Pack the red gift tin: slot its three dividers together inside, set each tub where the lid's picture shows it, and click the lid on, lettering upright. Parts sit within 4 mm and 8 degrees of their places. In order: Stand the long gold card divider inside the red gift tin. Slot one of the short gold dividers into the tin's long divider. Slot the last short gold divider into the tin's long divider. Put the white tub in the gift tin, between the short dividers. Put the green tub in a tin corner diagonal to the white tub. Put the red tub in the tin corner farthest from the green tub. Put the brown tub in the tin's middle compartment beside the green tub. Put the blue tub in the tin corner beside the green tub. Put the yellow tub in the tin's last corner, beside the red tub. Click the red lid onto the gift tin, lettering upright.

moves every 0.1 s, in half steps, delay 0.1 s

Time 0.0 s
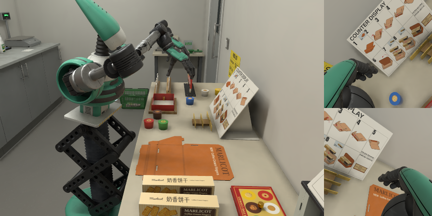C523 R520580550499600500596501472096t515488623i521606624m504606625r487607622l472604602e467547477 L521580635500600499404500528096t515512623i521394624m504394625r487393622l472396602e454588689

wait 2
R498502498502500502500
R498506494506500506500
R496508490510502510500
R494512488514502514500
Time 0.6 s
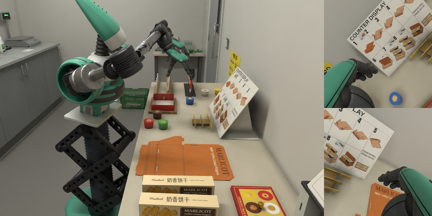C523 R519581550496600503596504472096t515488623i521606624m504606625r487607622l472604602e467548476 L521581636500600499404500528096t515512623i521394624m504394625r487393622l472396602e454588689

R492516486519502517500
R487518482521504521500
R485520478525506523500
R483522474531506527500
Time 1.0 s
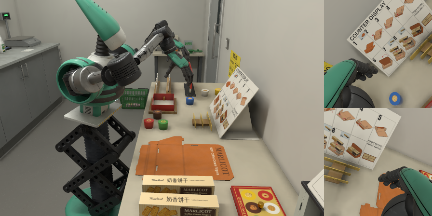C523 R516585546481596521593524471096t515488623i521606624m504606625r487607622l472604602e465555469 L521581636500600499404500528096t515512623i521394624m504394625r487393622l472396602e454588689

R481522473535506529500
R479520469537508531500
R477516465541510533500
R477514463543512535500
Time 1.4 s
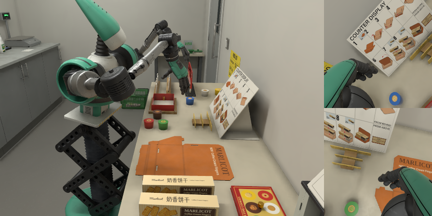C523 R511589541463580548582552477096t515488623i521606624m504606625r487607622l472604602e459566458 L521581635500600499404500528096t515512623i521394624m504394625r487393622l472396602e454588689

R475512459547514535500
R475506453551516537500
R474502445551520537500
R476496437553524534500
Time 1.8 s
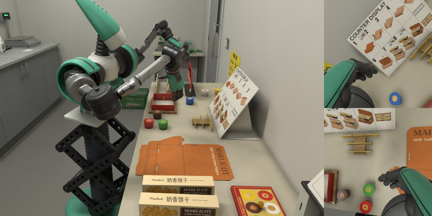C523 R506589534454550574566575490096t515488623i521606624m504606625r487607622l472604602e451575450 L521581635500600499404500528096t515512623i521394624m504394625r487393622l472396602e454588689

R478492431553526534500
R480488425553528534500e409540467
R480484417553532532500e399530471
R481482409553538530500e393514477
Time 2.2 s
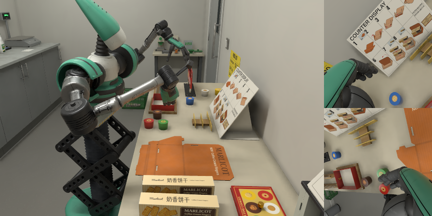C523 R501585519466505594545589512096t515488623i521606624m504606625r487607622l472604602e432585442 L521580635500600499404500528096t515512623i521394624m504394625r487393622l472396602e454588689

R483478402549540531500e391496483
R485472398547542531500e396478491
R487470396543544529500e398466499
R491468396539546527500
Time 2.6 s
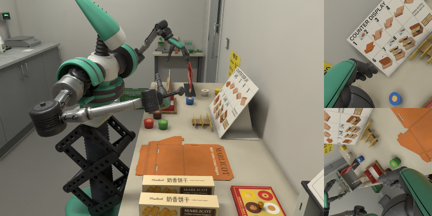C523 R499577494505462592531588535096t515488623i521606624m504606625r487607622l472604602e403582438 L521580635500600499404500528096t515512623i521394624m504394625r487393622l472396602e454587689

R495466398535546525500
R499462402529546525500e429414520
R505460410525546525500e447396528
R522456423525548527500e469390533
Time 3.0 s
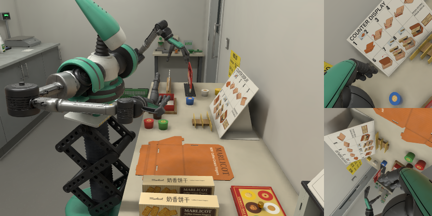C523 R500569472544448573529585544096t515488623i521606624m504606625r487607622l472604602e388563443 L521581635500600499404500528096t515512623i521394624m504394625r487393622l472396602e454588689

R552448432531556531500e491400532
R578448442545562535500e503438522
R583452450557560534500e504486504
R571458454567556530500e500518492
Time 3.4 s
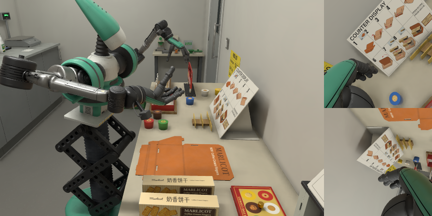C523 R516559457580447529530577557096t515488623i521606624m504606625r487607622l472604602e387550447 L521581636500600499404500528096t515512623i521394624m504394625r487393622l472396602e454588689

R553460454573552524500e498530488
R537466459577548520500e500534488
R525470463579544518500e502536488
R515478468582540516500
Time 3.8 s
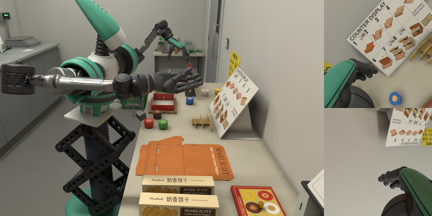C523 R525552445588461471545544578096t515488623i521606624m504606625r487607622l472604602e388556445 L521581635500600500404500528096t515512623i521394624m504394625r487393622l472396602e454588689

R505484472582538514500 L500498500
R495490476580538512500e508532490
R487496480578536508500e510532490
R483502482576536506500e512530490
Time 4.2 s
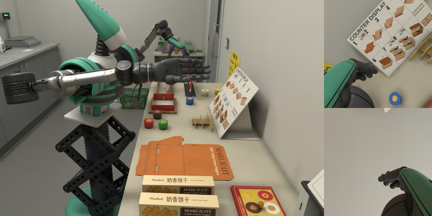C523 R524552438576498435565500576096t515488623i521606624m504606625r487607622l472604602e389563442 L521580635500600499404500528096t515512623i521394624m504394625r487393622l472396602e454587689

R479506479574536508500
R475514473570536508500
R473520465566536510500e516530492
R467526459564536512500e518528493
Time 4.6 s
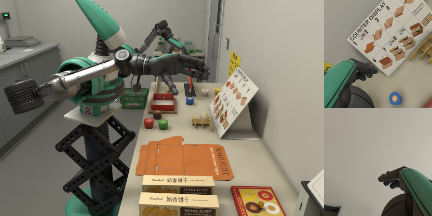C523 R518556432555540427583470547096t515488623i521606624m504606625r487607622l472604602e393569440 L521580635500600499404500528096t515512623i521394624m504394625r487393622l472396602e454587689

R461534461563534516500e514530496
R455536469559530516500e514530494
R451538475555528516500
R449542483553526518500e506526498 Le506506498
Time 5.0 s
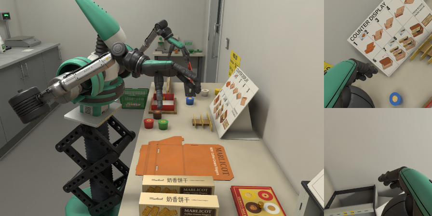C523 R509564427536572440593467515096t515488623i521606624m504606625r487607622l472604602e395574439 L521581635500600500404500528096t515512623i521394624m504394625r487393622l472396602e454587689

R448530488549524517500e492506502
R446532494545520517500
R448528498541518517500
R452528499537516517500e498514500
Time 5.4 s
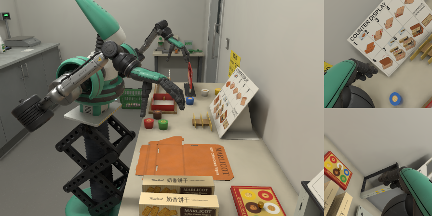C523 R495573426516594469597479487096t515488623i521606624m504606625r487607622l472604602e397582439 L521580635500600499404500528096t515512623i521394624m504394625r487393622l472396602e454588689

R456522499532512515500e494510500 Le500500500
R460520501528510513500e494510502
R462510501524510511500
R466512503520508511500
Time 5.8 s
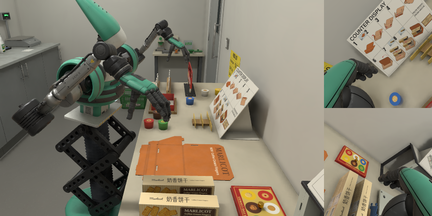C523 R486578427505599490597492475096t515488623i521606624m504606625r487607622l472604602e395585440 L521580635500600499404500528096t515512623i521394624m504394625r487393622l472396602e454587689

R474508503516504508500
R482506503512504506500
R488504502508504506500
hold
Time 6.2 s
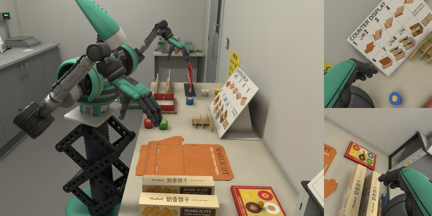C523 R481580428500600500596500471096t515488623i521606624m504606625r487607622l472604602e396587440 L521580635500600499404500528096t515512623i521394624m504394625r487393622l472396602e454587689

R498500500
hold
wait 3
Li501500500m501500500r500516501l500505502
Li502500500r500544493l502529507
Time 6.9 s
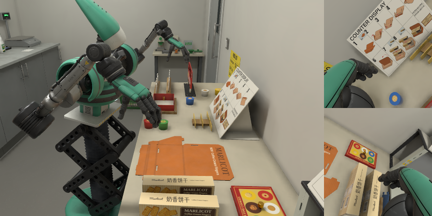C523 R481580428500600500596500471096t515488623i521606624m504606625r487607622l472604602e396587440 L521580635500600499404500528096t515512623i521394624m504394625r487394622l472396602e454587689

Li502500500m502500500r502562465l506558491
Lr503547448l507558463
Lr502519457l505532455
Lr501503481l501507467
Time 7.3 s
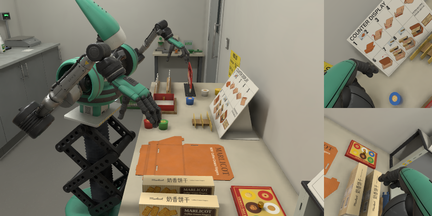C523 R481580428500600500596500471096t515488623i521606624m504606625r487607622l472604602e396587440 L521580635500600499404500528096t515512623i523394624m506394625r490460580l479461582e454587689

Ll500500490
L500500500t500499500i501505501m500502500r500501496l500500495
L506506492t500493501i501510501m500507500r500500496
L513516480500498500500t500489501i500514501m500512500
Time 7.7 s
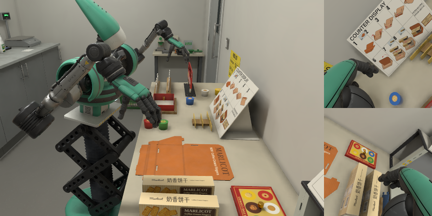C523 R481580428500600500596500471096t515488623i521606624m504606625r487607622l472604602e396587440 L521581635500600499404500528096t515511623i524398625m506395625r490460568l479462561e454587689

L521526467500496500500t500485501i500512500m500512500
L529534457500496500500t500487500i500511500m500512500
L533540449500494500500t500488500i500511500m500512500
L534544445500494500500t500487500i500512500m500512500
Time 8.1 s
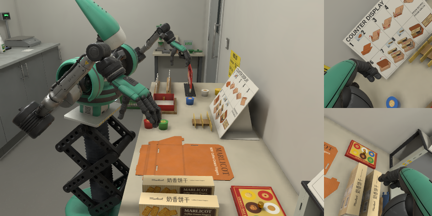C523 R481580428500600500596500471096t515488623i521606624m504606625r487607622l472604602e396587440 L526586629500600500403500526071t515496624i524412625m506408625r490460566l478461560e456585689

L536544443500494498500t500487500i500512500m500512500
L538544443498494498500t500489500i500512500m500512500
L538544445498494500500t500491500i500513500m500512500
L538544445500494500500t500491500i500506500m500512500
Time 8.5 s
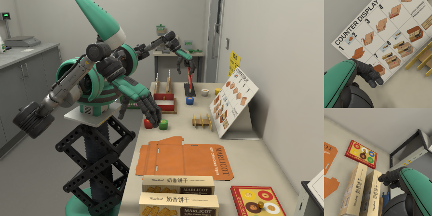C523 R481580428500600500596500471096t515488623i521606624m504606625r487607622l472604602e396587440 L535596615500600500402500521038t515480624i524429626m506426625r490460566l478461560e467576686

L536544443500494498500t500490500i500506500m500505500
L536544443498494498500t500497500m500505500
L538544445498494500500t500496500
L538544445500494500500t500497499i500503499m500503499
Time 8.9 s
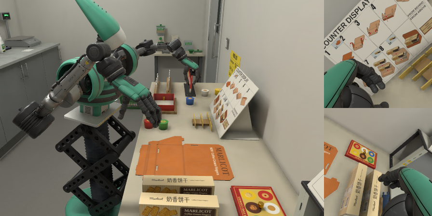C523 R481580428500600500596500471096t515488623i521606624m504606625r487607622l472604602e396587440 L543606603500600500401500516021t515472625i524437626m506435626r490460566l478461560e478568680

L538544443500494498500t500499500i500500499m500501500
L538544443500494498500t500499500i500499500e556460448
L538544445498494500500e554462442
L538542445498492498500e552462436
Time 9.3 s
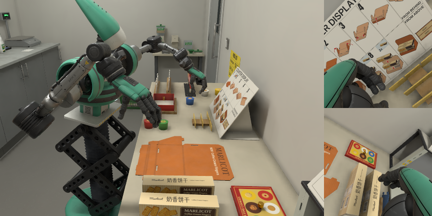C523 R481580428500600500596500471096t515488623i521606624m504606625r487607622l472604602e396587440 L551616590500600500401499512018t515470624i524437625m506437625r490460566l478461560e491560669

L538544445500492498500e552468430
L538542445500494500500e548466425
L535544449500494500500e542478429
L529542457500494498500
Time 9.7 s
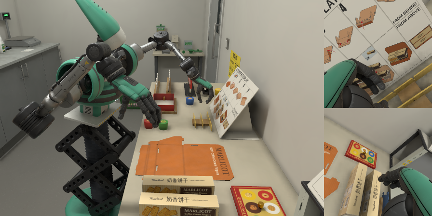C523 R481580428500600500596500471096t515488623i521606624m504606625r487607622l472604602e396587440 L559626578499600500400499507018t515470624i524437626m506437625r490460566l478461560e501553653

L519540473
L510532488
L504520496
hold
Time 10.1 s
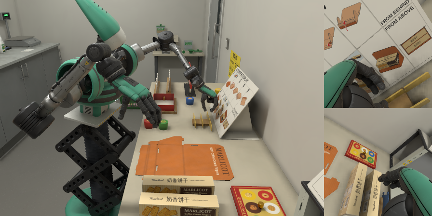C523 R481580428500600500596500471096t515488623i521606624m504606625r487607622l472604602e396587440 L563634573500600500400500505018t515469624i524437626m506437625r490460566l478461560e505555647

hold
hold
hold
L506520502500498500500t500499500i500501500m500501500
L512540502500496500500t500494499i499503499m500503499r500500499l501499499
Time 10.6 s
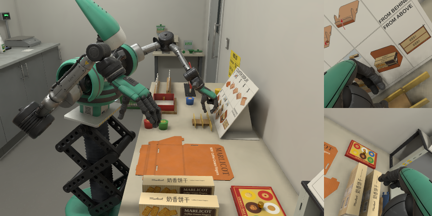C523 R481580428500600500596500471096t515488623i521606624m504606625r487607622l472604602e396587440 L563635573500600500400500505018t515469624i524437626m506437625r490460566l478461560e505556646

L510542502500496500500t500498500i500502500m500501500l501500500
L506534500t500494499i500503499m500503499r500500499l500500499
L502532500t500502500i500500501m501500500r500500501l500500501
L500528500i500499500
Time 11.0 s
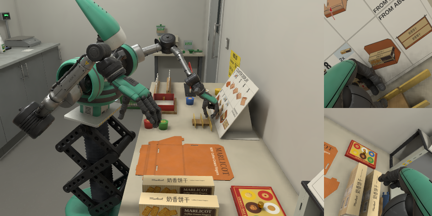C523 R481580428500600500596500471096t515488623i521606624m504606625r487607622l472604602e396587440 L565642573500600500400500503012t515466624i524439625m506439625r490460565l479461559e507558644

L498516500m500499501
hold
hold
L500500502t500499500i500502500m500503499
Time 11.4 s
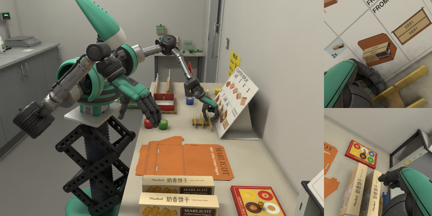C523 R481580428500600500596500471096t515488623i521606624m504606625r487607622l472604602e396587440 L565646573500600500400500503015t515468624i524438625m506438626r490460567l479461560e508560643

Lt500496500i500504500m500506499
Li500504500
Li500504500m500504500
Lt500497500i500504500m500504500
Li500505500m500504500
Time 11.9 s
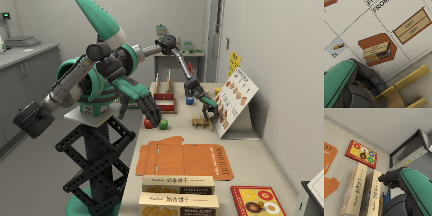C523 R481580428500600500596500471096t515488623i521606624m504606625r487607622l472604602e396587440 L565646573500600500400500503005t515464624i524443625m506445625r490460567l479461560e508560643

Lt500497500i500505500m500504500
Lt500498500i500505500m500499500
Lt500496499i499501499m500502499r500500499l500500499
Lt501490497i499503498m499504498r500500497l500500497
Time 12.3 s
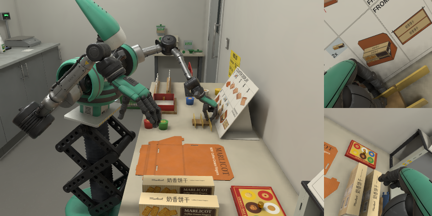C523 R481580428500600500596500471096t515488623i521606624m504606625r487607622l472604602e396587440 L565646573500600500400500503001t515463624i524447626m506446625r490460567l479461560e508560643

Lt501486495i498505497m499507497l501500497
Lt501488495r500500497
Lt501488496i498507498m500507497r500500497l501499497
Lr500500497
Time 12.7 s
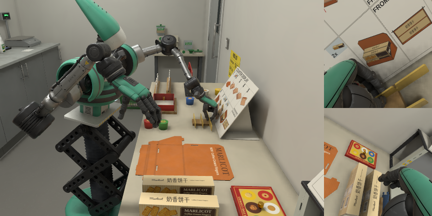C523 R481580428500600500596500471096t515488623i521606624m504606625r487607622l472604602e396587440 L565646573500600500400500503000t515461624i523447625m506447625r490460563l479461557e508560643

Lr500500497l500500498
L500496500r500500497l500500498
L500478500
L498458504i499506497r500499497l500499498
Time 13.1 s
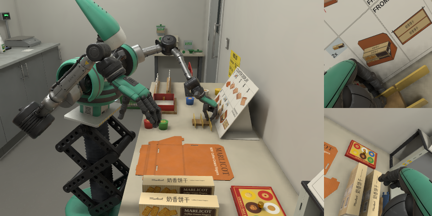C523 R481580428500600500596500471096t515488623i521606624m504606625r487607622l472604602e396587440 L565646573500600500400500503000t515461624i523448625m506448625r490460559l479460554e508559643

L497444520500506500500
L493442540500512500500
L488456568500520500500t501487495r499499499l500499499
L485476588500528502500e437498592
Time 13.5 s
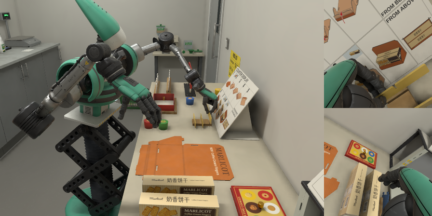C523 R481580427500600500596500471096t515488623i521606624m504606625r487607622l472604602e396587440 L564636577501600500400500507000t515461624i523448625m506448625r490459557l479459552e503556650

L483484597498530502500
L483486595498530500500i499506498r500498499
L483486591500528500500
L484486584502528500500
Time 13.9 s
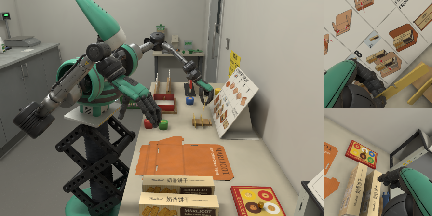C523 R481580428500600500596500471096t515488623i521606624m504606625r487607622l472604602e396587440 L561631600500600499405500530000t515461624i524447625m506448625r490458556l478458551e484562675

L488490568500524500500
L491494548500516500500
L495496526502508500500
hold
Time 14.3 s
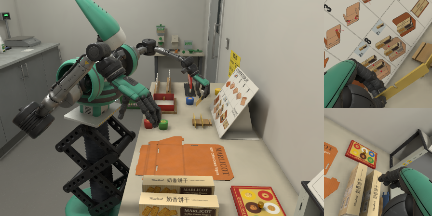C523 R481579428500600500596500471096t515488623i521606624m504606625r487607622l472604602e396587440 L558629613500600499410501544000t515461624i524447625m506448625r490457556l478458551e475571682

hold
hold
B499500501
B494497505
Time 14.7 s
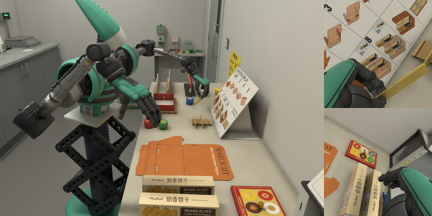C523 R481580428500600500596500471096t515488623i521606624m504606625r487607622l472604602e396587440 L558629613500600500411500545000t515461624i524447625m506448625r490457556l478458551e475571682

B484492514
B472486524
B462481532
B456478537
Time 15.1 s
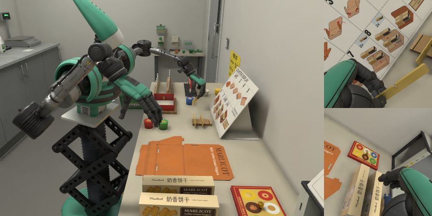C523 R480580430499600500597501476096t515488623i521606624m504606625r487607622l472604602e392587437 L547630619499600500408500540000t515461624i524447625m506448625r490457556l478458551e455571684

B453476541
B453475541
B456477539
B462481533
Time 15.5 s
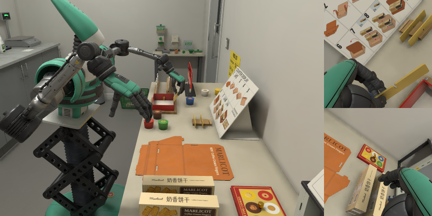C523 R473579434500600500599500487096t515488623i521606624m504606625r487607622l472604602e387587432 L520629629500600500405500530000t515461624i524447625m506448625r490457556l478458551e427571684

B470485526
B481490517
B492496508
hold
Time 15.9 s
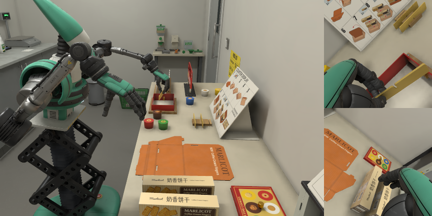C523 R468579436500600500600500495096t515488623i521606624m504606625r487607622l472604602e384587427 L499629634501600500402501522000t515461624i524447625m506448625r490457556l478458551e403571682

hold
hold
hold
hold
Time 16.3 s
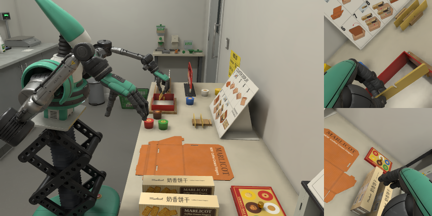C523 R470580436500600500600500495096t515488623i521606624m504606625r487607622l472604602e384587427 L500630635500600500402500522000t515461624i524447625m506448625r490457556l478458551e402571682

hold
hold
hold
hold
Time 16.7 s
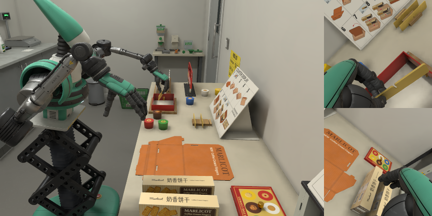C523 R470580436500600500600500495096t515488623i521606624m504606625r487607622l472604602e384587427 L500629635500600500402500522000t515461624i524447625m506448625r490457556l478458551e402571682

L504510498500502494500
L510524496500502490500
L508530498500500492500
L504528500
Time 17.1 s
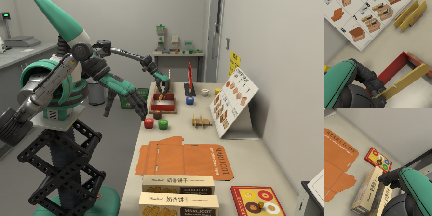C523 R470580436500600500600500495096t515488623i521606624m504606625r487607622l472604602e384587427 L501633634504600500403504523000t515461624i524447625m506448625r490457556l478458551e403571681

L500520500500496498500
L500510500500490500500
L500506500500484500500
L500506500500480500500
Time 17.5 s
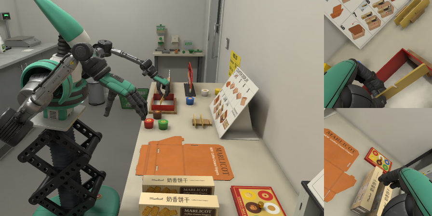C523 R470580436500600500600500495096t515488623i521606624m504606625r487607622l472604602e384587427 L502636634505600500402505519000t515461624i524447625m506448625r490457556l478458551e404571681

L500506500500482500500
L500508500500488500500
L498516500500494500500
L498522498t502488496m499507496
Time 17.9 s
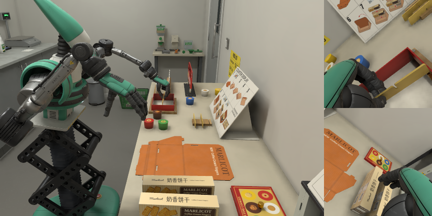C523 R470580436500600500600500495096t515488623i521606624m504606625r487607622l472604602e384587427 L502638634506600501400505507000t515461624i524447625m506448625r490457556l478458551e405570681

L498526500
L500528500
L500528500
L500524500t501491497i499504499m500505498
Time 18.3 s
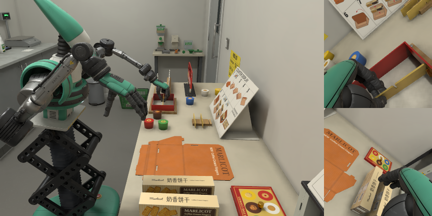C523 R470580436500600500600500495096t515488623i521606624m504606625r487607622l472604602e384587427 L502644634506600501400505506000t516461624i524447625m506448625r490457556l478458551e408570680

L498514500t500497499i500501499m500502499
Lt500501500i500499500m500499500
Lt500501500i500499500m500499500
L500500500t500502500i500498500m500498500
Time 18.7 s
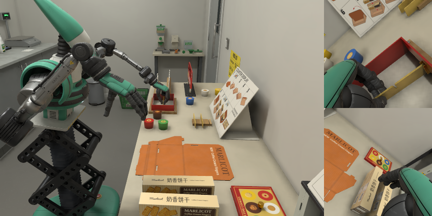C523 R470580436500600500600500495096t515488623i521606624m504606625r487607622l472604602e384587427 L501647634506600501400506506000t515462624i524446625m506447625r490457556l478458551e408570680

Lt500502500i500498500m500498500
Lt500506500i500493500m500493500r500501501l500501501
Lt500505500i500493500m500493500r500500503l500502504
Lt500503500m500494500r500501504l500501503
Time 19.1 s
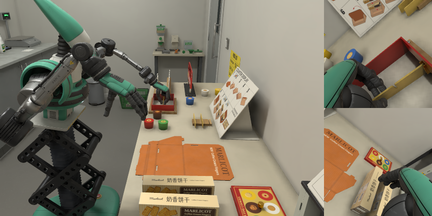C523 R470580436500600500600500495096t515488623i521606624m504606625r487607622l472604602e384587427 L501647634506600501400506506012t515467624i524440625m506441625r490458557l478459553e408570680

Lr500502507l501501505
Ll501501504
Lr500501505l501501504
Lr500500502
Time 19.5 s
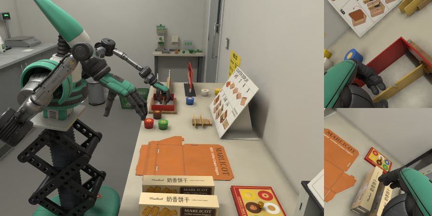C523 R470580436500600500600500495096t515488623i521606624m504606625r487607622l472604602e384587427 L501647634506600501400506506015t515468624i524438625m506438625r490460565l479461558e408570680

Lr500500502
Lr500500501l500500501
L500496500
L500478500
L500456500t500501500i500499500m500499500
L502432502500498500500
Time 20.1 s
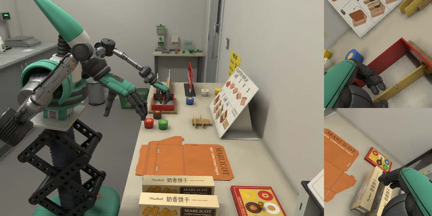C523 R470580436500600500600500495096t515488623i521606624m504606625r487607622l472604602e384587427 L502645634506600501400506506015t515468624i524438625m506438625r490460566l479461560e407570680

L504422504500496500500
L508444508500486502500
L512476512500474504500
L516494514500466504500
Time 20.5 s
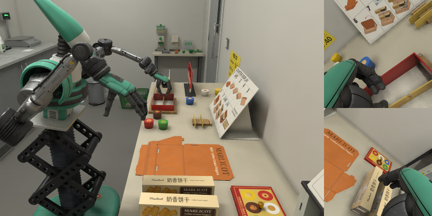C523 R469579436500600500600500495096t515488623i521606624m504606625r487607622l472604602e384587427 L503631635505600501400505498017t515469624i524437625m506437625r490460566l479461560e406567680

L516500516500466504500e530478487
L516500516498466504500e530484487
L517500518498466502500
L516500516500468502500
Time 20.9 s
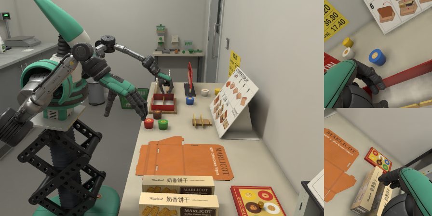C523 R470580436500600500600500495096t515488623i521606624m504606625r487607622l472604602e384587427 L506631639502600500404502472017t515469624i524437625m506437625r490460566l479461560e412563677

L514500516500470502500
L512500512500476502500
L508500508500484502500
L504500504500490502500
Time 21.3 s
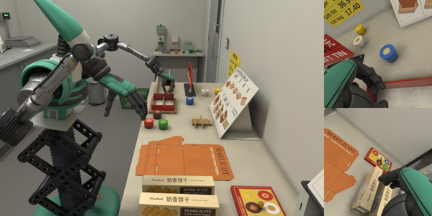C523 R470580436500600500600500495096t515488623i521606624m504606625r487607622l472604602e384587427 L509631642500600500411500454017t515469624i524437625m506437625r490460566l479461560e417560674

L500500502
L498500500500500500500
hold
L500500500 B500500499
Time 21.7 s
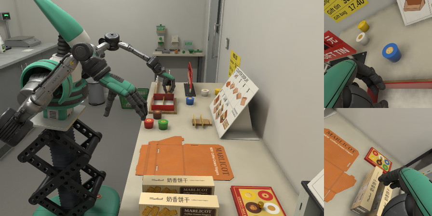C523 R470580436500600500600500495096t515488623i521606624m504606625r487607622l472604602e384587427 L509631642500600500413500451017t515469624i524437625m506437625r490460566l479461560e418559674

B502502492
B505507479
B508512465
B512515452
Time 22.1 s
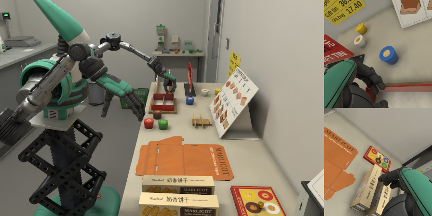C523 R466580433500600500600500491096t515488623i521606624m504606625r487607622l472604602e378587429 L514631637500600500411500455017t515469624i524437625m506437625r490460566l479461560e427559673

B515518441
B517521433
B518522429
B518522428
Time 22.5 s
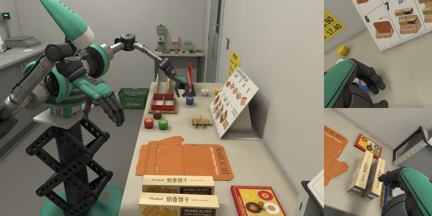C523 R449580426500600500596500473096t515488623i521606624m504606625r487607622l472604602e361587438 L534631618500600500404500472017t515469624i524437625m506437625r490460566l479461560e456559668

B517521430
B516520435
B514518443
B511514455
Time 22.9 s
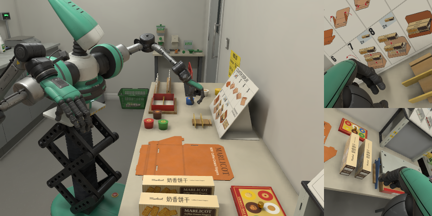C523 R429580421500600500589500454096t515488623i521606624m504606625r487607622l472604602e346587451 L552631591500600500400500492017t515469624i524437625m506437625r490460566l479461560e484559658

B508510468
B504505483
hold
hold
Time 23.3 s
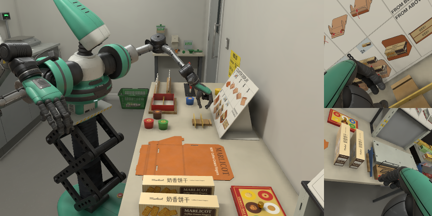C523 R422580420500600500585500447096t515488623i521606624m504606625r487607622l472604602e342587455 L557631580500600500400500501017t515469624i524437625m506437625r490460566l479461560e493559653

hold
hold
hold
hold
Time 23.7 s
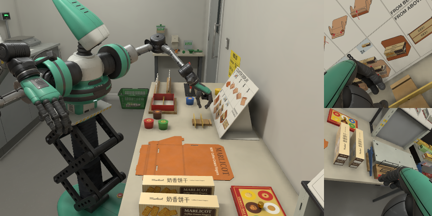C523 R421580420500600500585500447096t515488623i521606624m504606625r487607622l472604602e342587455 L557631580500600500400500501017t515469624i524437625m506437625r490460566l479461560e492559653

hold
hold
L496518498t500498500i500501500m500501500
L492538496500502500500t500494499i499503499m500503499r500500498l500500499
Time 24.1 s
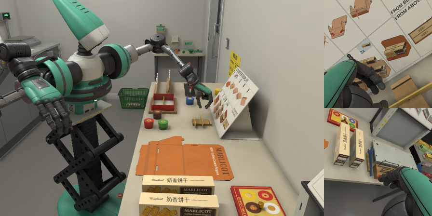C523 R421580420500600500585500447096t515488623i521606624m504606625r487607622l472604602e342587455 L557631580500600500400500500017t515469624i524437625m506437625r490460566l479461560e493560653

L490548494t500498500i500501500m500501500r500500499l501500500
L492544496500502500500t500495499i499503499m500503499r500500499l500500499
L494536496t500503501i500500501m500500501r500500501l500500501
L496530500
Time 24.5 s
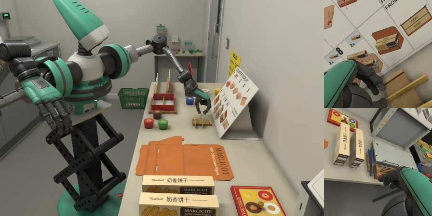C523 R421580420500600500585500447096t515488623i521606624m504606625r487607622l472604602e342587455 L555641579500600501400500502010t515465624i523440625m506440625r490460565l479461559e495561650

L498528500
L500524500
L500514500
hold
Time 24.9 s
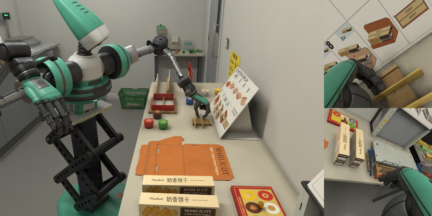C523 R421580420500600500585500447096t515488623i521606624m504606625r487607622l472604602e342587455 L555646579500600501400500502014t515468625i523439626m506439626r490460566l478461560e496562649

hold
Lt500496500i500504500m500504500
Lt500494500i500507500m500506500
Lt500494500m500506500
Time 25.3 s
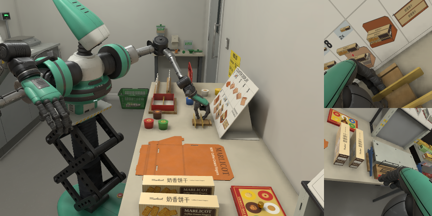C523 R421580420500600500585500447096t515488623i521606624m504606625r487607622l472604602e342587455 L555647579500600501400500502008t515465625i524442626m506442626r490460566l478461560e496562649

Lt500494499i500507499m500506499
Lt500495499i500505499m500506499
Lt500497500i500502499m500501499
Lt500495498i499504498m499503498l501500499
Lt501489496i498506498m499505497r500500497l501500497
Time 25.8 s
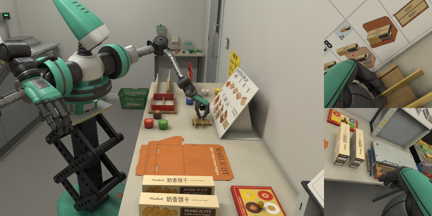C523 R421580420500600500585500447096t515488623i521606624m504606625r487607622l472604602e342587455 L555647579500600500400500502001t515462625i524446626m507446626r490460566l478461560e496562649

Lt501486494i498508497m499507496
L500496500r500500497l501500497
L500476500i498509497m500507497r500500497l501500497
L498454504500502500500i498508497
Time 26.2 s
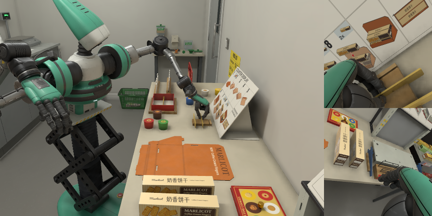C523 R421580420500600500585500447096t515488623i521606624m504606625r487607622l472604602e342587455 L555647579500600501400500502000t515460624i524447626m506446625r490460563l479461557e496562649

L486444516500508500500r500500497l500500498
L477448531500516500500r500500497l500500498
L467464545500526500500
L462480555498532500500r500499498l500499498
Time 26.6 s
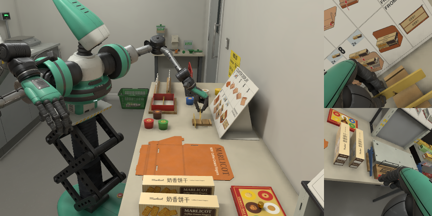C523 R421580420500600500585500447096t515488623i521606624m504606625r487607622l472604602e342587455 L551635584500600501401500511000t515460624i524447626m507447625r490460559l479461554e487566662

L456488557498536500500
L454490559500538500500e408628563
L454490561502538500500r499499499l500499499e405620541
L454492565502536500500e407600525
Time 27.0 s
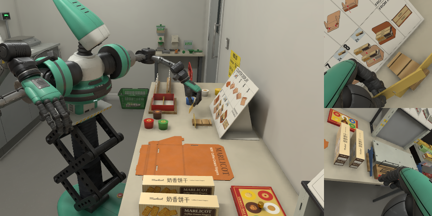C523 R421580420500600500585500447096t515488623i521606624m504606625r487607622l472604602e342587455 L542633597500600500407500537000t515460624i524447626m507447625r490459558l479460552e467592677

L454490563500536500500e410578515
L452492565500536500500r500499499l500499499
L454492565502538500500
L454494565502538502500
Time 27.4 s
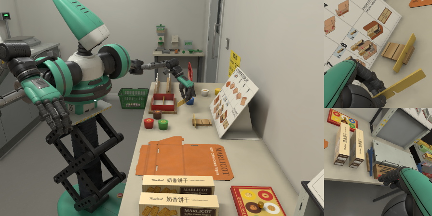C523 R421580420500600500585500447096t515488623i521606624m504606625r487607622l472604602e342587455 L531631610501600499420501560000t515460624i524447626m507447625r490458557l478459551e449607679

L454492563502536502500
L454492563502536502500
L454492565500538502500
L454492565500538502500
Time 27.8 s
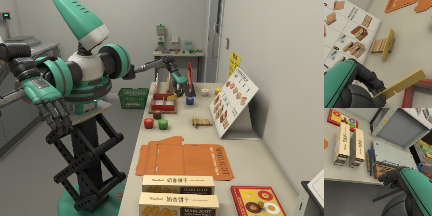C523 R421580420500600500585500447096t515488623i521606624m504606625r487607622l472604602e342587455 L521629624501600500440501580000t515460624i524447626m507447625r490458556l478458551e437613678

L454492565502536502500e470500501
L454492563502536502500
L460492557502536504500
L465496547500534504500
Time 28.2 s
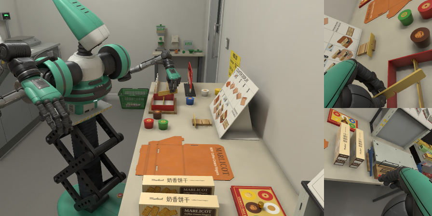C523 R421580420500600500585500447096t515488623i521606624m504606625r487607622l472604602e342587455 L511628638501600500464501593000t515460624i524447626m507447625r490458556l478458551e431614677

L475512535500522502500
L485526524
L492520512502502502500
hold
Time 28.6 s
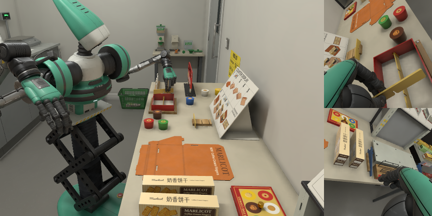C523 R421580420500600500585500447096t515488623i521606624m504606625r487607622l472604602e342587455 L506631645500600499476501597000t515460624i524447626m507447625r490458556l478458551e428614677

hold
hold
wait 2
Lt502488496r500499499
hold
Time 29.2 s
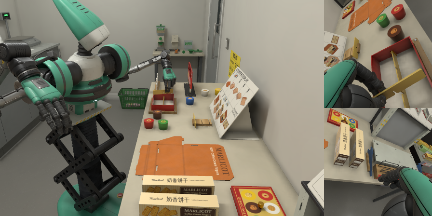C523 R421580420500600500585500447096t515488623i521606624m504606625r487607622l472604602e342587455 L506631645500600500477500597000t515460624i524447626m507447625r490458556l478458551e428614677

hold
L500504498494498500500
L502508496490498498500
L502514494490498496500
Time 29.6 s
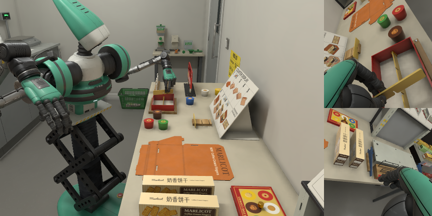C523 R421580420500600500585500447096t515488623i521606624m504606625r487607622l472604602e342587455 L507632644500600496476504597000t515460624i524447626m507447625r490457556l478458551e427615676

L500516494490498498500
L500518498
L500520500
L500514498500506500500
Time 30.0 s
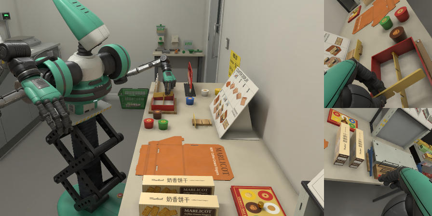C523 R421580420500600500585500447096t515488623i521606624m504606625r487607622l472604602e342587455 L507636643501600492475508596000t515460624i524447626m507447625r490457556l478458551e426618674

L500508496500514500500
L500506496500524500500
L502508496500528500500
L502508496500524500500
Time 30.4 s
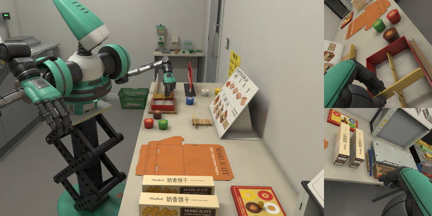C523 R421580420500600500585500447096t515488623i521606624m504606625r487607622l472604602e342587455 L507638643500600492490508599000t515460624i524447626m507447625r490457556l478458551e429617675

L500506496500518500500
L500514498500510500500e504492504
L500522500
L498526500
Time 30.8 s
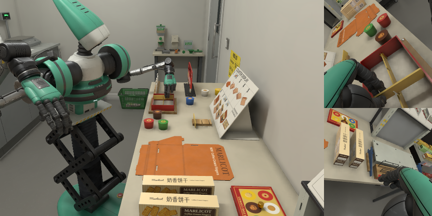C523 R421579420500600500585500447096t515488623i521606624m504606625r487607622l472604602e342587455 L507641642499600492499508600000t515460624i524447626m507447625r490457556l478458551e431615676

L500528500
L500526500
L500524500t502490497i499506498m499505498
L500514500t500497499i500502499m500502499
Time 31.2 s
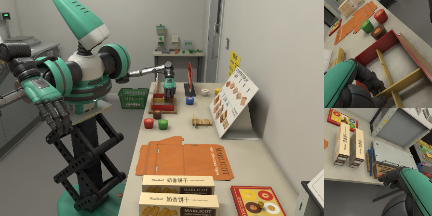C523 R421580420500600500585500447096t515488623i521606624m504606625r487607622l472604602e342587455 L507647642499600492499508600000t516460624i524447626m507447625r490457556l478458551e430617675

Lt500501500i500499500m500499500
L500500500t500501500m500499500
Lt500502500i499498500m500498500
Lt500502500i500498500m500498500
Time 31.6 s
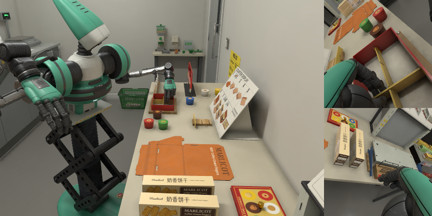C523 R421580420500600500585500447096t515488623i521606624m504606625r487607622l472604602e342587455 L507648642499600492499508600002t515462624i524445626m507445626r490457556l478458551e430617675

Lt500506500i500493500m500493500r500501501l500501501
Li500493500r500501502
Lr500501505l500501504
Lr500501504l501501504
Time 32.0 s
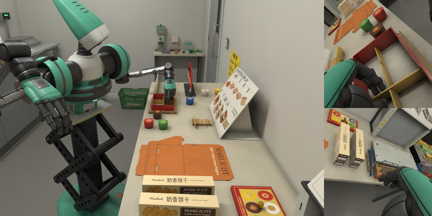C523 R421580420500600500585500447096t515488623i521606624m504606625r487607622l472604602e342587455 L507648642499600492499508600014t515468624i524439626m507439626r490458557l478459551e430617675

Lr500501506l501501506
Lr500501505
Lr500501505l500501504
Lr500500502l500500502
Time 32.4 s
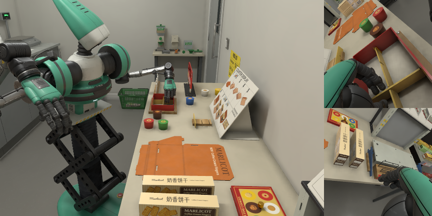C523 R421580420500600500585500447096t515488623i521606624m504606625r487607622l472604602e342587455 L507648642499600492499508600015t515468624i524438626m507438626r490459564l479461558e430617675

Lr500500501
L500496500
L500476500
L500450498
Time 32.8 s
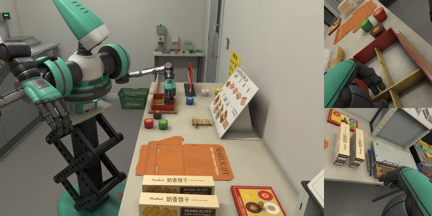C523 R421580420500600500585500447096t515488623i521606624m504606625r487607622l472604602e342587455 L507646642499600492499508600016t515468624i524438626m507438626r490460566l478461559e430617675

L504424492
L510414484500498500500t500501500i500499499m500499499
L515432474502488500500e524484511
L519460467502476502500i500499500m500499500e512490508
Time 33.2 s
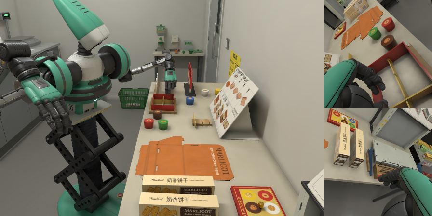C523 R421580420500600500585500447096t515488623i521606624m504606625r487607622l472604602e342587455 L509630639500600492495508600017t515469624i524437625m507438625r490460566l478461559e435614677

L523480461500468502500e504498502
L525490457500464500500
L527498451502462500500
L530500447502462500500
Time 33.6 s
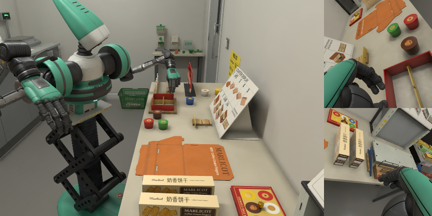C523 R421579420500600500585500447096t515488623i521606624m504606625r487607622l472604602e342587455 L514627629501600494469506595018t515469624i524437625m507437625r490460566l478461559e436613677

L532500445502462498500
L532502443500462498500
L532504443500464500500
L532502445500464500500
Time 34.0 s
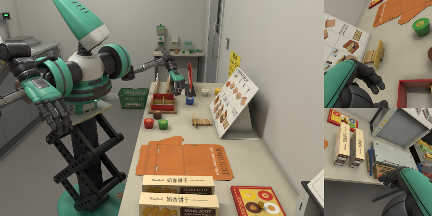C523 R421580420500600500585500447096t515488623i521606624m504606625r487607622l472604602e342587455 L521628617502600496444505583018t515469624i524437625m507437625r490460566l478461559e441611678

L532502445502462500500
L530504445502462500500
L530504445500462500500e552462504
L532502445500462500500
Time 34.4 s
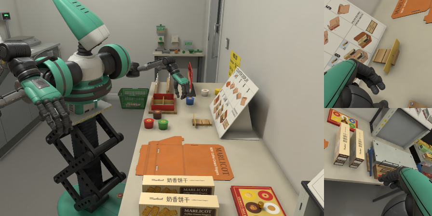C523 R421580420500600500585500447096t515488623i521606624m504606625r487607622l472604602e342587455 L528628605502600497423503564018t515469624i524437625m507437625r490460566l478461559e451605679

L532502445502462500500
L532502445500462502500
L532504445500462502500
L532504447500462502500
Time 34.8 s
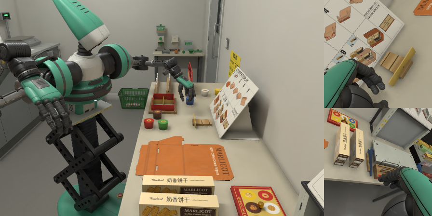C523 R421580420500600500585500447096t515488623i521606624m504606625r487607622l472604602e342587455 L535629593501600499408501540018t515469624i524437625m507437625r490460566l478461559e468591676

L532502447500462502500
L531502449500462502500
L527504455502462502500
L521506461500466500500
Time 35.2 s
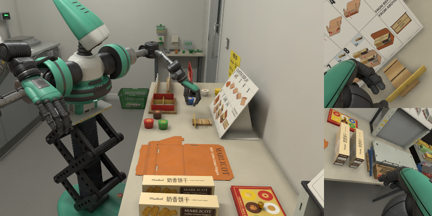C523 R421580420500600500585500447096t515488623i521606624m504606625r487607622l472604602e342587455 L542629582500600500401500513018t515469624i524437625m507437625r490460566l478461559e485566664

L515518470500478500500e538460445
L511528478
L506522490
hold
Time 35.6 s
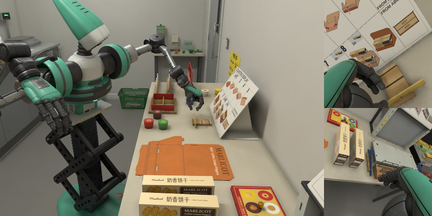C523 R421580420500600500585500447096t515488623i521606624m504606625r487607622l472604602e342587455 L544634577500600500400500503018t515469624i524437625m507437625r490460566l478461559e491560655

L500500500
hold
L500502502
L502516506t500496499i500502499m499503499
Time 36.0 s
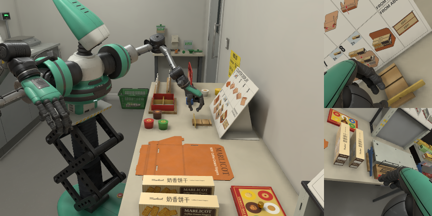C523 R421580420500600500585500447096t515488623i521606624m504606625r487607622l472604602e342587455 L544634577500600500400500503018t515469624i524437625m507437625r490460566l478461559e491560655

L502530508t500499500i500502500m500501500
L502536510500498500500t500496499m500502499
L502534508t500493498i500503499m500503499r500500498l501500498
L500532504t500501500i501500500m500500501r500500501l501500500
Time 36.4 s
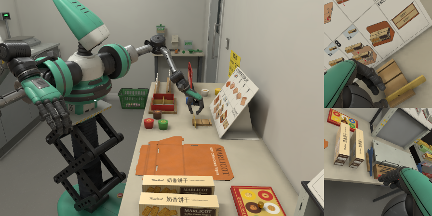C523 R421580420500600500585500447096t515488623i521606624m504606625r487607622l472604602e342587455 L545640579500600500400500502013t515466624i524439625m506439625r490460566l478461559e492561655

L500526502i500499500m500499501r500500501
L500524502l500500501
L500522500t500502501
L500514500
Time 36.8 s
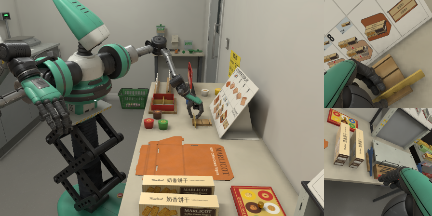C523 R421580420500600500585500447096t515488623i521606624m504606625r487607622l472604602e342587455 L545647579500600500400500502015t515468624i524438625m506439625r490460566l479461559e494562653

hold
hold
Lt500497500i500501500m500503500
Lt500495500i500504500m500505500
Lt500495500m500505500
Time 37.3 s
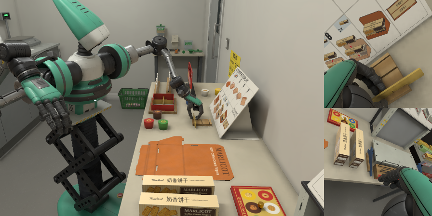C523 R421580420500600500585500447096t515488623i521606624m504606625r487607622l472604602e342587455 L545647579500600500400500502012t515467624i524439625m506440625r490460566l479461559e494562652

Lt500495500i500504500m500505500
Lt500496500i500504500m500505500
Lt500498500i500504500m500505500
Lt500501500i500504500m500502500
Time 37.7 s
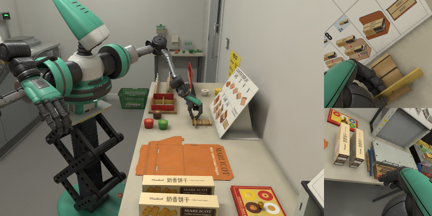C523 R421580420500600500585500447096t515488623i521606624m504606625r487607622l472604602e342587455 L545647579500600500400500502002t515462625i524444625m506446626r490460566l479461559e494562653

Li500504500m500500499
Lt500496499i500500499m500503499
Lt500489497i499502499m499505498r500500498l500500499
Lt501484495i499504498m499507497r500500497l500500497
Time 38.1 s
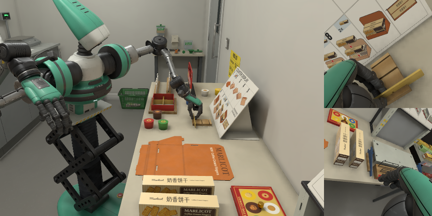C523 R421580420500600500585500447096t515488623i521606624m504606625r487607622l472604602e342587455 L545647579500600500400500502001t515463625i524447625m507447626r490460566l479461559e494562653

Lt501484494i499505498m499508496
Li499506498r500500497l501500497
Lt501486495m499509496r500500497
Ll501499498
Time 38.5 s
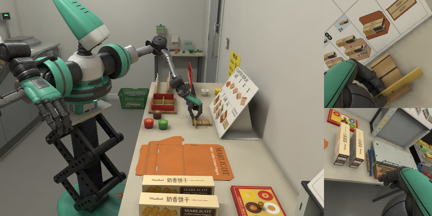C523 R421580420500600500585500447096t515488623i521606624m504606625r487607622l472604602e342587455 L545647579500600500400500502000t515461624i524447625m506448626r490460562l479461556e494562653

Lr500500497l500500498
hold
L498496500r500500497l500500498
L498476502
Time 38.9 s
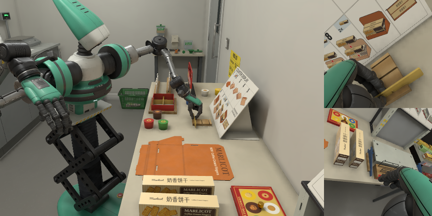C523 R421580420500600500585500447096t515488623i521606624m504606625r487607622l472604602e342587455 L545647579500600500400500502000t515461624i524447625m505448626r491460559l479460553e494562653

L498454504500502500500
L490444512500508500500r499499499l500499499
L479448523500516500500
L473464533500524500500
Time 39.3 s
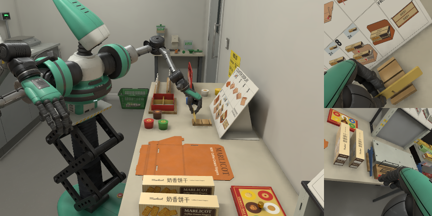C523 R421580420500600500585500447096t515488623i521606624m504606625r487607622l472604602e342587455 L543637582500600500400500508000t515461624i524447625m505448626r490459557l479459552e488564661

L469482537498532500500r500499499l500499499
L467490539500536500500
L463490541500538500500e417624550
L463490543500538500500m500508495r500498499e413614537
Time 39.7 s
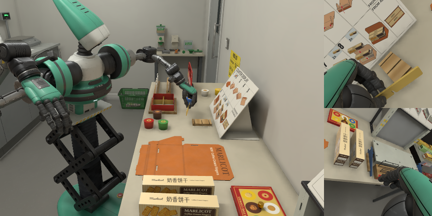C523 R421580420500600500585500447096t515488623i521606624m504606625r487607622l472604602e342587455 L537634589500600500405500530000t515461624i524447625m505448626r490458556l478458551e477580672

L461492547500538500500e415590523
L461492547502538500500
L463490545502538500500
L463492545500536500500
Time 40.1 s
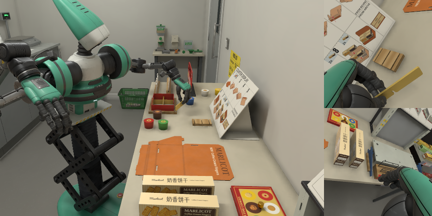C523 R421580420500600500585500447096t515488623i521606624m504606625r487607622l472604602e342587455 L527632600500600500419500558000t515461624i524447625m506448625r490457556l478458551e455603678

L461492545500536500500
L461492545502538500500
L463492545502538500500
L463492545500538502500
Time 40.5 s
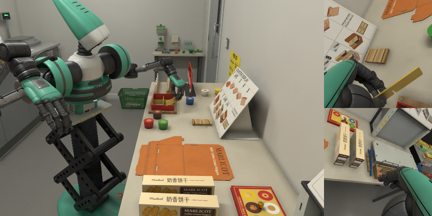C523 R421580420500600500585500447096t515488623i521606624m504606625r487607622l472604602e342587455 L520630609501600500435500576000t515461624i524447625m506448625r490457556l478458551e445609678

L463492545500538502500
L463492545502536500500
L463494543502536500500
L467494539502536502500e486496502
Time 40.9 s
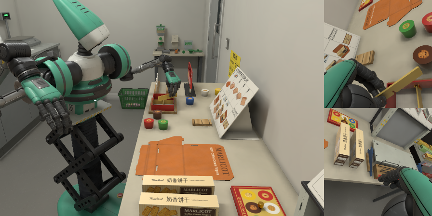C523 R421580420500600500585500447096t515488623i521606624m504606625r487607622l472604602e342587455 L512629619501600500458501591000t515461624i524447625m506448625r490457556l478458551e437613677

L475498533502534502500
L481514525500522502500
L486526516500510502500
L492520508
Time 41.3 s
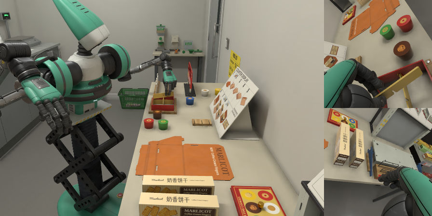C523 R421580420500600500585500447096t515488623i521606624m504606625r487607622l472604602e342587455 L506631626500600499478501598000t515461624i524447625m506448625r490457556l478458551e432614677

hold
L500500500
hold
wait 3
L502510502498504502500
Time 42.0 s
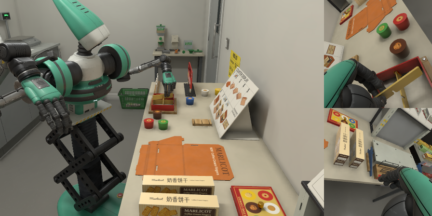C523 R421580420500600500585500447096t515488623i521606624m504606625r487607622l472604602e342587455 L506632626500600500478500598000t515461624i524447625m506448625r490457556l478458551e431614677

L502520502494510504500
L502522500
L502520500498506500500
L500514500500510500500
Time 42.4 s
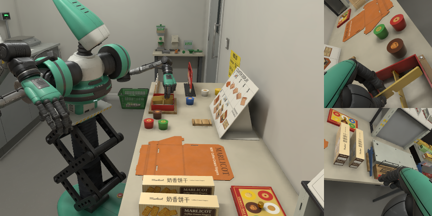C523 R421580420500600500585500447096t515488623i521606624m504606625r487607622l472604602e342587455 L506636626498600497483503598000t515461624i524447625m506448625r490457556l478458551e432615677

L500508498500516500500
L500506496500522500500
L500508494500526500500
L502508494500524500500
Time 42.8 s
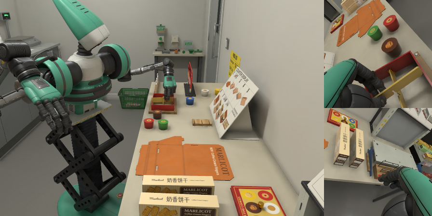C523 R421580420500600500585500447096t515488623i521606624m504606625r487607622l472604602e342587455 L506638625498600497497503600000t515461624i524447625m506448625r490457556l478458551e435613677

L502508496500518500500
L500514498500510500500
L498522500
L498526500
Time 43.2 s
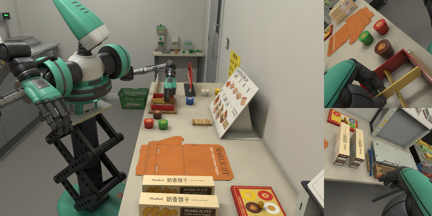C523 R421580420500600500585500447096t515488623i521606624m504606625r487607622l472604602e342587455 L506641625497600498508503600000t515461624i524447625m506448625r490457556l478458551e437613677

L500526500e492498502
L500526500
L500524500t501490497i499504498m500506497
L500516500t500496499i499502499m500502499
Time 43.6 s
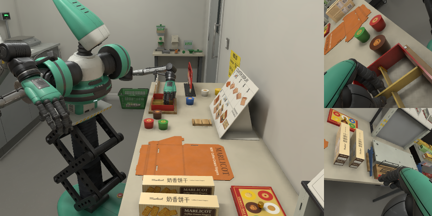C523 R421580420500600500585500447096t515488623i521606624m504606625r487607622l472604602e342587455 L506647625497600498508503600000t515461624i524447625m506448625r490457556l478458551e436613677

Lt500501500i500499500m500499500
Lt500501500i500499500
Lt500502500i500498500m500498500
Lt500502500i500497500m500498500
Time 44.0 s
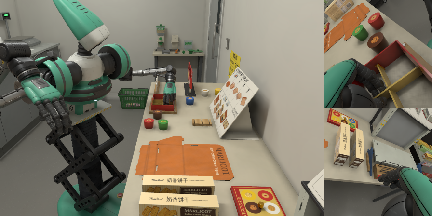C523 R421580420500600500585500447096t515488623i521606624m504606625r487607622l472604602e342587455 L506648625497600498508502600002t515463625i524446625m506447625r490457556l478458551e436613677

Lt500505500i500494500m500493500r500501501l500501501
Li500494501m500492500r500501502
Lr500502506l501502505
Li500498500r500501504l501501504
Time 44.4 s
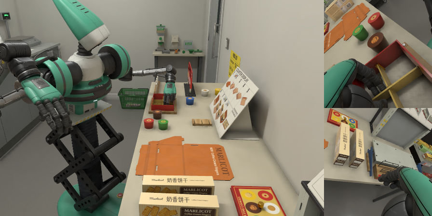C523 R421580420500600500585500447096t515488623i521606624m504606625r487607622l472604602e342587455 L506648625497600498508502600014t515468625i524439626m506439625r490458558l478460553e436613677

Lr500503504
Lr500501505l501501503
Li500499500
Ll500501502
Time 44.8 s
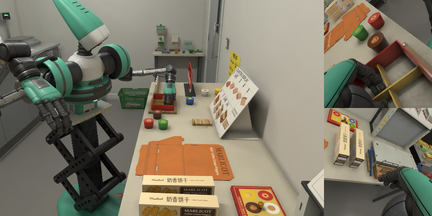C523 R421580420500600500585500447096t515488623i521606624m504606625r487607622l472604602e342587455 L506648625497600498508503600015t515468625i524438625m506438625r490460565l479461557e436613677

Ll500500502
Lr500500501
hold
L500496502
L500482502
L500466500
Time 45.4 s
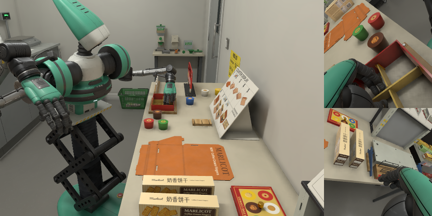C523 R421580420500600500585500447096t515488623i521606624m504606625r487607622l472604602e342587455 L506648625497600498508503600015t515468625i524438625m506438625r490460566l479461559e436613677

L500452498
L500442500
L500448500
L500462500
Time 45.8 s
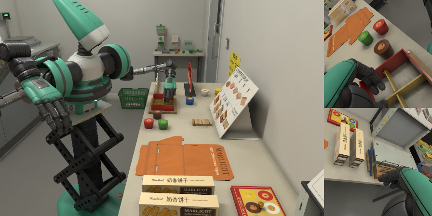C523 R421580420500600500585500447096t515488623i521606624m504606625r487607622l472604602e342587455 L506637625498600498508503600015t515468625i524438625m506438625r490460566l479461559e439612678

L500478500
hold
hold
hold
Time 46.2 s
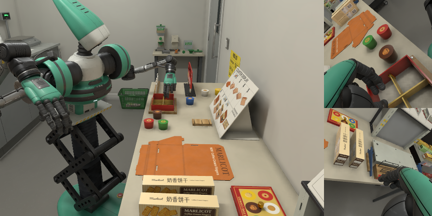C523 R421580420500600500585500447096t515488623i521606624m504606625r487607622l472604602e342587455 L506633625497600498508503600015t515468625i524438625m506438625r490460566l479461559e440612678

Lt500502500i500498501
Lt499511502i499487503m499507494
Lt500526502i497472502m499518476
Lt500536499i494465498m500519459
Lt501533497i495471496m501508462
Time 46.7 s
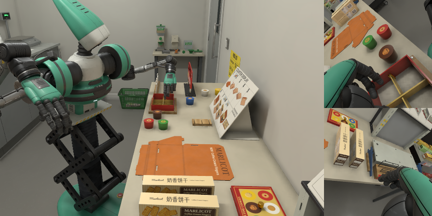C523 R421580420500600500585500447096t515488623i521606624m504606625r487607622l472604602e342587455 L506633625497600498508503600044t515492627i521411628m505456600r490460566l479461559e440612678

Li494483496m501502477
hold
Lt500503499m500500495
hold
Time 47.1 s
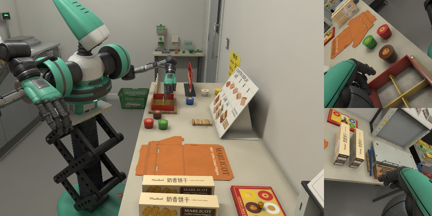C523 R421580420500600500585500447096t515488623i521606624m504606625r487607622l472604602e342587455 L506633625497600498508503600071t515512623i515394624m506457577r490460566l479461559e440612678

L504500504500496500500t500490501i500505501
L514500508500488500500t500484502i500511502
L524498513500478500500t499485501i500511501
L533496519500470500500t499494500i500512500e496496502
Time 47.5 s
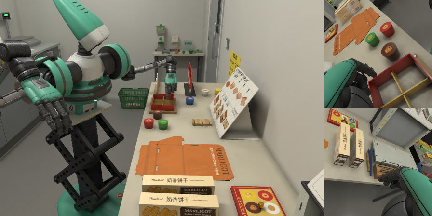C523 R421580420500600500585500447096t515488623i521606624m504606625r487607622l472604602e342587455 L509633626497600497499503600053t515498625i515404625m506457575r490460566l479461559e440612678

L539496523500464500500t500496500i500505500
L541498525500462500500t500497500i500505500
L541498525502462500500t500494500i500504501m500500499
L541498525502462498500t500499500i500502500
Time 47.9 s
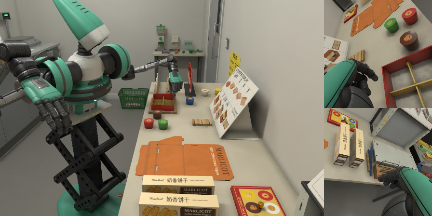C523 R421580420500600500585500447096t515488623i521606624m504606625r487607622l472604602e342587455 L518632631497600497472502596044t515493625i515412626m506457574r490460566l479461559e440611678

L541496523500462498500t500497500i500504500
L541496523500462500500t500493500i500508500m500500498r500500498l500499498
L541496525502462500500t500501500i500499500m500500501r499500500l500499500
L541498525502462498500m500500501l500500501
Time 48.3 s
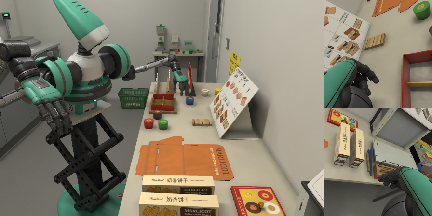C523 R421580420500600500585500447096t515488623i521606624m504606625r487607622l472604602e342587455 L527632637498600497445502584037t515489625i515418626m506457573r490460565l479461558e441611678

L541498523502462498500r500500501
L541496523500462500500e508488506
L541496523500462500500
L541498525502464498500
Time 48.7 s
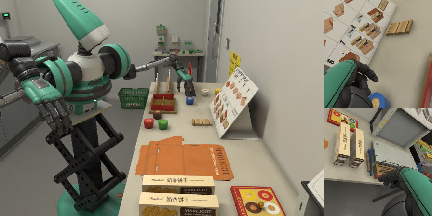C523 R421580420500600500585500447096t515488623i521606624m504606625r487607622l472604602e342587455 L536631642499600497424501565044t515493625i515413626m506456574r490460566l479461560e442610679

L541498523502464498500
L541496523500462500500
L541496523500462500500
L541498525502462500500
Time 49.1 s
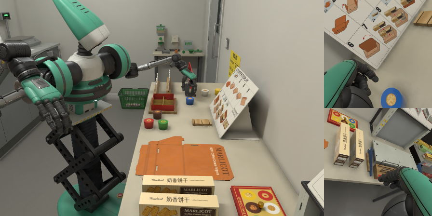C523 R421580420500600500585500447096t515488623i521606624m504606625r487607622l472604602e342587455 L545631647500600497409501541044t515493625i515413626m506456574r490460566l479461560e446608679

L541498523502462500500
L541496523502462498500
L539496523502462498500
L535498523500462500500
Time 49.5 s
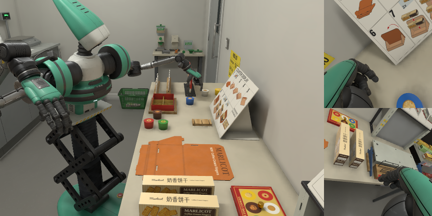C523 R421580420500600500585500447096t515488623i521606624m504606625r487607622l472604602e342587455 L554630652500600498401501513044t515493625i515413626m506456574r490460566l479461560e451605679

L531498523500462500500e522480501
L527498523502462500500e520480501
L527498525502462500500e524480499
L533498529502462500500e526478499
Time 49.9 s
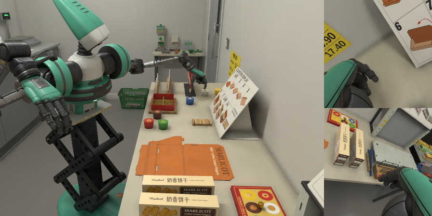C523 R421580420500600500585500447096t515488623i521606624m504606625r487607622l472604602e342587455 L560630657500600499401500484044t515493625i515413626m506456574r490460566l479461560e457601679

L537496537500462500500e532474497
L537498543500462500500e534472495
L535496547502462500500e530470495
L529496547502464500500e534468493
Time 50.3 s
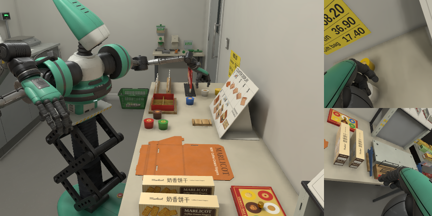C523 R421580420500600500585500447096t515488623i521606624m504606625r487607622l472604602e342587455 L568629666500600499410500457044t515493625i515413626m506456574r490460566l479461560e464594678

L525496547500464500500
L523496545500462500500
L523498545502462500500
L523500545502462500500
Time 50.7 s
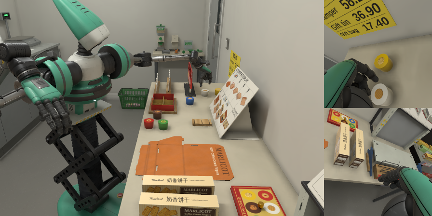C523 R421580420500600500585500447096t515488623i521606624m504606625r487607622l472604602e342587455 L574629676500600499425500433044t515493625i515413626m506456574r490460566l479461560e471587676

L519500541500462500500
L515500536500462500500
L513508528502472500500
L511522524502486500500
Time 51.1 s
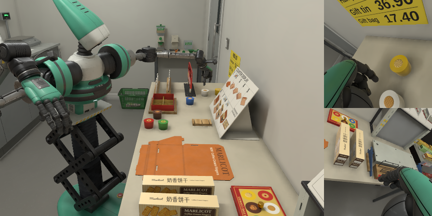C523 R421580420500600500585500447096t515488623i521606624m504606625r487607622l472604602e342587455 L577630684500600500445500416044t515493625i515413626m506456574r490460566l479461560e478578672

L506526516
L502514508
L500502502500500500500
hold
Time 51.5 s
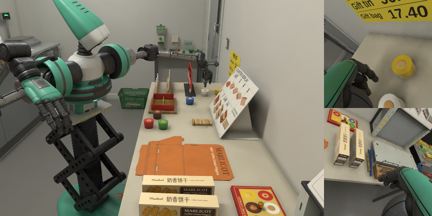C523 R421580420500600500585500447096t515488623i521606624m504606625r487607622l472604602e342587455 L578633686500600500447500415044t515493625i515413626m506456574r490460566l479461560e479576670

hold
L492518496t500499500i500501500
L486534492t500495500i500505500m500500499r500500499l500500499
L488538494t500499500i500501500m501500500r500499500l501500500
L494532498t500498500i500502500m501500500r500499500
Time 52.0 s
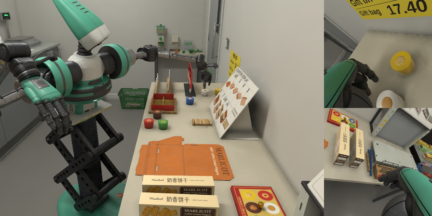C523 R421580420500600500585500447096t515488623i521606624m504606625r487607622l472604602e342587455 L576638685500600500447500415040t515491625i515416626m506456574r490460566l478461559e478578672

L498530498t500501500i500499500m500500501r500500501
L500526498m499500500
L500514500
L500504500
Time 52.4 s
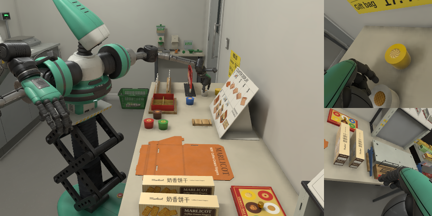C523 R421580420500600500585500447096t515488623i521606624m504606625r487607622l472604602e342587455 L576644685500600500447500415040t515491625i515415626m506457574r490460567l479461560e479578671

Lr500500499
Lt500496500i500505500
Lt500491500i500511500
Lt500495500i500506500
Lt500496499i500504499m500500499l500500499
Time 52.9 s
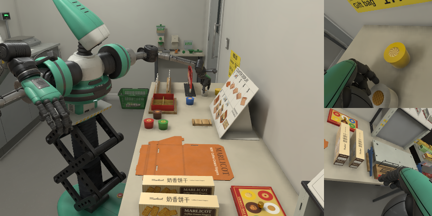C523 R421580420500600500585500447096t515488623i521606624m504606625r487607622l472604602e342587455 L576644685500600500447500415033t515487625i515422626m506457574r490460566l479461560e479578671

Lt501492499i501507499m500500497r500500497l500500498
Lt501491499i501508499l500500497
Lt501489499i501510499m500500497r500500497
Lt500489499m501500497r500500497l501500497
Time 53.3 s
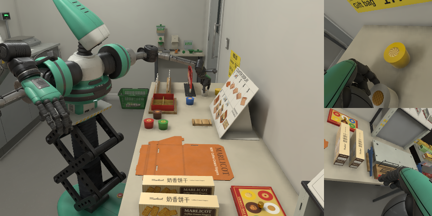C523 R421580420500600500585500447096t515488623i521606624m504606625r487607622l472604602e342587455 L576644685500600500447500415031t515486624i515422625m506456572r490460564l479461558e479578671

Li501511499m501500497r500500497
Lm500500497r500500497l501499498
Lm500500497r500500497l500500498
L500486498
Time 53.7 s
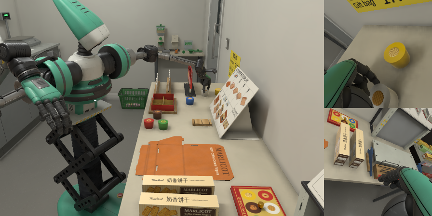C523 R421580420500600500585500447096t515488623i521606624m504606625r487607622l472604602e342587455 L576644685500600500447500415031t515485624i515423625m506456568r491460560l480460554e479578671

L500466496m500500497r500499498l500500498
L497454478500504500500
L492454446500510500500
L492462420500516500500m500499498r499499499l500499499
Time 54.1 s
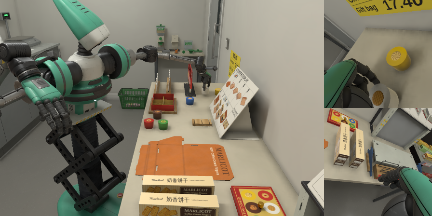C523 R421580420500600500585500447096t515488623i521606624m504606625r487607622l472604602e342587455 L576638683500600500446500416031t515485624i515423625m506456565r491459558l479460552e477579672

L489474406500520500500
L485482398500522502500
L479486399498522502500t501489499r500499499l500499499
L467486401498522500500
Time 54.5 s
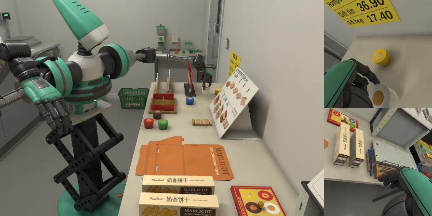C523 R421580420500600500585500447096t515488623i521606624m504606625r487607622l472604602e342587455 L573631661500600501433500426031t515485624i515423625m506455563r490459557l479459552e476581673

L455486405498524500500e488514508
L447484412498524500500
L438486420500522502500
L432486424500520502500
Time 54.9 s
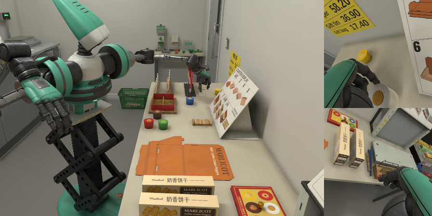C523 R421580420500600500585500447096t515488623i521606624m504606625r487607622l472604602e342587455 L563628641501600500421501438031t515485624i515423625m506455563r490458556l478459551e472586675

L428486430498520502500
L436488440498518502500
L451492455498514502500
L469496471500510502500
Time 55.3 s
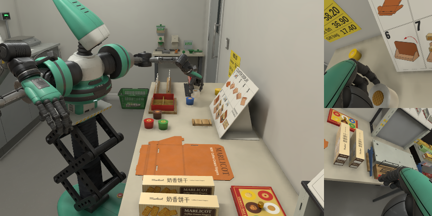C523 R421580420500600500585500447096t515488623i521606624m504606625r487607622l472604602e342587455 L549625627500600500414500449031t515485624i515423625m506455563r490458556l478459551e469590676

hold
L498500498
hold
hold
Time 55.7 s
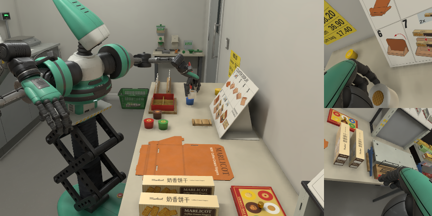C523 R421580420500600500585500447096t515488623i521606624m504606625r487607622l472604602e342587455 L546625624500600500412500452031t515485624i515423625m506455563r490458556l478459551e469591676

B499498502
B496492507
B493483515
B489474522
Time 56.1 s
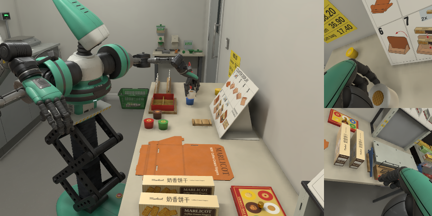C523 R422579419499600500586500449096t515488623i521606624m504606625r487607622l472604602e342587452 L542626626499600500413499450031t515485624i515423625m506455563r490458556l478459551e463591676

L492494494500500498500 B486467528
B484462533
B483459537
B482457538
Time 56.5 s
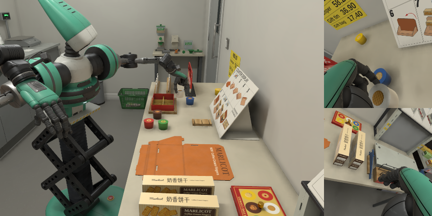C523 R422579412500600500590500457096t515488623i521606624m504606625r487607622l472604602e340587437 L522625629500600500418500442031t515485624i515423625m506455563r490458556l478459551e439591672

B482458537
L500498500 B484461534
B486466530
B488473524
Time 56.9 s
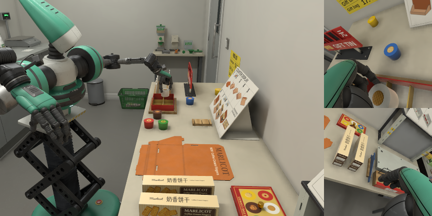C523 R423580404500600500594500467096t515488623i521606624m504606625r487607622l472604602e339587421 L500625631500600500425500434031t515485624i515423625m506455563r490458556l478459551e413591665

B491480518
B495489510
hold
hold
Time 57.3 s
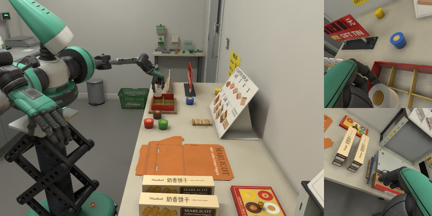C523 R424580402500600500595500470096t515488623i521606624m504606625r487607622l472604602e339587416 L493625631500600500427500431031t515485624i515423625m506455563r490458556l478459551e405591662

L504522510
L500538512500498500500
L496548506500498500500t502489499i500510499r500499499
L498550500
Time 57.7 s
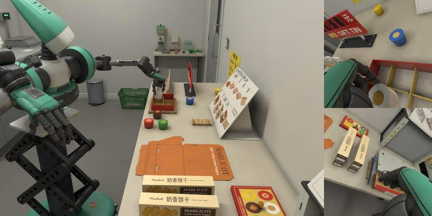C523 R425580403500600500595500470096t515488623i521606624m504606625r487607622l472604602e339587416 L493632633500600500428500431031t515485624i515422625m506455563r490458556l478459551e403593663

L500548500
L500542502
L500532500
L500522500t500493499i501508499
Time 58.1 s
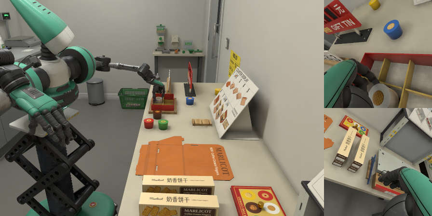C523 R425580403500600500595500470096t515488623i521606624m504606625r487607622l472604602e339587416 L494641633500600500428500431031t516485625i515422626m506455563r490457556l478459551e403593662

L498512500t500498500i500503500
L498502500t500501500i500499500
Lt500501500i500498500
Lt500502500i500498500
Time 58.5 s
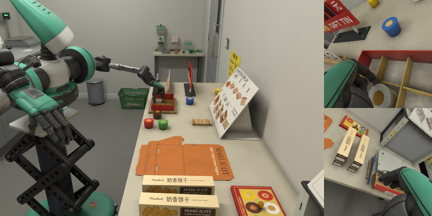C523 R425580403500600500595500470096t515488623i521606624m504606625r487607622l472604602e339587416 L493643633500600500428500431034t516486625i514420626m506455563r490457556l478459551e403594662

Lt500502500i500498500
Lt500504500i500497500
Lt500503500i500496500
hold
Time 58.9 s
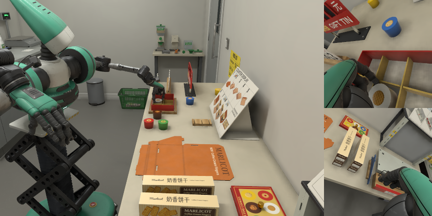C523 R425580403500600500595500470096t515488623i521606624m504606625r487607622l472604602e339587416 L493643633500600500428500431038t516490625i514417626m506455563r490457556l478459551e403594662

Li500499500m500501504r500501504l500500502
L500500500t499499500m500502507l500501503
Lm500502507r500502507l501502506
Lm500500506l500501504
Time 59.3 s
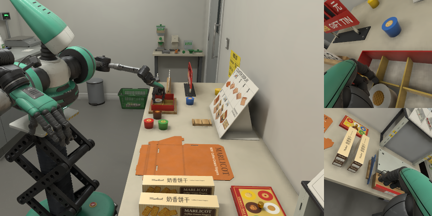C523 R425580403500600500595500470096t515488623i521606624m504606625r487607622l472604602e339587416 L493643633500600500428500431038t515490625i514416626m506457569r490459560l478460554e403594662

Li501501500m500499505r500500504
Lr500500502l500500502
Lr500500502
hold
Lr500501501l500500501
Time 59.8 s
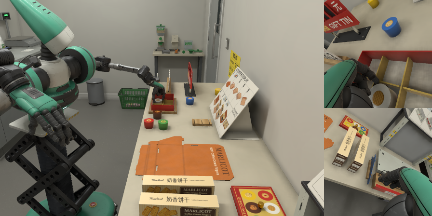C523 R425580403500600500595500470096t515488623i521606624m504606625r487607622l472604602e339587416 L493643633500600500428500431038t515489625i515417626m506456574r490460566l478460559e403594662

Lr500501501l500500501
hold
Ll501501501
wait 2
L498476500
L500452496t500504500i500497500
L501440480500506500500i500496500e512482502
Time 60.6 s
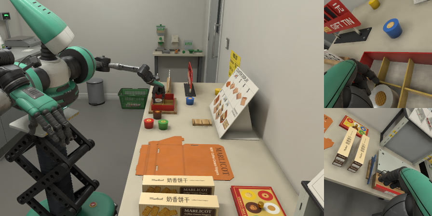C523 R425580403500600500595500470096t515488623i521606624m504606625r487607622l472604602e339587416 L493638633500600500428500431038t515490625i515417626m506456574r490460566l479461559e403594662

L505442458500512500500
L508462430500522502500
L511482408500530500500
L511496398500532500500
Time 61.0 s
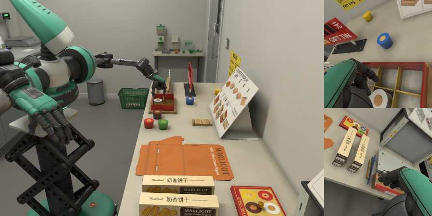C523 R425580403500600500595500470096t515488623i521606624m504606625r487607622l472604602e339587416 L495630622500600500420500440043t515493625i515413626m506456574r490460566l479461559e408588662

L509498396498532500500
L509498394498534500500
L511498394498534500500
L511498394498532502500e565428452
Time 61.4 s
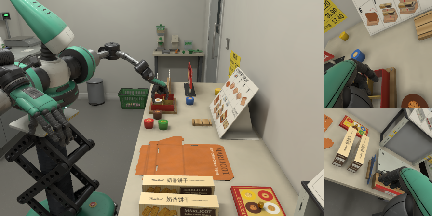C523 R425580403500600500595500470096t515488623i521606624m504606625r487607622l472604602e339587416 L497629596500600500407500464043t515493625i515413626m506456574r490460566l479461559e423567656

L511498394498532502500
L511500394498534500500
L511498396498534498500
L511498402498534500500
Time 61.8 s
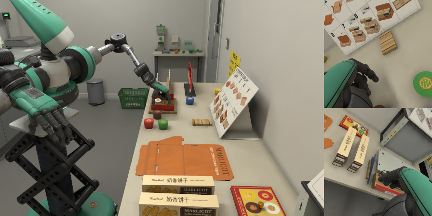C523 R425580403500600500595500470096t515488623i521606624m504606625r487607622l472604602e339587416 L499628573500600501401500488043t515493625i515413626m506456574r490460566l479461559e436555643

L509502414498530500500
L508516442498520498500
L505528468
L502520486498502500500
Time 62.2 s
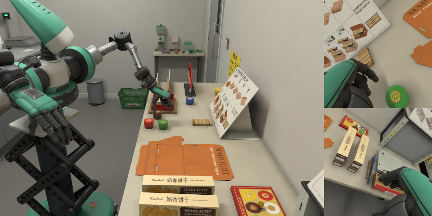C523 R425580402500600500595500470096t515488623i521606624m504606625r487607622l472604602e339587416 L501632559500600501400500503043t515493625i515413626m506456574r490460566l479461559e443552633

L500506496
hold
hold
hold
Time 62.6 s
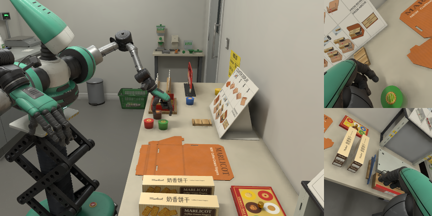C523 R425580403500600500595500470096t515488623i521606624m504606625r487607622l472604602e339587416 L501632559500600500400500503043t515493625i515413626m506456574r490460566l479461559e444552632

L504516494t500498500i500502500
L506530488t500497500i500503500
L504534490t500492500i500507500m500500498r500499498l500499498
L502530494t500499500i500501500m500500501r500499500l500499500
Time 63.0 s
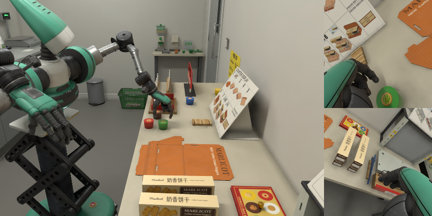C523 R425580403500600500595500470096t515488623i521606624m504606625r487607622l472604602e339587416 L501637557500600500400500503040t515491625i515416626m506456574r490460566l479461559e445553630

L500528498m500500501l500500501
L498524500t500503500
L498514500
L500504500
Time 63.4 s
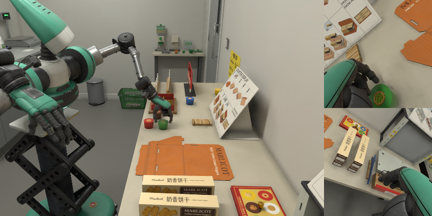C523 R425580403500600500595500470096t515488623i521606624m504606625r487607622l472604602e339587416 L501643557500600500400500503039t515490625i515416626m506456574r490459566l479461560e448555628

hold
Lt500498500i500502500
Lt500492500i500508500
Lt500498500i500501500
Lt500494499i500506499m500500498r500500499l500500498
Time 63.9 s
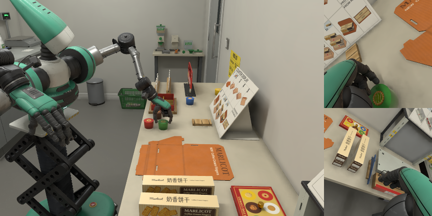C523 R425580403500600500595500470096t515488623i521606624m504606625r487607622l472604602e339587416 L501643557500600500400500503033t515487625i515420626m506456574r490459566l479461560e448555628

Lt500499500i500503500m499500500r500501500l500500499
Lt500495499i500507499m500500499r500500499
Lt501491499i501510499m500500497r500500497l501500497
hold
Lt501489499i501510499m500500497r500500497
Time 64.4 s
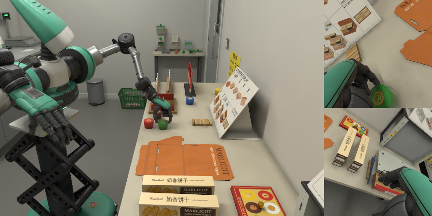C523 R425580403500600500595500470096t515488623i521606624m504606625r487607622l472604602e339587416 L502643557500600500400500503031t515485624i515422625m506456572r490460564l479461557e448555628

Lm500500497r500500497l500500498
Lm500500497l500500498
Lm500500497r499500497l500499498
hold
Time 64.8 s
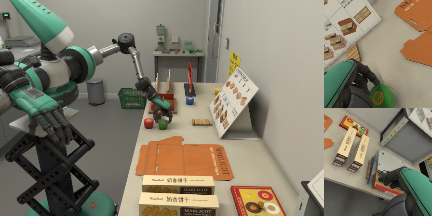C523 R425580403500600500595500470096t515488623i521606624m504606625r487607622l472604602e339587416 L502643557500600500400500503031t515485624i515423625m506456567r490460560l479461554e448555628

L500496500m500500497r500499497l500499498
L500476504
L500454512
L503446538500508500500m500499498r500499499l500499499
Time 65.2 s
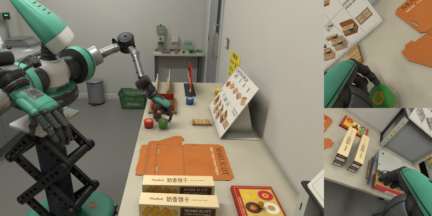C523 R425580403500600500595500470096t515488623i521606624m504606625r487607622l472604602e339587416 L502638558500600500400500503031t515485624i515423625m506456565r490459557l479460552e446553630

L504452568500518500500e442518582
L505462590500524500500e429540594
L507470602500524500500r499499499l500499499
L509474606500526500500
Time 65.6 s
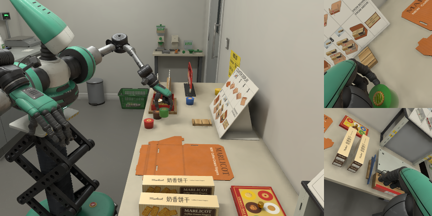C523 R425580403500600500595500470096t515488623i521606624m504606625r487607622l472604602e339587416 L503630573500600500401500516031t515485624i515423625m506455563r490458557l478459551e436557644

L507476606500526500500
L507480606500526498500
L507482606502526498500
L507486608502526500500
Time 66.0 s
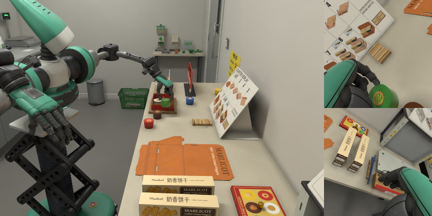C523 R425580403500600500595500470096t515488623i521606624m504606625r487607622l472604602e339587416 L504625599500600499407500537031t515485624i515423625m506455563r490458556l478458551e415579661

L507488610502526500500
L507492610502528500500
L507492608502528500500e484518502
L507496610502526500500
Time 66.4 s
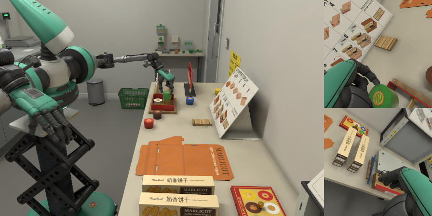C523 R425580403500600500595500470096t515488623i521606624m504606625r487607622l472604602e339587416 L506623623500600499416501555031t515485624i515423625m506455563r490458556l478458551e408589662

L507498610502526500500
L507498604502526500500
L507502592502526500500
L506516564502518500500
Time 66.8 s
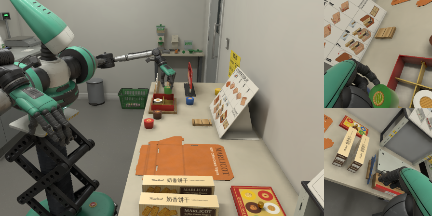C523 R425580403500600500595500470096t515488623i521606624m504606625r487607622l472604602e339587416 L507623645500600499429501570031t515485624i515423625m506455563r490458556l478458551e410587662

L503528536
L500522516
hold
hold
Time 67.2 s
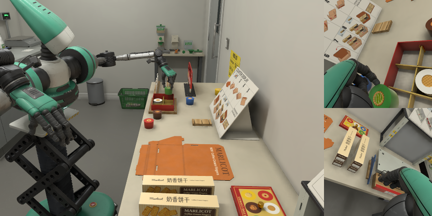C523 R425580403500600500595500470096t515488623i521606624m504606625r487607622l472604602e339587416 L508628650500600499431500572031t515485624i515423625m506455563r490458556l478458551e411586661

hold
L500516496
L502534494
L502546496
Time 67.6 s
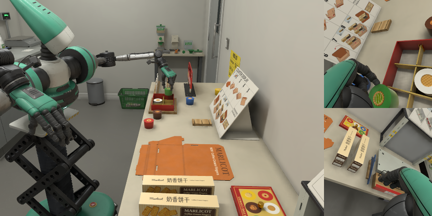C523 R425580403500600500595500470096t515488623i521606624m504606625r487607622l472604602e339587416 L508631649500600500431500572031t515485624i515423625m506455563r490458556l478458551e411586661

L500548498
L498542500
L498532500e502490502
L500524500e502490500
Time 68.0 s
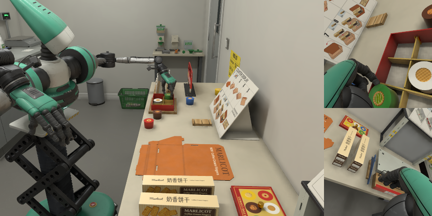C523 R425580403500600500595500470096t515488623i521606624m504606625r487607622l472604602e339587416 L508640649500600500431500572031t515485624i515423625m506455563r490458556l478458551e411586661

L500518500t500492499i501508499
L500508500t500497500i500503500
Lt500501500i500499500
Lt500502500i500499500
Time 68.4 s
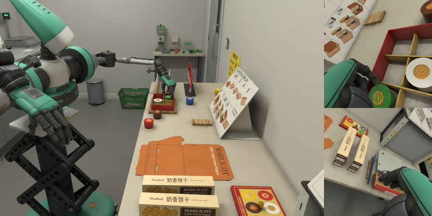C523 R425580403500600500595500470096t515488623i521606624m504606625r487607622l472604602e339587416 L508643649500600500431500572033t515486624i515421625m506455563r490458556l478458551e411585661

L500502500t500502500i500499500
Lt500503500i500498500
Lt500503500i500497500
Li500497500
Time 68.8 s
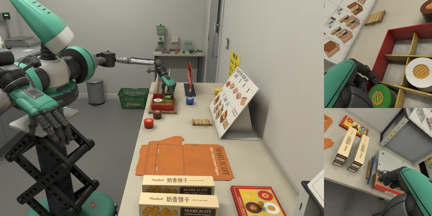C523 R425580403500600500595500470096t515488623i521606624m504606625r487607622l472604602e339587416 L508643649500600500431500572036t515488624i515420625m506455563r490458556l478458551e411585661

hold
hold
hold
hold
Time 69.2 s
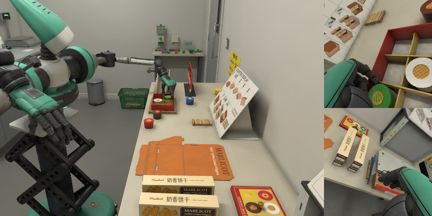C523 R425580403500600500595500470096t515488623i521606624m504606625r487607622l472604602e339587416 L508643649500600500431500572038t515489624i515417625m506455563r490458556l478458551e411585661

hold
L500476500t500502500
L500452496500502500500t500504500i500498500m500500501r500500501l500500501
L493438474500504500500t500504500i500496500m500501505r500500503l500502504
L485440450500504500500m500502507r500501503l500501503
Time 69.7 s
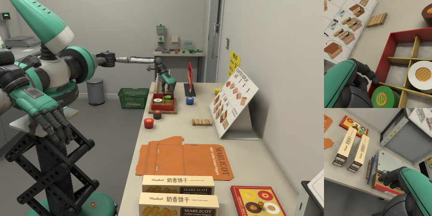C523 R425580403500600500595500470096t515488623i521606624m504606625r487607622l472604602e339587416 L508638648500600500431500572040t515491624i515417625m506455563r490458556l478458551e411586661

L478460425500506500500m500501507r500502507l501501504
L473484407500508500500i500499500m500500506
L471496399500510500500r500500504l501502504
L469498399498510500500r500500502e492502502
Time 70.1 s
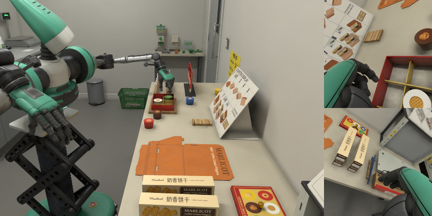C523 R425580403500600500595500470096t515488623i521606624m504606625r487607622l472604602e339587416 L503629631500600500435500576044t515494624i515414625m506457572r490460564l478460556e407591662

L469498399498510502500m500500501r500500502l501501503
L469498399498510502500
L471496399498510500500l500500501
L469498399498510500500
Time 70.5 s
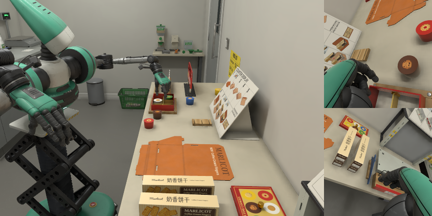C523 R425580403500600500595500470096t515488623i521606624m504606625r487607622l472604602e339587416 L496629609500600500441500581044t515494624i515413625m506457574r490460566l479461559e408589662

L469498399500510500500
L471498399500508500500
L471498399498508500500
L469498401498510500500
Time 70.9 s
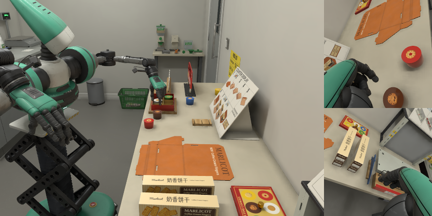C523 R425580403500600500595500470096t515488623i521606624m504606625r487607622l472604602e339587416 L490629589500600501446499584044t515494624i515413625m506457574r490460566l478461559e413582661

L471500403498510500500
L473504411498510500500e551430466
L482516437e539460473
L489528464498502500500e525480481
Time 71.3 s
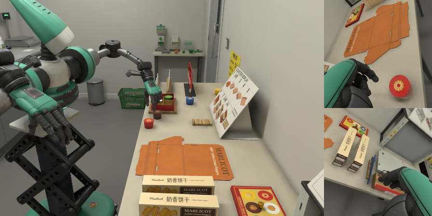C523 R425580403500600500595500470096t515488623i521606624m504606625r487607622l472604602e339587416 L483629567500600501453499588044t515494624i515413625m506457574r490460566l478461559e425565654

L498520486
L500508498
hold
hold
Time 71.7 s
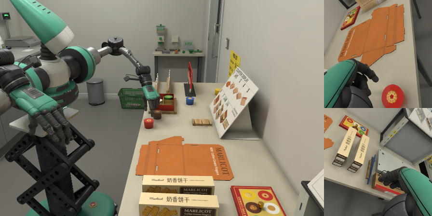C523 R425580403500600500595500470096t515488623i521606624m504606625r487607622l472604602e339587416 L483633564500600500453500588044t515494624i515413625m506457574r490460566l478461559e427563653

hold
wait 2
L502498502
hold
hold
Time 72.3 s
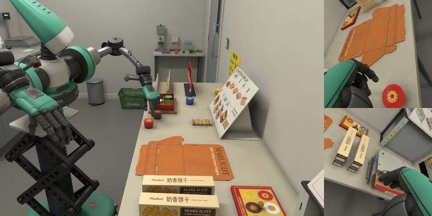C523 R425580403500600500595500470096t515488623i521606624m504606625r487607622l472604602e339587416 L483633564500600500453500588044t515494624i515413625m506457574r490460566l478461559e427564653

hold
L502518496t500499500i500501500
L506534492t500494500i500506500m500500499r500500499l501499499
L506536494t500498500i500502500m500500501r500500501l501500500
L502530496t500497500i500503500m500499500r501500500
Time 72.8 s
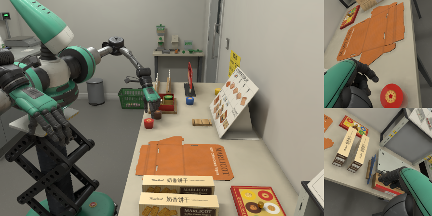C523 R425580403500600500595500470096t515488623i521606624m504606625r487607622l472604602e339587416 L484637563500600500453500588039t515491624i515417625m506457574r490460566l479461559e430562650

L500528498t500501500i500499500m500500501r500500501l500500501
L498526500i500499500
L498516502
hold
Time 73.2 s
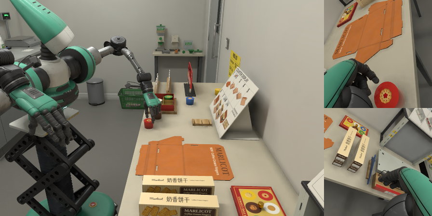C523 R425580403500600500595500470096t515488623i521606624m504606625r487607622l472604602e339587416 L484643562500600500453500588040t515491624i515416625m506457575r490460567l479461560e432562649

hold
Lt500497500i500503500
Lt500492500i500508500
Lt500498500i500502500r500500499
Lt500494500i500506500m500500498r500500498l500500499
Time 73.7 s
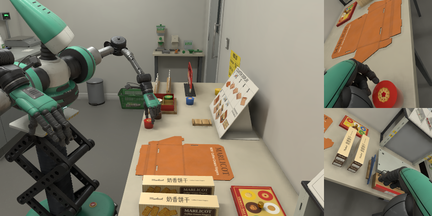C523 R425580403500600500595500470096t515488623i521606624m504606625r487607622l472604602e339587416 L484643562500600500453500588034t515487624i515421625m506457575r490460567l479461560e431562649

Lt501490499i501509499m500500497r500500497l501500497
Li501510499m500500497r500500497
Lt501489499i501510499m500500497r500500497l501499497
Lt500490499i501511499m500500497r500500497l501500497
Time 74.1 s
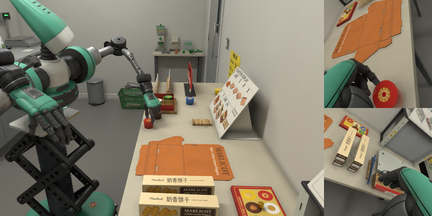C523 R425580403500600500595500470096t515488623i521606624m504606625r487607622l472604602e339587416 L484643562500600500453500588031t516485624i515422625m506457571r490460563l479461557e431562649

Lm500500497r500500497l500500498
Lm500500497r500500497l500500498
hold
L500496500t500489499m500500497r500499497l500499498
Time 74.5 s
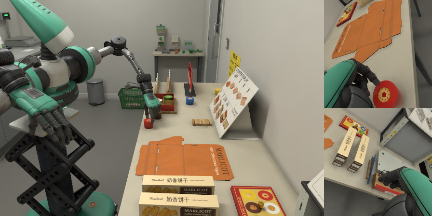C523 R425580403500600500595500470096t515488623i521606624m504606625r487607622l472604602e339587416 L484643562500600500453500588031t515485624i515422626m506456567r490460560l479460554e431562649

L502476502
L502454510t501489499m500500497r500499498l500499498
L505444536500496500500
L510442564500490500500m500499498r500499499l500499499
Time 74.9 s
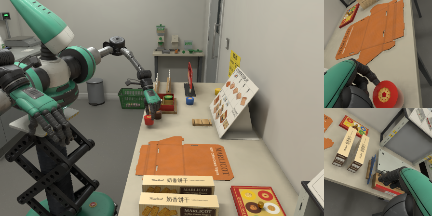C523 R425580402500600500595500470096t515488623i521606624m504606625r487607622l472604602e339587416 L484637564500600500453500588031t515485625i515422626m506456565r490459557l478459552e429563651

L515448586500488500500
L515458596500486500500
L517468602502486500500m500499499r499499499
L517476604502486502500e452578509
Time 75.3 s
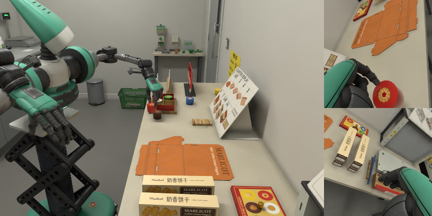C523 R425580403500600500595500470096t515488623i521606624m504606625r487607622l472604602e339587416 L487627583501600499444501583031t515485625i515422626m506455563r490458557l478458551e415578660

L517482604502486502500e460560503
L517490606502484500500e462548501
L517494606502484500500
L515502598502486502500
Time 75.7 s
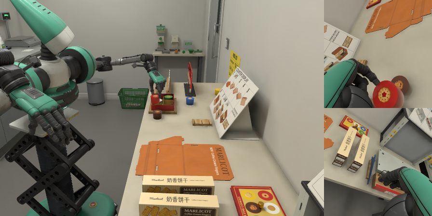C523 R425580403500600500595500470096t515488623i521606624m504606625r487607622l472604602e339587416 L491623605500600499436501576032t515485625i515422626m506455562r490457556l478458551e405593662

L512514570502490500500
L507528540
L502522516
L500508504
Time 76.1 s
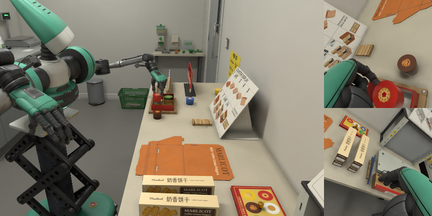C523 R425580403500600500595500470096t515488623i521606624m504606625r487607622l472604602e339587416 L493628618500600499431501573032t515485625i515422626m506455562r490457556l478458551e401599661

hold
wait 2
L502516502
L502532504502498500500
L502544504
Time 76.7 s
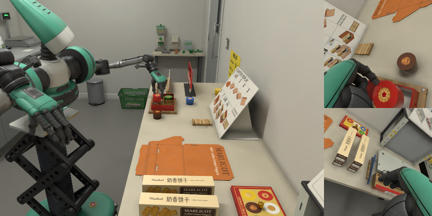C523 R425580403500600500595500470096t515488623i521606624m504606625r487607622l472604602e339587416 L493630618500600500431500573032t515485625i515422626m506455562r490457556l478458551e400600661

L500546500500500500500
L500540500
L500532500
L500524500
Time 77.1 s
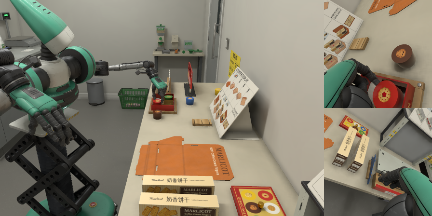C523 R425580403500600500595500470096t515488623i521606624m504606625r487607622l472604602e339587416 L493638618500600500431500572032t515485625i515422626m506455562r490457556l478458551e399601661

L498518500t501492499i500508499
Lt500497500i500503500
L500502500t500501500i500499500
Lt500501500
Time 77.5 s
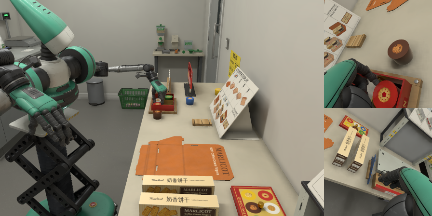C523 R425580403500600500595500470096t515488623i521606624m504606625r487607622l472604602e339587416 L493643619500600500431500572033t515486625i515422626m506455562r490457556l478458551e399602661

Lt500502500i500498500
Lt500502500i500498500
Lt500503500i500497500
Li500497500m500501503r500501502l500501502
Lt500501500m500502507r500501504l501502503
Lm500502508r501503505l501502505
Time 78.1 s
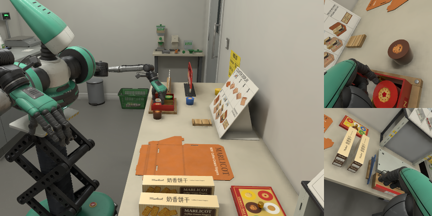C523 R425580403500600500595500470096t515488623i521606624m504606625r487607622l472604602e339587416 L493643619500600500431500572038t515489625i515418626m506455563r490458556l478459552e399602661

Lm500501507r500501506l500500504
Lm500500505l500500503
Lr500499503
Lr500500502l500500502
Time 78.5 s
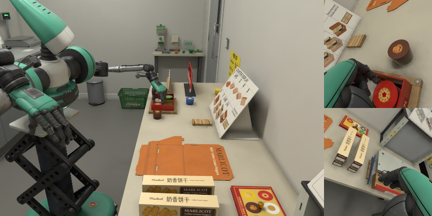C523 R425580403500600500595500470096t515488623i521606624m504606625r487607622l472604602e339587416 L493643619500600500431500572038t515490625i515417626m506457573r490460564l478460557e399602661

Lr500500502
Lm500500501
L498500500l501501501
hold
hold
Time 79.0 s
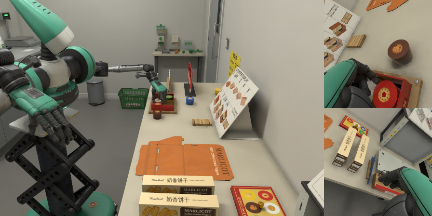C523 R425580403500600500595500470096t515488623i521606624m504606625r487607622l472604602e339587416 L493643619500600500431500572038t515490625i515417626m506457574r490460566l479461559e399602661

hold
L500478500
L500456496t500503500i500496500e506486504
L499440482t500504500e512478506
L497438462
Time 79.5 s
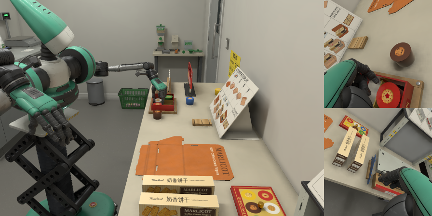C523 R425580403500600500595500470096t515488623i521606624m504606625r487607622l472604602e339587416 L493638618500600500431500572039t515490625i515416626m506457574r490460566l479461559e399601661

L496456436
L495482414
L495496408498502500500
L495500414498502500500
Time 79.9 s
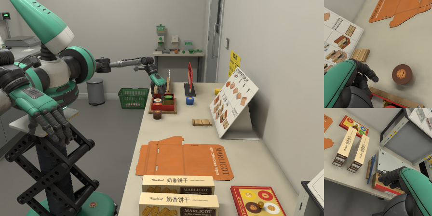C523 R425580403500600500595500470096t515488623i521606624m504606625r487607622l472604602e339587416 L492629603500600501431500572043t515493625i515413626m506457574r490460566l479461559e406593662

L496514440
L497528468
L498522490
hold
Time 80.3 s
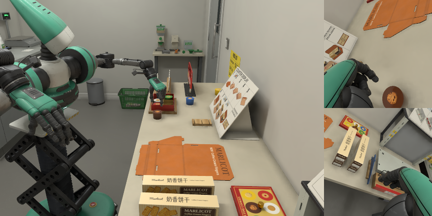C523 R425580403500600500595500470096t515488623i521606624m504606625r487607622l472604602e339587416 L492632592500600500431500573043t515493625i515413626m506457574r490460566l479461559e410588662

L500500500
hold
L500502498t500498500i500502500
L500516496
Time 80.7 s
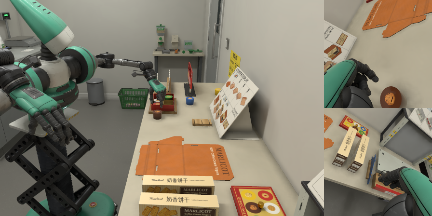C523 R425580403500600500595500470096t515488623i521606624m504606625r487607622l472604602e339587416 L492633592500600500431500573043t515493625i515413626m506457574r490460566l479461559e410588662

L500532492t500493500i500506500m500500498r500500498l500500498
L500536492t500501500i500499500m500499500r500501500l501500500
L500532494t500496500i500504500m500500499r500500499
L498528498t500502500i500499500m500500501r500500501l500500501
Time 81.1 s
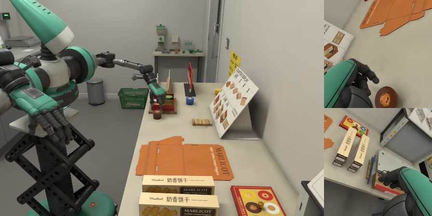C523 R425580403500600500595500470096t515488623i521606624m504606625r487607622l472604602e339587416 L492639590500600500432500573039t515490625i515416626m506456574r490460565l479461559e411586661

L498526500
hold
L500504500
L500500500
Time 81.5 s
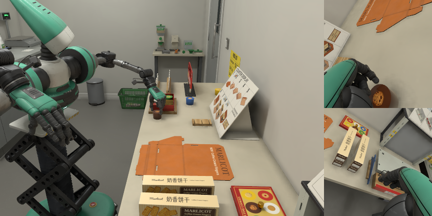C523 R425580403500600500595500470096t515488623i521606624m504606625r487607622l472604602e339587416 L491643590500600500431500573040t515491625i515416626m506457574r490460566l479461559e411586661

Lt500495500i500505500
Lt500490500i500510500
Lt500497500i500503500
Lt500501500i500500499
Lt500498499i500505499m500500499
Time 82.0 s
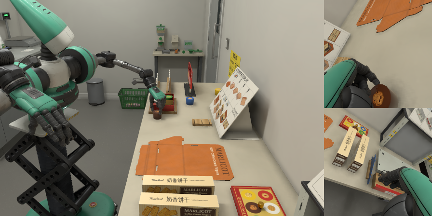C523 R425580403500600500595500470096t515488623i521606624m504606625r487607622l472604602e339587416 L491643590500600500431500573033t515487625i515421626m506457574r490460566l479461559e411586661

Lt501492499i501510499m500500497r500500497l500499498
Lt501490499i501511499l501500497
Lt501489499i501510499m500500497r500500497l501499497
Li501510499m500500497r500500497l501499498
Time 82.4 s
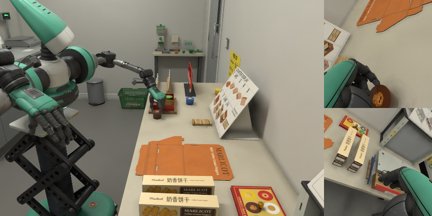C523 R425580403500600500595500470096t515488623i521606624m504606625r487607622l472604602e339587416 L491643590500600500431500573031t515486624i515424625m506457571r490460563l479461557e411586661

Lt500489499m500500497r500500497l501500498
Lm500500497r500500497l500500498
hold
Lm500500497r500499497l500500498
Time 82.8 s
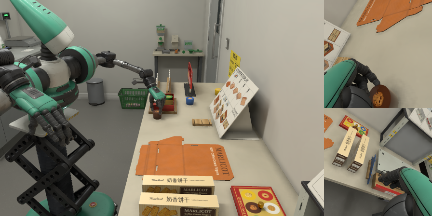C523 R425580403500600500595500470096t515488623i521606624m504606625r487607622l472604602e339587416 L491643590500600500431500573031t515486624i515424625m506457568r490460560l479460555e411586661

L500488500
L500470502t501489499m500500497r500499498l500499498e500496500
L504450510e494502502
L509432522
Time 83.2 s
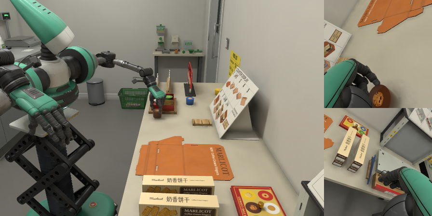C523 R425580403500600500595500470096t515488623i521606624m504606625r487607622l472604602e339587416 L492639590500600500431500573031t515486624i515423625m506456565r490459557l478459552e411586662

L517428542m500499499r499499499l500499499
L524440563
L530456579
L533470585m500499499r500498499
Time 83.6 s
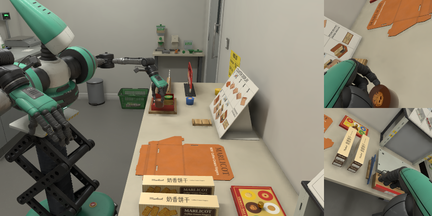C523 R425580403500600500595500470096t515488623i521606624m504606625r487607622l472604602e339587416 L496626601500600499431501573031t515486624i515423625m506456563r490458556l478458551e409589662

L533482587
L535492589502498500500
L535500589
L531506585
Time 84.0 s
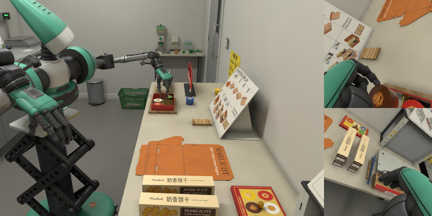C523 R425580403500600500595500470096t515488623i521606624m504606625r487607622l472604602e339587416 L503622620500600499431500572032t515486624i515423625m506455562r490457556l478458551e410589661

L524514567
L513528540e506488500
L506528516e500488502
L502514504e502496500
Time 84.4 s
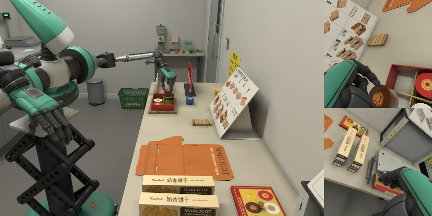C523 R425579403500600500595500470096t515488623i521606624m504606625r487607622l472604602e339587416 L507627632500600500431500572032t515486624i515423625m506455562r490457556l478458551e411586662

Le498502500
hold
hold
hold
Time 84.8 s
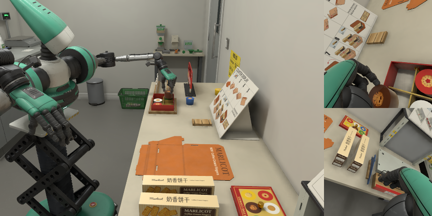C523 R425580403500600500595500470096t515488623i521606624m504606625r487607622l472604602e339587416 L508628632500600500431500572032t515486624i515423625m506455562r490457556l478458551e411586662

L498516498
L498534496
L498544496
L498546498
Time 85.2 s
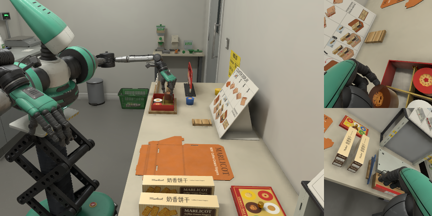C523 R425580403500600500595500470096t515488623i521606624m504606625r487607622l472604602e339587416 L507633632500600500431500572032t515486624i515423625m506455562r490457556l478458551e410587661

L498542500
L500532500
L500524500
L500518500t501492499i500508499
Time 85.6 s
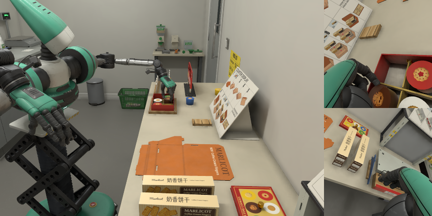C523 R425580403500600500595500470096t515488623i521606624m504606625r487607622l472604602e339587416 L507641632500600500431500572032t515486624i515423625m506455562r490457556l478458551e410588661

Lt500497500i500503500
Lt500501500i500499500
Lt500501500i500499500
L500502502t500502500i500498500
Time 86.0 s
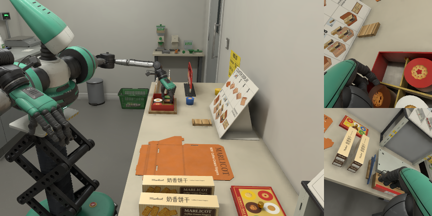C523 R425580403500600500595500470096t515488623i521606624m504606625r487607622l472604602e339587416 L507643632500600500431500572034t515487624i515422626m506455562r490457556l478458551e410588661

Lt500502500i500498500
L500500500t500503500i500496500
Lt500502500i500496500
Li500496500
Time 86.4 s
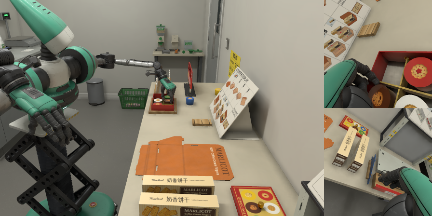C523 R425580403500600500595500470096t515488623i521606624m504606625r487607622l472604602e339587416 L507643632500600500431500572038t515490624i515418625m506455562r490457556l478458551e410588661

hold
Li501499500
hold
Li500501500
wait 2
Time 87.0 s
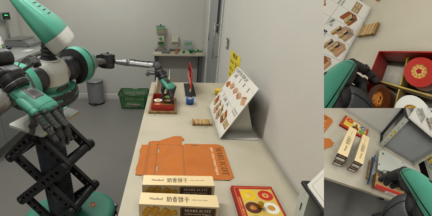C523 R425580403500600500595500470096t515488623i521606624m504606625r487607622l472604602e339587416 L507643632500600500431500572040t515490624i516417625m506455562r490457556l478458551e410588661

Li500501500
hold
L500486500
L500464500
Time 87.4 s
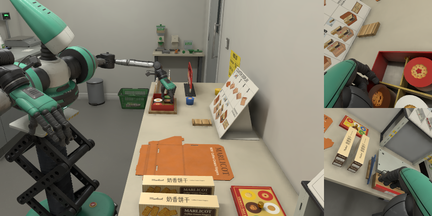C523 R425580403500600500595500470096t515488623i521606624m504606625r487607622l472604602e339587416 L507643632500600500431500572039t515490624i515418625m506455562r490457556l478458551e410588661

L506448504500496500500t500504500i500495500m500501505r500502504l501502502
L518442507500490500500t500503500m500502507r500501503l500501503
L530452511500480500500m500501508r500502507l501502506
L536472513500470500500m500500506r500501504
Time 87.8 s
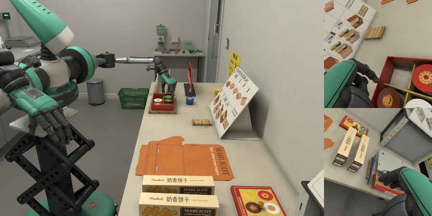C523 R425580403500600500595500470096t515488623i521606624m504606625r487607622l472604602e339587416 L510632633500600500427500569043t515493625i515414626m506456568r490458559l478460553e412585661

L538490515500466500500m500500505r500500504l500500502
L543496517500464500500r500500502l500500502
L547498517500464500500r500500502
L547500517500464500500l501501502
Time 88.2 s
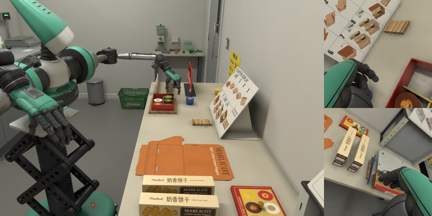C523 R425580403500600500595500470096t515488623i521606624m504606625r487607622l472604602e339587416 L518629636500600500414500550044t515493624i515413625m506457574r490459563l478460557e415579660

L547500517500462500500r500500502
L547498519500462500500r500501501
L545498519502464500500r500501501
L545498519502464498500
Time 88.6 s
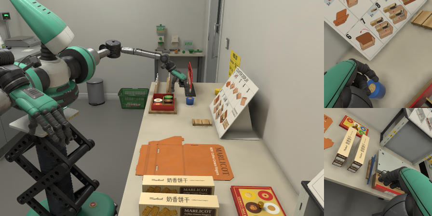C523 R425580403500600500595500470096t515488623i521606624m504606625r487607622l472604602e339587416 L529629640499600499402499521044t515493624i515413625m506457574r490459566l479461559e425565654

L547498519502462498500
L547498519500462500500
L542500515500464500500
L536502513502466500500
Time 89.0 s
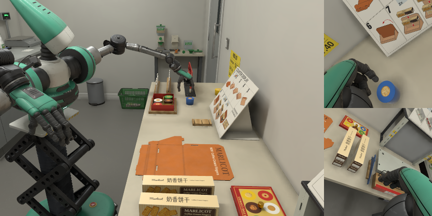C523 R425580403500600500595500470096t515488623i521606624m504606625r487607622l472604602e339587416 L539629644499600499400499494044t515493624i515413625m506457574r490460566l479461559e435559646

L528510511502472500500
L522522507500486498500
L514524506500496498500
L504514506
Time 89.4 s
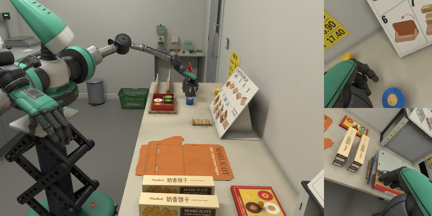C523 R425580403500600500595500470096t515488623i521606624m504606625r487607622l472604602e339587416 L545632645500600499403500478044t515493624i515413625m506457574r490460566l479461559e440559640

hold
L500498500
hold
hold
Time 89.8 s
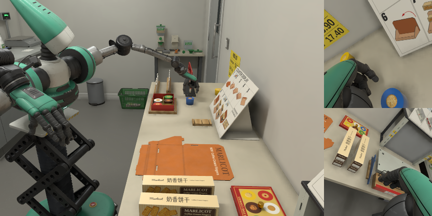C523 R425580403500600500595500470096t515488623i521606624m504606625r487607622l472604602e339587416 L545633646500600500403500478044t515493624i515413625m506457574r490460566l479461559e441560640

L500516494i500501500
L498530488t500495500i500506500m500500499r500500499
L498534490t500499500i500502500m500500501r500500501
L500528496t500497500i500502500m500500501r500499500
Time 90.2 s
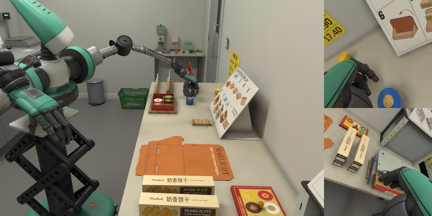C523 R425580403500600500595500470096t515488623i521606624m504606625r487607622l472604602e339587416 L545637644500600500403500478040t515491624i515416626m506457574r490460566l479461559e442561639

L498526498t499500500i500499500r500500501
L498524500t499500500
L500516500t500501500
Lt501500500
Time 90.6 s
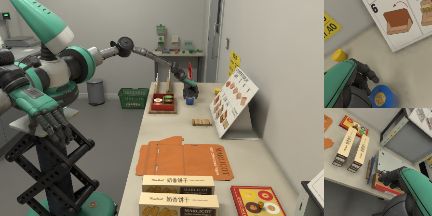C523 R425580403500600500595500470096t515488623i521606624m504606625r487607622l472604602e339587416 L545643644500600500403500478040t514491625i515416626m506457575r490460566l479461559e443563638

hold
Lt500498500i499502500
Lt500493500i500508500
Lt500499500i500501500m500500499r500500499
Lt500495500i500505500m500500498r500500498
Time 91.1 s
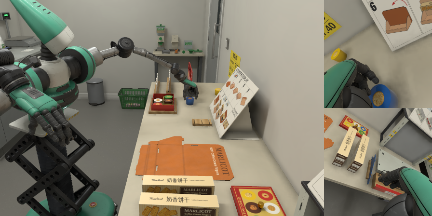C523 R425580403500600500595500470096t515488623i521606624m504606625r487607622l472604602e339587416 L545643644500600500403500478034t515487625i515420626m506457575r490460567l479461559e443563638

Lt501490499i501509499m500500497r500500497l500500498
Li501511499m500500497r500500497l501500497
Lt501489499i501510499m500500497r500500497
Lt500490499i501511499m500500497r500500497l501499497
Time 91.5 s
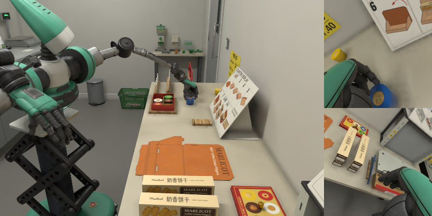C523 R425580403500600500595500470096t515488623i521606624m504606625r487607622l472604602e339587416 L545643644500600500403500478031t516485624i515422625m506456571r490460563l479461557e443563638

Lm500500497r500500497
Lt500489499m500500497r500500497l500500498
Lm500500497r500500497l500500498
L498496500
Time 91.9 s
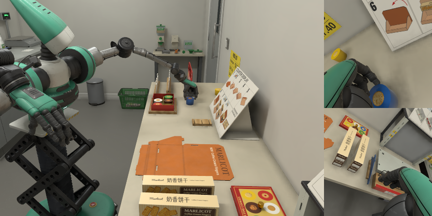C523 R425580403500600500595500470096t515488623i521606624m504606625r487607622l472604602e339587416 L545643644500600500403500478031t515485625i516423626m506456567r490460559l479461554e443563638

L496478500m500500497r500499498l500499498
L492456502500498500500
L470444503500490500500
L446440506500482500500m500499498r499499499l500499499
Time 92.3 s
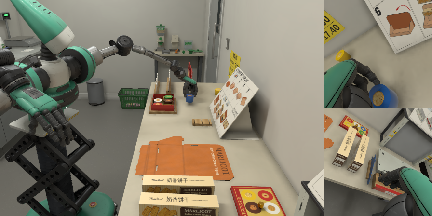C523 R425580403500600500595500470096t515488623i521606624m504606625r487607622l472604602e339587416 L542635644500600500403500475031t515485625i516423626m506456564r491459558l479460552e439558641

L422446506500478502500
L408458509500474502500
L400468509500470502500r500499499l500499499
L398474507500470502500
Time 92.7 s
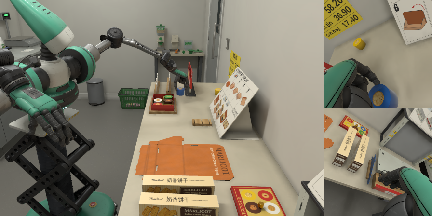C523 R425580403500600500595500470096t515488623i521606624m504606625r487607622l472604602e339587416 L527626646501600500409500459031t515485625i516423626m506455563r490459557l478459551e427550648

L396482509500470502500e430448508
L396490511502468502500
L402496511502468504500
L412504509500470504500
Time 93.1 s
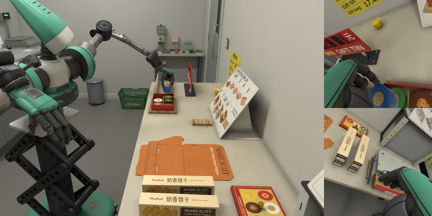C523 R425580403500600500595500470096t515488623i521606624m504606625r487607622l472604602e339587416 L503623648501600500422501437031t515485625i516423626m506455563r490458556l478458550e408538651

L438518506500480502500
L466528505500492502500
L486522502
hold
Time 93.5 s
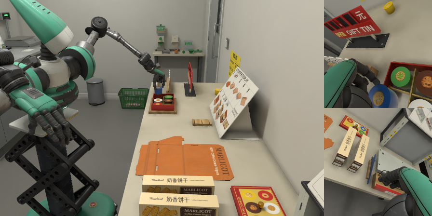C523 R425580403500600500595500470096t515488623i521606624m504606625r487607622l472604602e339587416 L494627649500600500428500431031t515485625i516423626m506455563r490458556l478458550e404535650

L498500500500500502500
hold
hold
L502516502
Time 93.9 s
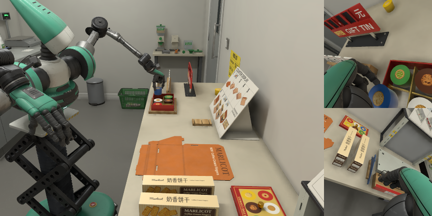C523 R425580403500600500595500470096t515488623i521606624m504606625r487607622l472604602e339587416 L494628649500600500428500431031t515485625i516423626m506455563r490458556l478458550e405535650

L504532504500502500500t502489498i500510498r500499500
L502542502e518518505
L500544500e518520505
L500540500e516520508
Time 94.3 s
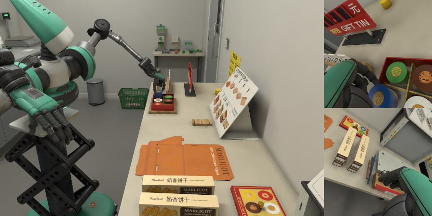C523 R425580403500600500595500470096t515488623i521606624m504606625r487607622l472604602e339587416 L494635649499600500427500431031t516485624i515422625m506455563r490457556l478458550e407538651

L500530500
L498520500t500490499
L498518500t500492499i501508499
L500510500t500497500i500503500
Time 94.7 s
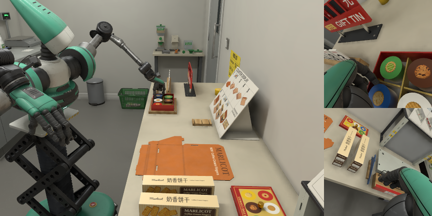C523 R425580403500600500595500470096t515488623i521606624m504606625r487607622l472604602e339587416 L494642649500600500427500431031t516485624i515422625m506455563r490457556l478458550e410543653

Lt500501500i500499500
Lt500501500i500499500
Lt500502500i500498500
Lt500502500i500498500
Lt500503500i500497500
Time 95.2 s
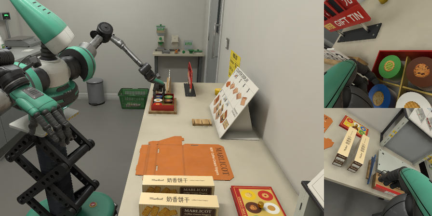C523 R425580403500600500595500470096t515488623i521606624m504606625r487607622l472604602e339587416 L494642649500600500427500431034t516487624i515420625m506455563r490457556l478458550e410543653

Lm500501504r500502502l500501501
Lt499501500m500501506r500501504l501502505
Lm500500506r500503505l500502504
Lm500500506r500501506l501501506
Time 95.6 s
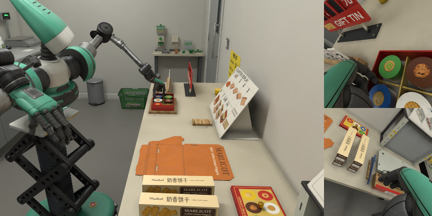C523 R425580403500600500595500470096t515488623i521606624m504606625r487607622l472604602e339587416 L494642649500600500427500431037t516489624i515417625m506456566r490459558l478459552e410543653

Lm500500505
Lm500500504r500499503l501501504
Lr500500502l500500502
Lr500500502
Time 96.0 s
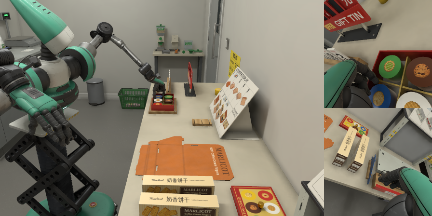C523 R425580403500600500595500470096t515488623i521606624m504606625r487607622l472604602e339587416 L494642649500600500427500431037t515489624i515417625m506456573r490459565l479461559e410543653

L500496500m500500501l500500501
L500478500
L502458498t500503500i500497500
L518442487500502500500t500504500i500496500
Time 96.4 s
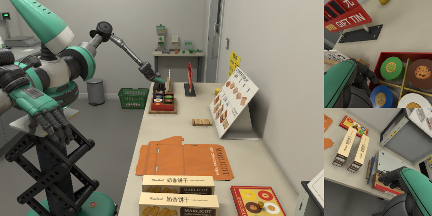C523 R425580403500600500595500470096t515488623i521606624m504606625r487607622l472604602e339587416 L495637649500600500427500431038t515490624i515417625m506456574r490460566l479461560e409540652

L537440471500506500500t500504500
L561462456500510500500e532512495
L576490446500512500500e556532496
L582502442500514500500e566540492
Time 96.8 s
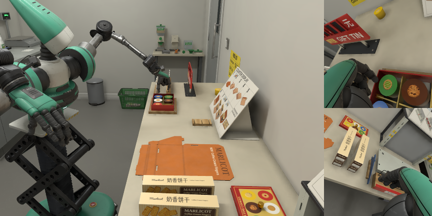C523 R424580403500600500595500470096t515488623i521606624m504606625r487607622l472604602e339587416 L506629640499600500423500436043t515493624i515414625m506456574r490460566l479461560e415543651

L582502442500514498500e569532480
L580502442500514498500e573514462
L580502440500514498500e574504448
L582502438500514498500e572500438
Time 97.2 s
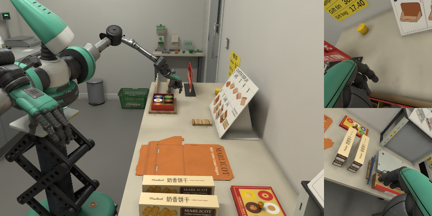C523 R425579403500600500595500470096t515488623i521606624m504606625r487607622l472604602e339587416 L521630629499600500418500443043t515493624i515414625m506456574r490460566l479461560e427546646

L584502437498514498500
L582502440498514498500
L574502446500512498500
L561500456500510498500
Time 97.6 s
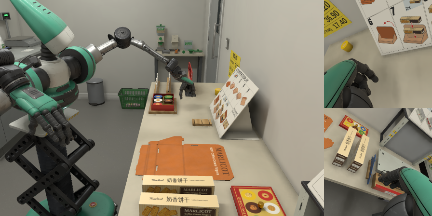C523 R425580403500600500595500470096t515488623i521606624m504606625r487607622l472604602e339587416 L541630615499600500412499453043t515493624i515414625m506456574r490460566l479461560e444549629

L543500467500508498500
L524500483
hold
hold
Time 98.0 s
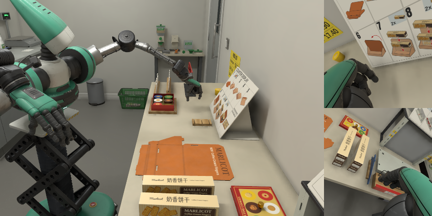C523 R425580403500600500595500470096t515488623i521606624m504606625r487607622l472604602e339587416 L546630610499600500410499456043t515493624i515414625m506456574r490460566l479461560e448552624

hold
hold
hold
B501504501
B504513501
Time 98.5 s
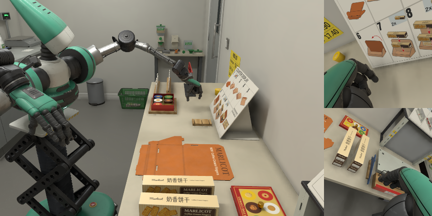C523 R425580403500600500595500470096t515488623i521606624m504606625r487607622l472604602e340587416 L546630610500600500410500456043t515493624i515414625m506456574r490460566l479461560e449552625

B508523501
B512532501
B515541502
B517548503
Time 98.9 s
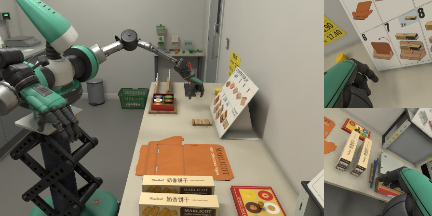C523 R432580412500600500596500471096t515488623i521606624m504606625r487607622l472604602e349587427 L553630620500600500411500455043t515493624i515414625m506456574r490460566l479461560e457551636

B519554503
B521558502
B522561502
B523563503
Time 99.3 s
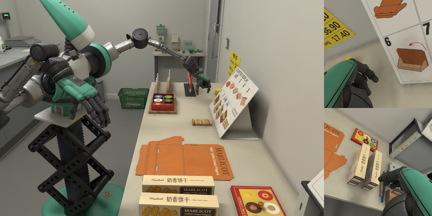C523 R448580433500600500596500471096t515488623i521606624m504606625r487607622l472604602e365587448 L568630642500600500411500455043t515493624i515414625m506456574r490460566l479461560e472551658

B523565503
B522564503
B521561503
B520557503
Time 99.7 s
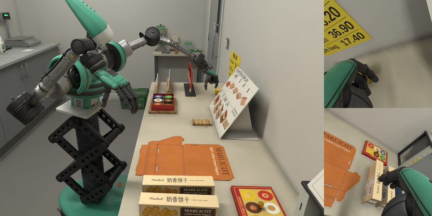C523 R468580458500600500596500472096t515488623i521606624m504606625r487607622l472604602e384587472 L585631668500600500411500454043t515493624i515414625m506456574r490460566l479461560e488552683

L498496496 B519552502
B516545502
B514537502
B511529501
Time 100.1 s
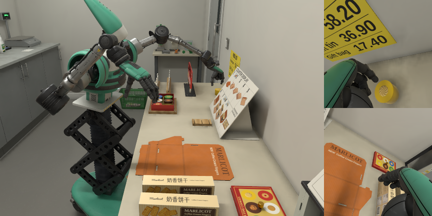C523 R482579477500600500596500473096t515488623i521606624m504606625r487607622l472604602e397587489 L598631688500600500412500453043t515493624i515414625m506456574r490460566l479461560e500552700

B507520501
B503511501
hold
hold
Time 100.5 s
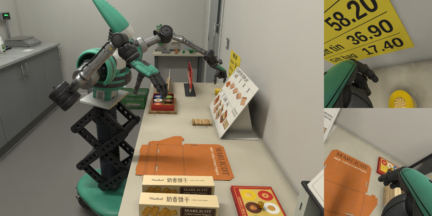C523 R487579484500600500596500473096t515488623i521606624m504606625r487607622l472604602e401587494 L602631695500600500412500453043t515493624i515414625m506456574r490460566l479461560e503551706

hold
hold
hold
hold
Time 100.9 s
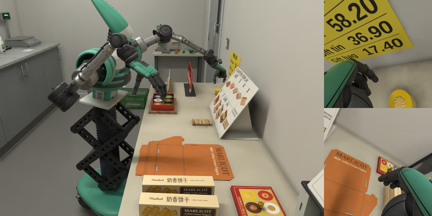C523 R486580483500600500596500473096t515488623i521606624m504606625r487607622l472604602e401587494 L602630694500600500412500453043t515493624i515414625m506456574r490460566l479461560e503551705

hold
hold
L494514492t500499500i500501500
L490528488t500494500i501505500m500500499r500500499l500500499
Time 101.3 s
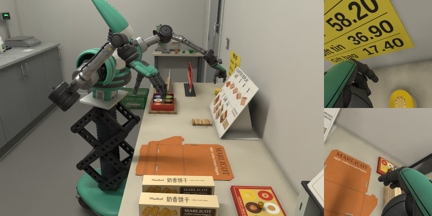C523 R486580483500600500596500473096t515488623i521606624m504606625r487607622l472604602e401587494 L602630694500600500412500453043t515493624i515414625m506456574r490460566l479461560e503552705

L490534488t500498500i500502500m500501500r499500500l501500500
L492532492t500495500i500505500m500500499l500500499
L494530494t500501500i500499500m500500501r500500501l500500501
L498526496
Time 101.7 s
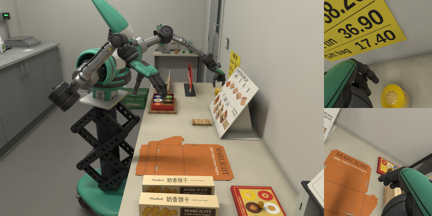C523 R487580484500600500596500473096t515488623i521606624m504606625r487607622l472604602e401587494 L600638692500600500412500453037t515489624i515418625m506457574r490460566l479461559e505553704

L498524500
L500520500
L500512500l500500499
hold
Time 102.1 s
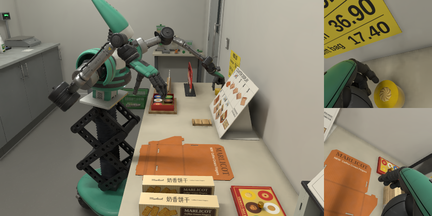C523 R487580484500600500596500473096t515488623i521606624m504606625r487607622l472604602e401587494 L600643692500600500412500453039t515491624i515416625m506456575r490460566l479461560e506555703

hold
Lt500497500i500503500
Lt500492500i500505500
Lt500490500i500505500
Lt500496500i500505500
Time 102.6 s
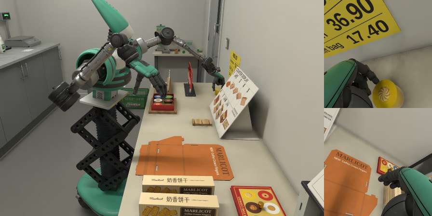C523 R487580484500600500596500473096t515488623i521606624m504606625r487607622l472604602e401587494 L600643692500600500412500453032t515485624i515420625m506456575r490460566l478461559e506555704

Lt500501500i500502500m500500499
Lt500497500i500507500m500500498r500500498l501500499
Lt501491499i501510499m500500497r500500497l501500497
Lt501490499m500500497r500500497
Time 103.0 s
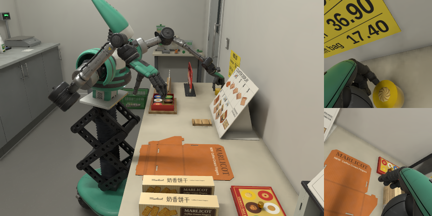C523 R487580484500600500596500473096t515488623i521606624m504606625r487607622l472604602e401587494 L600643692500600500412500453031t515485625i515422625m506456573r490460565l479461558e506555704

Lt501488499i501510499m500500497r500500497l501500497
Lm500500497r500500497
Lm500500497r500500497l501499498
Li501511499m500500497r500500497l500500498
hold
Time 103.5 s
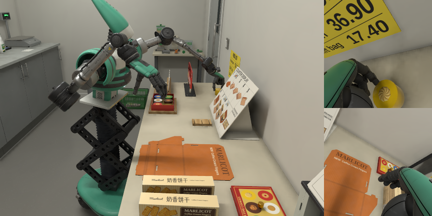C523 R486580484500600500596500473096t515488623i521606624m504606625r487607622l472604602e401587494 L600643692500600500412500453030t515484625i515422625m506456569r490460561l479460555e506555704

Lm500500497r500499497l500500498
hold
Lt500489498m500500497
Lr499499498l500499499
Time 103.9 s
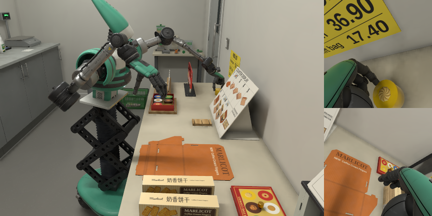C523 R486580484500600500596500473096t515488623i521606624m504606625r487607622l472604602e401587494 L600643692500600500412500453030t515484625i515422626m506456564r490459558l479460552e506555704

L502500502
Lm500499499l500499499
L500500500
Lm500499499r500498499l500499499
L498488498
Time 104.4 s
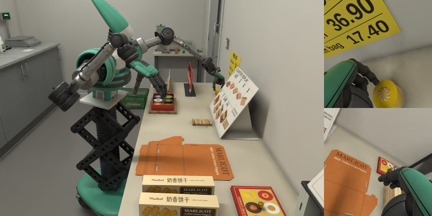C523 R486580484500600500596500473096t515488623i521606624m504606625r487607622l472604602e401587494 L600643692500600500412500453030t515484624i515422626m506455563r490458556l478459551e506555703

L498470498
L488456484500502500500
L469450461500506500500e477474523
L452456443500510500500e473474527
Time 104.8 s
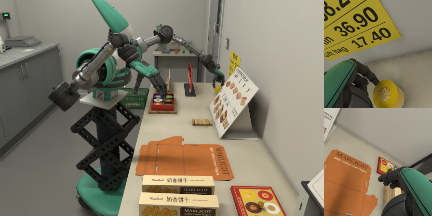C523 R487580484500600500596500473096t515488623i521606624m504606625r487607622l472604602e401587494 L597635688500600500411500455031t515484624i515422626m506455563r490457556l478458550e503551706

L444470432500512500500
L440482426500512502500
L440484424500512502500e484490514
L440484424500512500500e488498514
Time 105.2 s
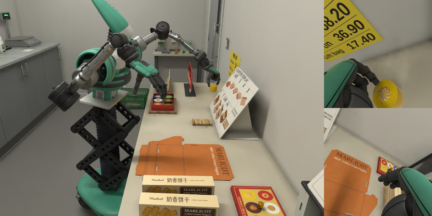C523 R487580483500600500596500473096t515488623i521606624m504606625r487607622l472604602e401587494 L584630672500600501407500463031t515484624i515422626m506455563r490457556l478458550e498546709

L438484426498512500500e490486502
L440482426498512502500e494478490
L442482428500512502500e498490494
L450488437500510502500e502504500
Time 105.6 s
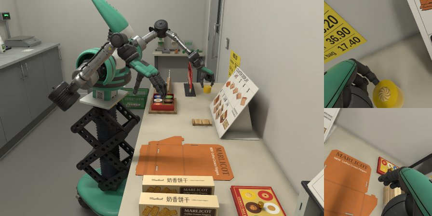C523 R486580484500600500596500473096t515488623i521606624m504606625r487607622l472604602e401587494 L571626656500600500404501471031t515484624i515422626m506455563r490457556l478458550e497543709

L463490453500506502500e502500498
L477494473498504500500
L490496488
hold
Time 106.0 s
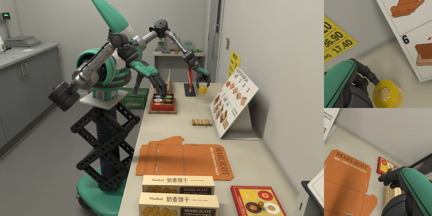C523 R487580484500600500596500473096t515488623i521606624m504606625r487607622l472604602e401587494 L565625649500600500403500474031t515484624i515422626m506455563r490457556l478458550e497543709

hold
hold
B500499501
B499495504
L500500500 B497489507
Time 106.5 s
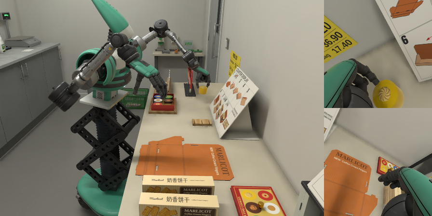C523 R487580484500600500596500473096t515488623i521606624m504606625r487607622l472604602e401587493 L565625650500600500403500474031t515484624i515422626m506455563r490457556l478458550e496543708

B496483511
Lt502490499 B495477515
B494472519
B493468522
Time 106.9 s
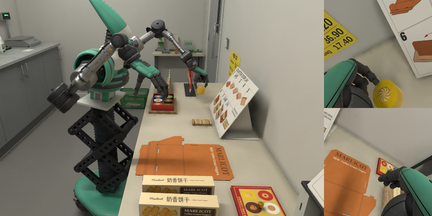C523 R488579480500600500597500476096t515488623i521606624m504606625r487607622l472604602e402587487 L561625648500600500404500471031t515484624i515422626m506455563r490457556l478458550e491543705

B493464525
B492459528
B491455530
B490453532
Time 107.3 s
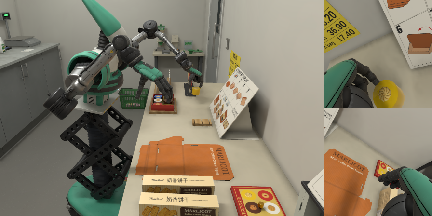C523 R492579470500600500599500485096t515488623i521606624m504606625r487607622l472604602e406587468 L550625644500600500407500463031t516484624i515422626m506455563r490457556l478458550e473543693

B490451534
B490449535
Lt500489499 B490447535
B490447536
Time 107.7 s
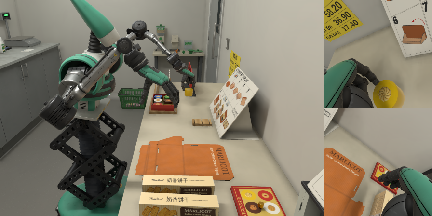C523 R496579460500600500600500494096t515488623i521606624m504606625r487607622l472604602e410587452 L539625639500600500411500455031t516484624i515422626m506455563r490457556l478458550e460543682

B490447536
B490449535
B490450534
B490452532
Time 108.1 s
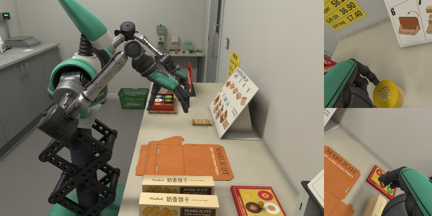C523 R504580448500600500600500505096t515488623i521606624m504606625r487607622l472604602e419587432 L527625630500600500416500445031t515484625i515422626m506455563r490457556l478458550e443543665

B491455530
B491459528
B492463526
B493467523
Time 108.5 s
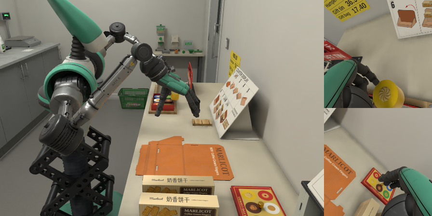C523 R511580438500600500599500514096t515488623i521606624m504606625r487607622l472604602e428587414 L517625622500600500422500438031t515484625i515422626m506455563r490457556l478458550e430543650

B494471519
B495476516
B496482512
B497488509
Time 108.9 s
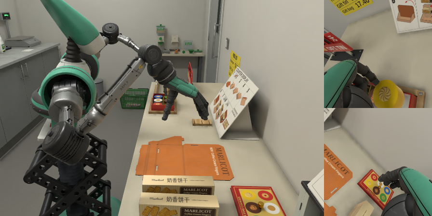C523 R516580432500600500598500520096t515488623i521606624m504606625r487607622l472604602e435587402 L510625616500600500426500433031t515484625i515422626m506455563r490457556l478458550e422543637

B499494505
hold
hold
hold
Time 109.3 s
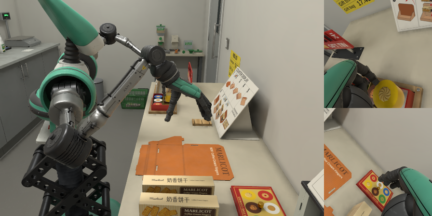C523 R517580432500600500598500522096t515488623i521606624m504606625r487607622l472604602e437587401 L509625615500600500427500432031t515484625i515422626m506455563r490457556l478458550e421543636

hold
hold
L492512510500498500500t499489498
L487530520500496500500
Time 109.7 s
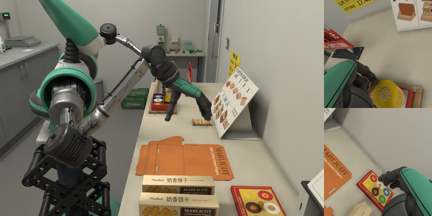C523 R517580432500600500598500521096t515488623i521606624m504606625r487607622l472604602e437587401 L509625616500600500427500432031t515484625i515422626m506455563r490457556l478458550e421543636

L488544516
L494552506
L498550498
L500542498t501490499
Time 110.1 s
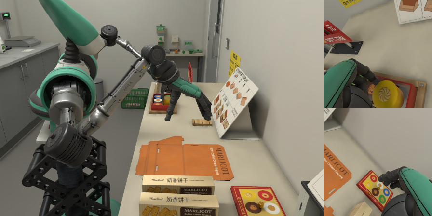C523 R517580432500600500598500521096t515488623i521606624m504606625r487607622l472604602e437587401 L507635618500600500428500431031t514484624i515422626m506455563r490457556l478458550e423547637

L500530500
L498522500500500500500t501492499i501508499
L498512500t500497500i500503500
Lt500501500i500499500
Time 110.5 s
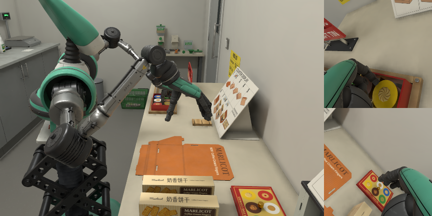C523 R517580432500600500598500521096t515488623i521606624m504606625r487607622l472604602e437587401 L507642618500600500428500431031t514484624i515422626m506455563r490457556l478458550e425549637

Lt500501500i500499500
Lt500502500i500498500
Lt500502500i500498500
Lt500504500i500496500
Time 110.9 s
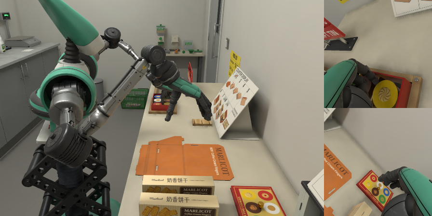C523 R517580432500600500598500521096t515488623i521606624m504606625r487607622l472604602e437587401 L507642618500600500428500431034t514486624i515420626m506455563r490457556l478458550e425549637

Li500497500m500501504r500501502l500501501
Lt501502500m500502507r500502506l501502505
Lm500502508r500501504l500501504
Lm500500506r500503504l500500504
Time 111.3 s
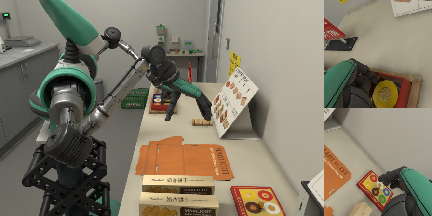C523 R517580432500600500598500521096t515488623i521606624m504606625r487607622l472604602e437587401 L507641618500600500428500431038t514490624i515417626m506457568r490458559l478460553e425549637

Lm500499504r500502504l501501504
Lm500499503l501501504
Ll501501503
Lr500500502
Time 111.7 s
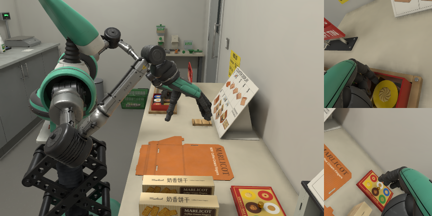C523 R517580432500600500598500521096t515488623i521606624m504606625r487607622l472604602e437587401 L507641618500600500428500431038t515490624i515417626m506456574r490460564l479461559e425549637

hold
Ri499500500m500493500r500499500 Lr500499501
Ri497500500m500467494r500480501l501492504 Lr500499501
Ri495500500m501445473r501448487l503463506
Ri495500500m502449457r502438457l507439486
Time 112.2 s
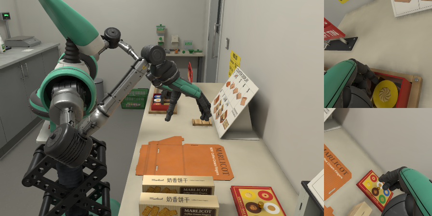C523 R517580432500600500598500521085t515488623i518605624m504571617r488582621l473591608e437587401 L507641618500600500428500431039t515490624i515417626m506456574r490460566l479461559e425549637

Rm502473461r502459447l506447460
Rm501492478r502486461l505474456
Rm500497492r501498487l501496474
Rm500499495r500500498l500500492
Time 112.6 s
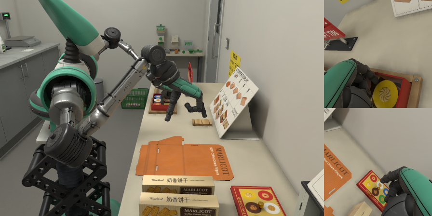C523 R517580432500600500598500521072t515488623i515605624m506543578r490540569l479539565e437587401 L507641618500600500428500431039t515490624i515417626m506456574r490460566l479461559e425549637

Rr500500498l500500498
Rr500501497l500500498
Rr500500498
Rr500500499l500500498
Rl500500498
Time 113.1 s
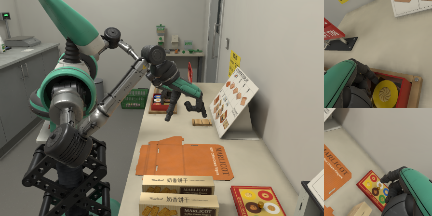C523 R517580432500600500598500521072t515488623i515605624m506543575r490540566l478539560e437587401 L507641618500600500428500431039t515490624i515417626m506456574r490460566l479461559e425549637

hold
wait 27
R500480500t500503501i500492502 L500474500
R500460500t500508502i500486502 L498448502
R498440500t500511501i500484501 L486424512
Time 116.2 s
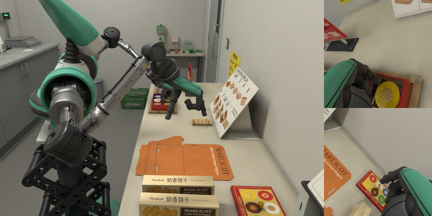C523 R518576432500600500598500522065t515491624i515598625m506543575r490540566l478539560e436582401 L507636618500600500428500431039t515490624i515417626m506456574r490460566l479461559e423547637

R496432500t500512501i500488500 L471416529
R496438502t500510500i500490500 L449430548
R498454502t500510500i500488500 L434450564
R500474500t500510500i500488500 L426460572
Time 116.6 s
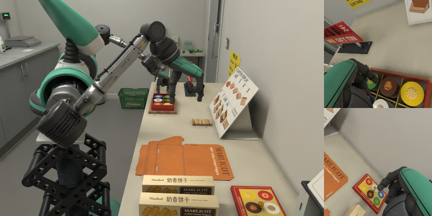C523 R517563432500600500598500522043t515505625i515582626m506543575r490540566l478539560e435568401 L497621628500600500428500431039t515490624i515417626m506456574r490460566l479461559e404547644

Rt500510500i500489500 L426462572
Rt500509500i500495500 L434466562502500500500
Rt500509500i500497500 L444470554
Rt500509500 L448470552e456678503
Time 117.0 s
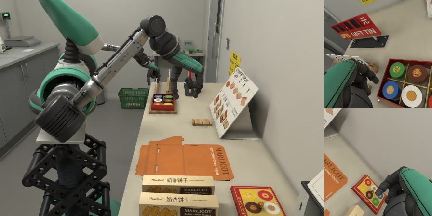C523 R517562432500600500598500522026t515517625i515572626m506543575r490540566l478539560e435567401 L483614642501600500428501431039t515490624i515417626m506456574r490460566l479461559e382572651

Rt500503499i500492499m500500499r500500499l500501499 L440470558502500502500e468660485
Ri500499500l500500499 L432470566
R500500500t500502500 L442476558
Rm500501501 L459480539
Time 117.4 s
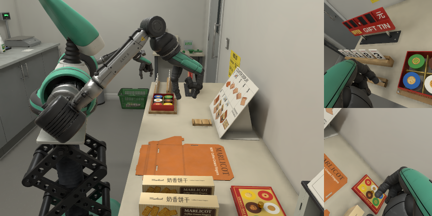C523 R517562432500600500598500522021t515520624i515570626m506543574r490540566l478539559e435567401 L470608654501600500427500431039t515490624i515417626m506456574r490460566l479461559e377599647

Rt500502500 L479490521
Rr500500501
hold
hold
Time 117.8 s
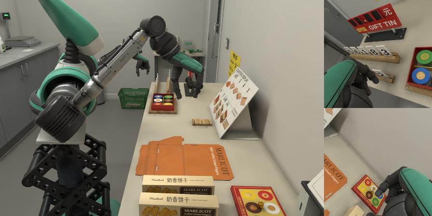C523 R517562432500600500598500522020t515523624i515571626m506544575r490540566l478539559e435567401 L467607656500600500428500431039t515490624i515417626m506456574r490460566l479461559e376601646

B500500502
B500501510
B500501523
B501501538
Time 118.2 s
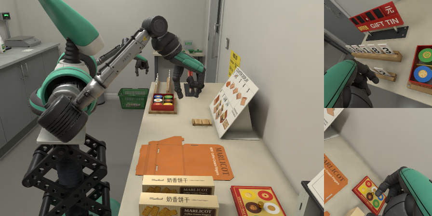C523 R520562436500600500597500525020t515522624i515571626m506544575r490540566l478539559e439567402 L463607659500600500430500428039t515490624i515417626m506456574r490460566l479461559e372601646

B501501550
B501502560
B501502568
B501502572
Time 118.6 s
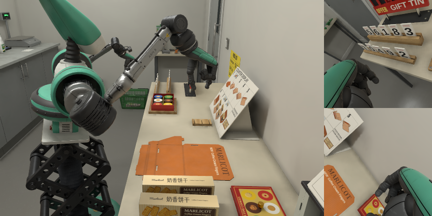C523 R533562461500600500591500541020t515522624i515571626m506544575r490540566l478539559e459567414 L438607670500600500444500417039t515490624i515417626m506456574r490460566l479461559e351601642

B500502573
B500503570
B501502565
B501502556
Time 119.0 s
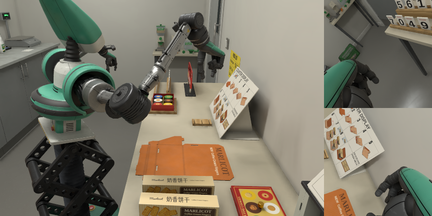C523 R543562494500600500580500559020t515522624i515571626m506544575r490540566l478539559e480567431 L406607678500600500462500407039t515490624i515417626m506456574r490460566l479461559e326601632

B500501545
B500501531
B500500517
hold
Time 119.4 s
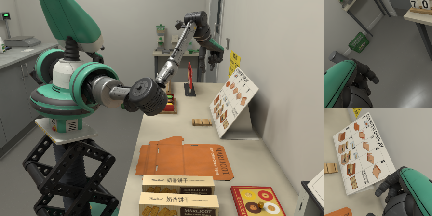C523 R545562510500600500574500567020t515522624i515571626m506544575r490540566l478539559e489567441 L390607679500600500472500404039t515490624i515417626m506456574r490460566l479461559e316601625

hold
hold
hold
hold
R504508486500508500500
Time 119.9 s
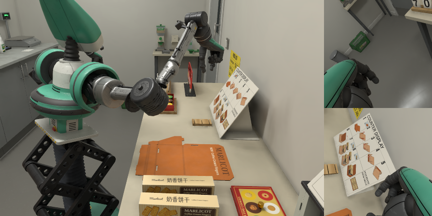C523 R545562510500600500574500567020t515522624i515571626m506544575r490540566l478539559e489567441 L390607679500600500472500404039t515490624i515417626m506456574r490460566l479461559e316601625

R509520470500518500500
R517534455500528500500
R520540445500534500500
R520542441500538500500
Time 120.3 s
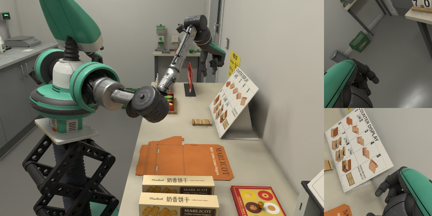C523 R547567502500600500583500555020t515522624i515571626m506544575r490540566l478539559e491580442 L390607679500600500472500404039t515490624i515417626m506456574r490460566l479461559e316601625

R520544439498538500500
R520544439498538500500
R520544439498540500500
R520544439498540500500
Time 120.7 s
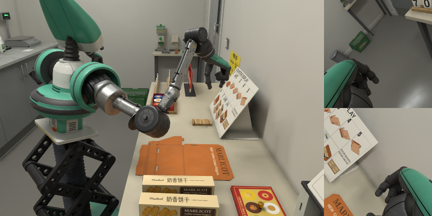C523 R552577490500600501596500529020t515522624i515571626m506544575r490540566l478539559e490595445 L390607679500600500472500404039t515490624i515417626m506456574r490460566l479461559e316601625

R520546439498538502500e480534491
R520546437498538500500e476526485
R522544437498538500500e478526489
R522542439500538500500
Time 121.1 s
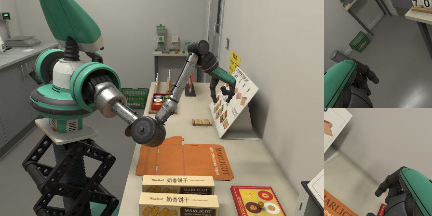C523 R556587476500600500600500500020t515522624i515571626m506544575r490540566l478539559e486602443 L390607679500600500472500404039t515490624i515417626m506456574r490460566l479461559e316601625

R522544439500540500500
R520544439498540500500
R520544439498538500500
R520544439498538500500
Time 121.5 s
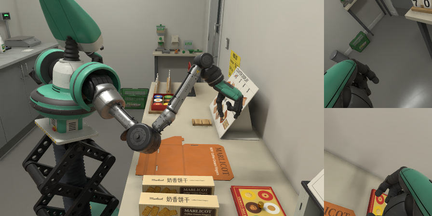C523 R560596463500600501596501471020t515522624i515571626m506544575r490540566l478539559e482607443 L390607679500600500472500404039t515490624i515417626m506456574r490460566l479461559e316601625

R520544439498538500500
R522542441498538498500
R522542441500538498500
R520544439500538500500
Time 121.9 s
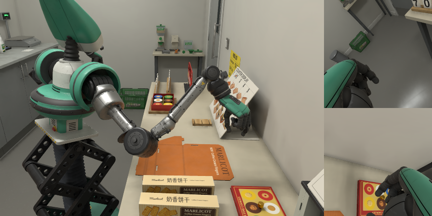C523 R565606450500600500584500445020t515522624i515571626m506544575r490540566l478539559e481610443 L390607679500600500472500404039t515490624i515417626m506456574r490460566l479461559e316601625

R520544439500538500500
R520544439498538500500e500494496
R520542439498538500500
R520542441498538500500
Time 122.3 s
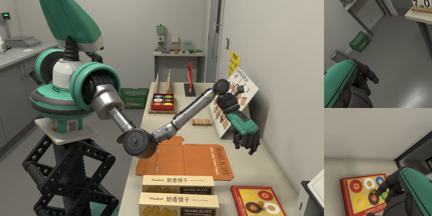C523 R569616436499600500565501424020t515522624i515571626m506544575r490540566l478539559e481609442 L390607679500600500472500404039t515490624i515417626m506456574r490460566l479461559e316601625

R520544441500540498500
R522542439500538498500
R520542441500538500500
R519538449500538500500
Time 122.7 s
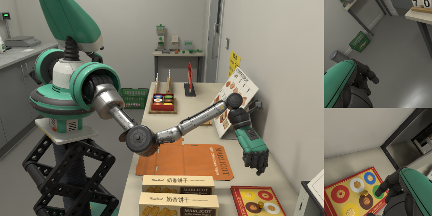C523 R573624425500600501543501410020t515522624i515571626m506544575r490540566l478539559e483608443 L390607679500600500472500404039t515490624i515417626m506456574r490460566l479461559e316601625

R515534458498534498500
R509538470498520498500
R505542482
R504528490
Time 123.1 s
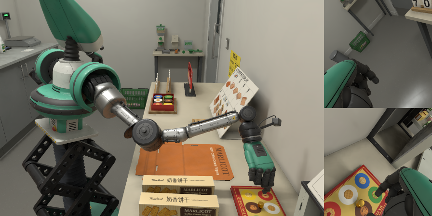C523 R576634415500600500521500402020t515522624i515571626m506544575r490540566l478539559e487604446 L390607679500600500472500404039t515490624i515417626m506456574r490460566l479461559e316601625

hold
hold
hold
hold
R502520498t500502500i500497500
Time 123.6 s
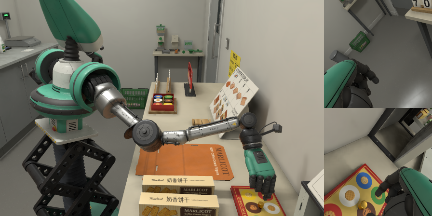C523 R576636414500600500521500402020t515522624i515571626m506544575r490540566l478539559e487605446 L390607679500600500472500404039t515490624i515417626m506456574r490460566l479461559e316601625

R506542494500498500500t500503500i500496499m500500499r500500499
R506544494t500509499i500490498m500500497r500501498l501501499e498506500
R504536496t500501500i500498500m500499500r500501500l501500500
R502530498t500505499i500494499m500500499r500500499l500500499
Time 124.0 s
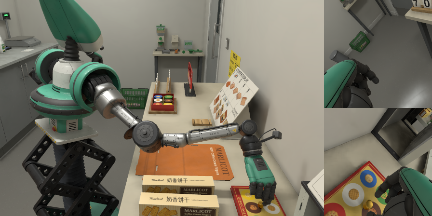C523 R577644413500600500522500402011t515528624i515565624m506544573r490540565l479539559e487606446 L390607679500600500472500404039t515490624i515417626m506456574r490460566l479461559e316601625

R500528500t500497501i500504501m500500502r500500501l500500501
R500518500
hold
Rt500498500
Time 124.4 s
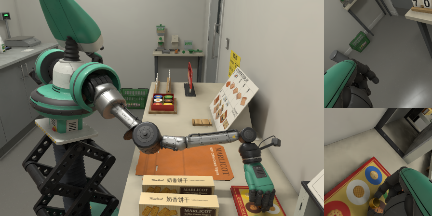C523 R577649413500600500522500402014t515527624i516567625m506543574r490540566l479539559e487607447 L390607679500600500472500404039t515490624i515417626m506456574r490460566l479461559e316601625

Rt500503500i500497500
Rt500506500i500492500
Rt500510500i500489500
Rt500505500i500494500
Rt500501499
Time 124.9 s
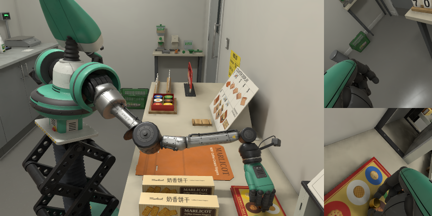C523 R577649413500600500522500402006t515531625i515561626m506544575r490541566l479539560e487607447 L390607679500600500472500404039t515490624i515417626m506456574r490460566l479461559e316601625

Rt500507497i501492497m500500498r500500499l500500499
Rt501514496i502486495m500500497r500500497l500500497
Rt502518494i503483493m500500497l501500497
Ri503485494m500500497r500500497
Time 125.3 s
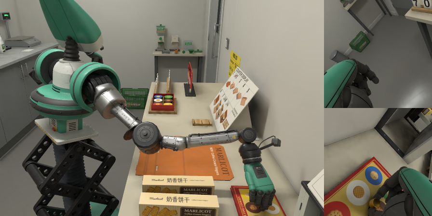C523 R577649413500600500522500402005t515532624i516559625m506544572r490541564l478539558e487607447 L390607679500600500472500404039t515490624i515417626m506456574r490460566l479461559e316601625

Rt502518494i503484494m500500497r500500497l501501498
Rm500500497l501500498
Rm500500497r500500497l500500498
Rm500500497r500500497l500500498
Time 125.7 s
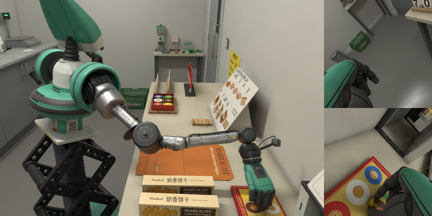C523 R577649413500600500522500402004t515533624i516560625m506544568r490540561l479540555e487607447 L390607679500600500472500404039t515490624i515417626m506456574r490460566l479461559e316601625

R500496502
R498474504m500500497r500501497l500501498
R496454508500498500500
R491450524500490500500
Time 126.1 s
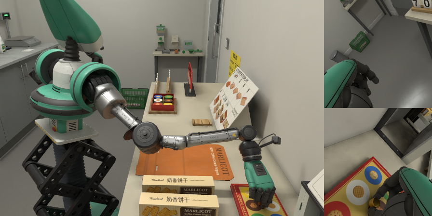C523 R577644414500600500523500403004t515533624i516560625m506544565r491541557l479540552e486607446 L390607679500600500472500404039t515490624i515417626m506456574r490460566l479461559e316601625

R485462544500482500500m500501498r499501499l500501499
R480478565500472500500
R474488579500464500500
R470492585500462502500m500500499r500501499
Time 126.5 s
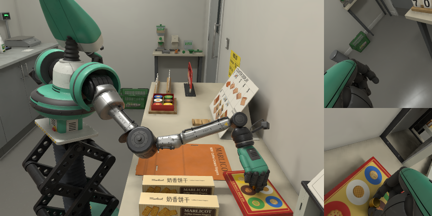C523 R573638427500600500541499409005t515533624i516560625m506545563r490542557l478541551e480613444 L390607679500600500472500404039t515490624i515417626m506456574r490460566l479461559e316601625

R471492587500462502500e468528493
R471492589502460500500e470522493
R473494591502460500500
R473494591502462500500
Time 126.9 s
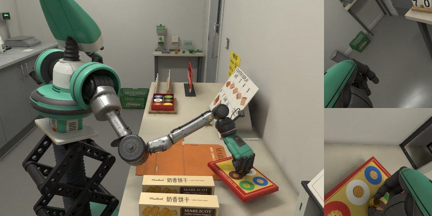C523 R567637446501600500566499425005t515533624i516560625m507545563r490543556l478541551e473618443 L390607679500600500472500404039t515490624i515417626m506456574r490460566l479461559e316601625

R471494591500462502500
R471494591500460502500
R473494591502460502500
R473492591502460500500e494504498
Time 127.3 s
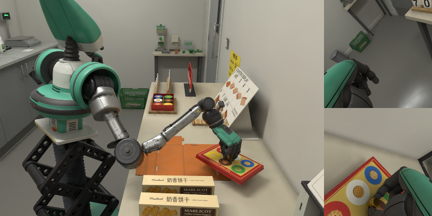C523 R561635466500600499584500447005t515533624i516560625m507545563r490543556l478541551e470622444 L390607679500600500472500404039t515490624i515417626m506456574r490460566l479461559e316601625

R471492591502460500500e498500498
R471494589500462500500
R473492589500462500500
R473492589502462502500
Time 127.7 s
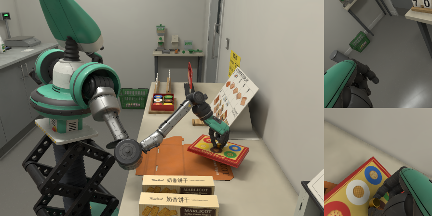C523 R555634485500600499596499473005t515533624i516560625m507545563r490543556l478541551e470622444 L390607679500600500472500404039t515490624i515417626m506456574r490460566l479461559e316601625

R473492589502460502500
R473492589502460500500
R471492589502462500500e520488505
R471492589500462500500
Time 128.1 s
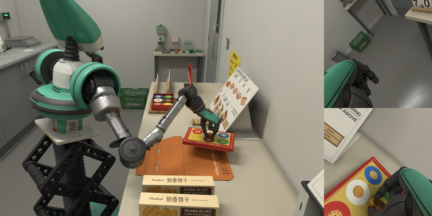C523 R549633505500600500600500502005t515533624i516560625m507545563r490543556l478541551e474620445 L390607679500600500472500404039t515490624i515417626m506456574r490460566l479461559e316601625

R473492589500462500500
R473494589502462500500
R471492591502462500500
R471492589502460500500
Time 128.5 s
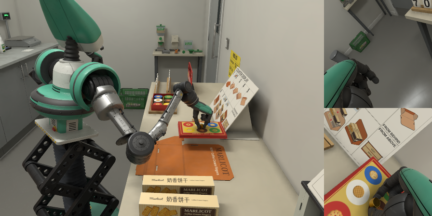C523 R544632522500600499596500527005t515533624i516560625m507545563r490543556l478541551e479618447 L390607679500600500472500404039t515490624i515417626m506456574r490460566l479461559e316601625

R473492589502460500500
R473492589502462500500
R473492589502462500500
R473492589502462502500t503517495
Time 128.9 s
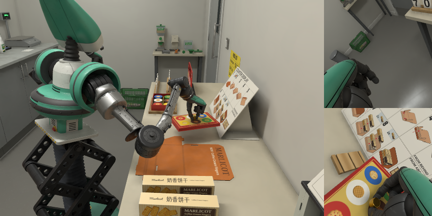C523 R537630543500600499582500557005t515533624i516560625m507545563r490543556l478541551e489614456 L390607679500600500472500404039t515490624i515417626m506456574r490460566l479461559e316601625

R473492591502462502500
R475492591502462500500
R473492591500462500500
R473492589500462500500
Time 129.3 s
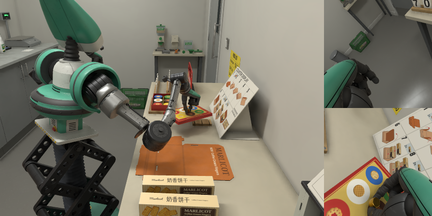C523 R531629563500600499563501578004t516533624i516560625m507545563r490543556l478541551e495617471 L390607679500600500472500404039t515490624i515417626m506456574r490460566l479461559e316601625

R473492589502462500500
R471492589502462500500
R471492589502462500500
R473492589502462500500
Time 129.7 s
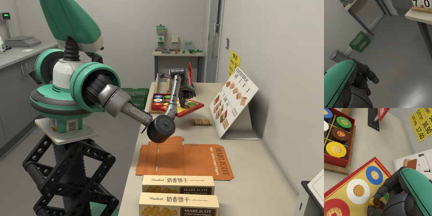C523 R525627580500600499541501591004t516533624i516560625m507545563r490543556l478541551e498617483 L390607679500600500472500404039t515490624i515417626m506456574r490460566l479461559e316601625

R473492589502462500500
R471492589502462500500
R471492589500462500500
R471492589500462500500
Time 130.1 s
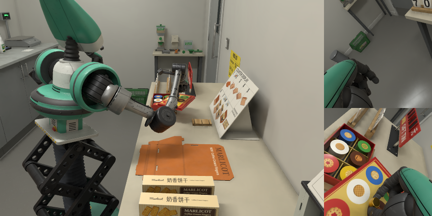C523 R519626602500600499509501600004t517533624i516560625m507545563r490543556l478541551e499614506 L390607679500600500472500404039t515490624i515417626m506456574r490460566l479461559e316601625

R473492587502462500500
R476494577502462500500
R480498565502464500500
R485512546502478500500
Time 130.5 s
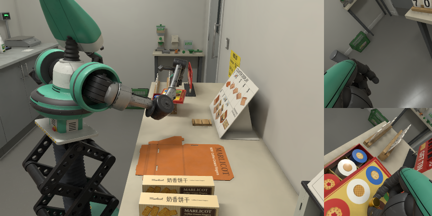C523 R514625619500600499481501598004t517533624i516560625m507545563r490543556l478541551e496607523 L390607679500600500472500404039t515490624i515417626m506456574r490460566l479461559e316601625

R491524528
R496520512
hold
hold
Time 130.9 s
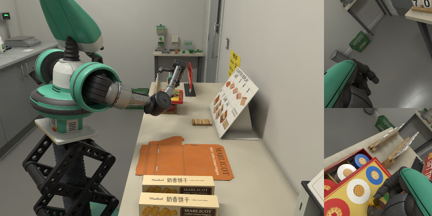C523 R512629623500600500478500597004t517533624i516560625m507545563r490543556l478541551e494607526 L390607679500600500472500404039t515490624i515417626m506456574r490460566l479461559e316601625

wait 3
Rt500517494
hold
hold
R480502515500498498500
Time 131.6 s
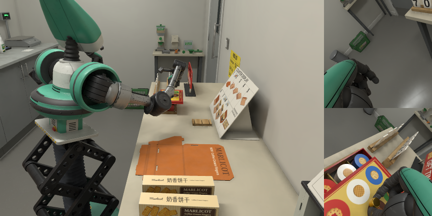C523 R512629623500600500478500598004t516533624i516560625m507545563r490543556l478541551e494607526 L390607679500600500472500404039t515490624i515417626m506456574r490460566l479461559e316601625

R461504531498496498500
R447506544498494500500
R447506544498494500500
R463514531
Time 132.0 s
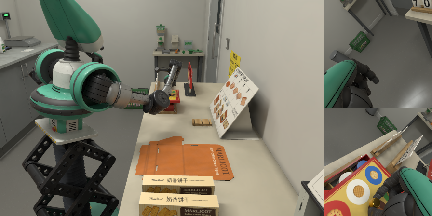C523 R505630629500600499475501597004t515533624i516560625m507545563r490543556l478541551e492607531 L390607679500600500472500404039t515490624i515417626m506456574r490460566l479461559e316601625

R482522515500498500500
R494524504
R498518500
R500514500
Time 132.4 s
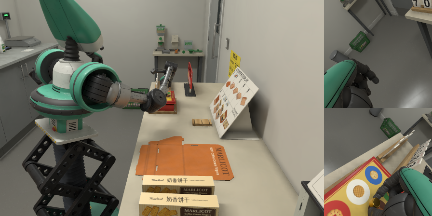C523 R500634633500600498473502596004t515533624i516560625m507545563r490543556l478541551e488607534 L390607679500600500472500404039t515490624i515417626m506456574r490460566l479461559e316601625

R500514498
R500512498
hold
hold
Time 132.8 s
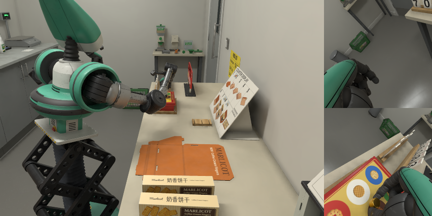C523 R500635633500600499473501596005t515533624i516559625m507545563r490543556l478541551e488608534 L390607679500600500472500404039t515490624i515417626m506456574r490460566l479461559e316601625

R500502498t502517494
R500494498
R500490500498504498500
R498488500500508498500
R498492498500506498500
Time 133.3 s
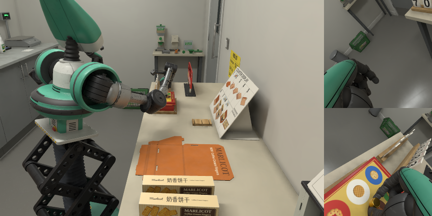C523 R500635633500600498474502597004t516533624i516560625m507545563r490543556l478541551e489608534 L390607679500600500472500404039t515490624i515417626m506456574r490460566l479461559e316601625

hold
hold
hold
hold
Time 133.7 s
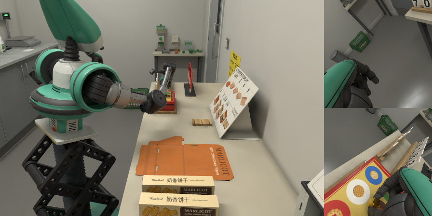C523 R500634633501600498477502597004t516533624i516560625m507545563r490543556l478541551e489608533 L390607679500600500472500404039t515490624i515417626m506456574r490460566l479461559e316601625

R500500498500500502500
R500504498502498502500
R500508498
R500510498
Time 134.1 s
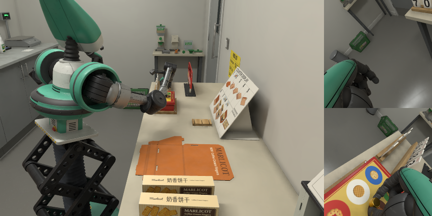C523 R500635633500600499476501597004t516533624i516560625m507545563r490543556l478541551e489609533 L390607679500600500472500404039t515490624i515417626m506456574r490460566l479461559e316601625

R500512498
R500510500
R500506500
hold
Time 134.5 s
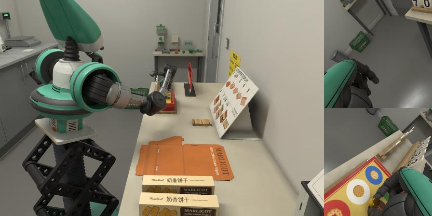C523 R500637633500600499476501597004t516533624i516560625m507545563r490543556l478541551e488610532 L390607679500600500472500404039t515490624i515417626m506456574r490460566l479461559e316601625

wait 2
R500500500
R500506500
R500512498
R500514498
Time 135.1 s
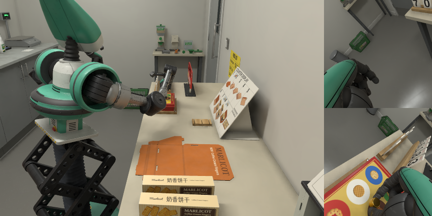C523 R500638633500600499476501597004t516533624i516560625m507545563r490543556l478541551e488610532 L390607679500600500472500404039t515490624i515417626m506456574r490460566l479461559e316601625

R500520498
R500526498
R500532498
R502536498
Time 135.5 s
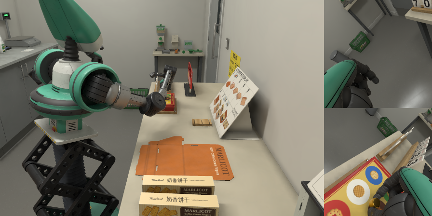C523 R500638633501600501476499597005t516533624i516559625m507545563r490543556l478541551e488610532 L390607679500600500472500404039t515490624i515417626m506456574r490460566l479461559e316601625

R502540498
R502542498
R502544498
R502546498
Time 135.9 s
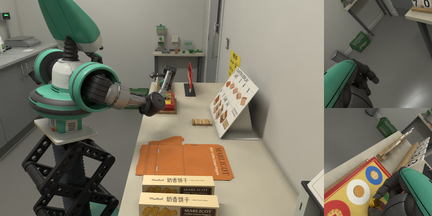C523 R500638633501600501476499597005t516532624i516559625m507545563r490543556l478541551e488610532 L389606679500600500472500404039t515490624i515417626m506456574r490460566l479461559e316601625

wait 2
R502516502498500502500
R502528498496500502500t501513496i502488496
R502526498t500504499i500496499
R500522496t499500500i500501500
R502518498t500499500i500502500
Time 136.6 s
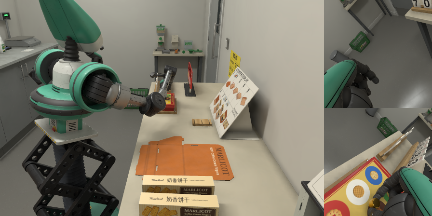C523 R500638633500600501476499597005t515532624i516559625m507545563r490543556l478541551e488610532 L390607679500600500472500404039t515490624i515417626m506456574r490460566l479461559e316601625

R502514498t500498500i500503500
R502506498t500497500i500503500
R500492498t500493500i499508500m500500502r500499501l500499501
R498462500t500486501i499516501r500497503l500499504
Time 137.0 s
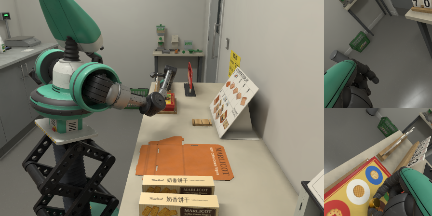C523 R500638633500600499476500597009t516530624i516562625m507545563r490542556l478541551e488610532 L390607679500600500472500404039t515490624i515417626m506456574r490460566l479461559e316601625

R494430502t500489501m500498507r500498506l500499503
R474414503t499494500i499507500m500498508l501499506
R456412501i500501500m500499507r500500503
R456428501m500501505r500500502l501499504
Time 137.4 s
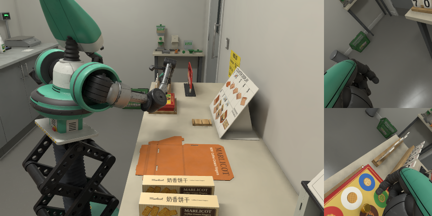C523 R496623634500600500476500597026t515518624i515575625m507543570r490540562l478540557e489604535 L390607679500600500472500404039t515490624i515417626m506456574r490460566l479461559e316601625

R466450503r500500502
R480476503r500500502
Rr500500502
R500500498r500500502
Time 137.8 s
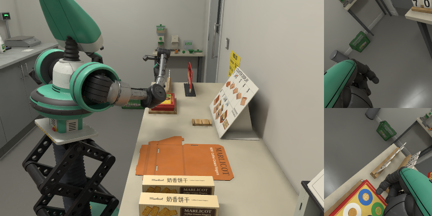C523 R490614634500600499476501597026t515518624i515575625m507544574r490540564l479539559e489602537 L390607679500600500472500404039t515490624i515417626m506456574r490460566l479461559e316601625

hold
hold
hold
hold
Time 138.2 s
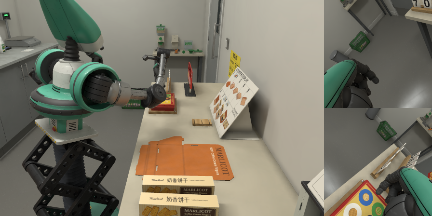C523 R490614634500600499476501597026t515518624i515575625m507544574r490540566l479539559e489602537 L390607679500600500472500404039t515490624i515417626m506456574r490460566l479461559e316601625

hold
hold
R500500500
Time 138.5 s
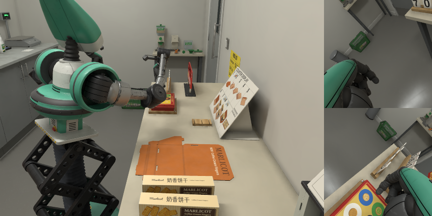C523 R490614634500600499476501597026t515518624i515575625m507544574r490540566l479539559e489602537 L390607679500600500472500404039t515490624i515417626m506456574r490460566l479461559e316601625

done
